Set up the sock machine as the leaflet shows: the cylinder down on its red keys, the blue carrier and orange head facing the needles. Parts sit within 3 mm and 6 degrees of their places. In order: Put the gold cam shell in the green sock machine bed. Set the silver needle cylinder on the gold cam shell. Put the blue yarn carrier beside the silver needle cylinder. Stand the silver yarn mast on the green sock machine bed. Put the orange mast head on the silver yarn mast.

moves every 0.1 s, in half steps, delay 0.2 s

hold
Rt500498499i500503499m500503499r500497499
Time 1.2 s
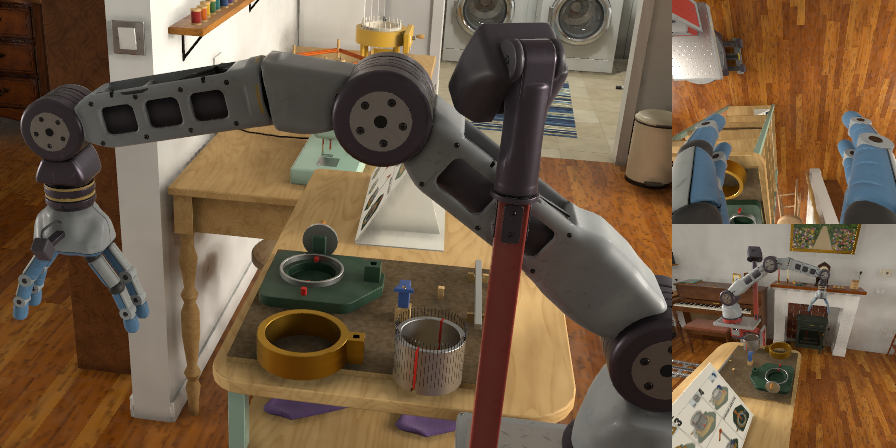C524 R423645498500600500401500516126t518426647i518574647m482574647r482426647e516570485

Rt500490495i500510495m500510495r500490495
Rt500481488i500520489m500520489r500480489
Rt500476483i500524485m500524485r500476485
Rt500483485i500519486m500519486r500481486
hold
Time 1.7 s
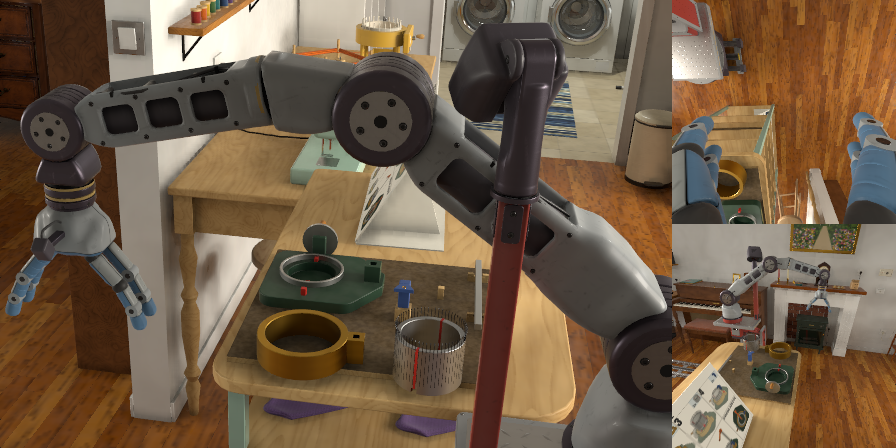C524 R423645498500600500401500516126t518412638i518588640m482588640r482412640e516570485

Rt500498497
hold
Rt500501501i500499500m500499500r500501500
R504502512500502500500t500505504i500496503m500496503r500504503
R509508534498506500500t500506505i500494503m500494503r500506503
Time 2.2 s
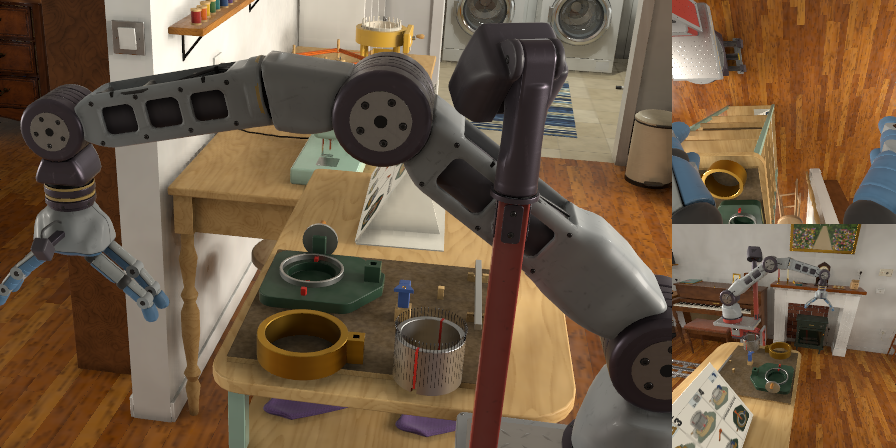C524 R423645498500600500401500516126t518400627i518601629m482601629r482399629e516570485

R516514559498510500500t500505504i500494503m500494503r500506503
R523518581496514500500i500496503m500496503r500504503
R529520591496518498500t500510507i500485509m500485509r500515509
R534522595496518498500t500499500i500499501m500499501r500501501
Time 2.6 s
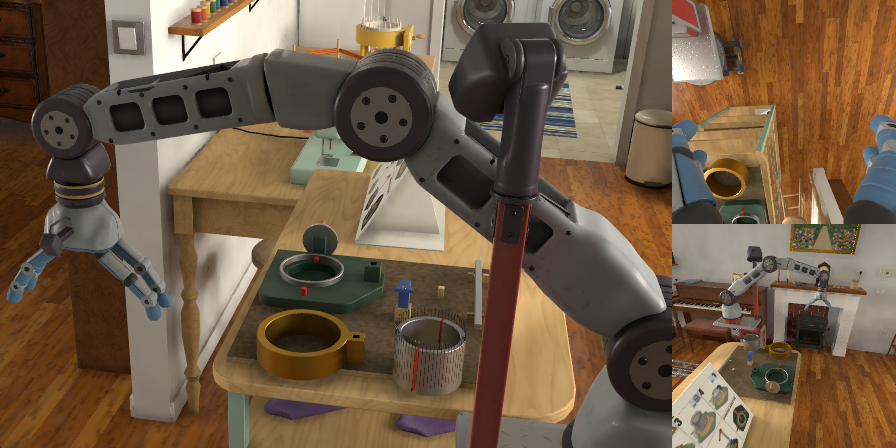C524 R425647505501600499402501520126t518405632i518594633m482594633r482406633e517570489

R537524591494518500500t500506503i500491504m500491504r500509504
R543526590494520502500t500496498i500507496m500507496r500493496
R547528586494520502500i500506496m500506496r500494496
R551530584492520502500
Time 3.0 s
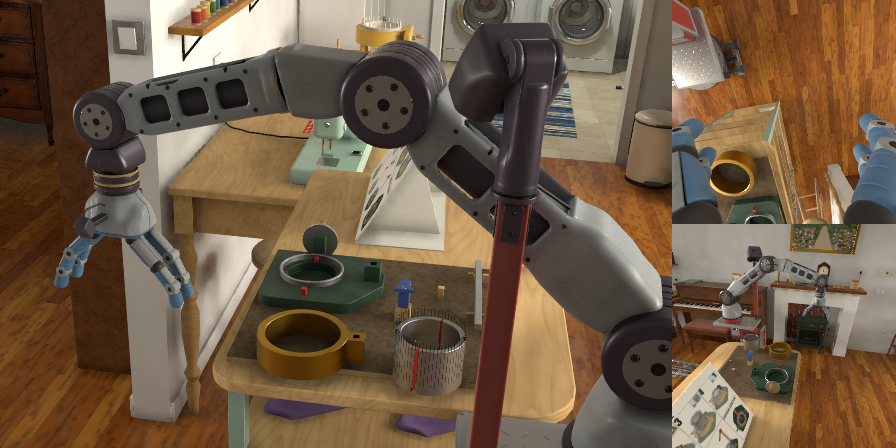C524 R432652525501600495406502533126t518409635i518587638m482587638r482413638e520570500

R557532582492520502500t500499499
R561532576492522502500
R567530572492524504500
R571530567492526506500
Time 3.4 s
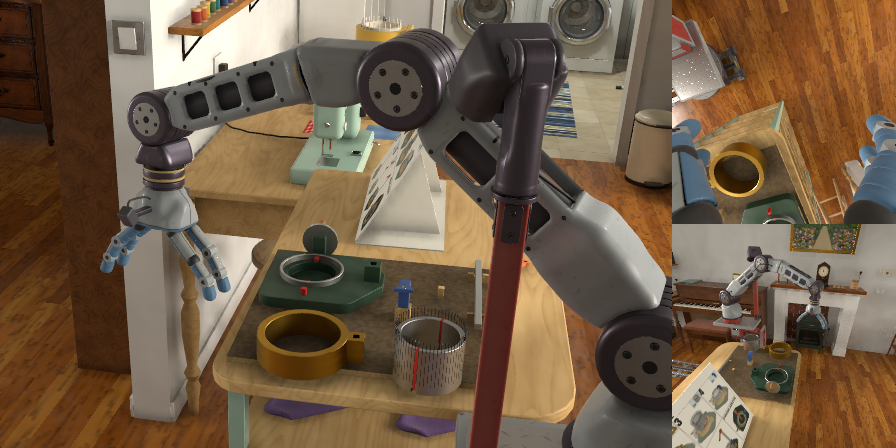C524 R445659546497599489413503549126t518407634i518593634m482593634r482407634e528567513

R576530561490526508500
R582530557490528508500
R586526549492530508500
R587526537494530508500
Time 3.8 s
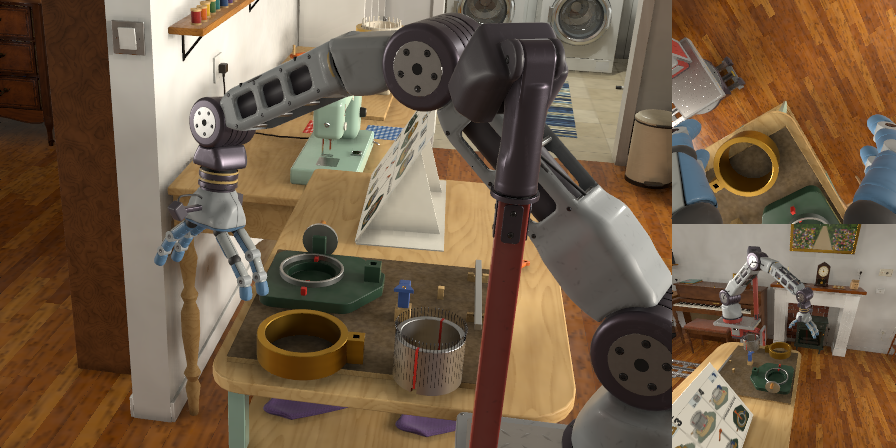C524 R459665559491598484422503563126t518407634i518593634m482593634r482407634e535564519

R589524525494532510500
R587522513496532510500
R582526501498530508500
R574536493498528506500
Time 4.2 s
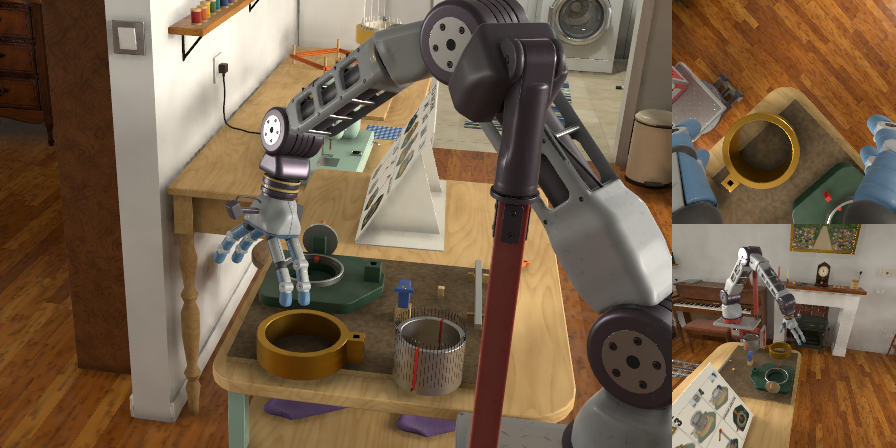C524 R480671568478596482442502581126t518407634i518593634m482593634r482407634e551556524

R552544492498520504500
R524546495500510502500
R506534498
R500514500
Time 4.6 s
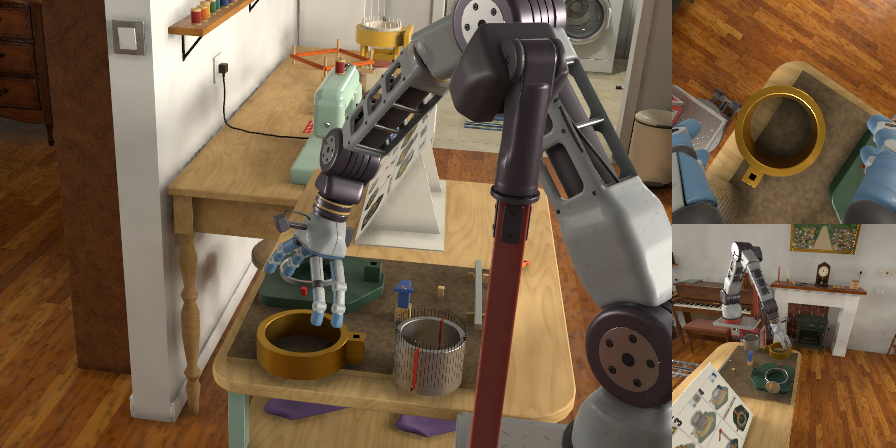C524 R493679567470594486457500590126t518407634i518593634m482593634r482407634e555554525

R498504500
hold
R500500500
hold
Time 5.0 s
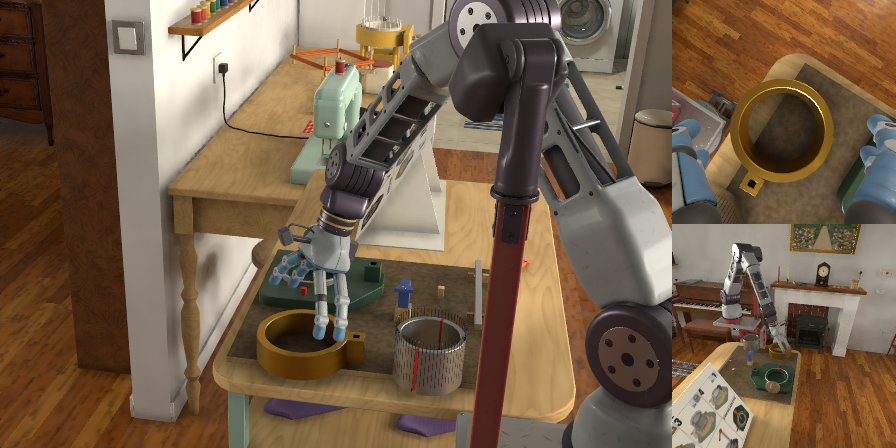C524 R493683567470594486457500590126t518407634i518593634m482593634r482407634e555555526

hold
R500512498
R500530496500498500500
R500542494t500504503i500496503m500496503r500504503
R500542496500498500500t500504502i500495503m500495503r500505503
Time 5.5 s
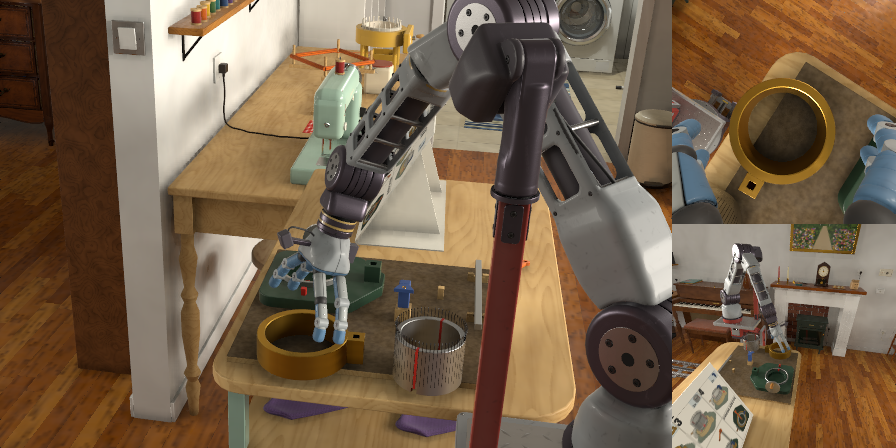C524 R494685566470594486457500590126t518407634i518593634m482593634r482407634e554555526

R500540498t500512506i500482509m500482509r500518509
R500536500t500501502i500499501m500499501r500501501
R500526500t500502501i500494503m500494503r500506503
R500512500t500496498i500506497m500507497r500493497
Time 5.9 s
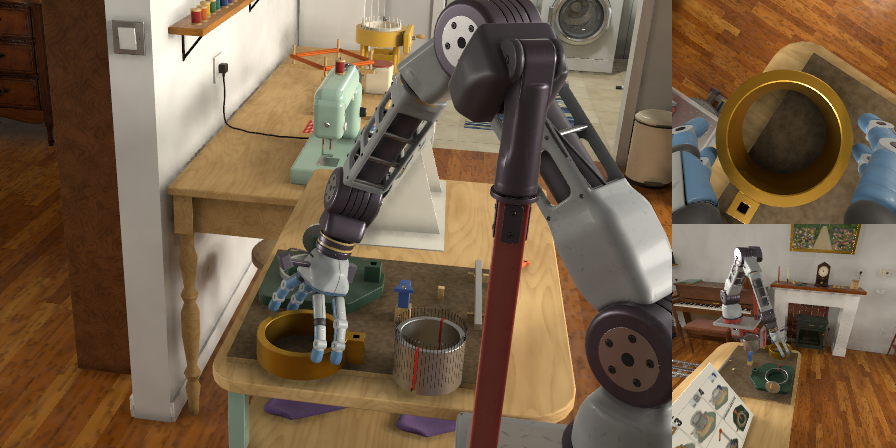C524 R493694566471594485456500590126t518415638i518583640m482583640r482417640e551559530

Rm500504498
Ri500504498r500496498
Rt500502502i500498502m500500499r500500499
Rt500506505i500493505r500501500
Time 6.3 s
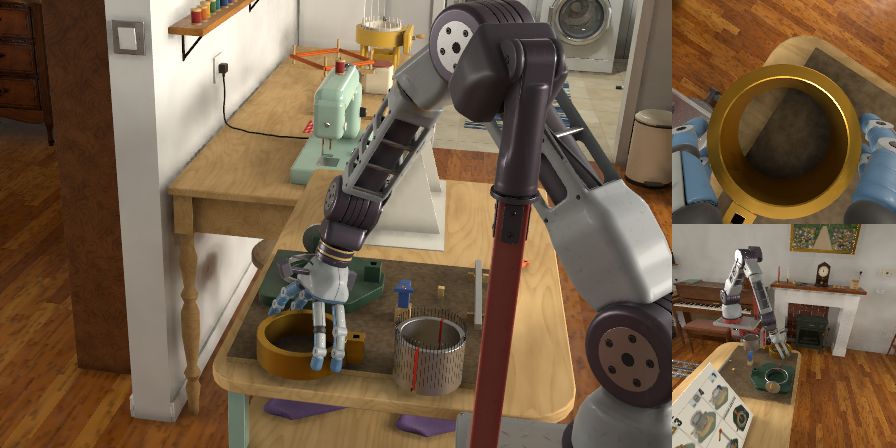C524 R493696566471594486456500590126t518412637i518588638m482589637r482411637e550561531

Rt500509507i500490507
Rt500511507i500489507m500502499r500499500
Rt500503502i500498501
Rt500510503i500481507m500486507r500516507
Rt500521506i500463509m500469511r500533511
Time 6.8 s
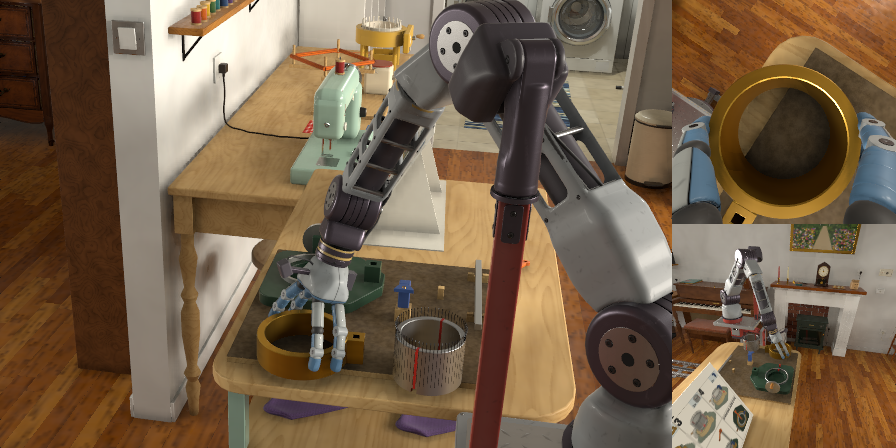C524 R493696566470594486456500590126t518418642i518584642m482588637r482412637e550561531

Rt500529507i500451509m500459511r500542510
Rt500529508i500452509m500466509r500536509
Rt500528507i500454508m500468508
hold
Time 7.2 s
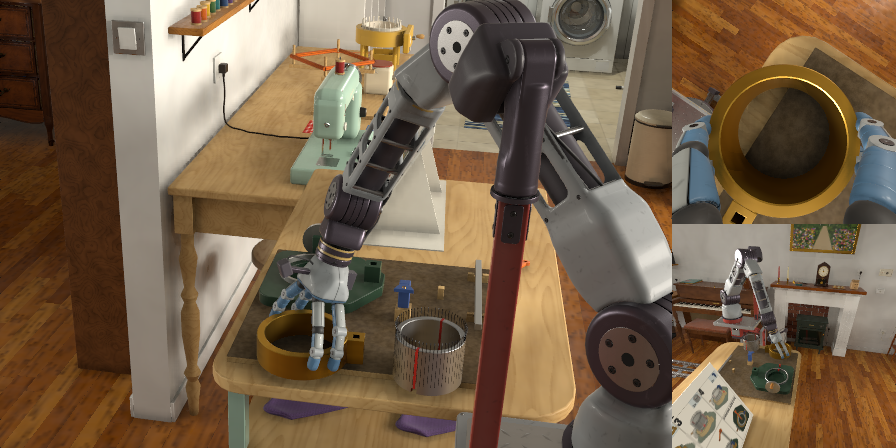C524 R493696566470595486456500590126t519421643i518580642m482579641r482420641e550561531

hold
R500498500
R500478500
R500454500
R500430506500504500500
R501420516500510500500
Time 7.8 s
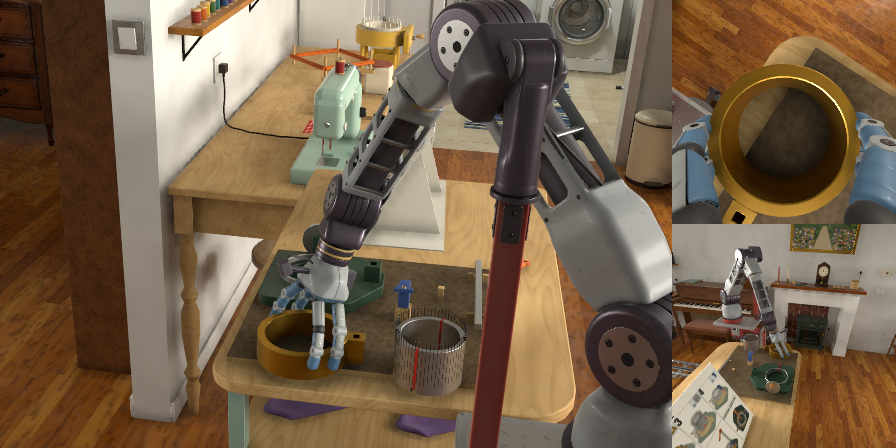C524 R493693566471595486456500590126t519420642i518580642m482579641r482420641e551559529

R501438530500522500500
R502468544500532500500
R504490550498536500500
R504494550500536500500
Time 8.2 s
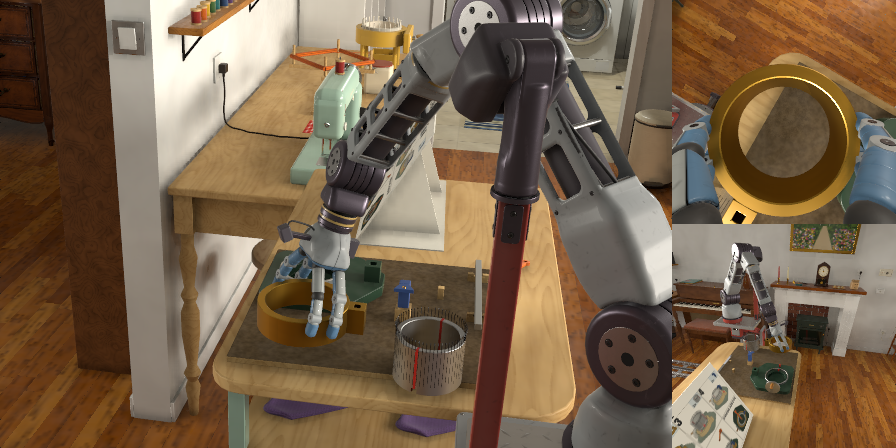C524 R493680570469595490467500595126t519420642i518580642m482579641r482420641e556554526

R502494550500536500500
R502494550500536500500t499528508i500453509m500469508r500534509
R504496550502538500500
R504494550502538498500
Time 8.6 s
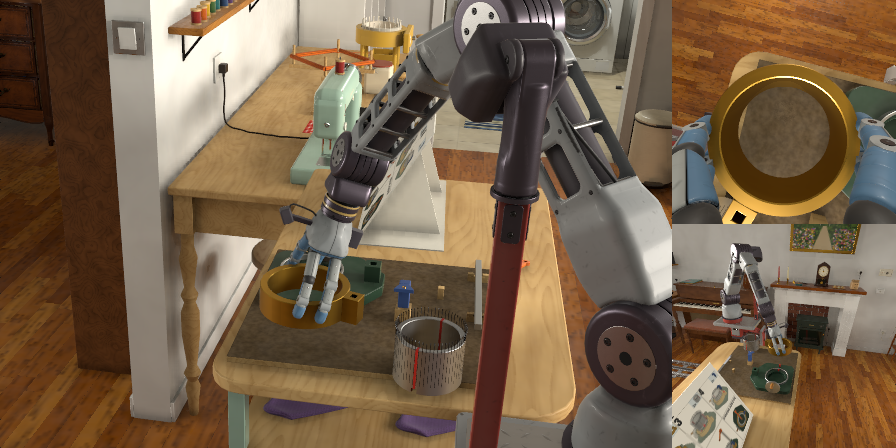C524 R494680580467594497491501600126t519420642i518580642m482579641r482420641e557555528

R502494548500536498500
R502496550500536500500
R502496548500536500500
R502494550502536500500
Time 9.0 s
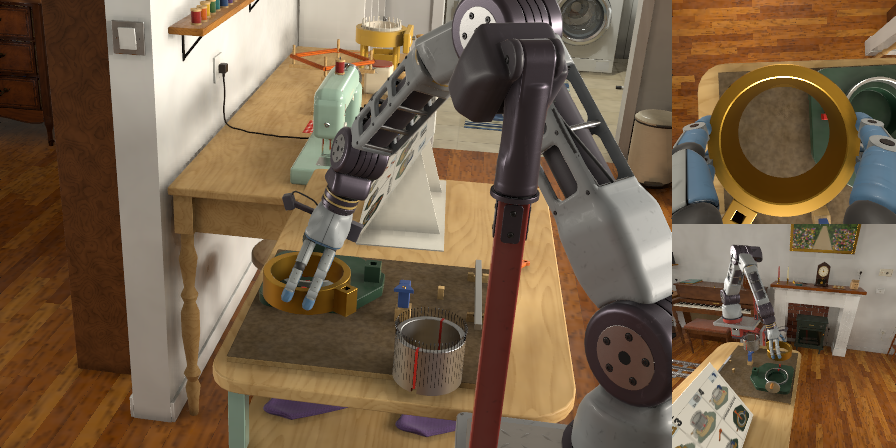C524 R494680593469595507523500597126t519420642i518580642m482579641r482420641e556558532

R502494550502536500500
R504496550500536500500
R502494550500536500500t499529508i501453509m501470508
R502494548500536500500
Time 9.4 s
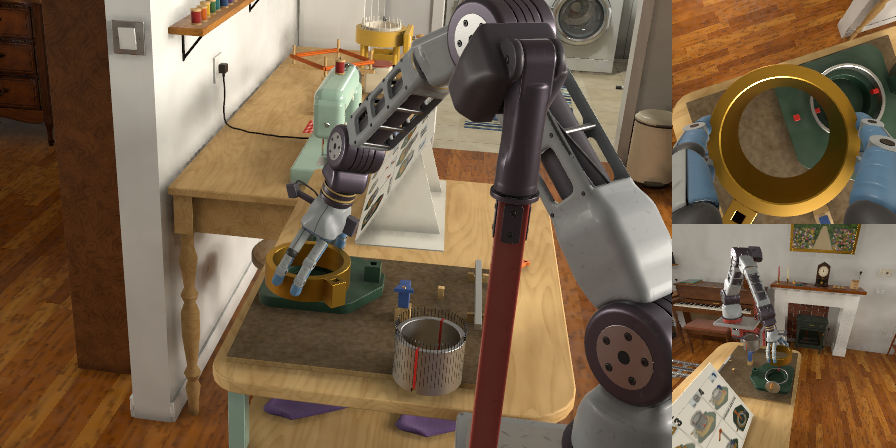C524 R495680603471595515546500589126t519420642i518580642m482579641r482420641e556560534

R502496548502536500500i501453509m501470508r501533509
R502494548502538500500
R500494548500538500500
R500494550500536500500
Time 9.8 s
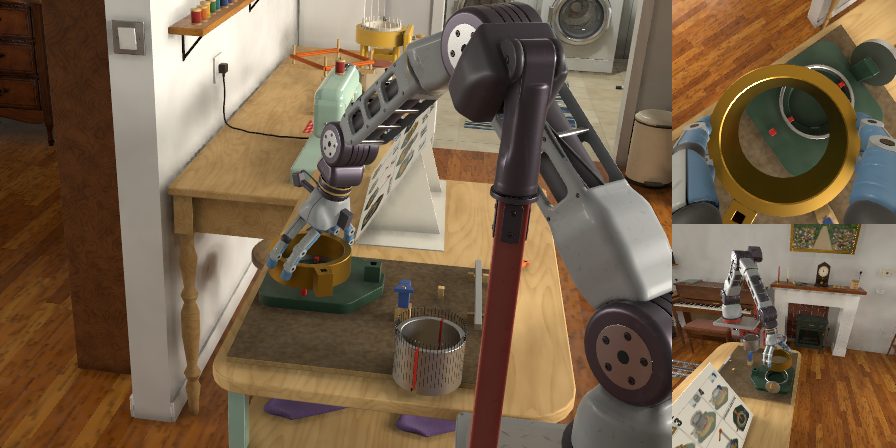C524 R495680616477594524571500570126t519420642i518580642m482579641r482420641e554565539

R502500550500536498500
R502502544500534500500
R501512528500522500500
R500518512500510500500
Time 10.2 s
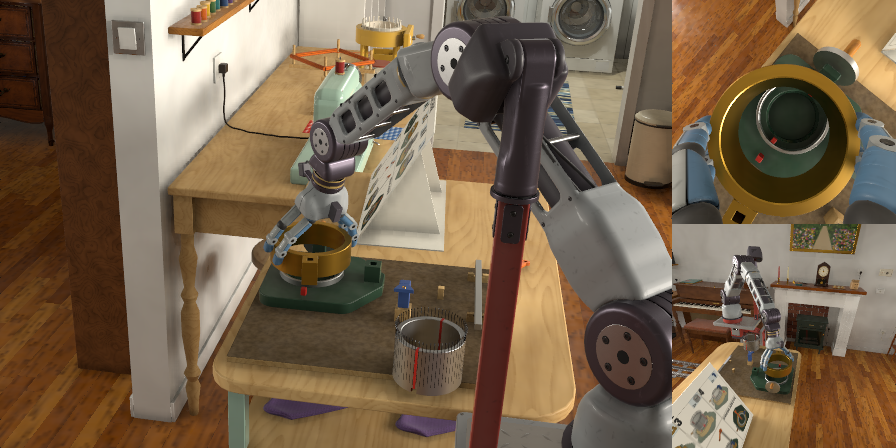C524 R495680625484595528587499550126t519420642i518580642m482579641r482420641e552570542

R500516504
R500508502t499530508i501452509m501471508
R500504500500500500500
hold
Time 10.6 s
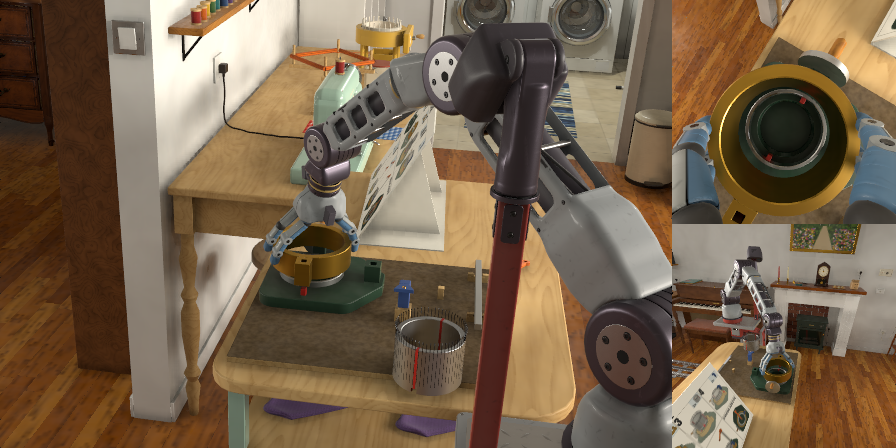C524 R496684630487595530592499540126t519420642i518580642m482579641r482420641e550575545

Ri501452509m501471508r501532508
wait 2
R502502500498500496500
R502508502498498494500
R500512502498498496500
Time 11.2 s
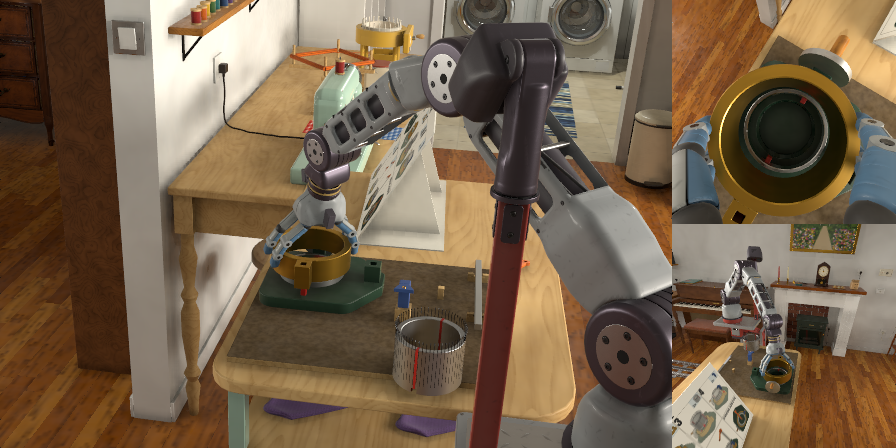C524 R495685630487595530592499540126t518420642i518580642m482579641r482420641e550575545

R500512500
R500514498
R500512498
R500504498t499531508i501451509m501472508r501532508
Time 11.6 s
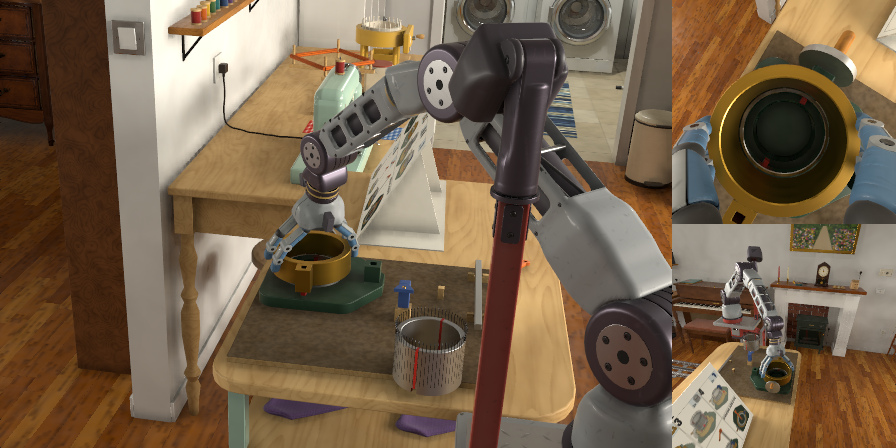C524 R496688630490595529591497541126t518420642i518580642m482579641r482420641e548578547

hold
hold
R500504500t499523507i501463509m501479507r501523507
Rt500507503i500488505m500493503r500508503
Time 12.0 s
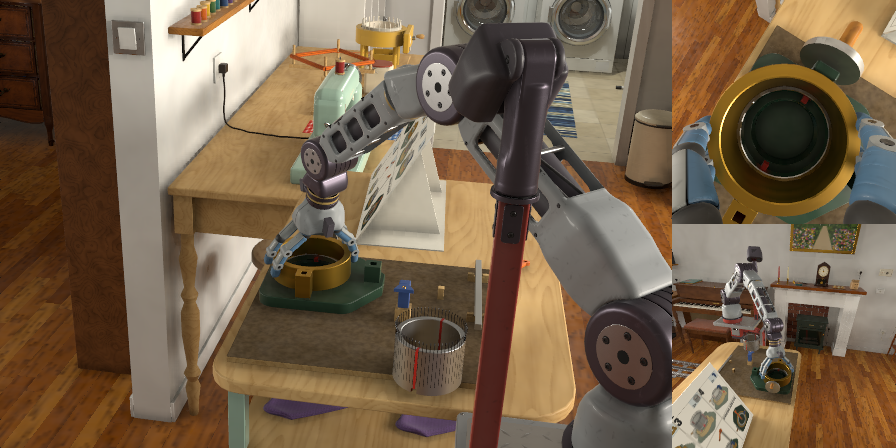C524 R496690630489595529591498541126t518420642i518580642m482579641r482420641e548579547

Rt500499500i500500501m500500501r500500501
Ri500501500m500501500r500499500
Rt500500499
Ri500499500m500499501r500501500
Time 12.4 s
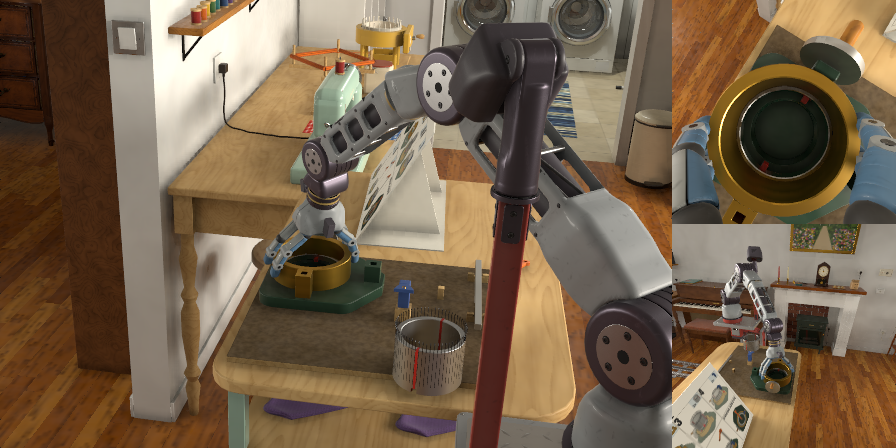C524 R496691630489595529591498541126t519418642i518582642m482581641r482418640e548579547

Rt500498498i500501498m500501501r500499498
Rt500493496i500506495m500503501r500491495
Rt500491494i500511491m500505498r500483490
Rt500494497i500509494m500505497r500486493
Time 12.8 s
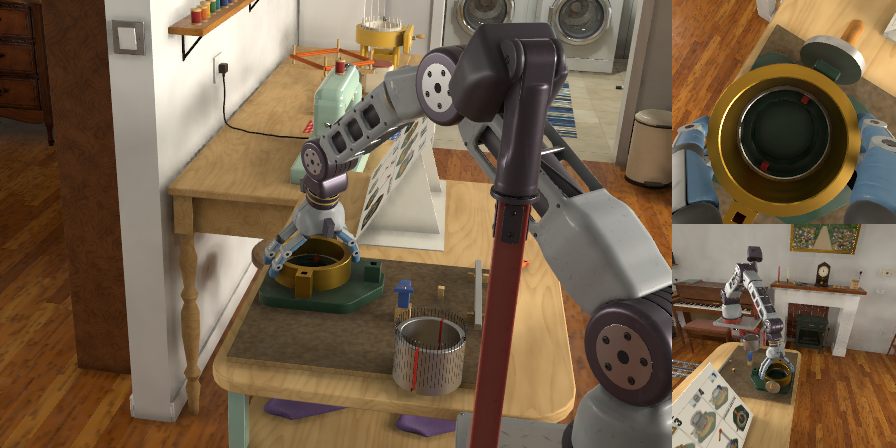C524 R496691630490595529591498541126t519417640i518584640m482585640r482416639e548579547

Rt500498499i500504498m500506495r500494497
Ri500500501m500503497
Rm500500499r500502501
Ri500497502r500503501
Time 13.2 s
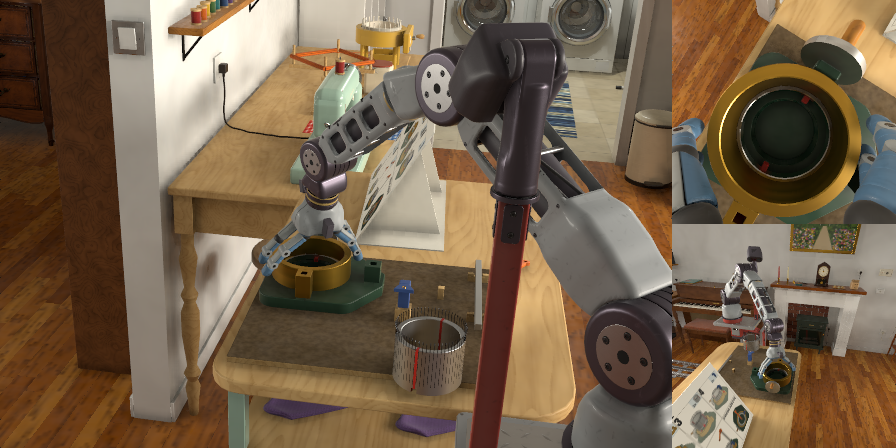C524 R496691630490595529591497541126t519409636i518593634m482591636r482402631e548579547

Rr500503501
Rr500503501
Rr500502501
R500496500r500502501
R500476500r500502501
R502452500r500502502
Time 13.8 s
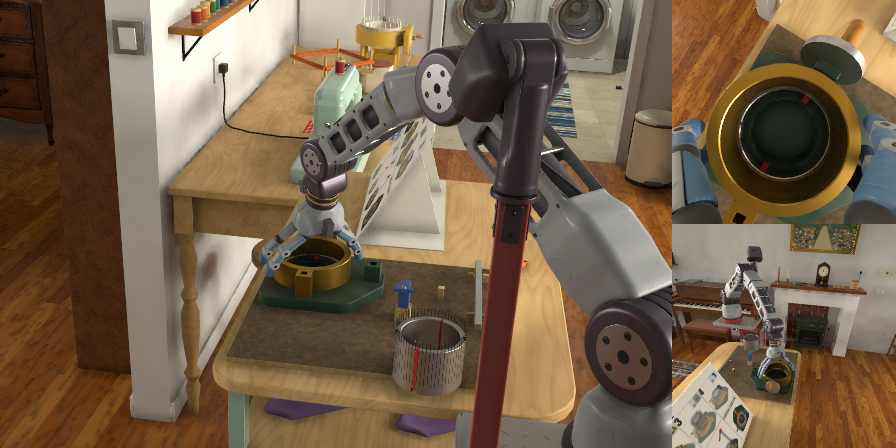C524 R496690630490595529591497541126t519410636i518590636m482590636r482408634e548579547

R502420496
R508406488500502500500t500502502i500498502m500498502
R526422457498506500500t500505504i500494504m500495504r500504503
R545456426496510500500t500508506i500491506m500491506r500507505
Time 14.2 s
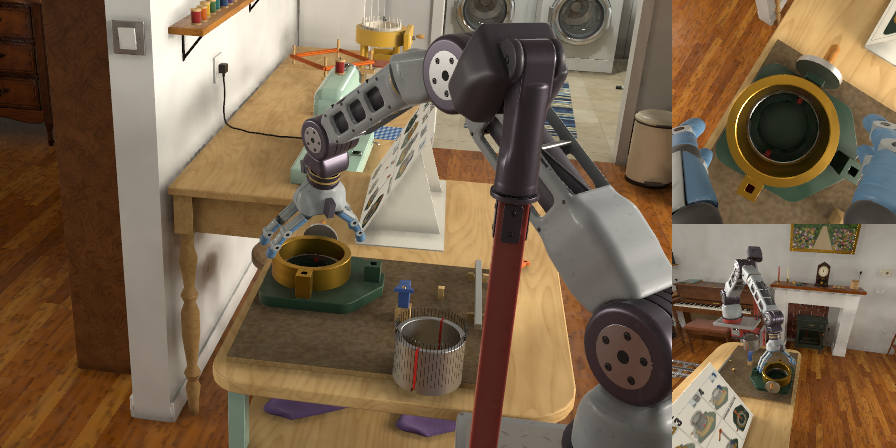C524 R496675629490595529591497541126t519410637i518590637m482590636r482409636e551571542

R557478408496514498500t500510507i500489507m500489507r500510507
R560490402494516498500t500511506i500488507m500488507r500511507
R560496400494514500500t500510504i500495503m500489505r500512506
R560496402494514500500t500502501i500495503m500495503r500506504
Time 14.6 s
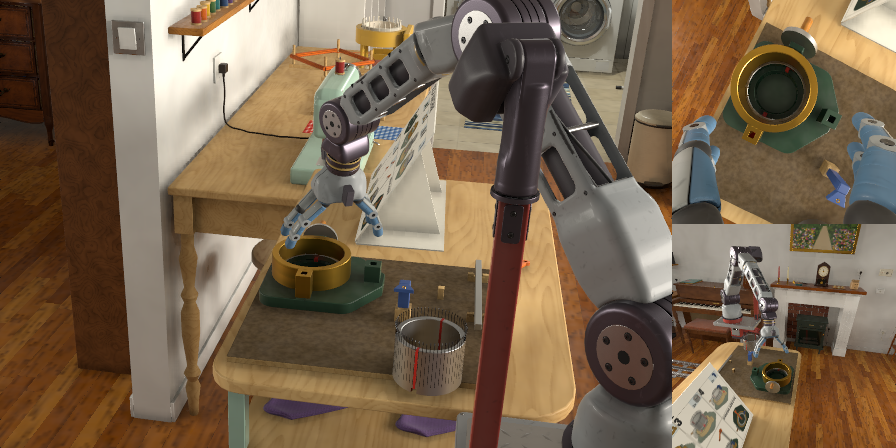C524 R508668610493596527595498532126t519422645i518579644m482579644r482419643e559555530

R560496402494514498500i500496501m500497501r500505502
R560496402494514498500t500499500r500503501
R560496402494514498500t500503501m500498500
R560498400494514500500t500504501i500494502m500494502r500506502
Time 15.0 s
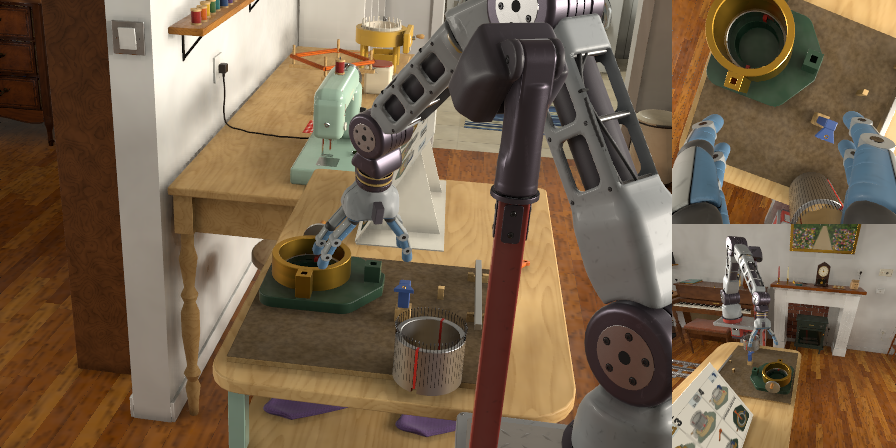C524 R520668591495597525597499523126t519424646i518573647m482573647r482426647e565546520

R560498400496514500500t500509503i500486504m500486504r500514504
R560496402496512498500t500501500i500498500m500499500r500501500
R560496404494512498500i500505498m500505498r500495498
R555500412494510500500
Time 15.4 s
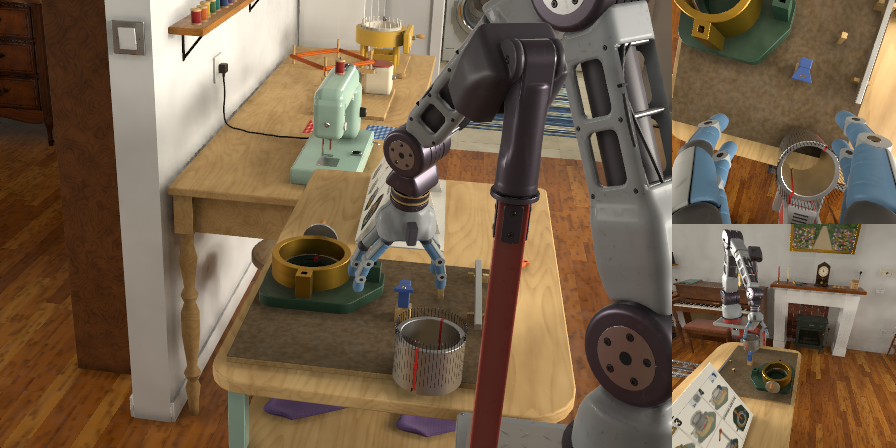C524 R534667569497597523599500513117t519431648i518564649m482564649r482436649e574537506

R538514437496508500500
R521524465
R510520488498502498500i500501500
R504506496
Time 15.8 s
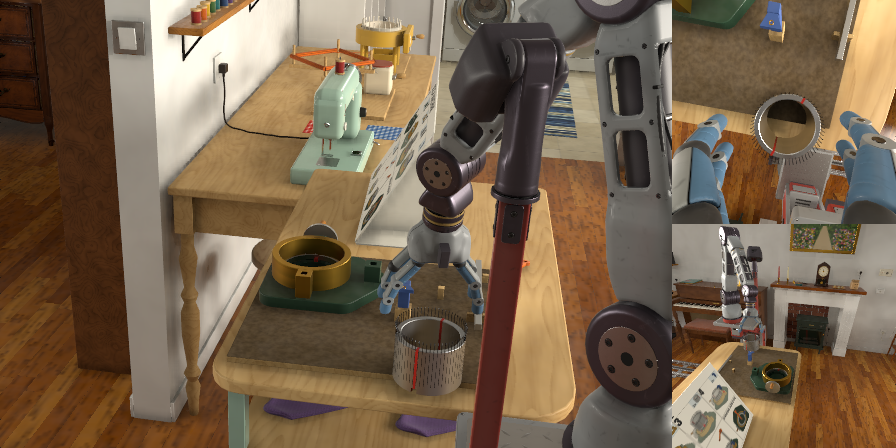C524 R544668553499598521600500506126t519428647i518571647m482571647r482428647e582533495

hold
hold
hold
R500516500500498500500
R500534500500496500500t500502500i500498500m500498500r500502500
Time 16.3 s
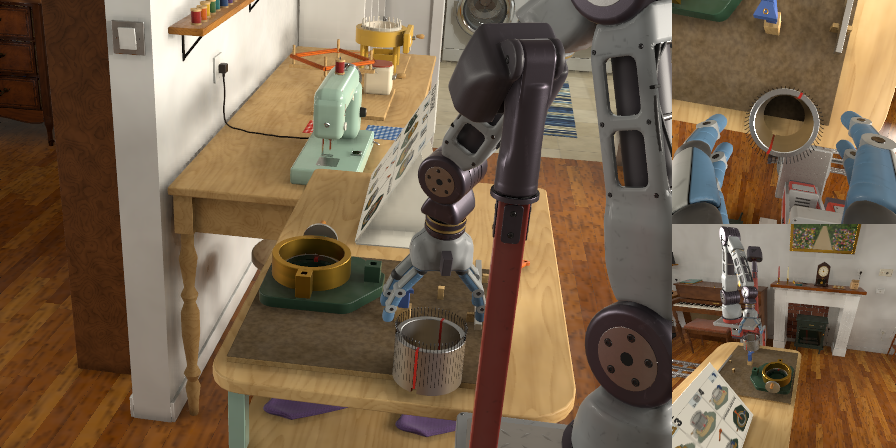C524 R545670552499598520600500505126t519428647i518572647m482571647r482428647e581533495

R500540502t500503500i500496501m500496501r500504501
R500536500500498502500t500512503i500482504m500482504r500518504
R500536500t500501500i500499500m500499500r500501500
R500534500t500507501i500489502m500489502r500510502
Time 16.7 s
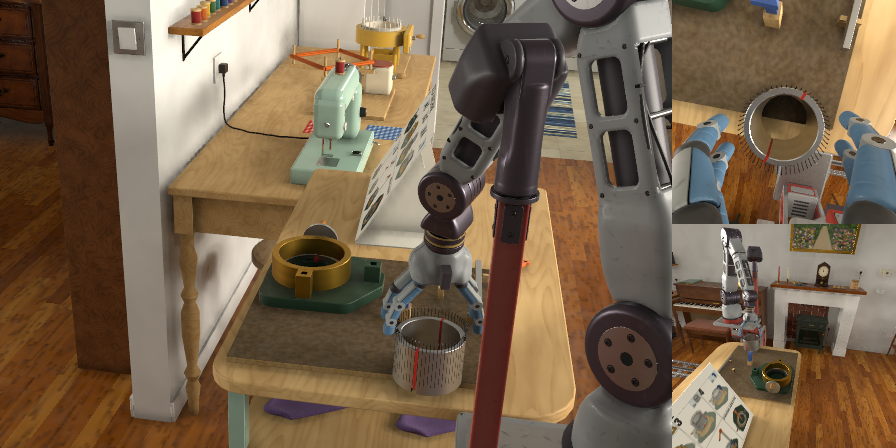C524 R545678552499598520600500507117t519433648i518566648m482565648r482434648e577535501

R500532500t500496498i500507497m500508497r500493497
R500528500i500506498m500506498r500494498
R500518500m500508498
hold
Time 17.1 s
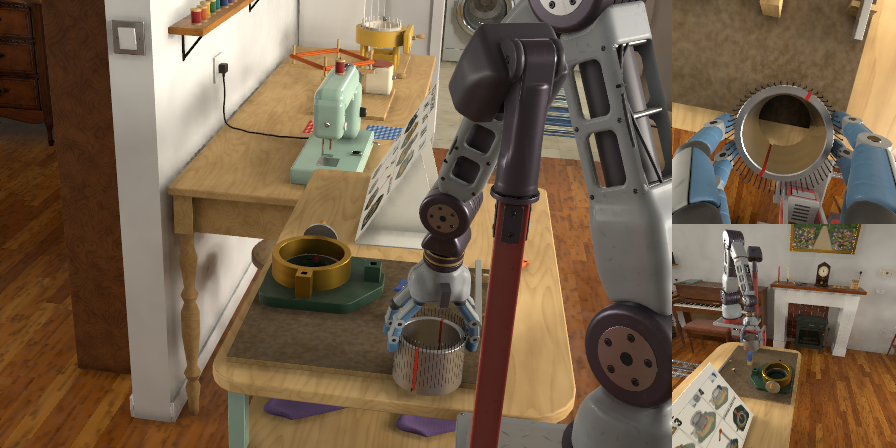C524 R545685552498598520600500508116t519433647i518565647m482565647r482435648e572538507

Rm500501500
Rt500505500i500499500m500499500r500501500
Rt500509500i500495500m500495500r500505500
Rt500511500i500492500m500492500r500508500
Rt500509500i500490500m500490500r500510500
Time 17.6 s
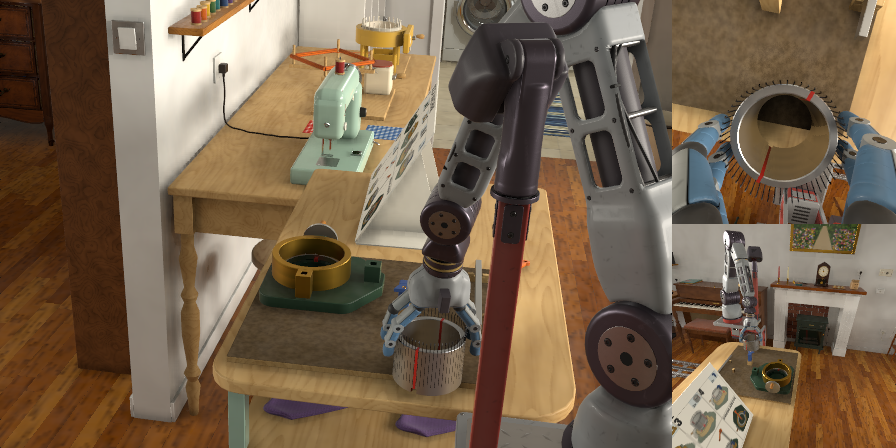C524 R545685552498598520600500508119t519433646i518568647m482568647r482432647e572539508

Rt500498501i500490500m500489500r500510500
Rt500493501i500501500m500501500r500511500
Rt500502501i500492501m500492501r500507501
Rt500517501i500474501m500474501r500526501
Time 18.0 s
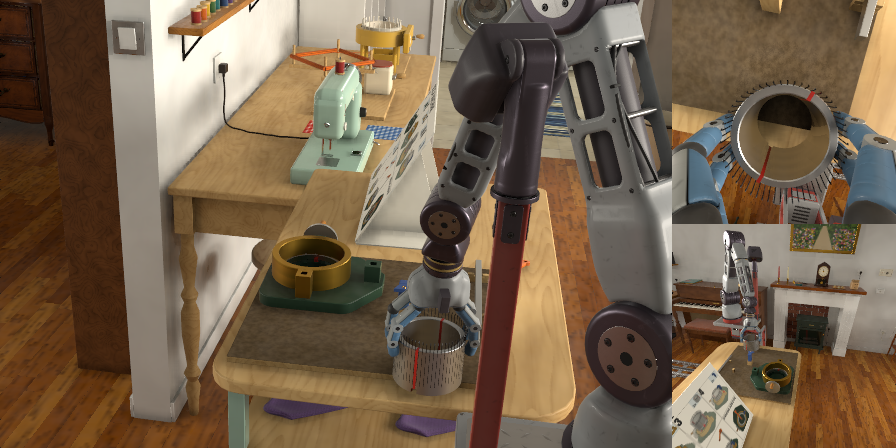C524 R545686552498598520600500508104t519439647i518559647m482559647r482441647e572539508

Rt500530500i500457497m500457497r500542497
Rt500529500i500454496m500454496r500547496
Ri500454495r500546495
R500498500500500500500
hold
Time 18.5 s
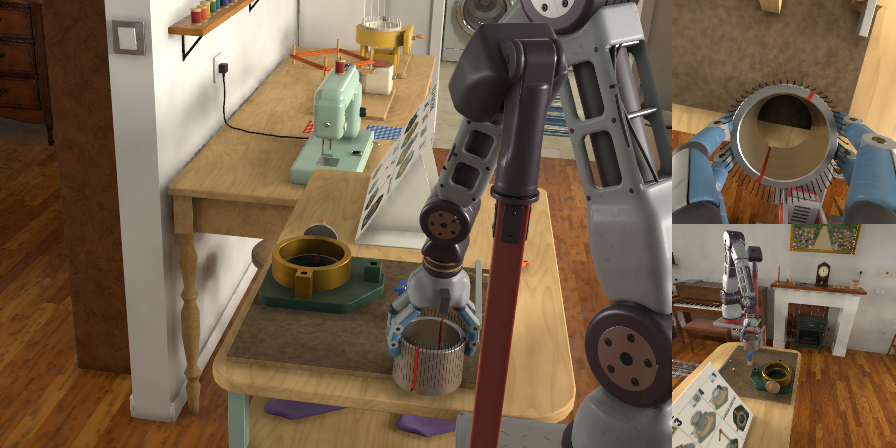C524 R545686552498598520600500508100t519442647i518558647m482558647r482443647e572539508

hold
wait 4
R500474502
R500448502
R500424498
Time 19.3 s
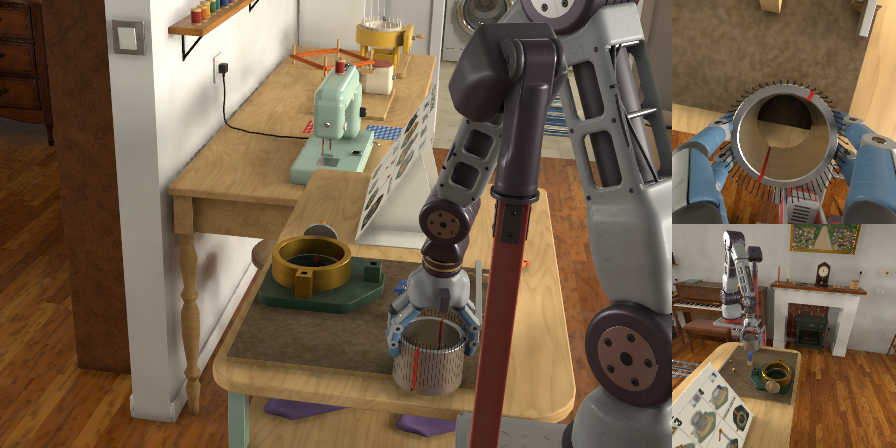C524 R545686552499598519600500508100t519442647i518558647m482558647r482443647e572539508

R498408500
R494402508500498500500
R487412523
R470442551500494500500
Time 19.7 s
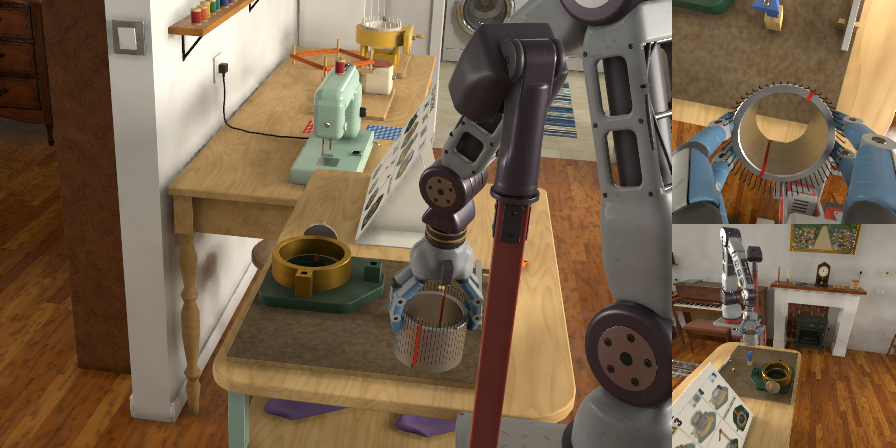C524 R545671552499598520600500508100t520442648i518558647m482556647r482443647e581533496

R453472576500490500500
R447492586500490500500
R447496586502490500500
R445500588502488500500
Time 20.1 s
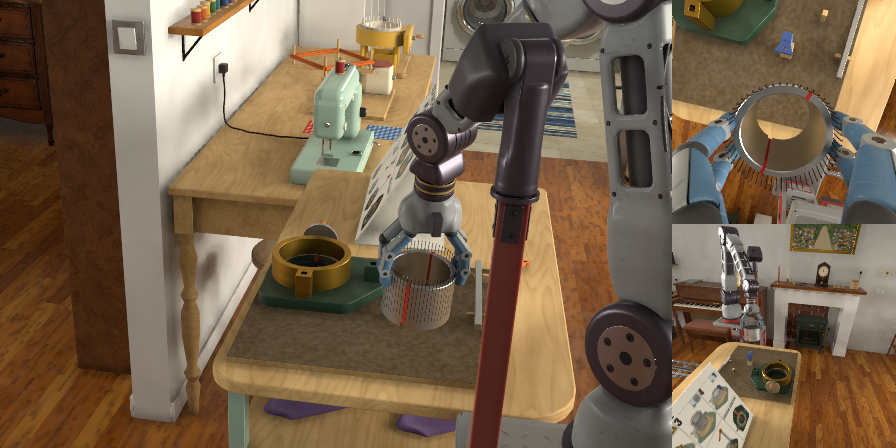C524 R537658565498598519599500513100t520442648i518557647m482556647r482443647e580534499

R445500588500488500500
R447500588500490502500
R447500586502490502500
R447500586502490500500t498528499i501454495m501457495r501545495
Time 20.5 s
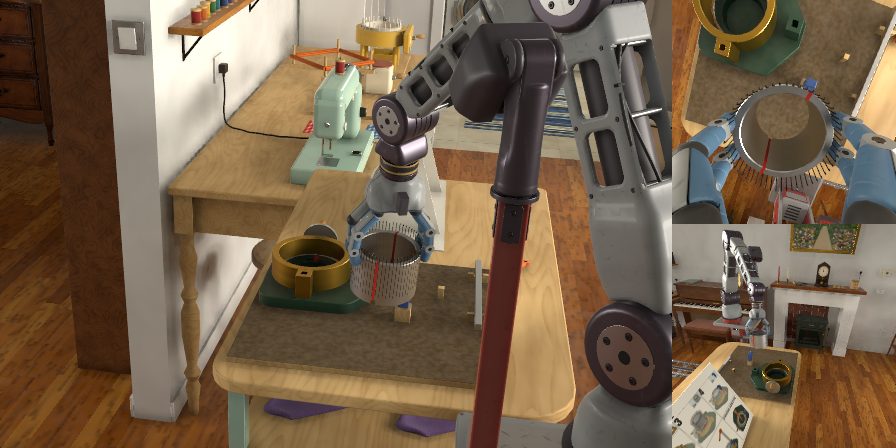C524 R525659584496598518598500522100t520442648i518557647m482556647r482443647e571541513

R447498588502488500500i501454495m501457495r501546495
R447500588502488502500i501454495m501457495r501546495
R445500586502490502500i502454495m502457495r501546495
R445500586502490500500i502454495m502457495r502546495
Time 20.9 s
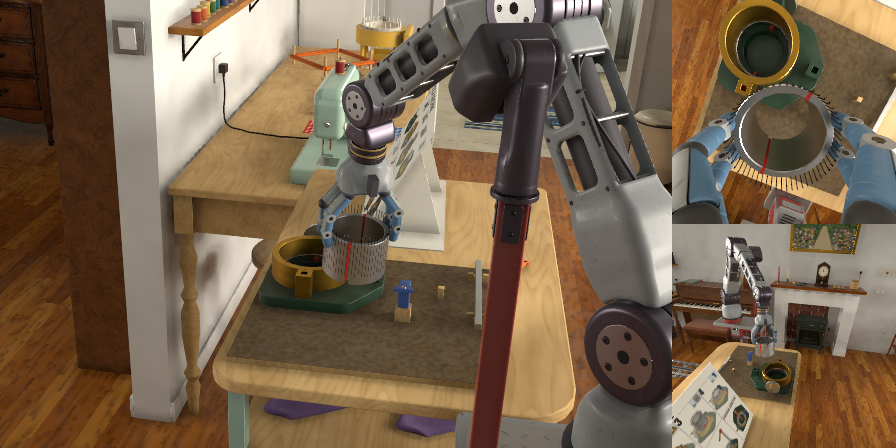C524 R513660603495598518595500530100t520442647i518558647m482556647r482443647e562551527

R447500586502490500500i502454495m502457495r502546495
R453504580502490502500t497528500i502454495m502457495r502546495
R459510568502492502500i502454495m502457495r502546495
R474518543i502454495m502457495r502545495
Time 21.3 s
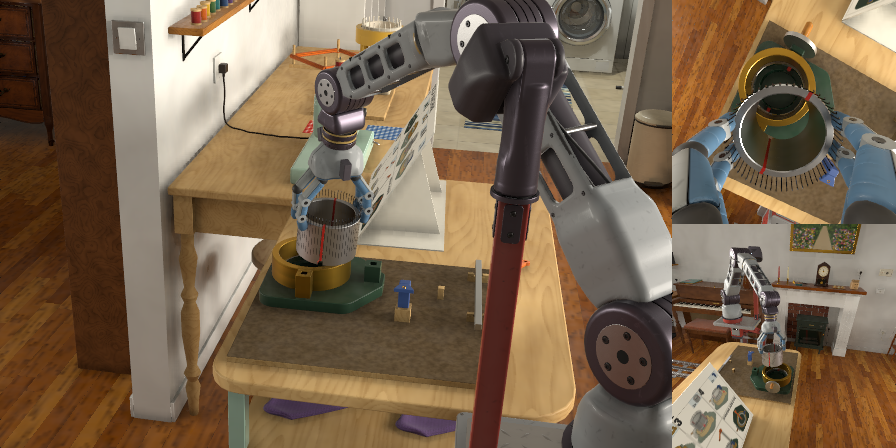C524 R502661620494598518593499536100t520442647i518558647m482556647r482443647e556562537

R489524518502498500500i502454495m502457496r502545496
R496516504i502454495m502457496r502545496
R498504502i502454495m502457495r502545495
Ri502454495m502457495r502545495
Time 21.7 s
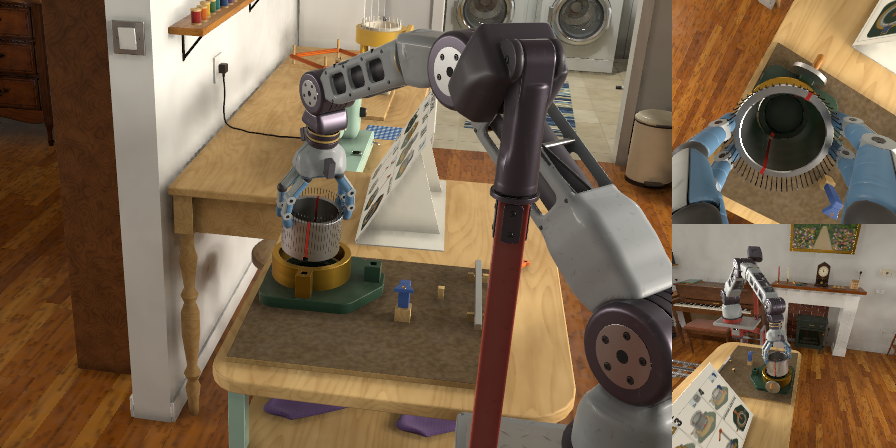C524 R496666630493598518592499540100t520442647i518558647m482556647r482443647e551573545

Ri502454495m502457496r502545496
Ri502454495m502457496r502545496
Ri502454495m502457495r502545495
Ri502454495m502457495r502545495
Ri502454495m502457496r502545496
R500494500496500498500i502454495m502457496r502545496
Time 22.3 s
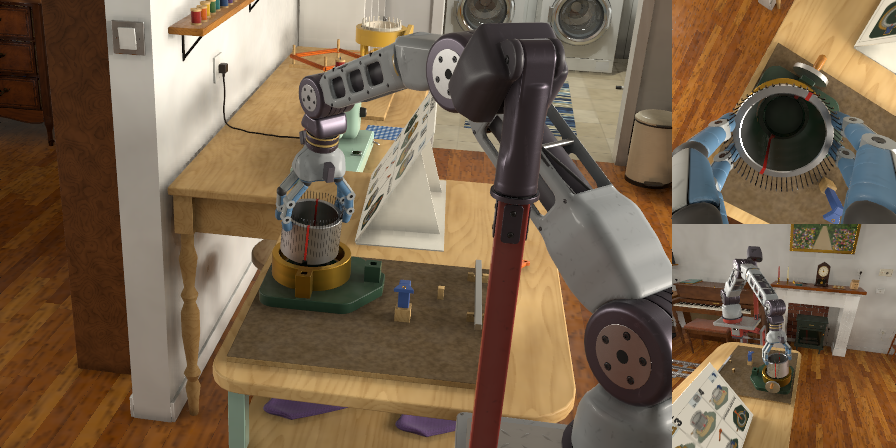C524 R496667630493598518592499540100t520442647i518558647m482556647r482443647e551574545

R500490500490500494500i502454495m502457496r502545496
R500490500488502492500i503454495m503457495r503545495
R500496500486502491500i503454495m503457495r503545495
R498508500490502492500i503454495m503457496r503545496
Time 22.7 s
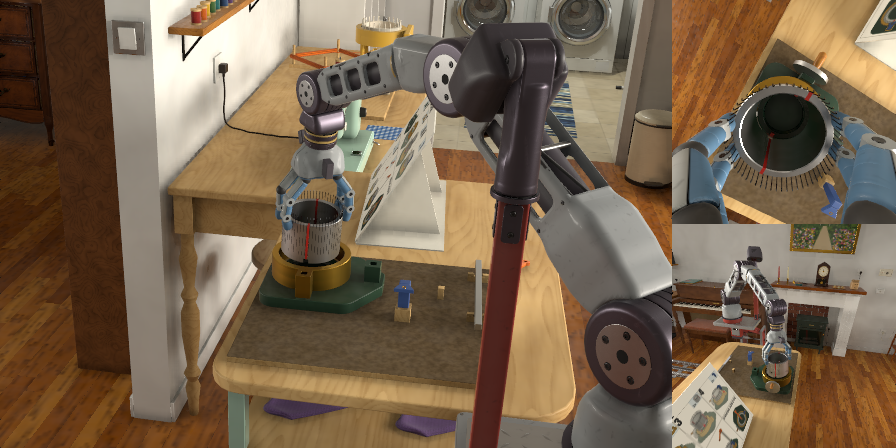C524 R496666630496599512592498540100t520442647i518558647m482556647r482443647e550577547

R500522500i503454495m503457496r503545496
R500526498498500500500i503454495m503457495r503545495
R500526500i503454495m503457495r503545495
R500518500i503454495m503457496r503545496
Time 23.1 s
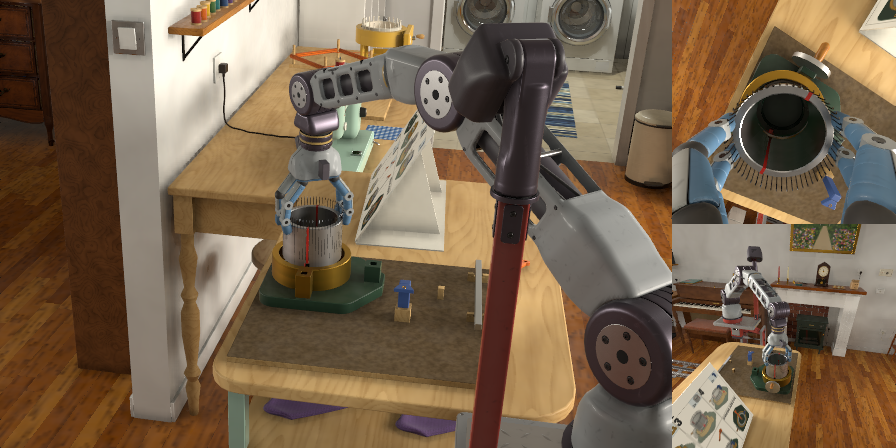C524 R496670630500600507592497539100t520442647i518558647m482556647r482443647e548583550

R500506500i503454495m503457496r503545496
Ri503454495m503457495r503545495
Ri503454495m503457495r503545495
Ri503454495m503457496r503545496
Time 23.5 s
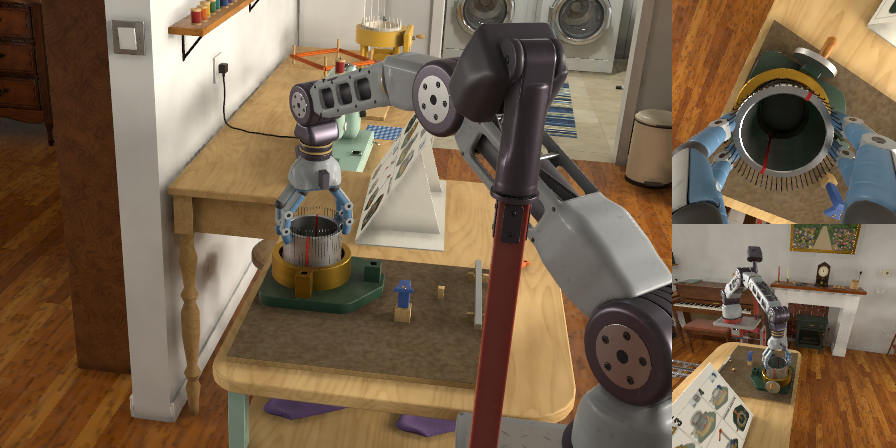C524 R496674630500600507592498539100t520442647i518558647m482556647r482443647e548584550

Ri503454495m503457496r503545496
Ri503454495m503457496r503545496
R500500498i503454495m503457495r503545495
R500508498i503454495m503457495r503545495
R500512500i503454495m503457496r503545496
R500512500i503454495m503457496r503545496
R500510500i503454495m503457496r503545496
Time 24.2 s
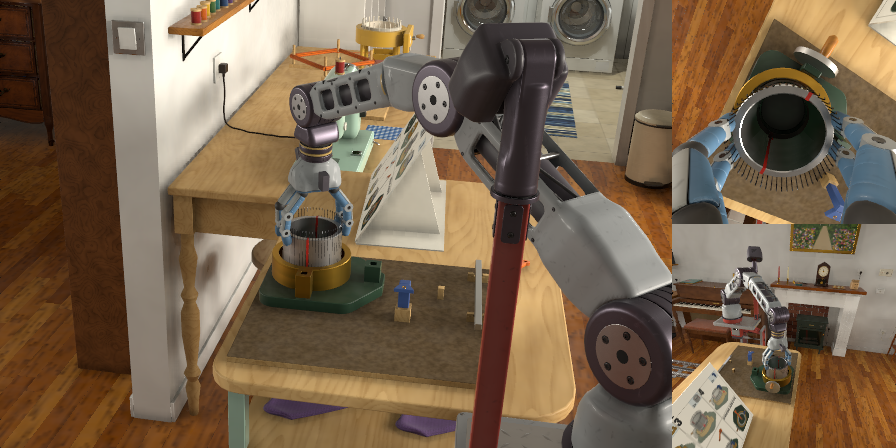C524 R496675630500600507592498539100t520442647i518558647m482556647r482443647e547584551

R500508500i503454495m503457495r503545495
R500504500i503454495m503457495r503545495
R500502500i503454495m504457495r503545495
Ri504454495m504457495r504545495
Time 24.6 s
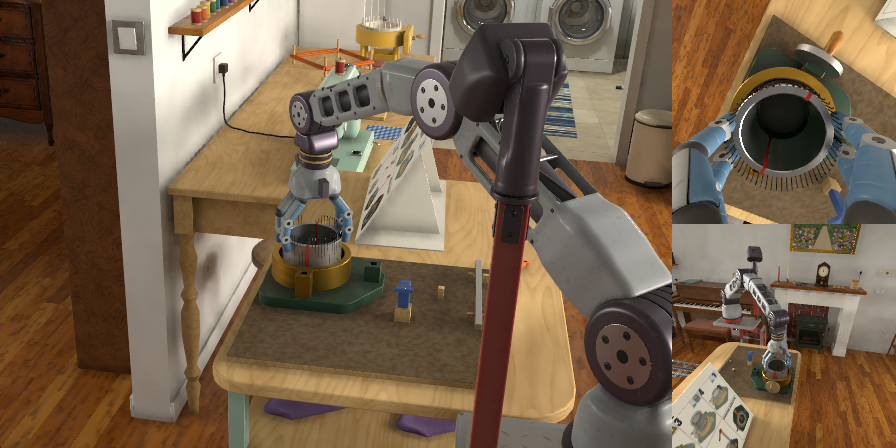C524 R496678630500600507592498539100t520442647i518558647m482556647r482443647e547586551

Ri504454495m504457496r504545496
Ri504454495m504457496r504545496
Ri504454495m504457496r504545496
Ri504454495m504457495r504545495
R500502500t498514501i502476500m502478500r502523500
Rt500501500i500500501m500500501r500500501
Rt500499500i500501500m500501500r500499500
hold
Rt500499500i500499500m500499500r500500501
Ri500500501m500500501r500500501
Rt500495500i500504500m500504500r500496500
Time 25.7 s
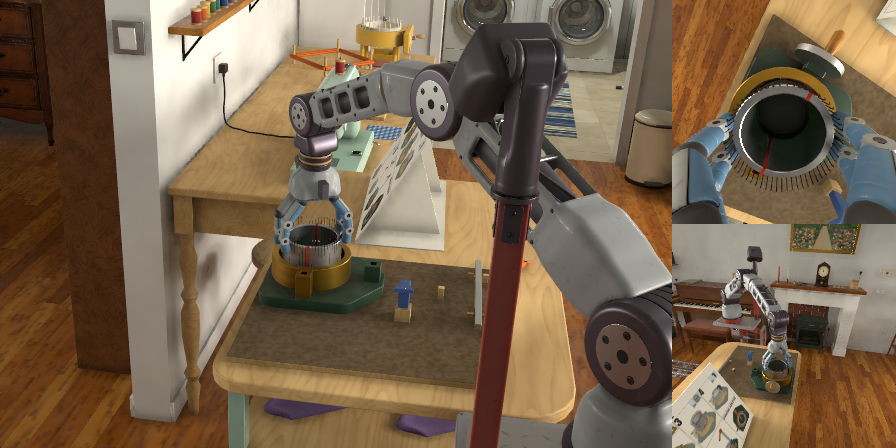C524 R496678630500600507592498539105t520439647i518560647m482559647r482440647e547586551

Rt499491500i500509500m500510500r500491500
Rr500492499
Rt499497499m500505499
hold
hold
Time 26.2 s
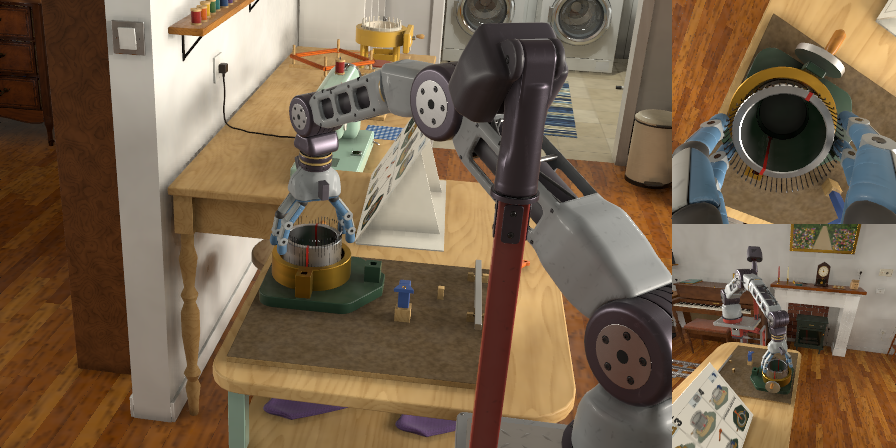C524 R496679630500600507592498539123t519430647i518569647m482569647r482431647e547586551

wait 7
R500478498
R500450498
R504418498
R514406493502506500500t500503500i500499500m500498500r500502500
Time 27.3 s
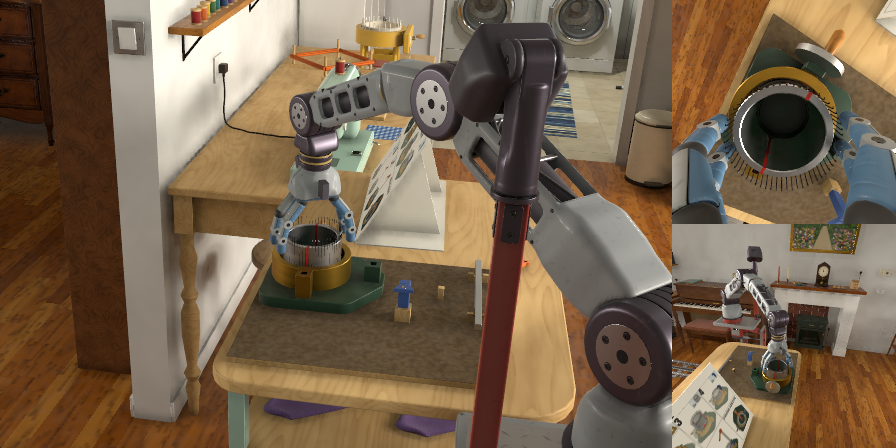C524 R496677630500600507592498539122t519431646i518569647m482569647r482431646e547585551

R547432470502518500500t500506500i500496500m500495500r500506500
R580476447504530502500t500509500i500492500m500492500r500509500
R596504436506536502500t500510500i500490499m500490500r500510500
R596516434504538502500t500508500i500490499m500489500r500510500
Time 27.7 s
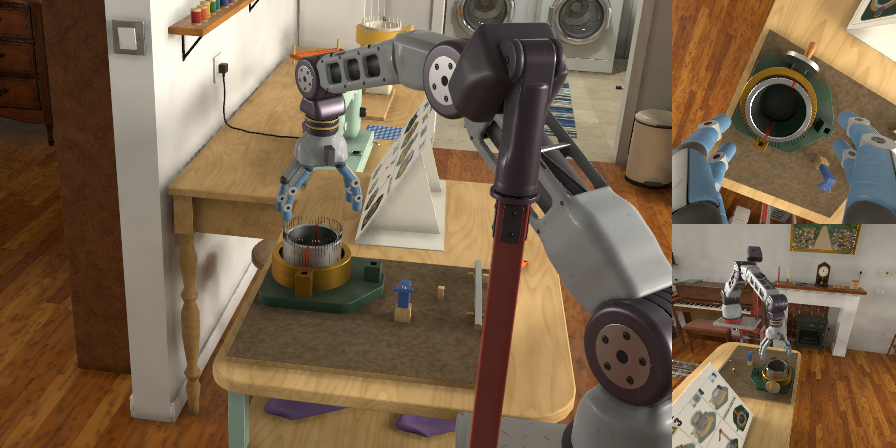C524 R503660625500600509595497530115t519436646i518566647m482565647r482435647e555568542

R594530438504536502500t500506500i500490500m500489500r500511500
R592542441504532502500t500505500i500490500m500489500r500511500
R586554445502528502500t500505500i500489500m500489500r500511500
R574560451502524500500t500507500i500489500m500489500r500511500
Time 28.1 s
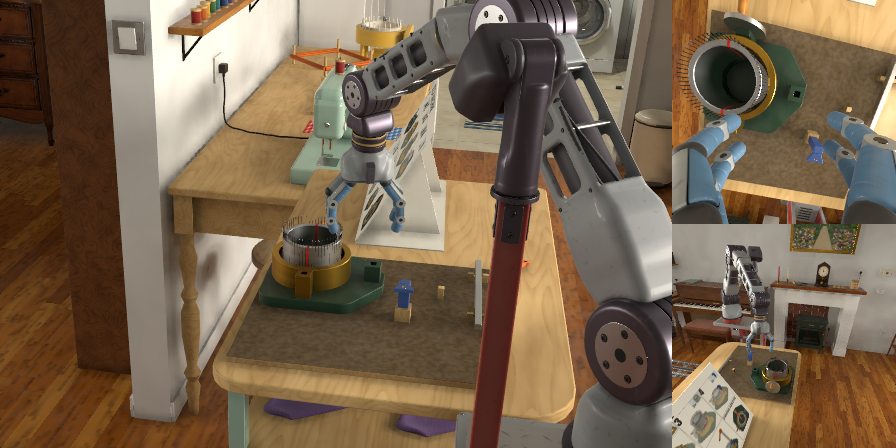C524 R522663613501599513600499506094t519445646i518555646m482553647r482446647e564556534

R549552466502516500500t500508500i500488500m500489500r500511500
R521538483500508500500t500508500i500488500m500488500r500512500
R508524496t500508500i500488500m500488500r500512500
R504514498t500508500i500489500m500489500r500511500
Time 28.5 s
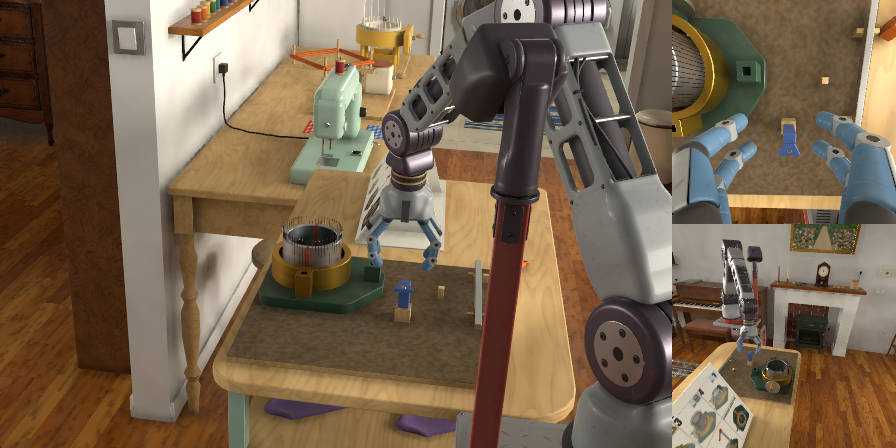C524 R538676603502599515599500488069t519455646i518540647m482538647r482462647e570551531

R502506498t500509500i500495500m500495500r500505500
R502504500t500510500i500495500m500496500r500504500
Rt500510500
Rt500505499i500489497m500489497r500511497
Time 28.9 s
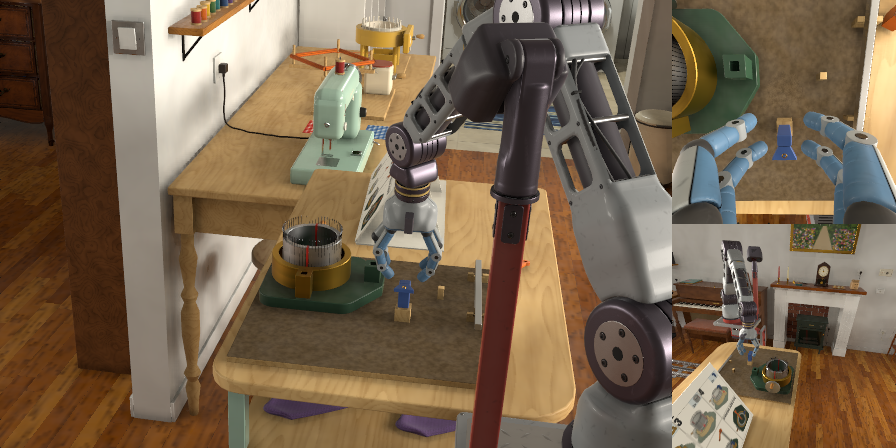C524 R538679602502599514599500487048t519465646i518529647m482528647r482472647e569552532

Rt499500500i500499500m500499500r500501500
Rt500502501m500502501r500498501
R500502500t500501500i500501501m500502501r500498501
R500516500502502500500t500504500
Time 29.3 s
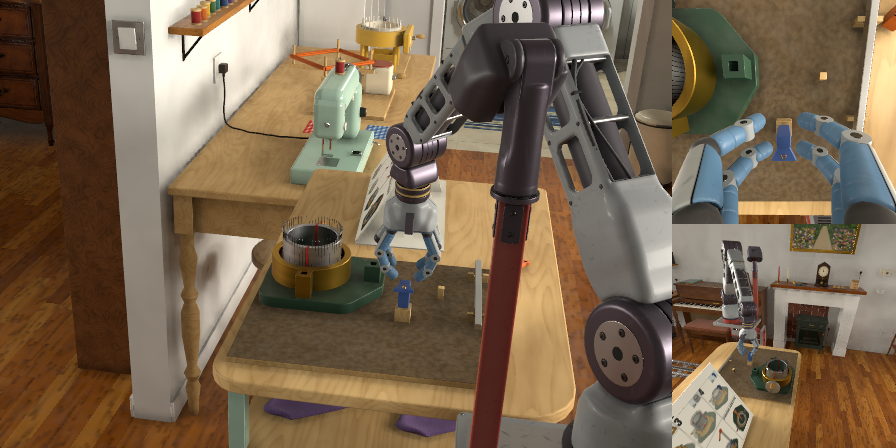C524 R539679602502599514599500487034t518472646i518522645m482521645r482479645e569552532

R500530500i500497499m500496499r500503499
R498536500500502500500t500506499i500492498m500491498r500509498
R500534500t500502500i500499500m500500501r500500501
R500534498t500503500i500497500m500497500r500503500
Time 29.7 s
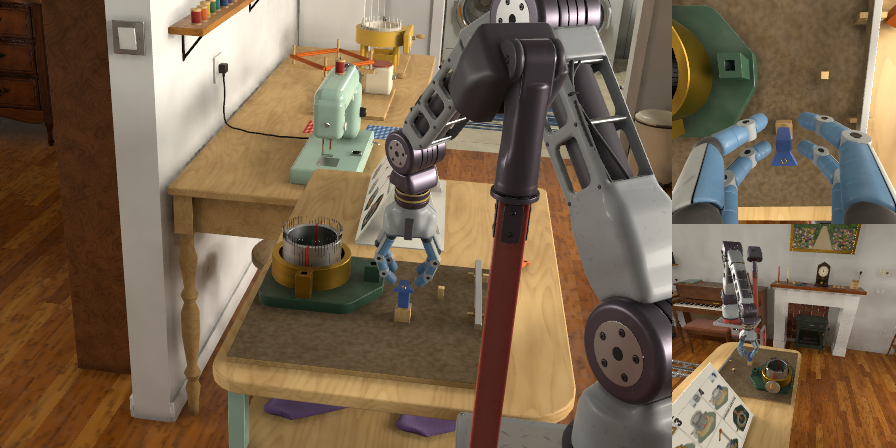C524 R539682603502599515599500486032t518475646i518524646m482523646r482477646e568553534

R500530498t500499501i500503502m500504501r500496501
R500516500
hold
R500500500i500501500
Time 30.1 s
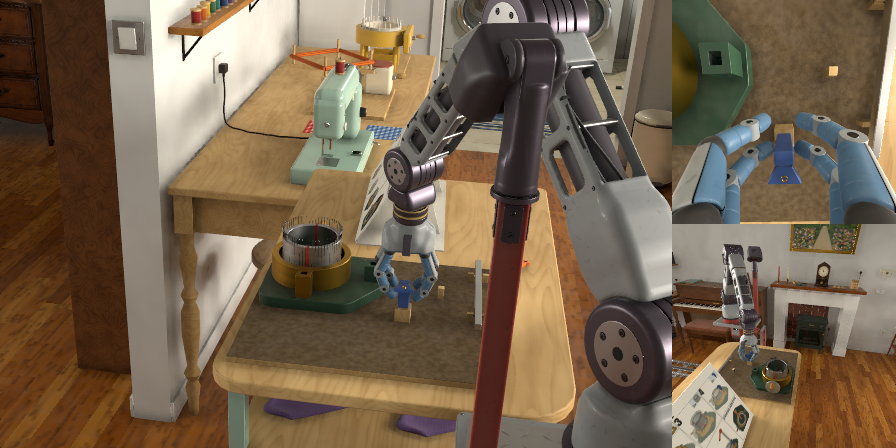C524 R539690602502599515599500486027t518478647i518521646m482521646r482479646e566557537

Rt500504500i500496500m500496500r500504500
Rt500506500i500494500m500495500r500505500
Rt500506500m500495500r500505500
Rt500506500i500494500m500495500r500505500
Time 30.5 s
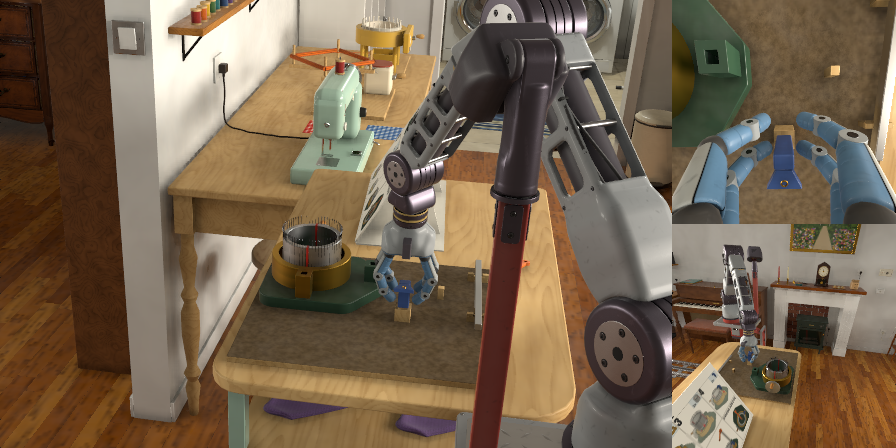C524 R539690602502599515599500486023t518481647i518519647m482520647r482480647e566557537

Rt500506500i500494500m500495500r500505500
Rt500506500i500494500m500495500r500502500
Rt500506500i500494500m500500499r500500499
Rt500506499i500494499m500500499r500500499
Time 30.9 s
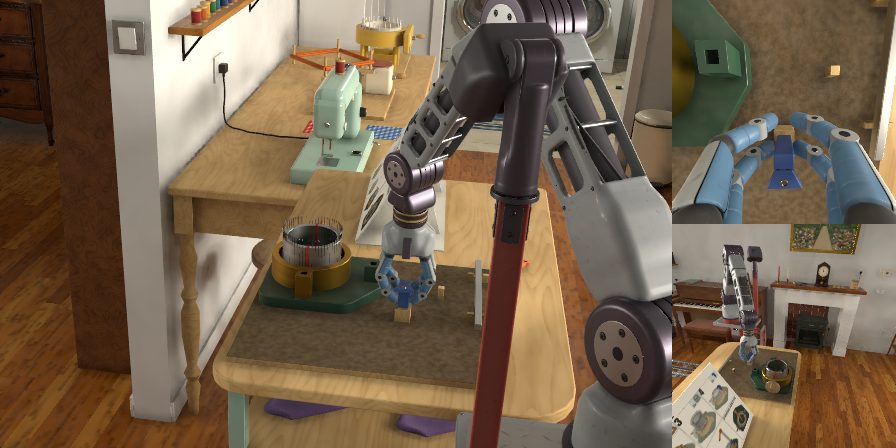C524 R539690602502599515599500486010t518487647i518513647m482516647r482483647e566557537

Rt500506500i500494500
Rt500502499i500497498m500496499r500504499
Rt500504497i500492496m500490497r500510497
Ri500493496r500509497
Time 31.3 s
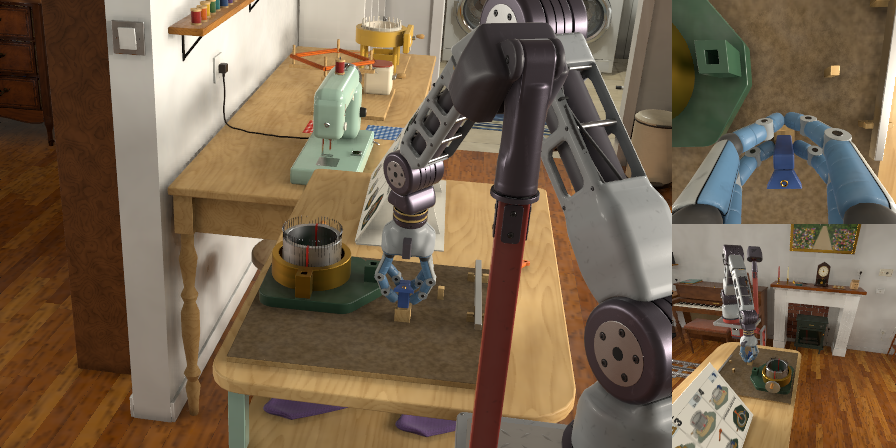C524 R539690602502599515599500486000t518494647i518508647m482517647r482482646e566557537

Rt500501499i500497498m500494498r500505498
Ri500497499r500505499
hold
hold
hold
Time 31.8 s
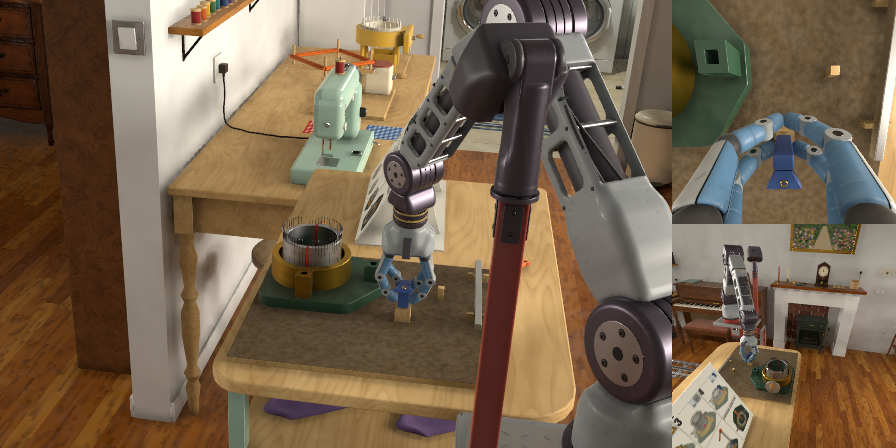C524 R539690602502599515599500486000t518493646i518507646m482515646r482483646e566557537

hold
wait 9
R500484500
R500466500
R498458500500496500500
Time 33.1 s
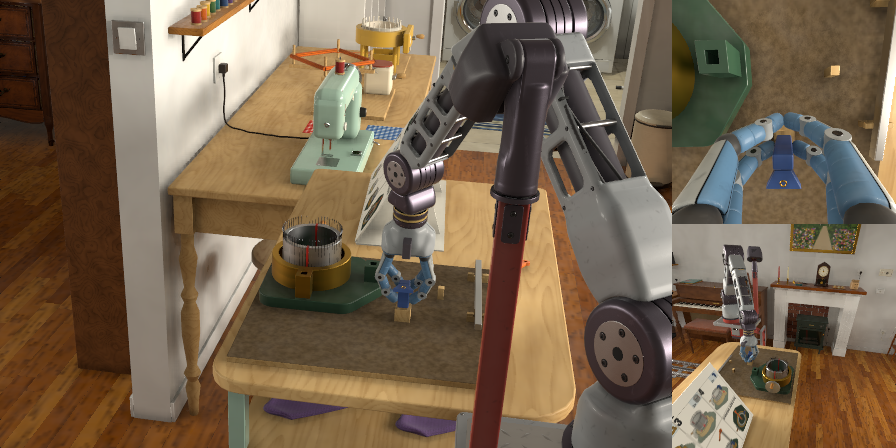C524 R539690602502599515599500486000t518493646i518507646m482515646r482483647e567557537

R498460500500488500500
R494458500500472500500
R488454500500456500500
R482440503500438500500
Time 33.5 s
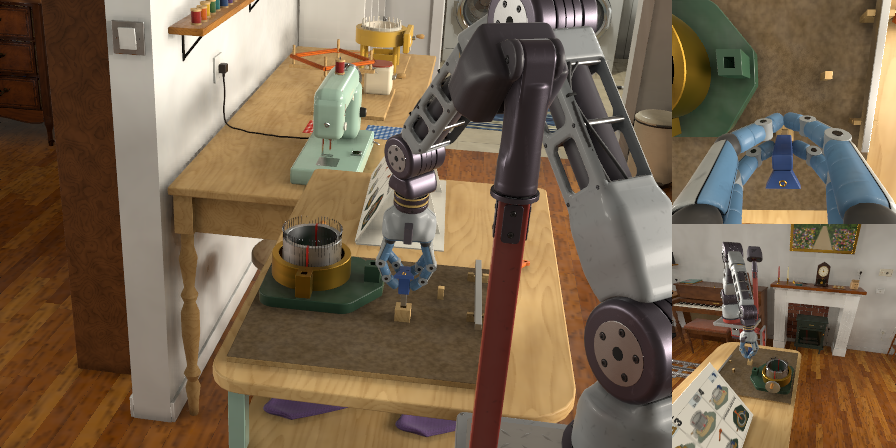C524 R538682602502599515600500490000t518493646i518507646m482515646r482483647e569553533

R478432503500422500500
R468448501500412500500
R458472502500406500500
R450490502500404500500
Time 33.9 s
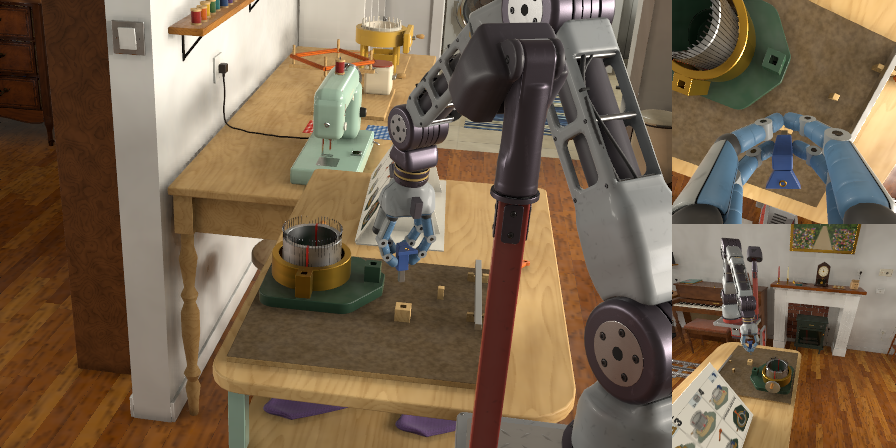C524 R534668603494599514591500542000t518493646i518507646m482515646r482483647e572548527

R448498502500404500500
R446500502500402500500
R444500502500402500500
R444502502500404500500
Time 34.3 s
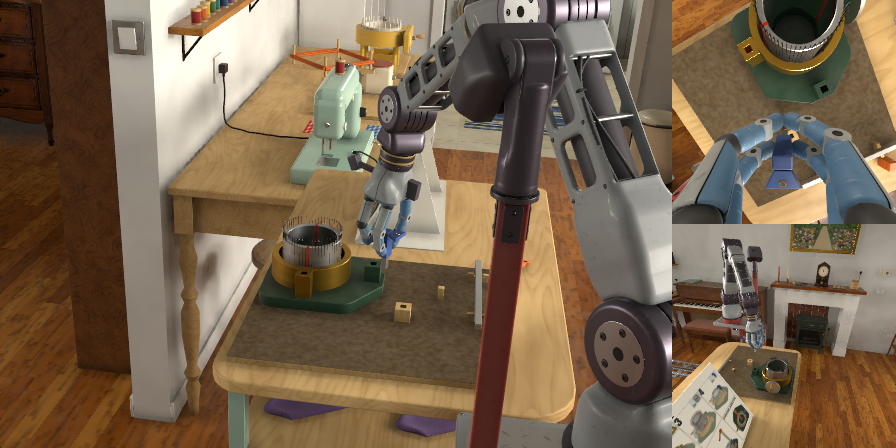C524 R522666603486599506540500592000t518493646i518507646m482515646r482483647e568551531

R446502502500404500500
R446502502500404500500
R444502504500404500500
R444502502500404500500
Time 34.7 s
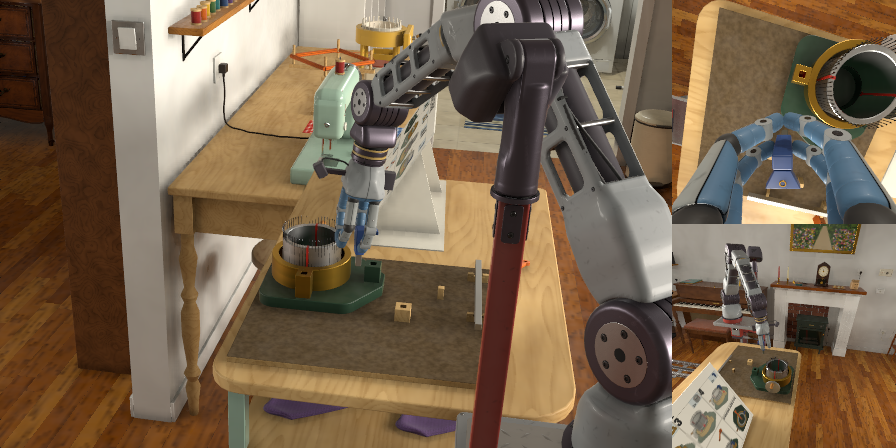C524 R512666603486599497477500597000t518493646i518507646m482515646r482483647e563556535

R446500502500406500500
R450500502500416500500
R458502502500430500500
R468506501500446500500
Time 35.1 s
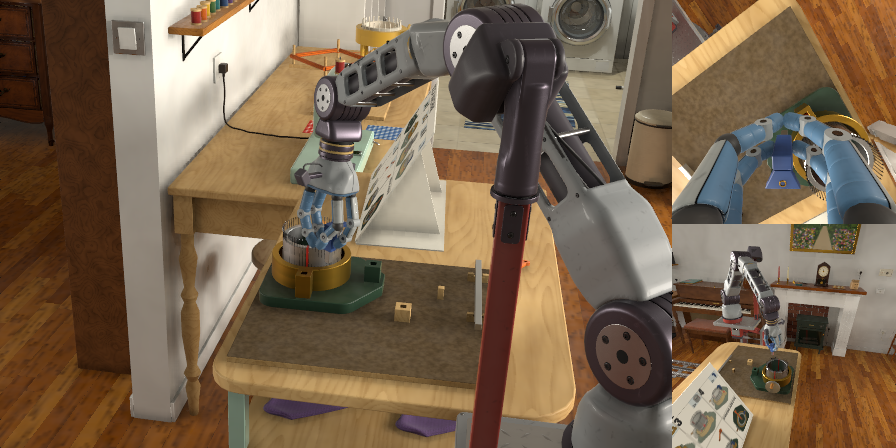C524 R498667603493599487414500551000t518493646i518507646m482515646r482483647e552568540

R478514503500462500500
R488522506500478500500
R496528508
R500520506500498500500
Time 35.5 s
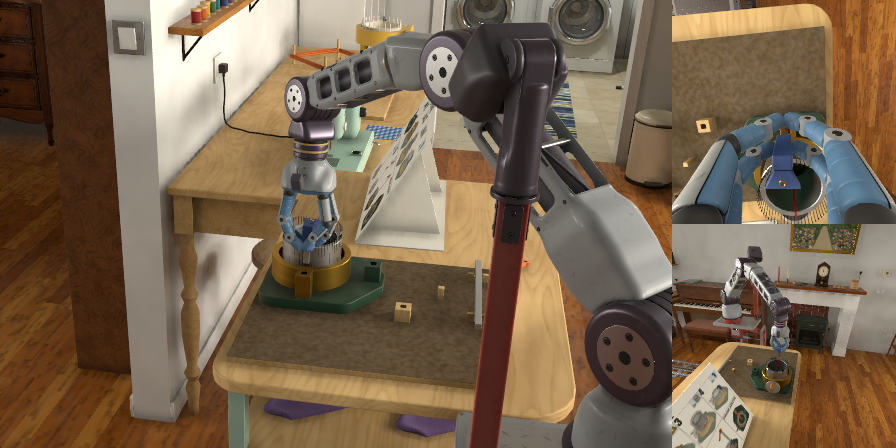C524 R492669603498599485401501516000t518493646i518507646m482515646r482483647e547574543

R500508502
hold
hold
hold
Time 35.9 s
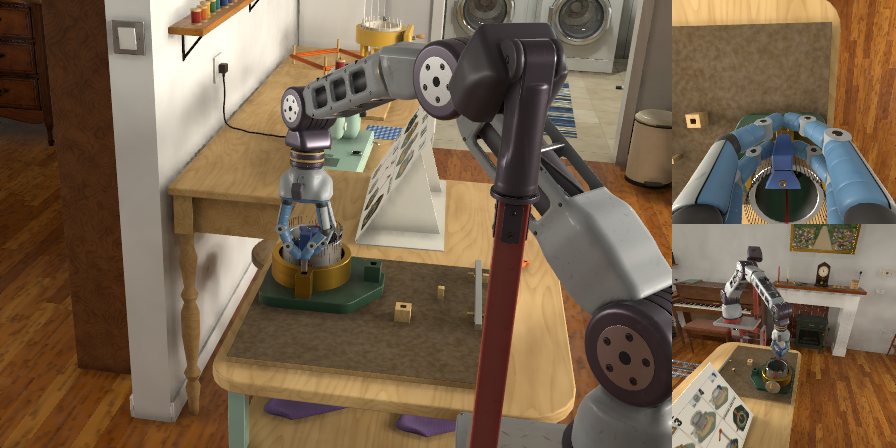C524 R492672604499599485401501514000t518493646i518507646m482515646r482483647e547576544

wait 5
R498504502502498498500
R496508502502498494500
R496508500
R500508500
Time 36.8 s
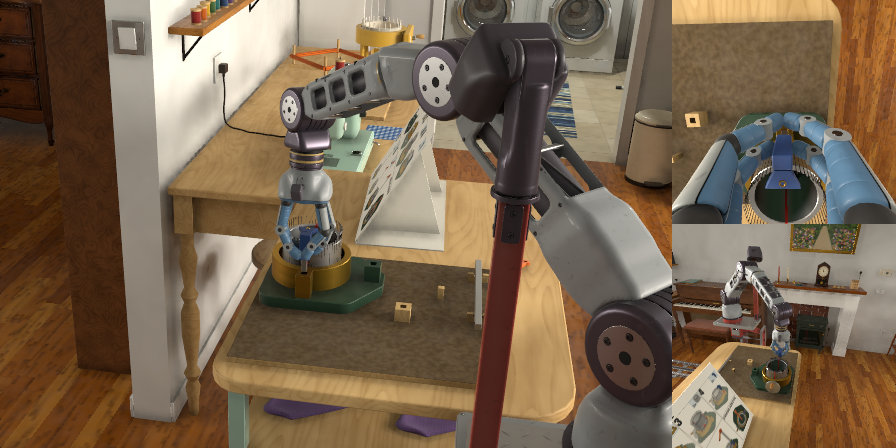C524 R492673605500599486401502513000t518493646i518507646m482515646r482483647e546576544

R502508500
R500508500
R500504500
R500502500
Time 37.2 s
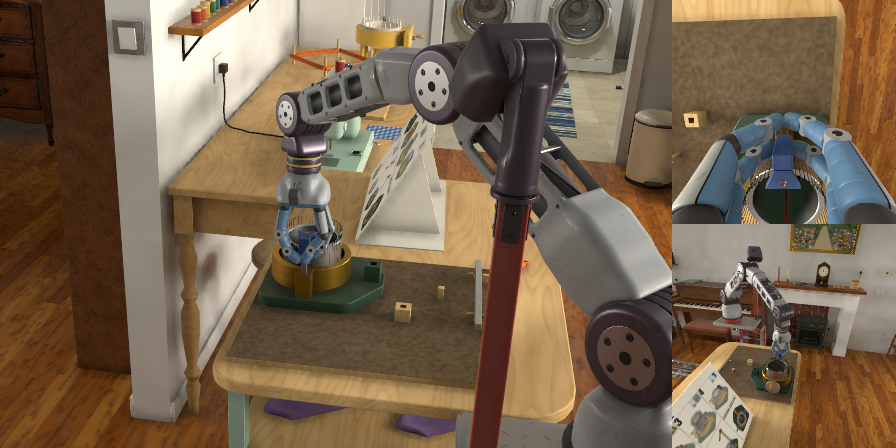C524 R492675605501599486401503513000t518493646i518507646m482515646r482483647e545577544

hold
hold
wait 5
R500510500
R500520500
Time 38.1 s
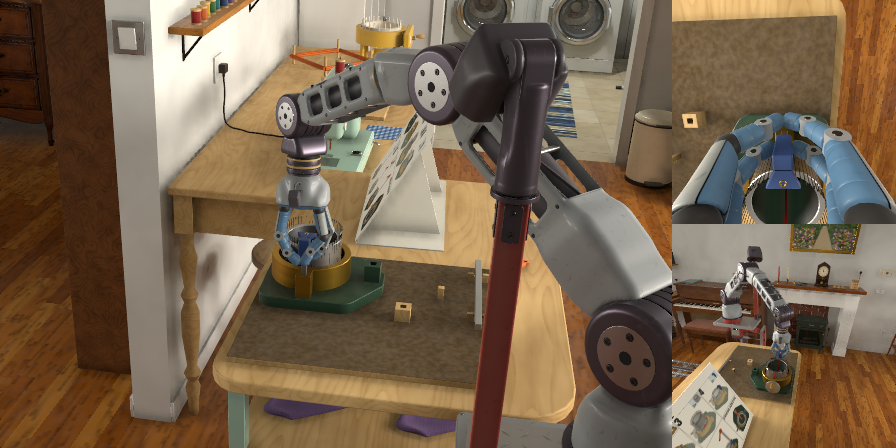C524 R492675605501599486401503513000t518493646i518507646m482515646r482483647e545578544

R500524500
R500520500
R500512500
R500506500
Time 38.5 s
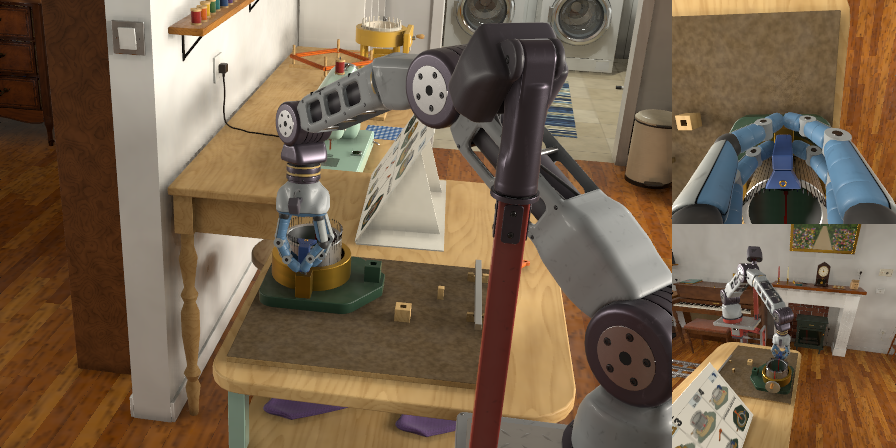C524 R492679605501599486401503513000t518493646i518507646m482515646r482483647e545579545

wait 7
Rm500495499
Rt500499500i500501499m500497499r500503498
Rt500491501i500509500m500503500r500498499
Rt500485501i500515501m500507500r500495500
Rt500486500i500515501m500508500r500494500
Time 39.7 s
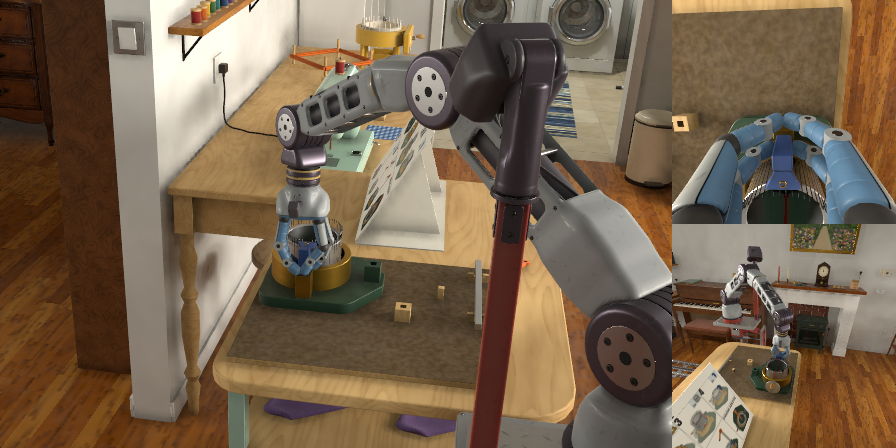C524 R492680605501599486401503513000t518493646i518507646m482515646r482483647e544580545

Rt500492500
hold
hold
hold
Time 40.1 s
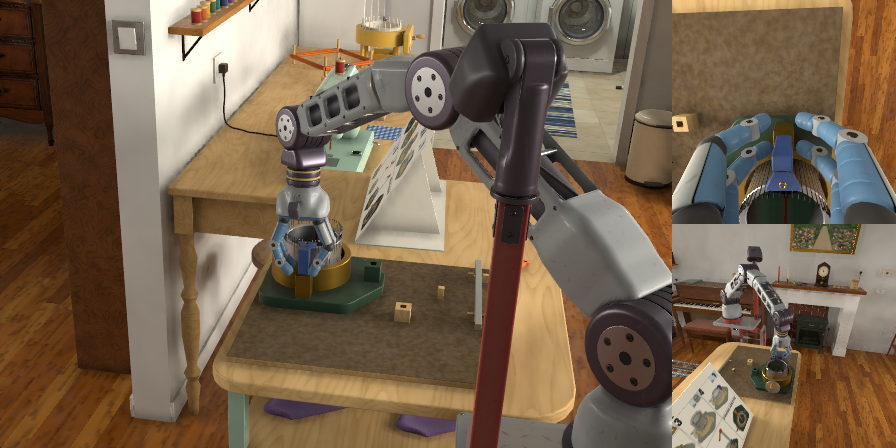C524 R492680605501599486401503513028t518477646i518522646m482523646r482477646e544580545

hold
R500476500
R504452500t500501500i500499500m500499500r500501500
R524434501502500500500t500502499i500497499m500497499r500503499
R552434504504500500500t500507498i500491498m500491498r500509498
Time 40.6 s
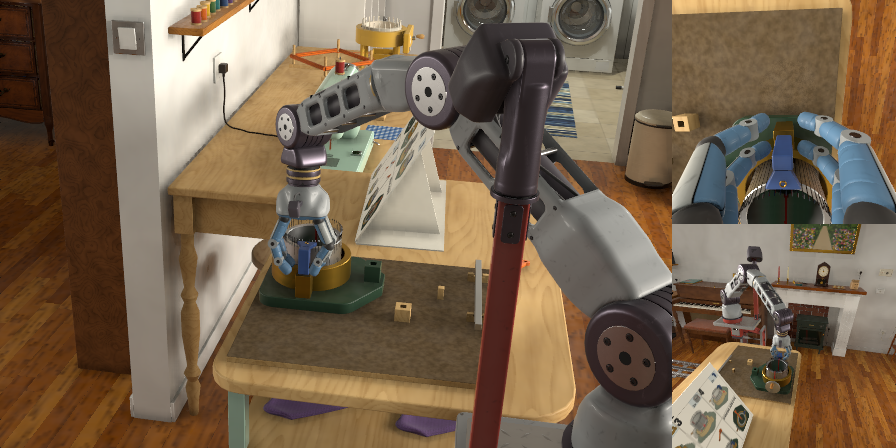C524 R492677605501599486401503513030t518477647i518523646m482524646r482476646e545577544

R582460503504500500500t500499500i500501500m500501500r500499500
R604494504504500500500t500503499i500495499m500495499r500504499
R616510506506500500500t500497501i500504501m500503501r500497501
R616510506506502500500m500502501r500498501
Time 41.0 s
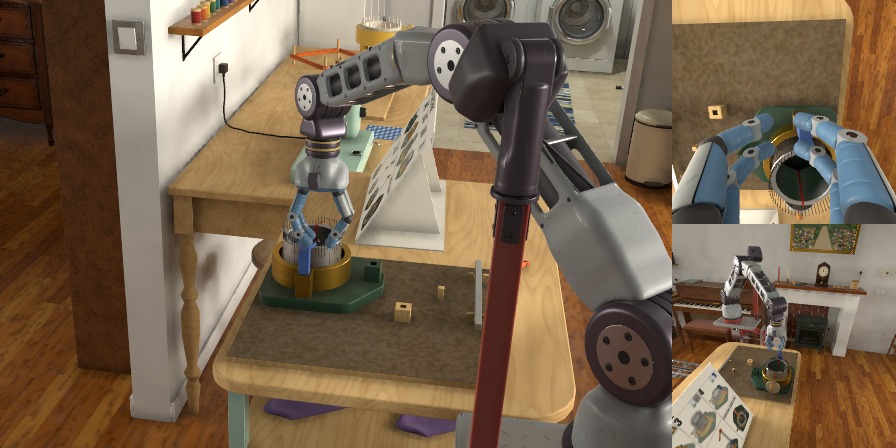C524 R502666605501599488401503514021t518481645i518519645m482519645r482481645e552568541

R616512506506502500500
R616514506506500500500
R614518506506500500500
R612526506506500500500
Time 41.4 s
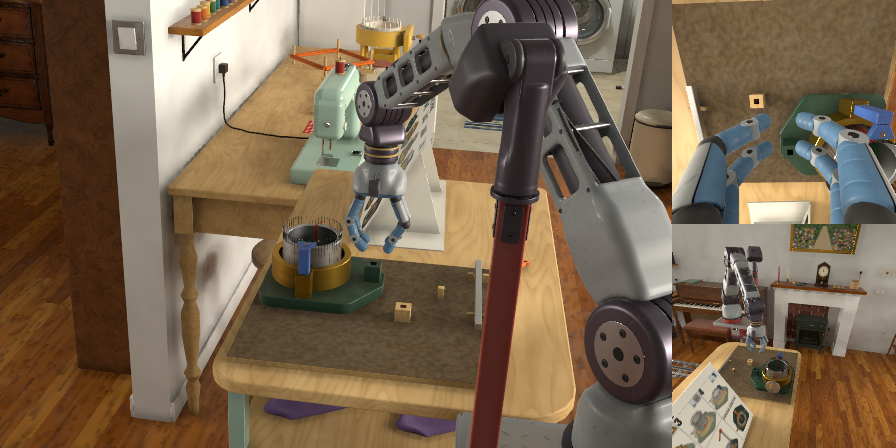C524 R528669607500600493401501514027t518478646i518522646m482521646r482479646e566559539

R610534506
R608540506504500498500
R604544504506500498500
R594544504
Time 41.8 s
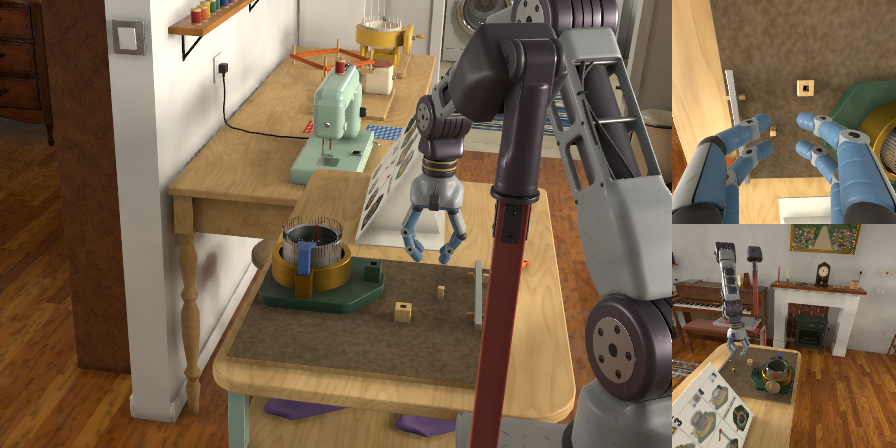C524 R553674608500600496401500514028t518478646i518522646m482522646r482478646e578555539

R564544504502502500500
R532540501502502500500
R512524500
hold
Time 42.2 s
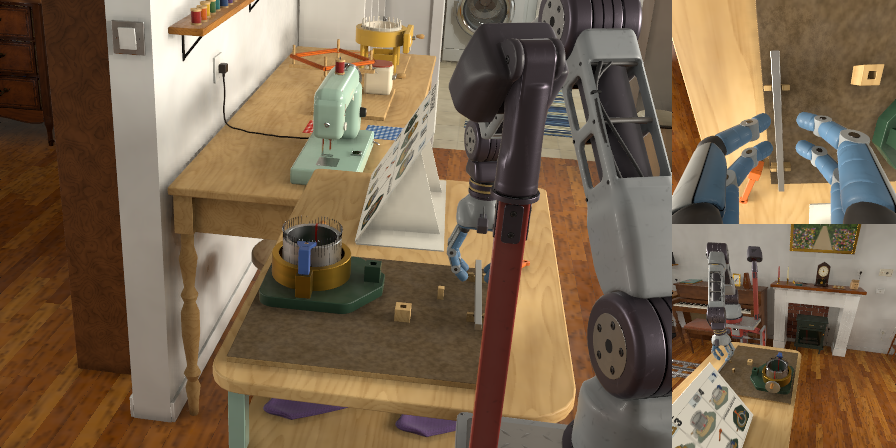C524 R572684609500600499401500515028t518478646i518522646m482522646r482478646e586556543

hold
R500500500
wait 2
R500512502
R500526502t500501500i500499500m500499500r500501500
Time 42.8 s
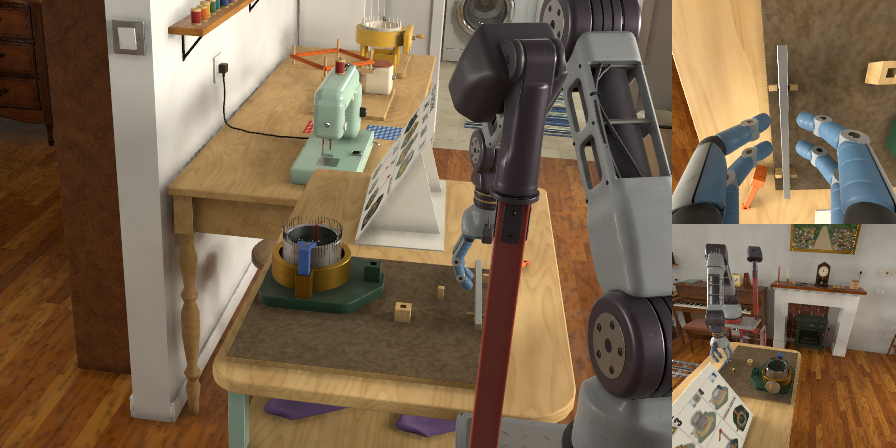C524 R574687609500600500401500515028t518478646i518522646m482522646r482478646e587557544

R500534502t501500500i500500501
R500532500t500507498i500490497m500490497r500510497
R500530500t500501500i500499500m500499500r500501500
R500524500i500498500m500499500r500501500
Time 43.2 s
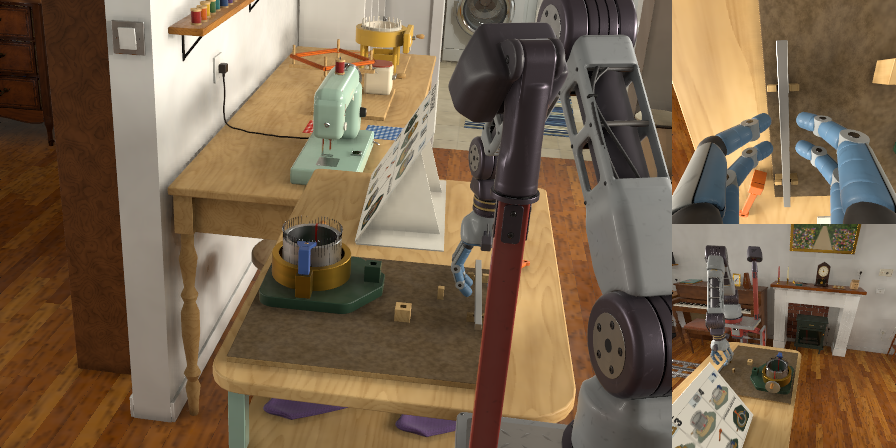C524 R574693610500600500401500515027t519479646i518522647m482521646r482479646e586561548

R500516500t500508497i500487496m500488496r500512496
Rt500500501i500501501m500501501r500499501
Rt500503499i500495499m500495499r500505499
Rt500497502i500505502m500505502r500495502
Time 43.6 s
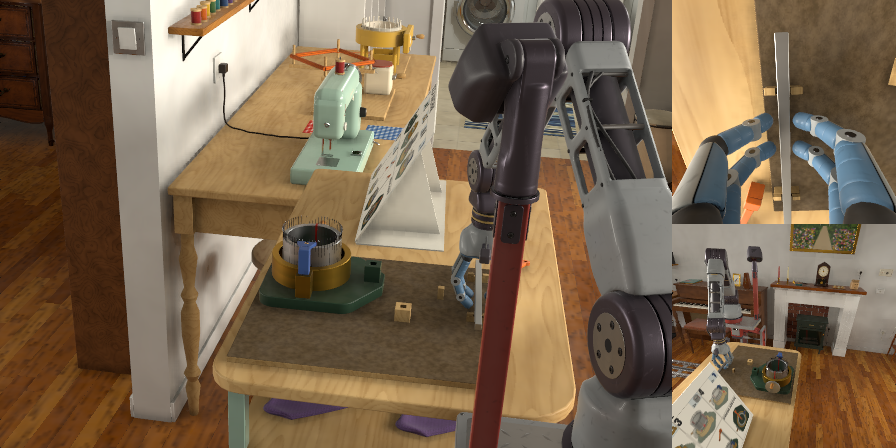C524 R574697610500600500401500515017t518483645i518516645m482515645r482485645e586562549

Rt500502501
hold
Rt500504501
Rt500505500
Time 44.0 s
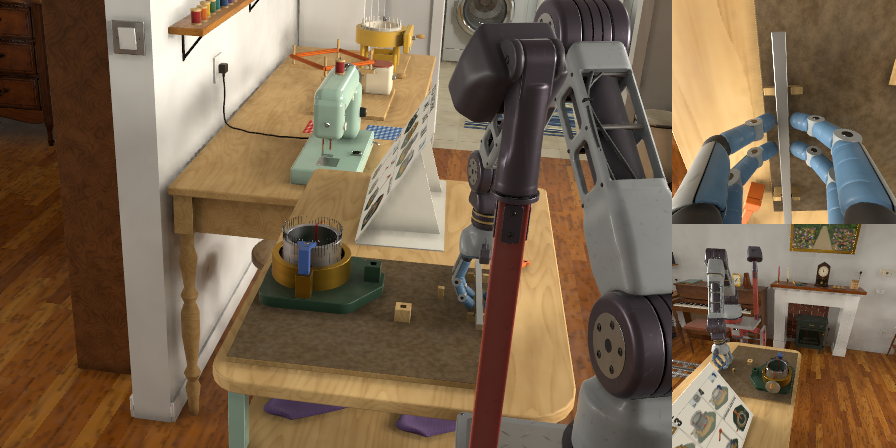C524 R574697610500600500401500515016t519484646i518516646m482516646r482484646e586562549

Rt500505500
Rt500505498i500492498m500492498r500508498
Rt500514493i500478491m500478491r500522491
Rt500522487i500467482m500467482r500533482
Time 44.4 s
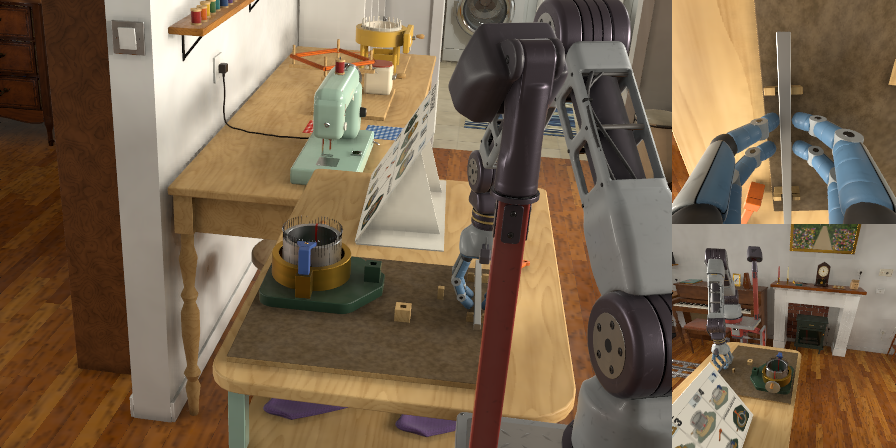C524 R574697610500600500401500515012t519489647i518517646m482518646r482482646e586562549

Rt500525485i500467480m500468481r500530482
Rr500528483
hold
Rt500523486
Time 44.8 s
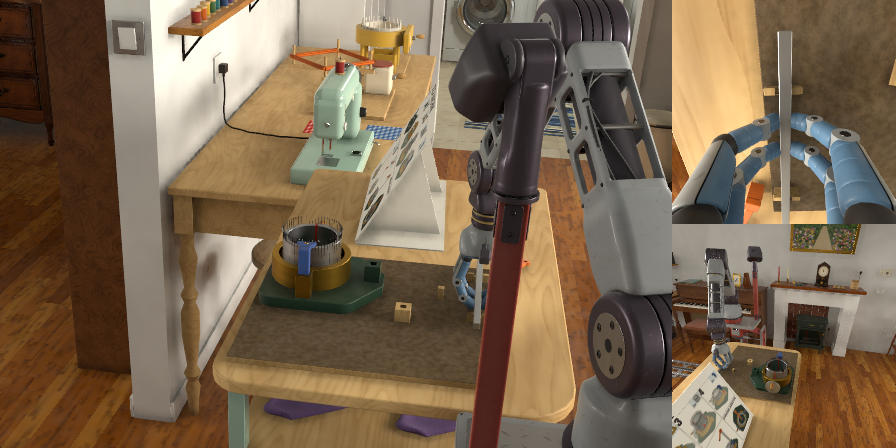C524 R574697610500600500401500515005t519491645i518513645m482512645r482490644e586562549

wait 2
R500476500
R498452500500500498500
R490436502502500496500
R480434505506500490500
R458432510513502477500
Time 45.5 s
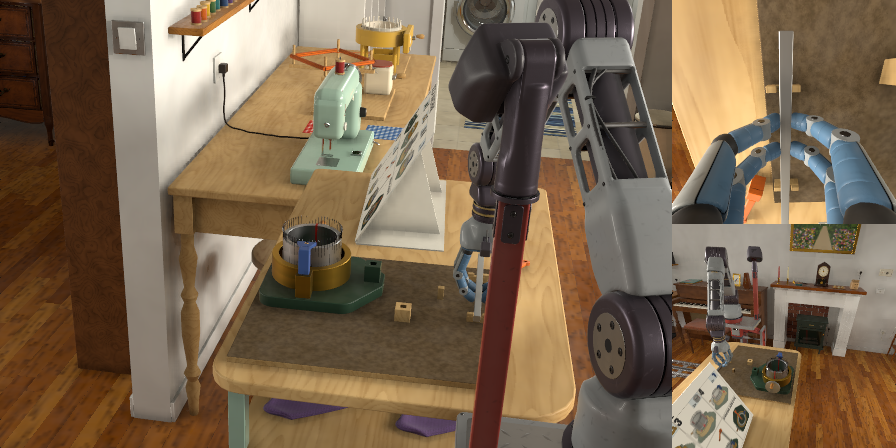C524 R574692610500600500401500515005t519491645i518513645m482512645r482490644e586560547

R439436516523504465500
R433444517531502461500
R438452514537502463500
R442458512541500468500
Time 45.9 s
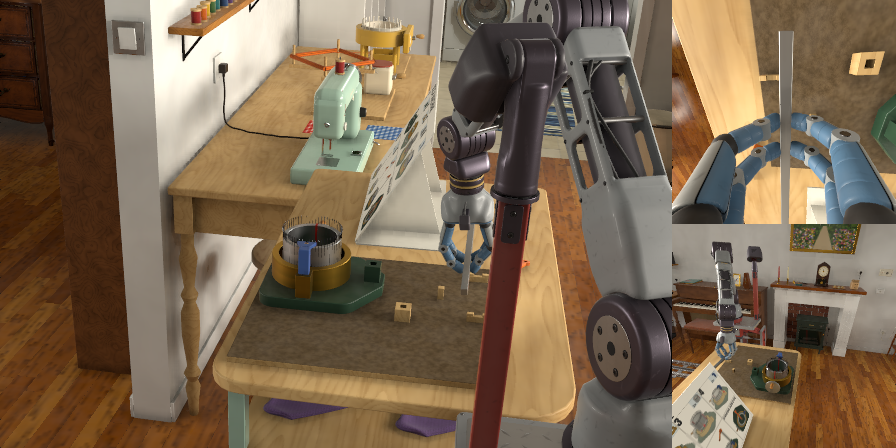C524 R566678612516598510403514517005t519491645i518513645m482512645r482490644e578554538

R446464512543498472500
R452470510547498476500
R456478510549496480500
R458482510549494484500
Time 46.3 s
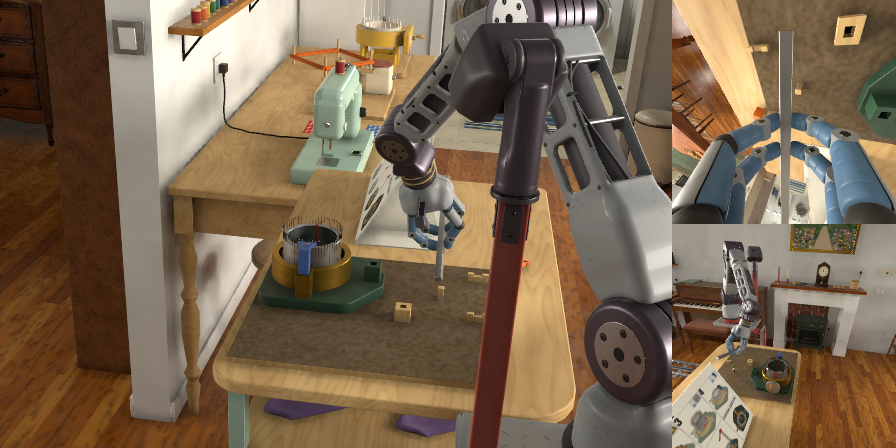C524 R554668616539584537408532524005t519491645i518513645m482512645r482490644e566553531

R460488509550490486500
R462490507550488490500
R464494507550486496500
R464494509550484500500
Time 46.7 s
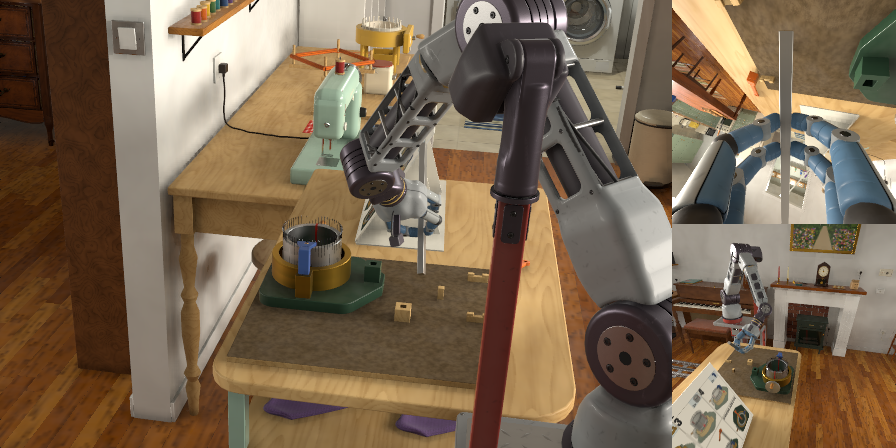C524 R545663619546560566411533532005t519491645i518513645m482512645r482490644e556555528

R464496509550480502500
R466496509548478506500
R464494509544476510500
R466496509540476512500
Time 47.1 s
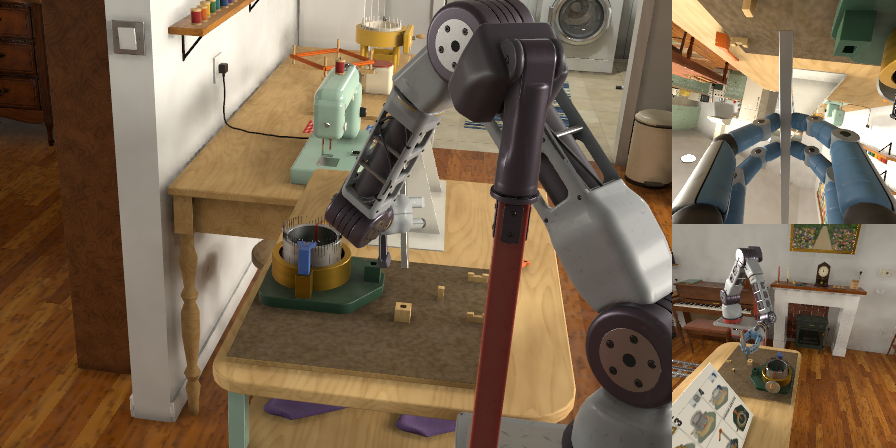C524 R536661621536530588407522531005t519491645i518513645m482512645r482490644e548561529

R470500509533476513500
R476508509520484507500
R482514507510492504500
R488514504
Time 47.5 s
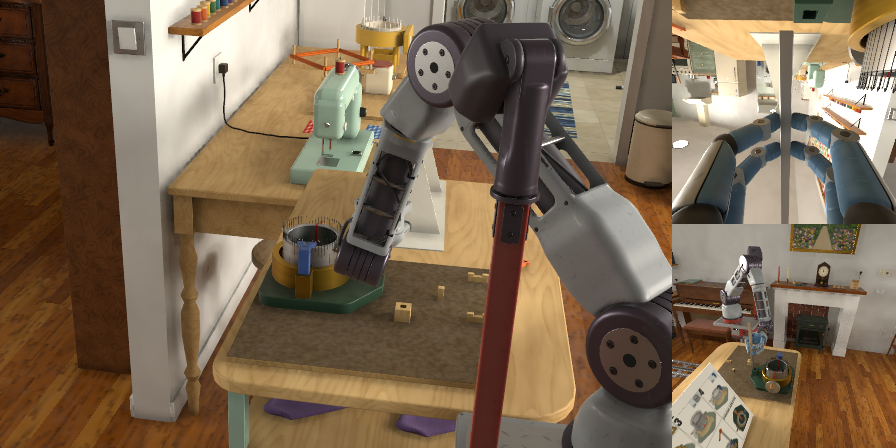C524 R528659624518505598402505518005t519491645i518513645m482512645r482490644e543569534

R494508502502498500500
R494504500
R498502500502500500500
hold
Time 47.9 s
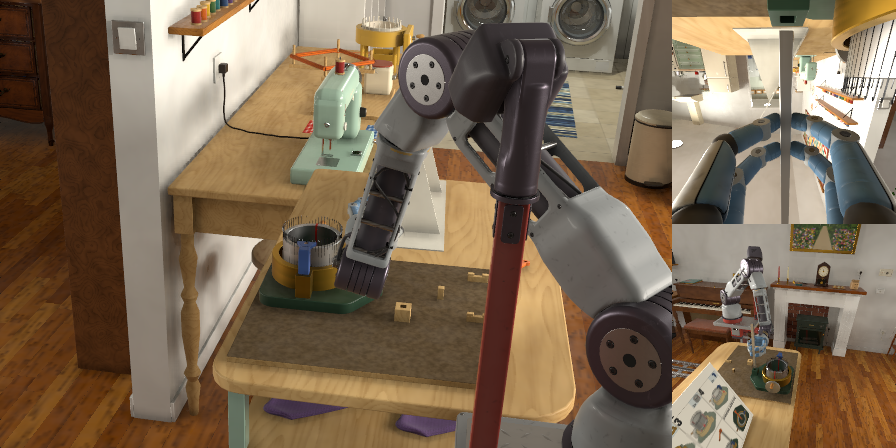C524 R525662625514500599401503514005t519491645i518513645m482512645r482490644e541574537

hold
R500500500
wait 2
R500506502
R500512502500500498500
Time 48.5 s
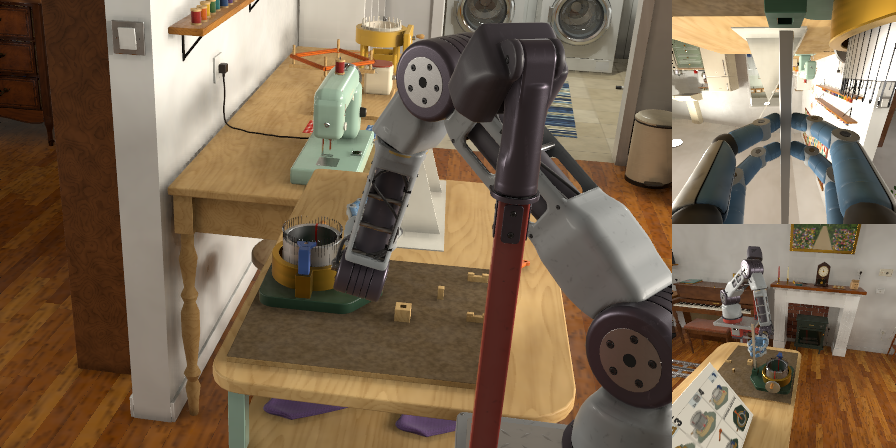C524 R525662625514500599401503514005t519491645i518513645m482512645r482490644e541574537

R500512502t500522487i500466480
R500508500
R500508500
R500508500
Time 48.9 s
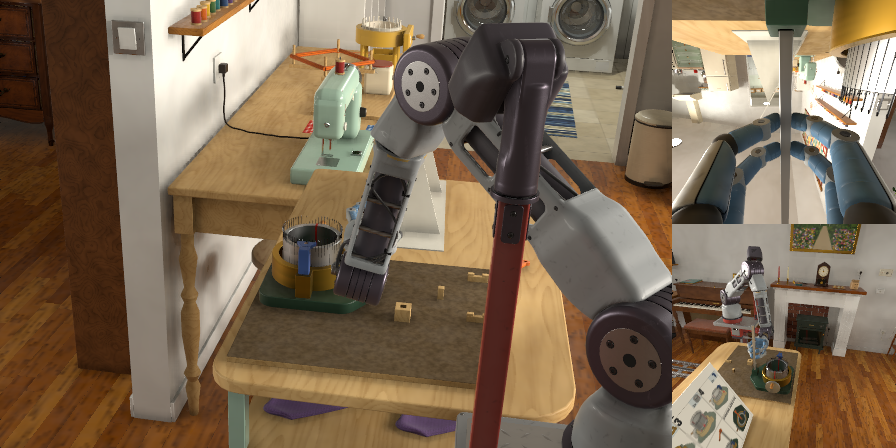C524 R525664625514500599401504514005t519491645i518513645m482512645r482490644e540576538

hold
hold
hold
R500510500
R500518500
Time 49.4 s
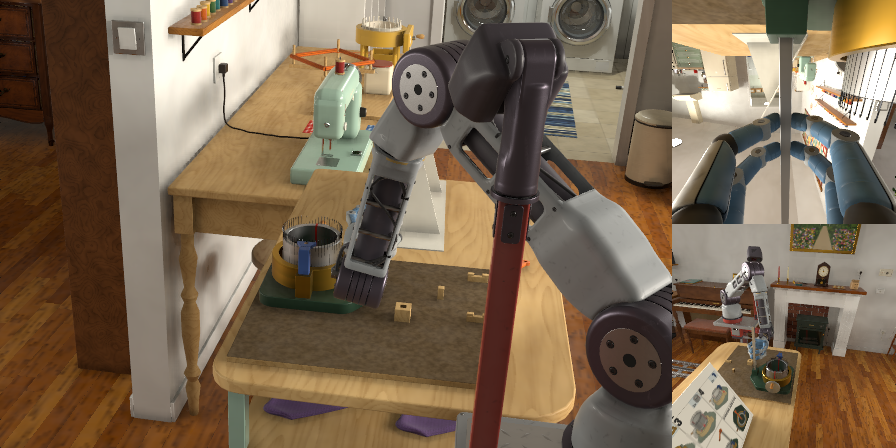C524 R525666625514500599401504514005t519491645i518513645m482512645r482490644e539577539

R500522500
R500522500
R500522500
R500518500
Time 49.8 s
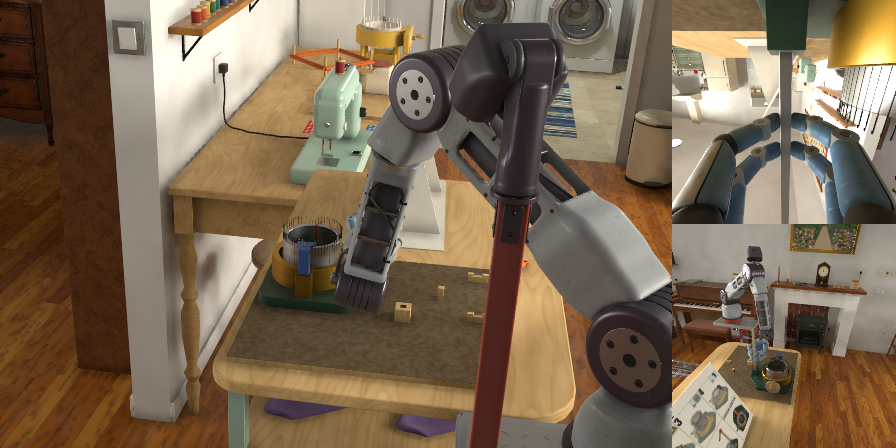C524 R525669625514500599401503514005t519491645i518513645m482512645r482490644e538580540

R500510500
R500506500
hold
hold
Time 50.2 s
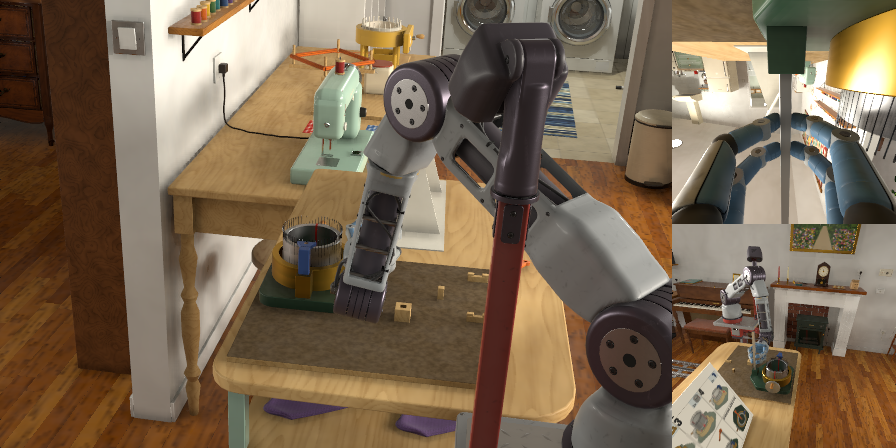C524 R525672625514499599401504514005t519491645i518513645m482512645r482490644e537583541

Rt500512494i500482491m500483492r500515493
Rt501500500i500499500m500499500r500501500
Rt500499500i500501500m500501500r500499500
hold
Rt500500499m500500499r500500499
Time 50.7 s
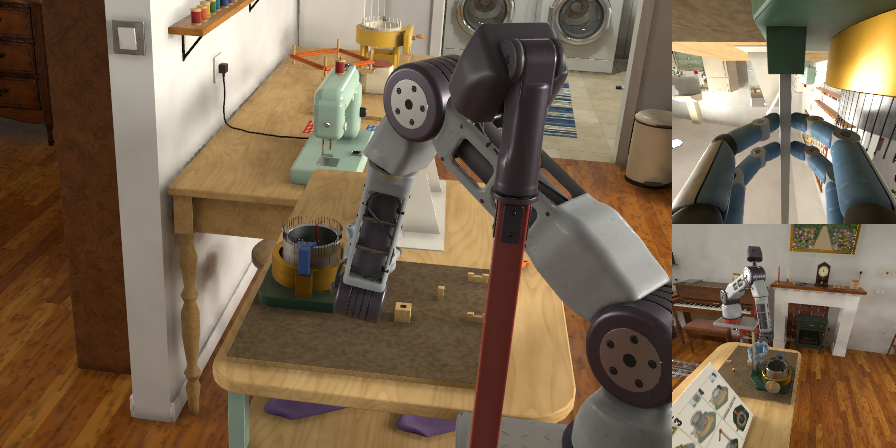C524 R525673625514499599401503514010t519489646i518515646m482514645r482488645e537583541

Rt500500499i500500499m500500499
Rt500495500i500504500m500504500r500496500
Rt500487501i500510501m500511501r500488502
Ri500511501r500487502
Ri500506501m500506501r500492502
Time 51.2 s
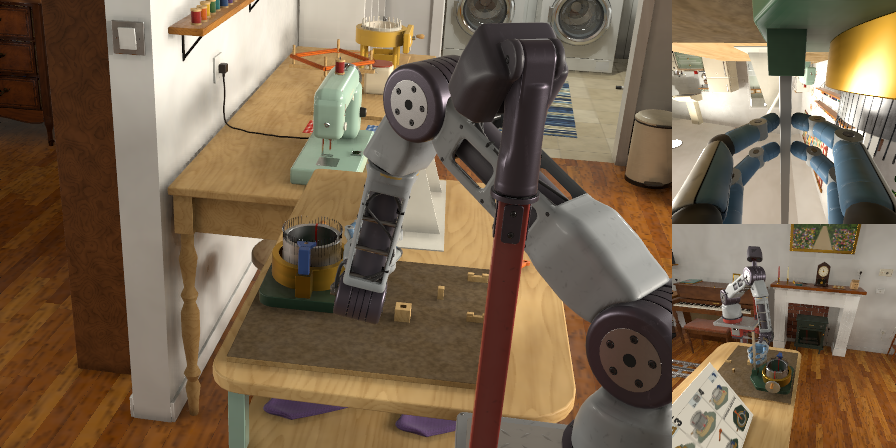C524 R525673625514500599401504514015t519486645i518517645m482516645r482486644e537583541

Rt500498500i500501500r500498501
Ri500499500
hold
hold
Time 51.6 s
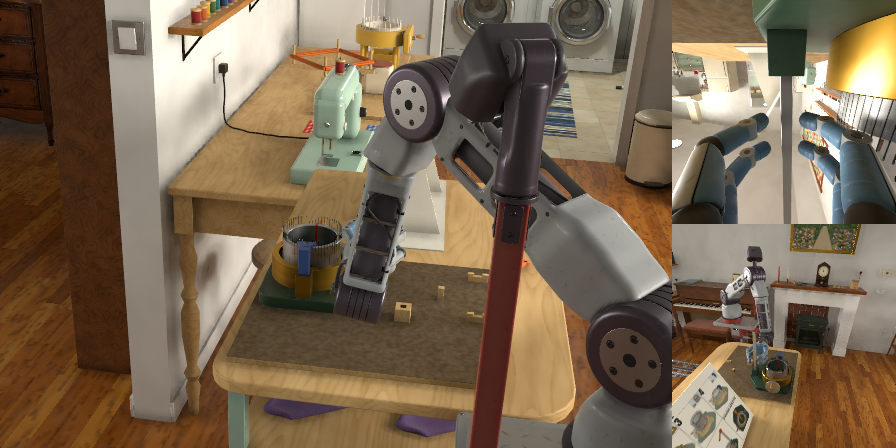C524 R525673625514500599401504514033t519476646i518525646m482524646r482476646e537583541

hold
R497494478r500499500
R496488454498502500500t500501500i500499500m500499500r500501500
R508486442490514496500t500502499i500497499m500497499r500504499
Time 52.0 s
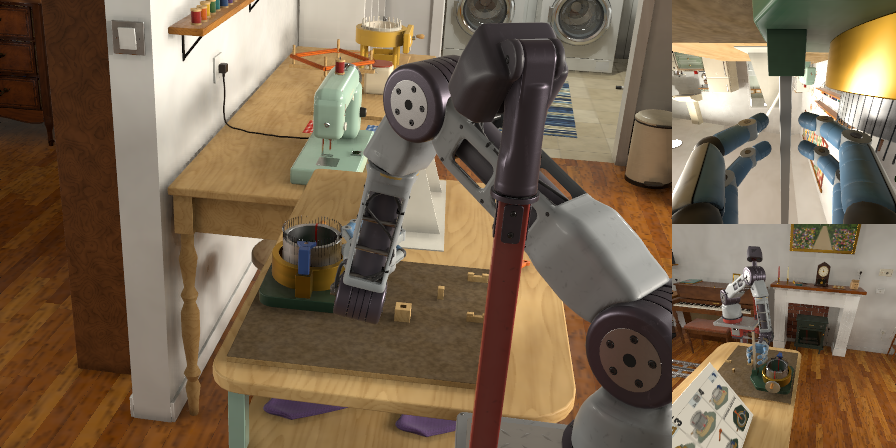C524 R525673625514500599401504514032t519476646i518524646m482524646r482477646e536582540

R528490447482526495500t500507498i500489497m500489497r500511497
R547498466470536493500t500500501i500499500m500499500r500501500
R560508490460544496500t500504500i500494499m500494499r500505499
R564510500456544500500t500497501i500505502m500505502r500494502
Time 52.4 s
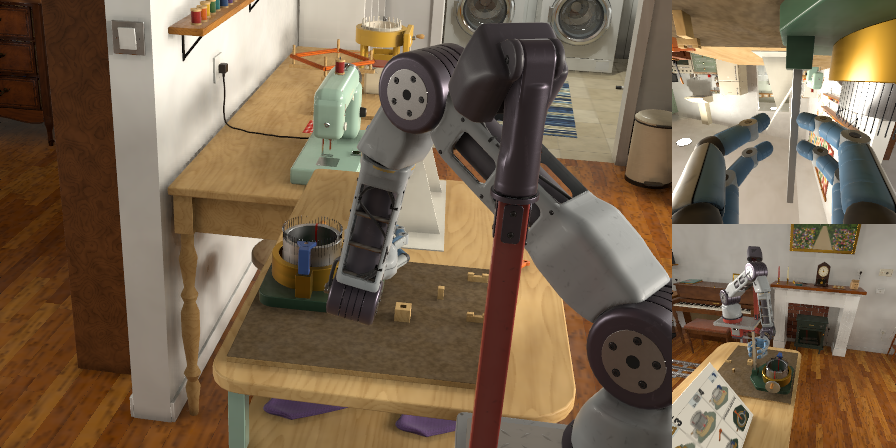C524 R528670614523506597403507523025t519479645i518520645m482520645r482481645e535576534

R562510502452540504500
R562510502448536508500
R562510504448534514500
R562510504449530520500
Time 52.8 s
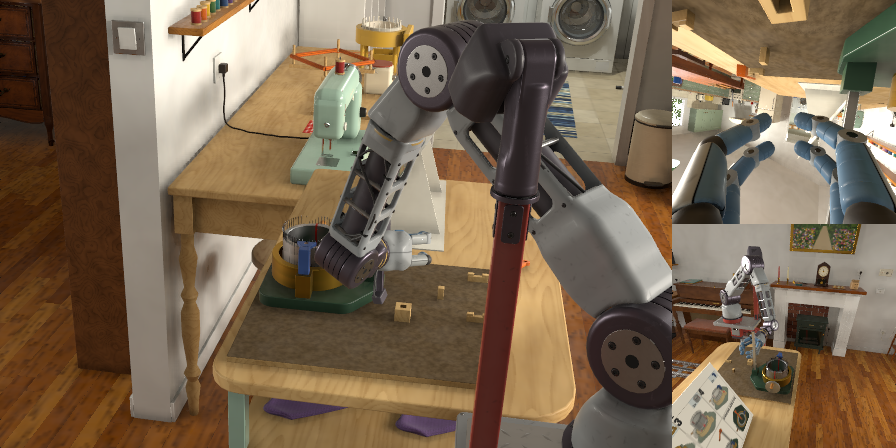C524 R544674612554538575416522549027t519478646i518521646m482522646r482478647e544566532

R562510504449524524500
R564510504449520528500
R566510506449520532500
R571510513453516538500
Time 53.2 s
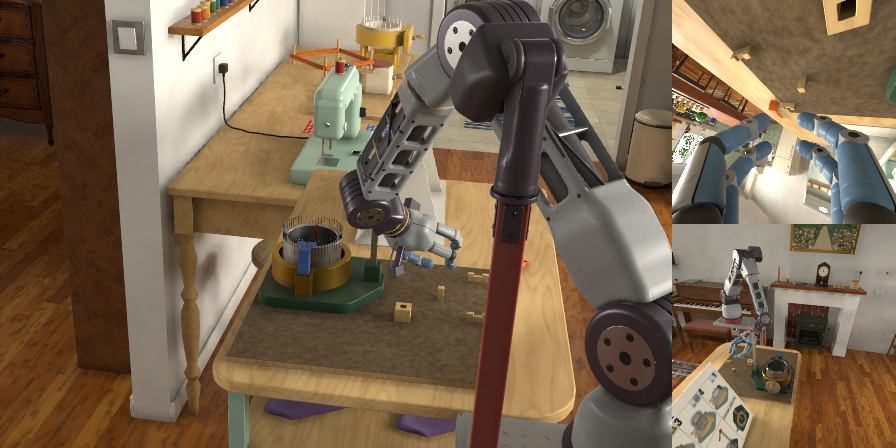C524 R556677612559566547422530555029t519477646i518522647m482523647r482477647e555561535

R573512527458512542500
R578512553462508543500
R579514577468506543500
R579514591476504543500
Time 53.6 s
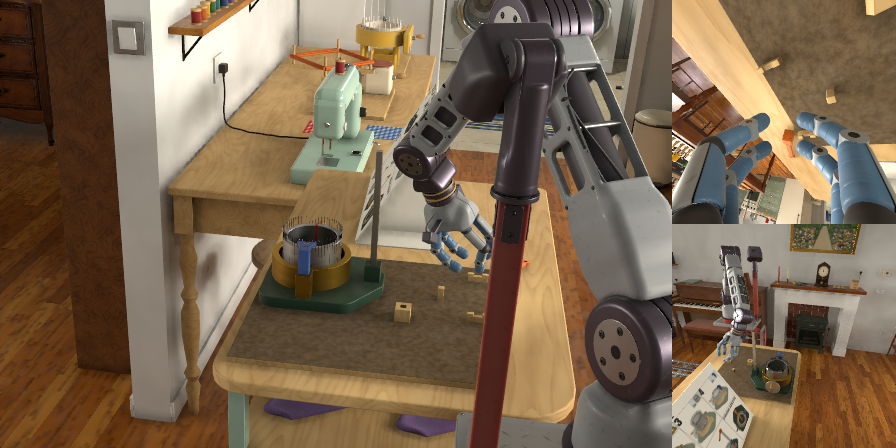C524 R571679614541590513421528555029t519477646i518522647m482523647r482477647e572559542

R576516595482500541500
R576516593487498536500
R567518586491498532500
R546528556495500522500
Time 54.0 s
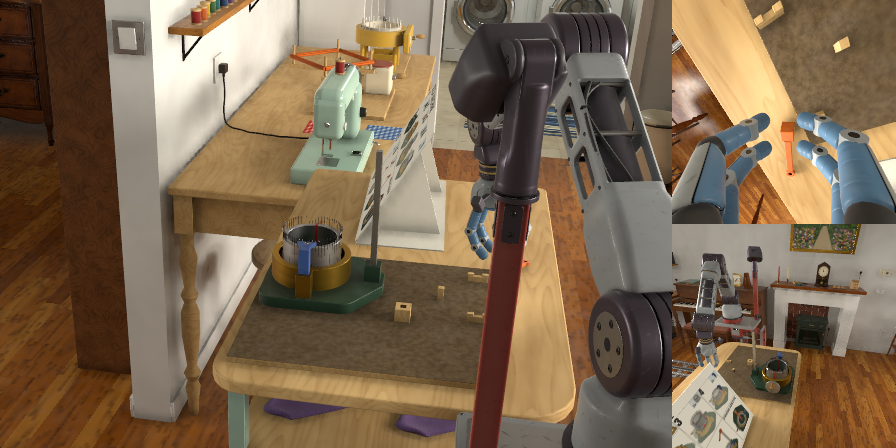C524 R587683633511599492416513553029t519477646i518522647m482523647r482477647e590571557

R523536527498500512500
R506524510
R502512504
hold
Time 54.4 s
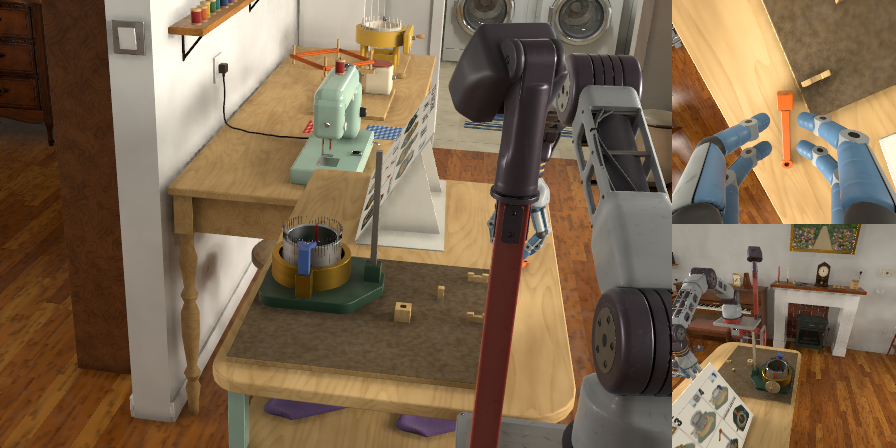C524 R597689646493599487415500552029t519477646i518522647m482523647r482477647e601587568

R500500500
hold
hold
R498514500t500501500i500498500m500498500r500502500
R498526502t499500500r500502499
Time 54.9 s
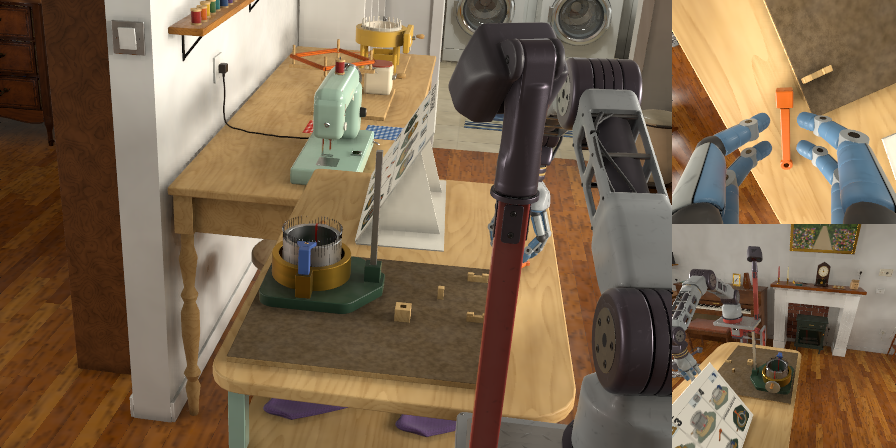C524 R597690646493599487415500552029t519477646i518522647m482523647r482477647e601587568

R500532502t500507498i500489496m500489496r500512496
R500532500t500501500i500499500m500499500r500501500
R500530500t500501500i500498500m500498500r500502500
R500526500500500498500t500508497i500487496m500488496r500512496
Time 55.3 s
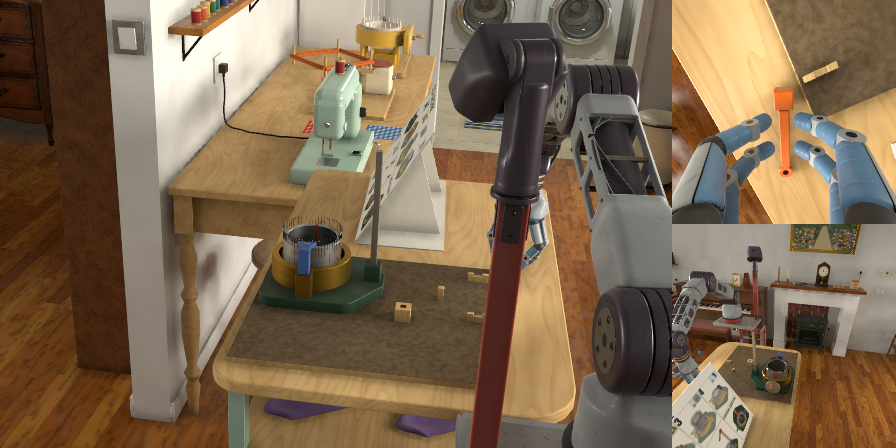C524 R597696646493599487415500552019t519481645i518516645m482516645r482484645e601591570

R500516500t500499501i500502501m500502501r500498501
Rt500498502
Ri500509503m500508503r500493503
Rt500500501i500500501m500500501r500500501
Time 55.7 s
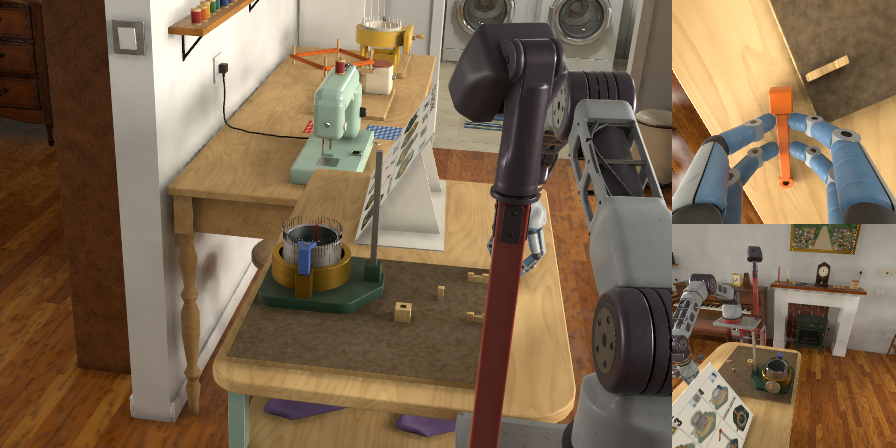C524 R597700646494599487415501552016t518483645i518514645m482515645r482485645e601593571

Rt500505500i500495500m500495500r500505500
Rt500506500
Rt500506500i500494500m500494500r500506500
Rt500506500i500495500m500495500r500505500
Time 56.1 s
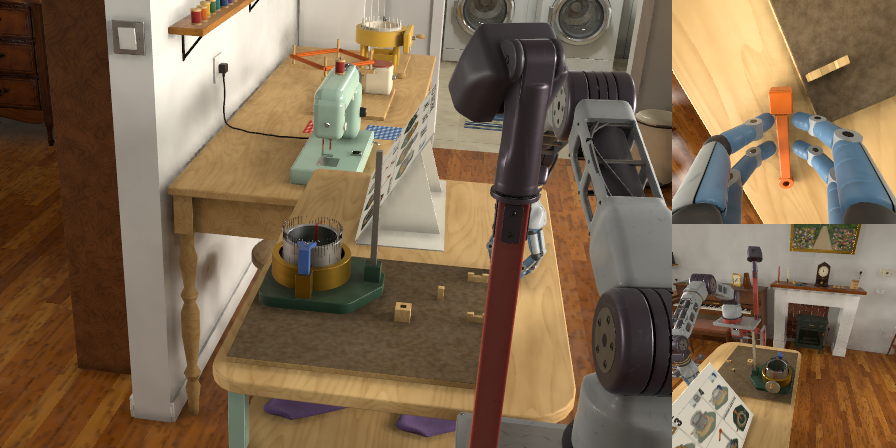C524 R597700646494599487415501552016t518483647i518516647m482516647r482484647e601593571

Rt500501500i500499500m500499500r500506500
Rt500507497i500491496m500491496r500509496
Rt500517491i500477488m500477488r500522488
Rt500525486i500465479m500464479r500533479
Rt500526485i500463477m500463477r500535478
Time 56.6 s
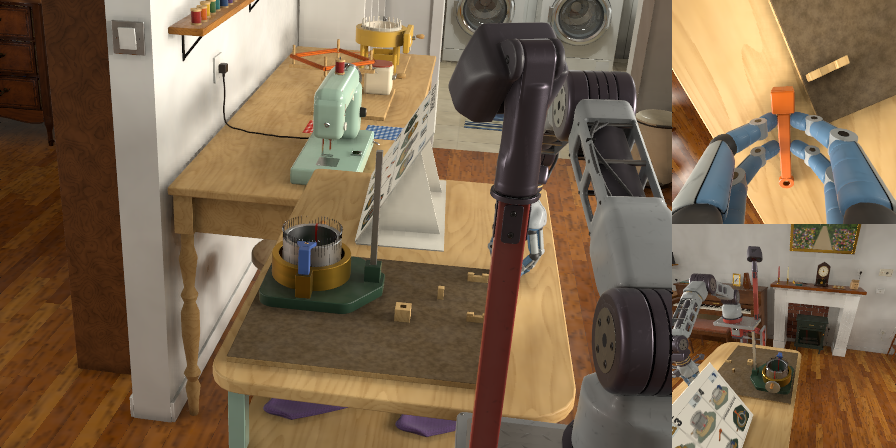C524 R597700646494599487415501552010t518487647i518513647m482514647r482488647e601593571

Ri500463477
hold
hold
R500476500
R500454500
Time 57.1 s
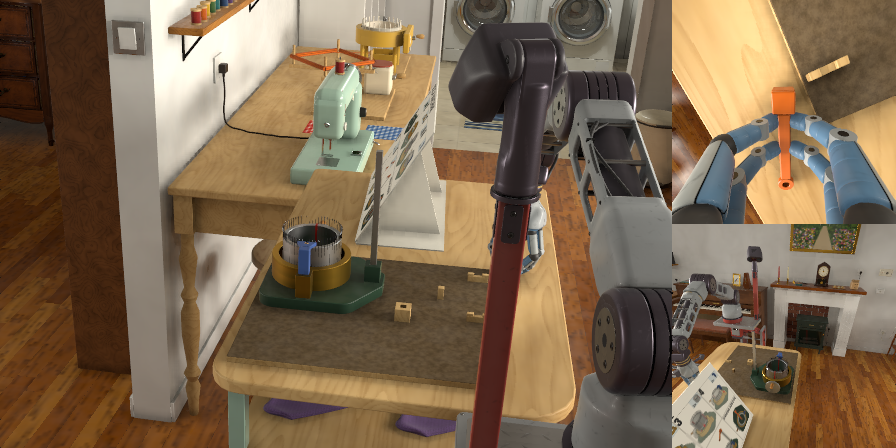C524 R597700646494599487415501552007t518489646i518512646m482512646r482489646e601593571

R498438500500498500500
R496432498500496500500
R488420496500488502500
R478414495502480502500
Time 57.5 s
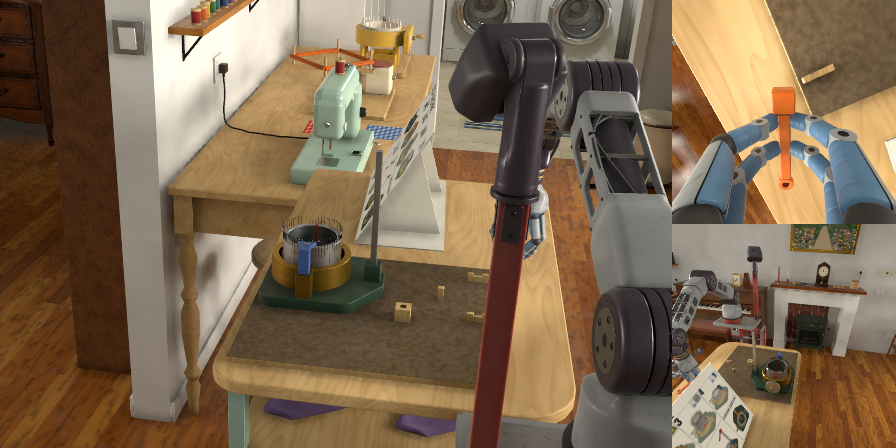C524 R597690646494599487414501551007t518489646i518512646m482512646r482489646e600588569

R470410493502474502500
R466404491502468502500
R464402493502466502500
R462400493504466502500
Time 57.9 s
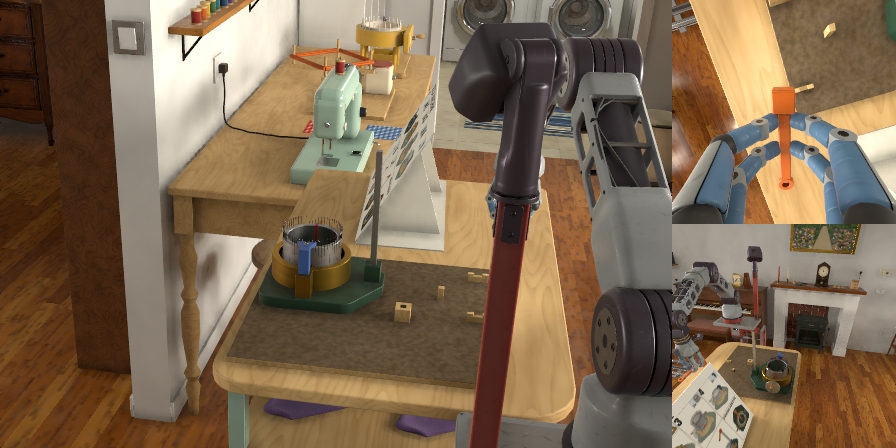C524 R590668645495599488406499533007t518489646i518512646m482512646r482489646e597576562

R462402491504466502500
R462402491502466502500
R464402491502466502500
R462404491504464502500
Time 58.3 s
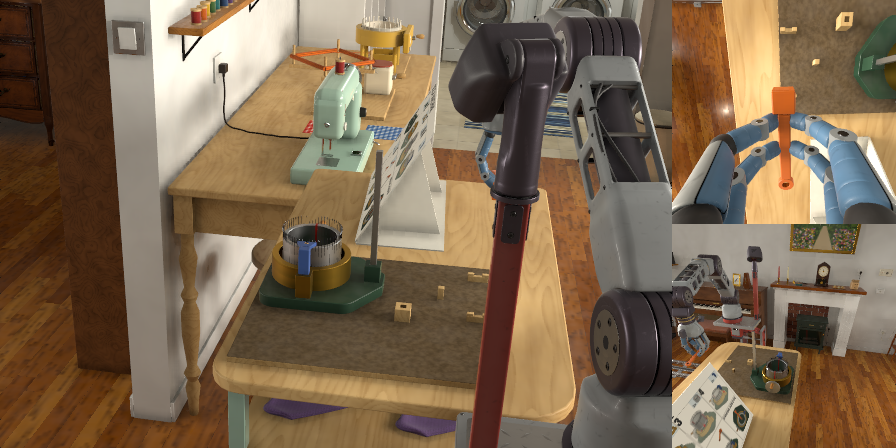C524 R583648643496599490401497511007t518489646i518512646m482512646r482489646e594570557

R456404490504462502500
R448414488504458502500
R429436485504452502500
R413458479504444502500
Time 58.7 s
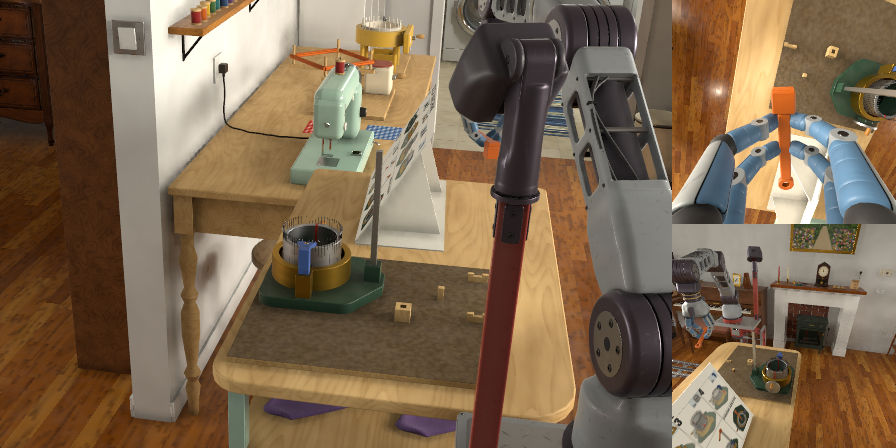C524 R574627641497600492402496483007t518489646i518512646m482512646r482489646e590565553

R403480478506440504500
R399492478506440504500
R397498478506440504500
R397500476506438504500
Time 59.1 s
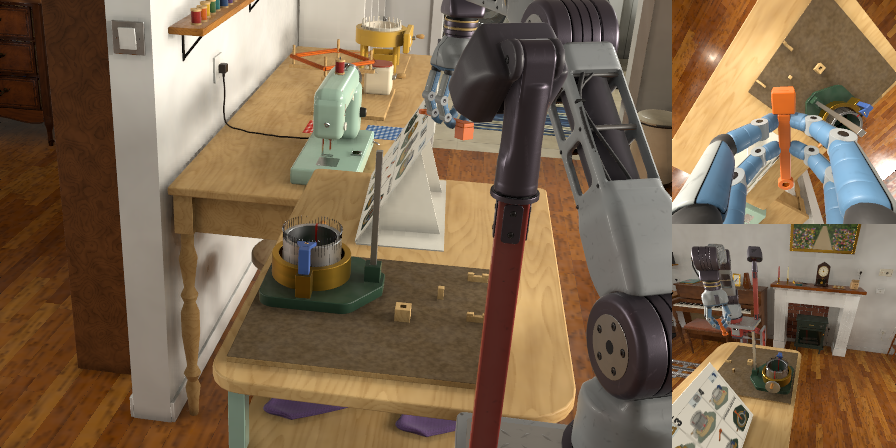C524 R555619637498600495418496443007t518489646i518512646m482512646r482489646e581563549

R397496476506438504500
R397498478506440504500
R401498478506442504500
R411500479506448504500
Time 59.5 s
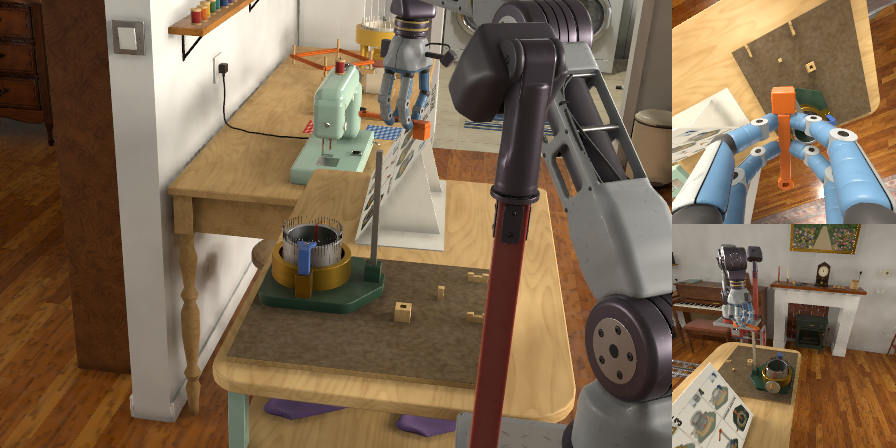C524 R532619632497600498453497412007t518489646i518512646m482512646r482489646e571563545

R441514486502466502500
R472522493500482502500
R490516498
hold
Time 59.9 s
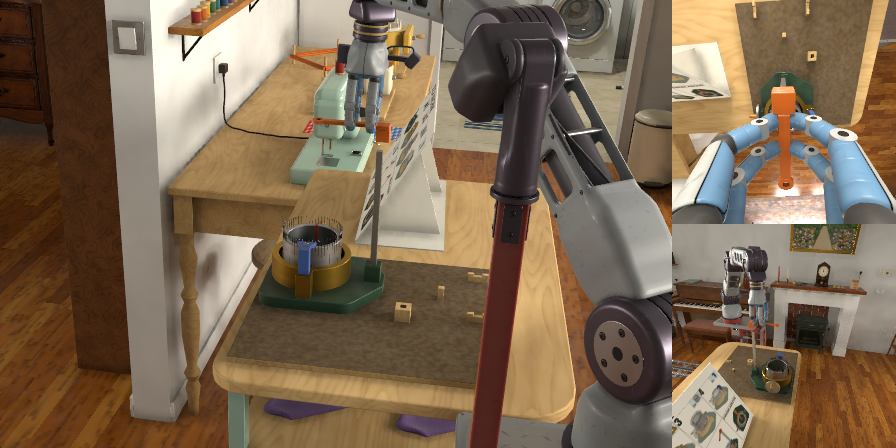C524 R516622628496600500485499401007t518489646i518512646m482512646r482489646e563565544

hold
hold
R500508500
R500516500498500500500
R500514502
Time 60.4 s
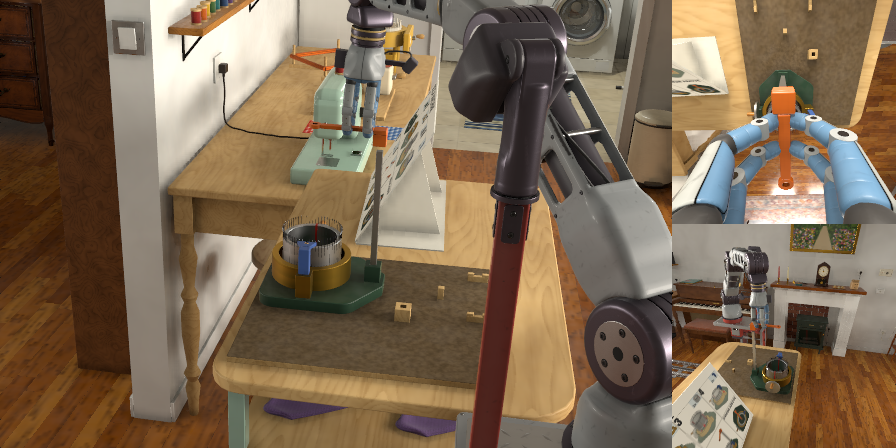C524 R515622628495600500485499401007t518489646i518512646m482512646r482489646e563565544

R500510502
R500510500
R500510500
hold
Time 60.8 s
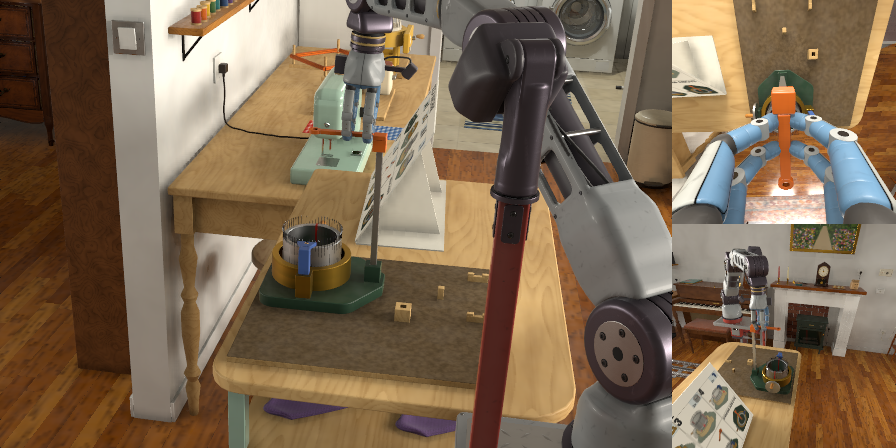C524 R515625628495600499485498401007t518489646i518512646m482512646r482489646e563566544

hold
hold
R500508500
R500518500
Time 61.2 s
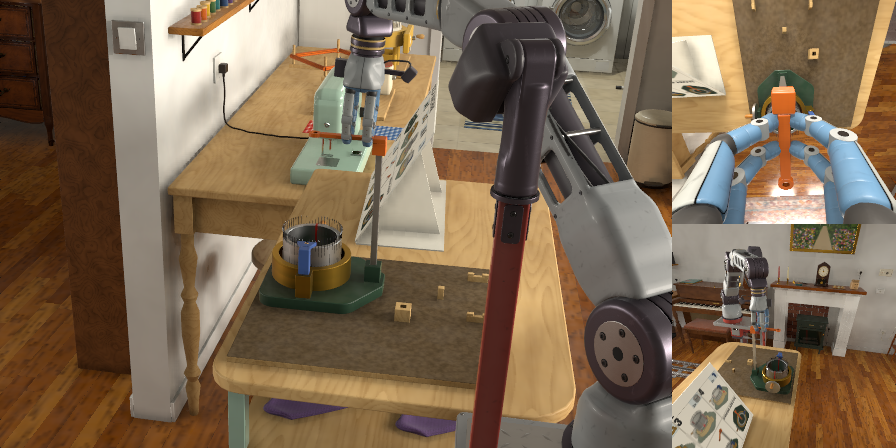C524 R515626628495600499485498401007t518489646i518512646m482512646r482489646e563566544

R500520500
R500516500
R500512500
hold
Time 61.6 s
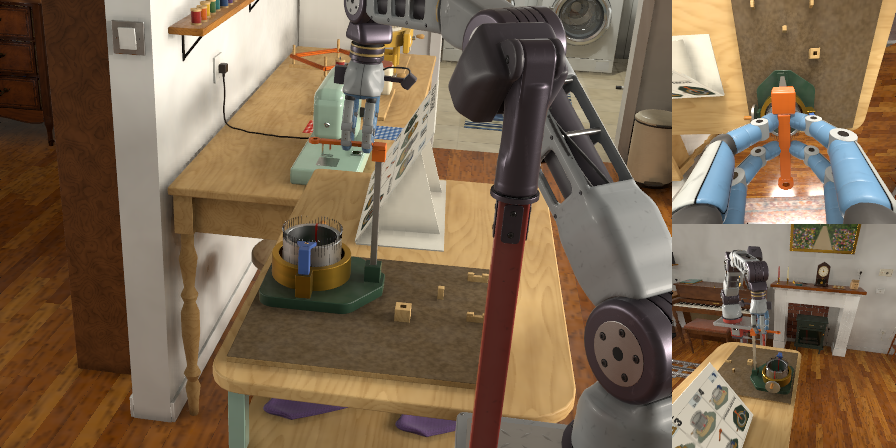C524 R515630628495600499485498401007t518489646i518512646m482512646r482489646e563566544

Rt500524487i500463476
hold
hold
Rt500513494i500479490m500480491r500519491
Rt500501500i500500501m500499500r500501500
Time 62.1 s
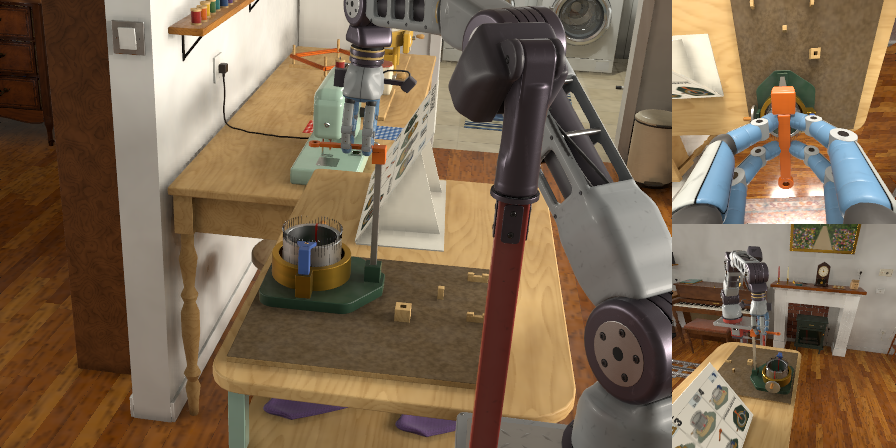C524 R515631628495600499485498401007t518489646i518512646m482512646r482489646e562566544

Rt500499500m500501500r500499500
R500502500i500501500
Rt500500499m500500499r500500499
Rt500499499i500500499
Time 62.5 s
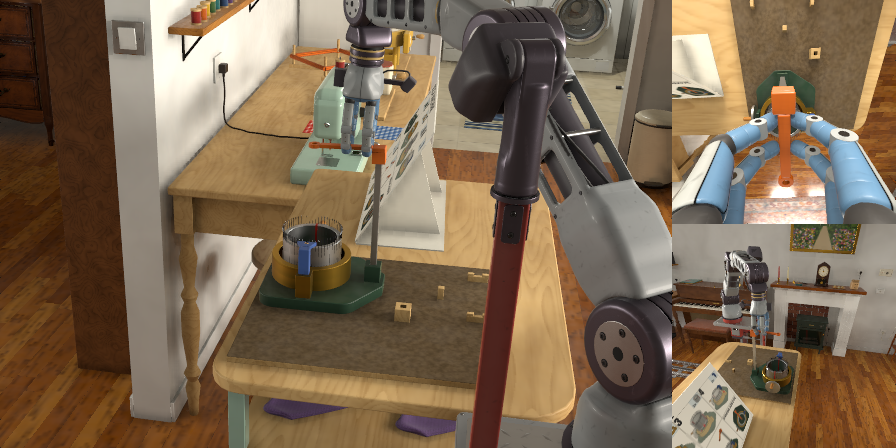C524 R515631628495600499485498401011t518487647i518514647m482515647r482487647e562566544

Rt500495500i500504499m500504500r500495500
Rt500491500i500508499m500508500r500490500
Ri500508500
Rt500496500i500504500m500504500r500495500
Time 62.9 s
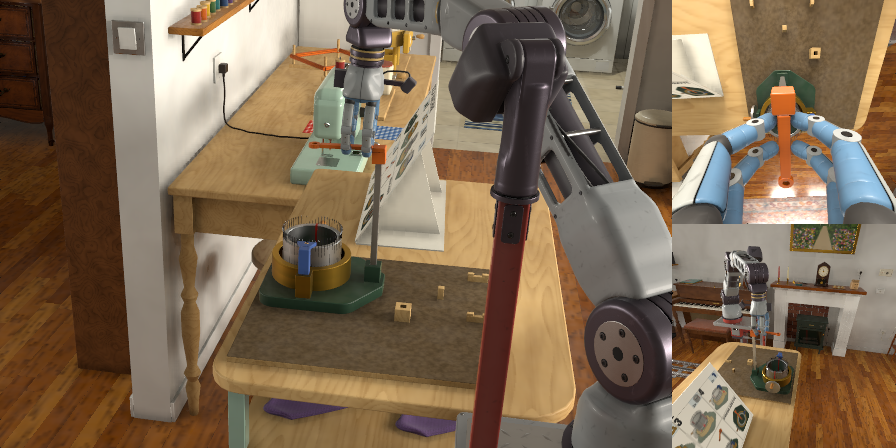C524 R515631628495600499485498401020t518482646i518518646m482518646r482482646e563566544

hold
hold
R496506500
R492514500502498500500
R492522506
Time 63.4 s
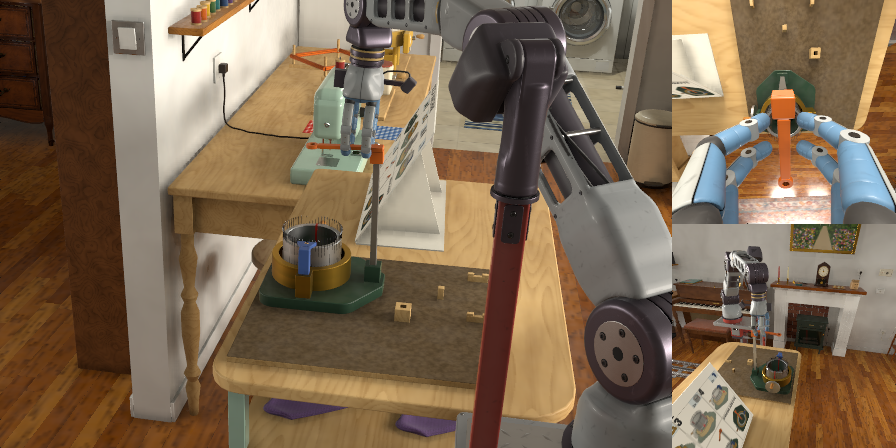C524 R515631628495600499485498401028t518478646i518522646m482522646r482478646e563566544

R497520520502500500500
R501516524
R507506516
R510500506
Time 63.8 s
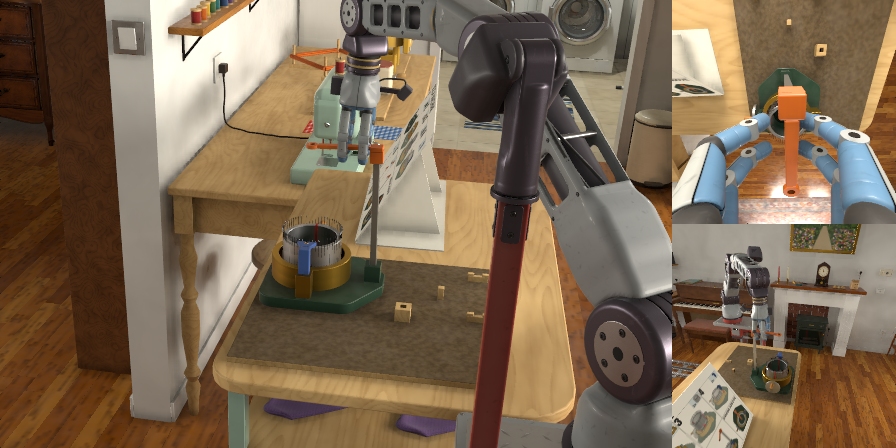C524 R514635631495600500486500401028t518478646i518522646m482522646r482478646e561568546

R514500501
R514500497
R514500497
R510500498
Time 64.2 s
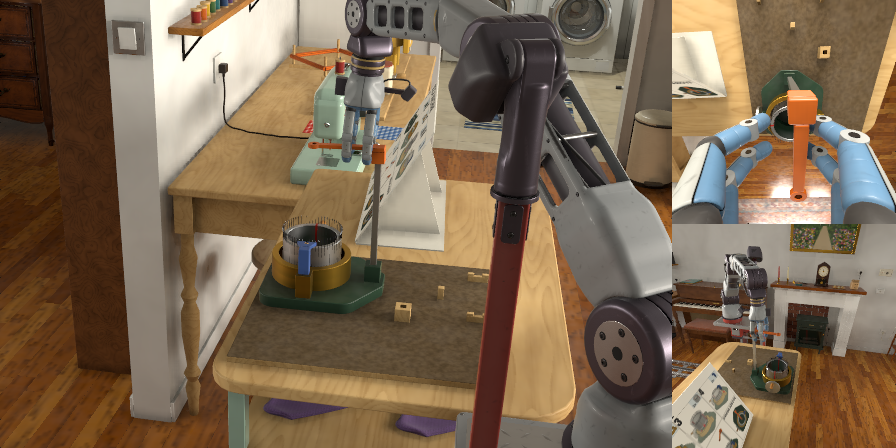C524 R516636632495600501486500401028t518478646i518522646m482522646r482478646e562569547

R504500500
R498500500
R496500500i500500501
R496500500
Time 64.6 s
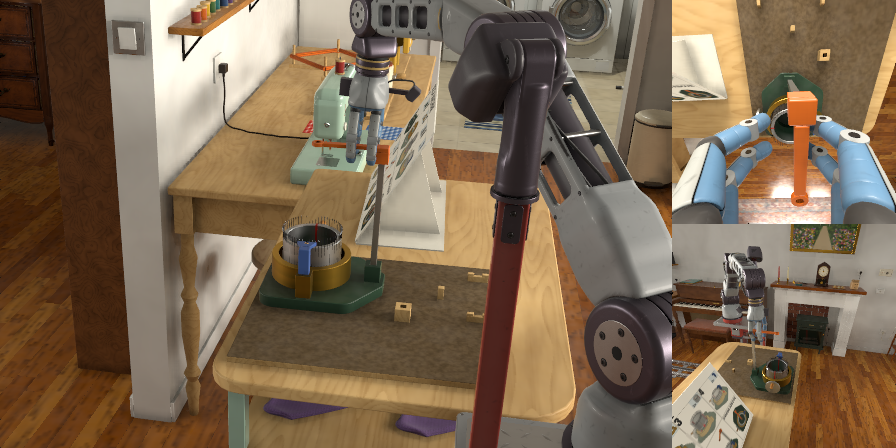C524 R518636631495600501486500401028t518478646i518522646m482522646r482478646e563567546

R496500500
R496500500
R496500502
hold
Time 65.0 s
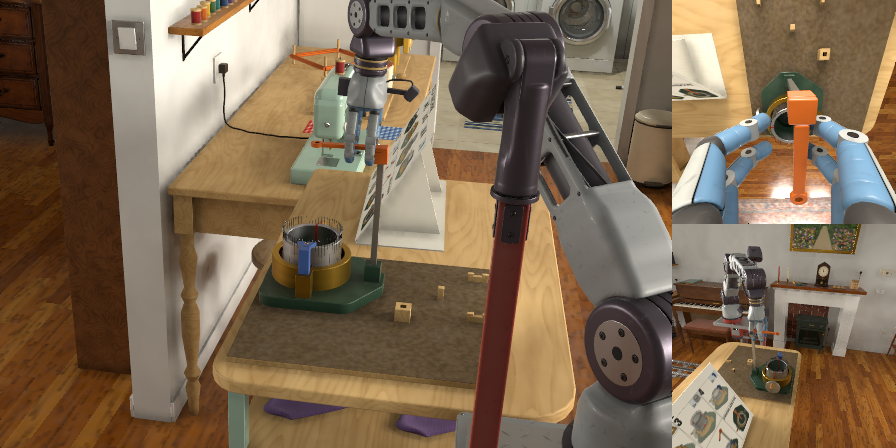C524 R517636631495600501486500401028t518478646i518522647m482522646r482478646e563568547

R498500500
R498500500
R498500500
R498500500
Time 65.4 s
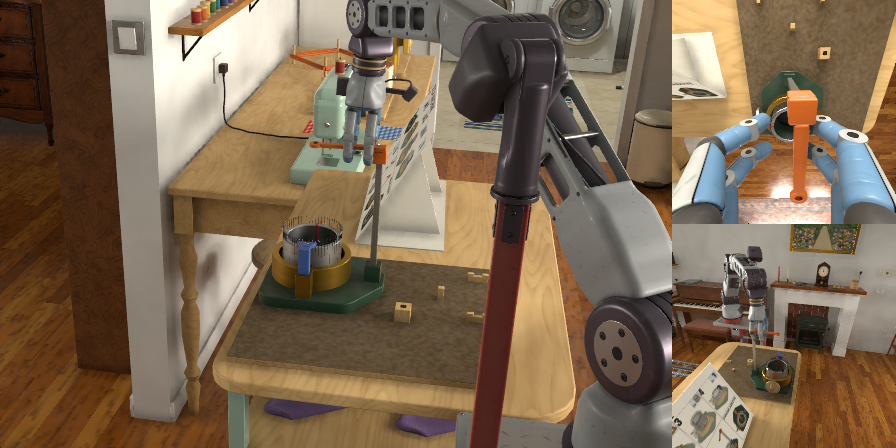C524 R516636632495600501486500401028t518478646i518522647m482522646r482478646e562568547

R498500500
R498500500
R498500500
hold
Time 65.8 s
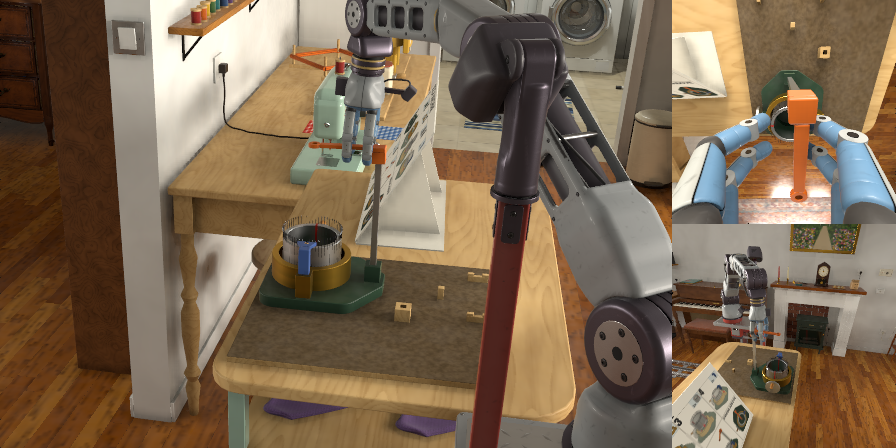C524 R516636632495600501486500401028t518478646i518522647m482522646r482478646e562569547

hold
R494500490
R489496480
R491482480
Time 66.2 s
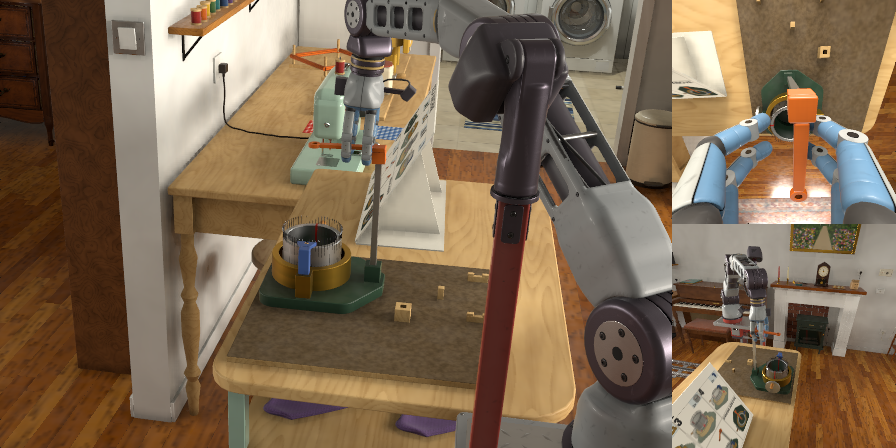C524 R515636631495600501486500401028t518478646i518522647m482522646r482478646e562568547

R499468486
R502452492
R502440496
R502442496
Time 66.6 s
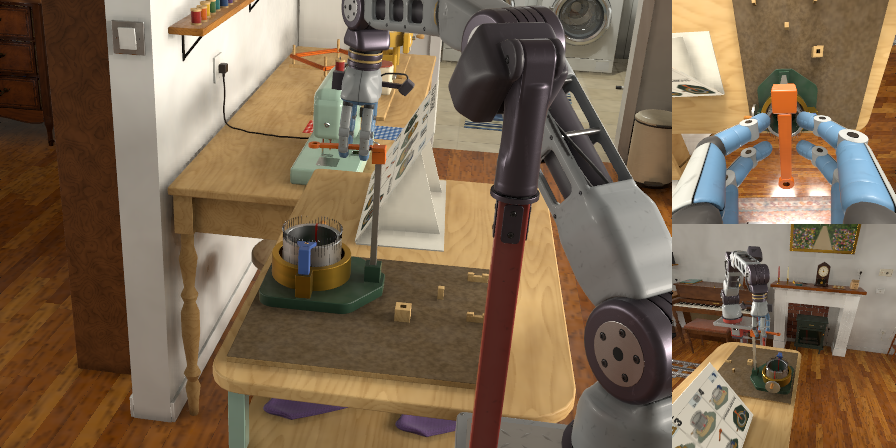C524 R514629628495600501486500401028t518478646i518522647m482522646r482478646e562565544

R506450490502500502500
R517460467510500506500
R530464445518500509500
R539468428522500511500
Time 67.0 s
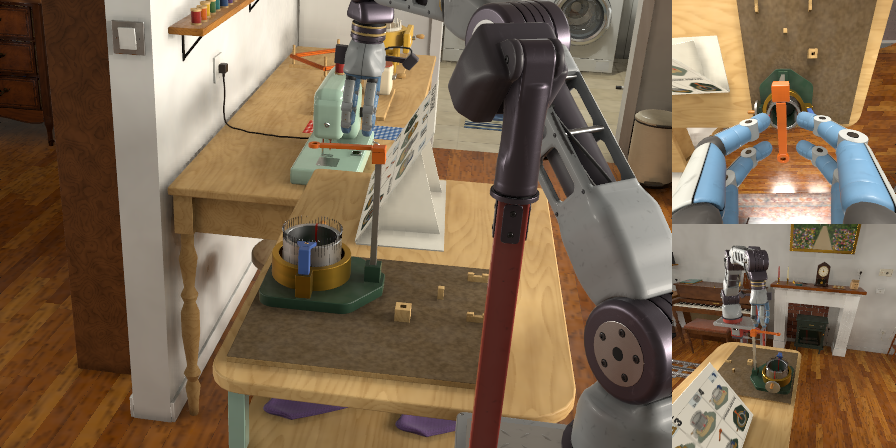C524 R515619626494600502486502401028t518478646i518522647m482522646r482478646e563563542

R543478422525500513500
R537482429520500511500
R528488447514500507500
R515496471508500504500
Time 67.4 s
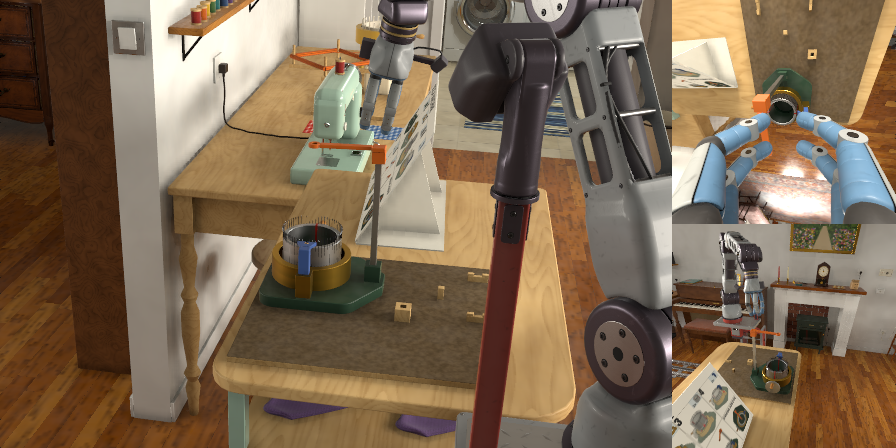C524 R524613611485597520485517403028t518478646i518522647m482522646r482478646e576542519

R508496488
R502500498500500500500
R500498500
hold
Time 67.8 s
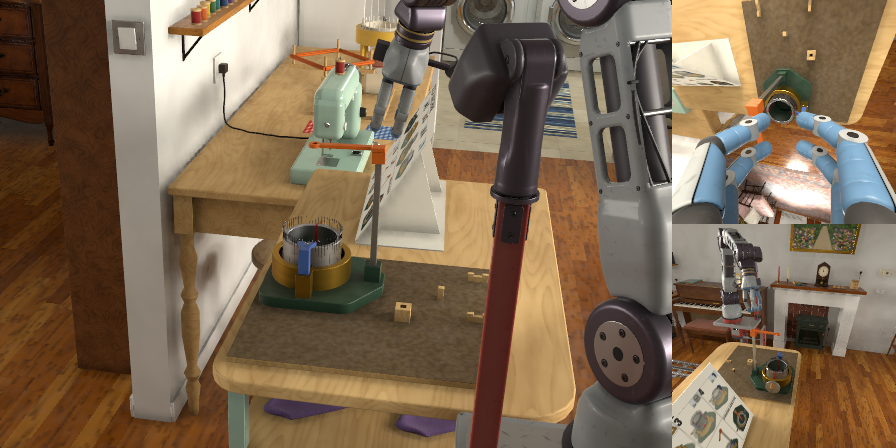C524 R526612606482595525484522404028t518478646i518522647m482522646r482478646e582536507

hold
hold
hold
hold
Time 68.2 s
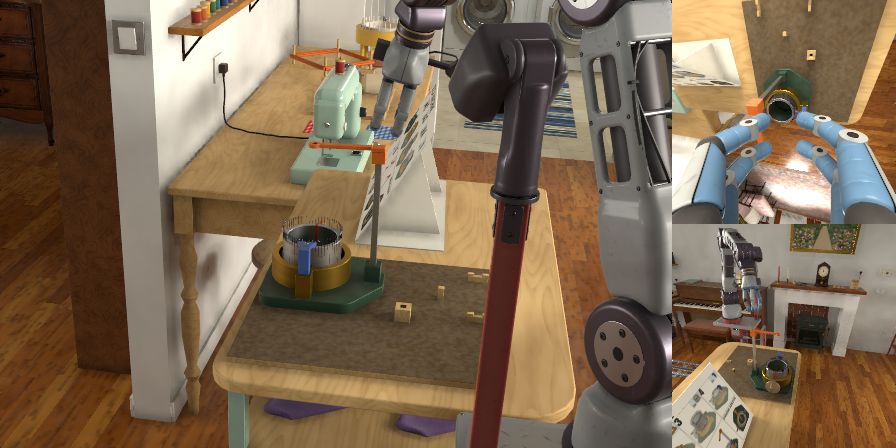C524 R526611606482595525484522404028t518478646i518522647m482522646r482478646e582536507

hold
hold
hold
hold
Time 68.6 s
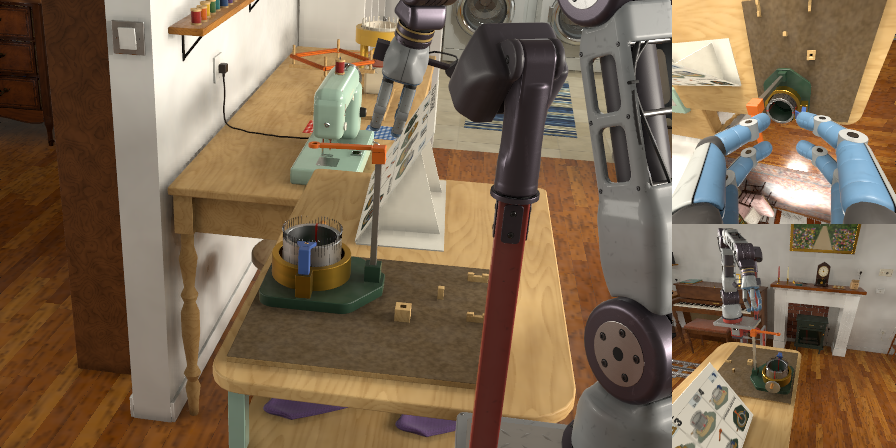C524 R526611606482595525484522404028t518478646i518522647m482522646r482478646e582536507

hold
hold
hold
hold
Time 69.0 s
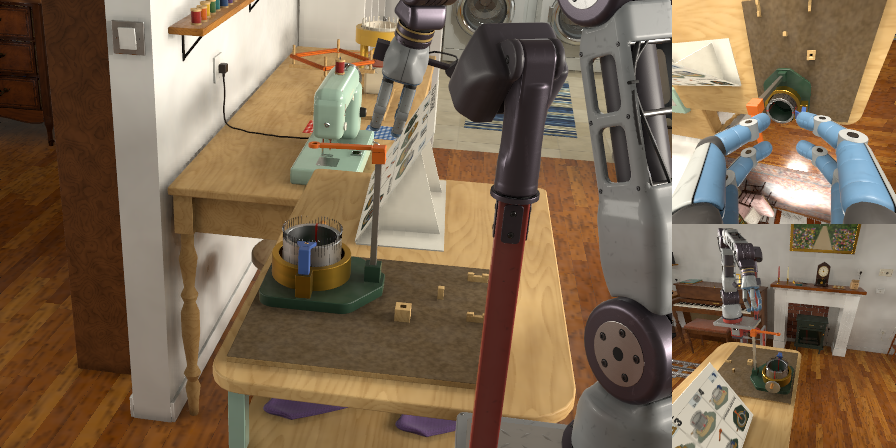C524 R526611606482595525484522404028t518478646i518522647m482522646r482478646e582536507

done
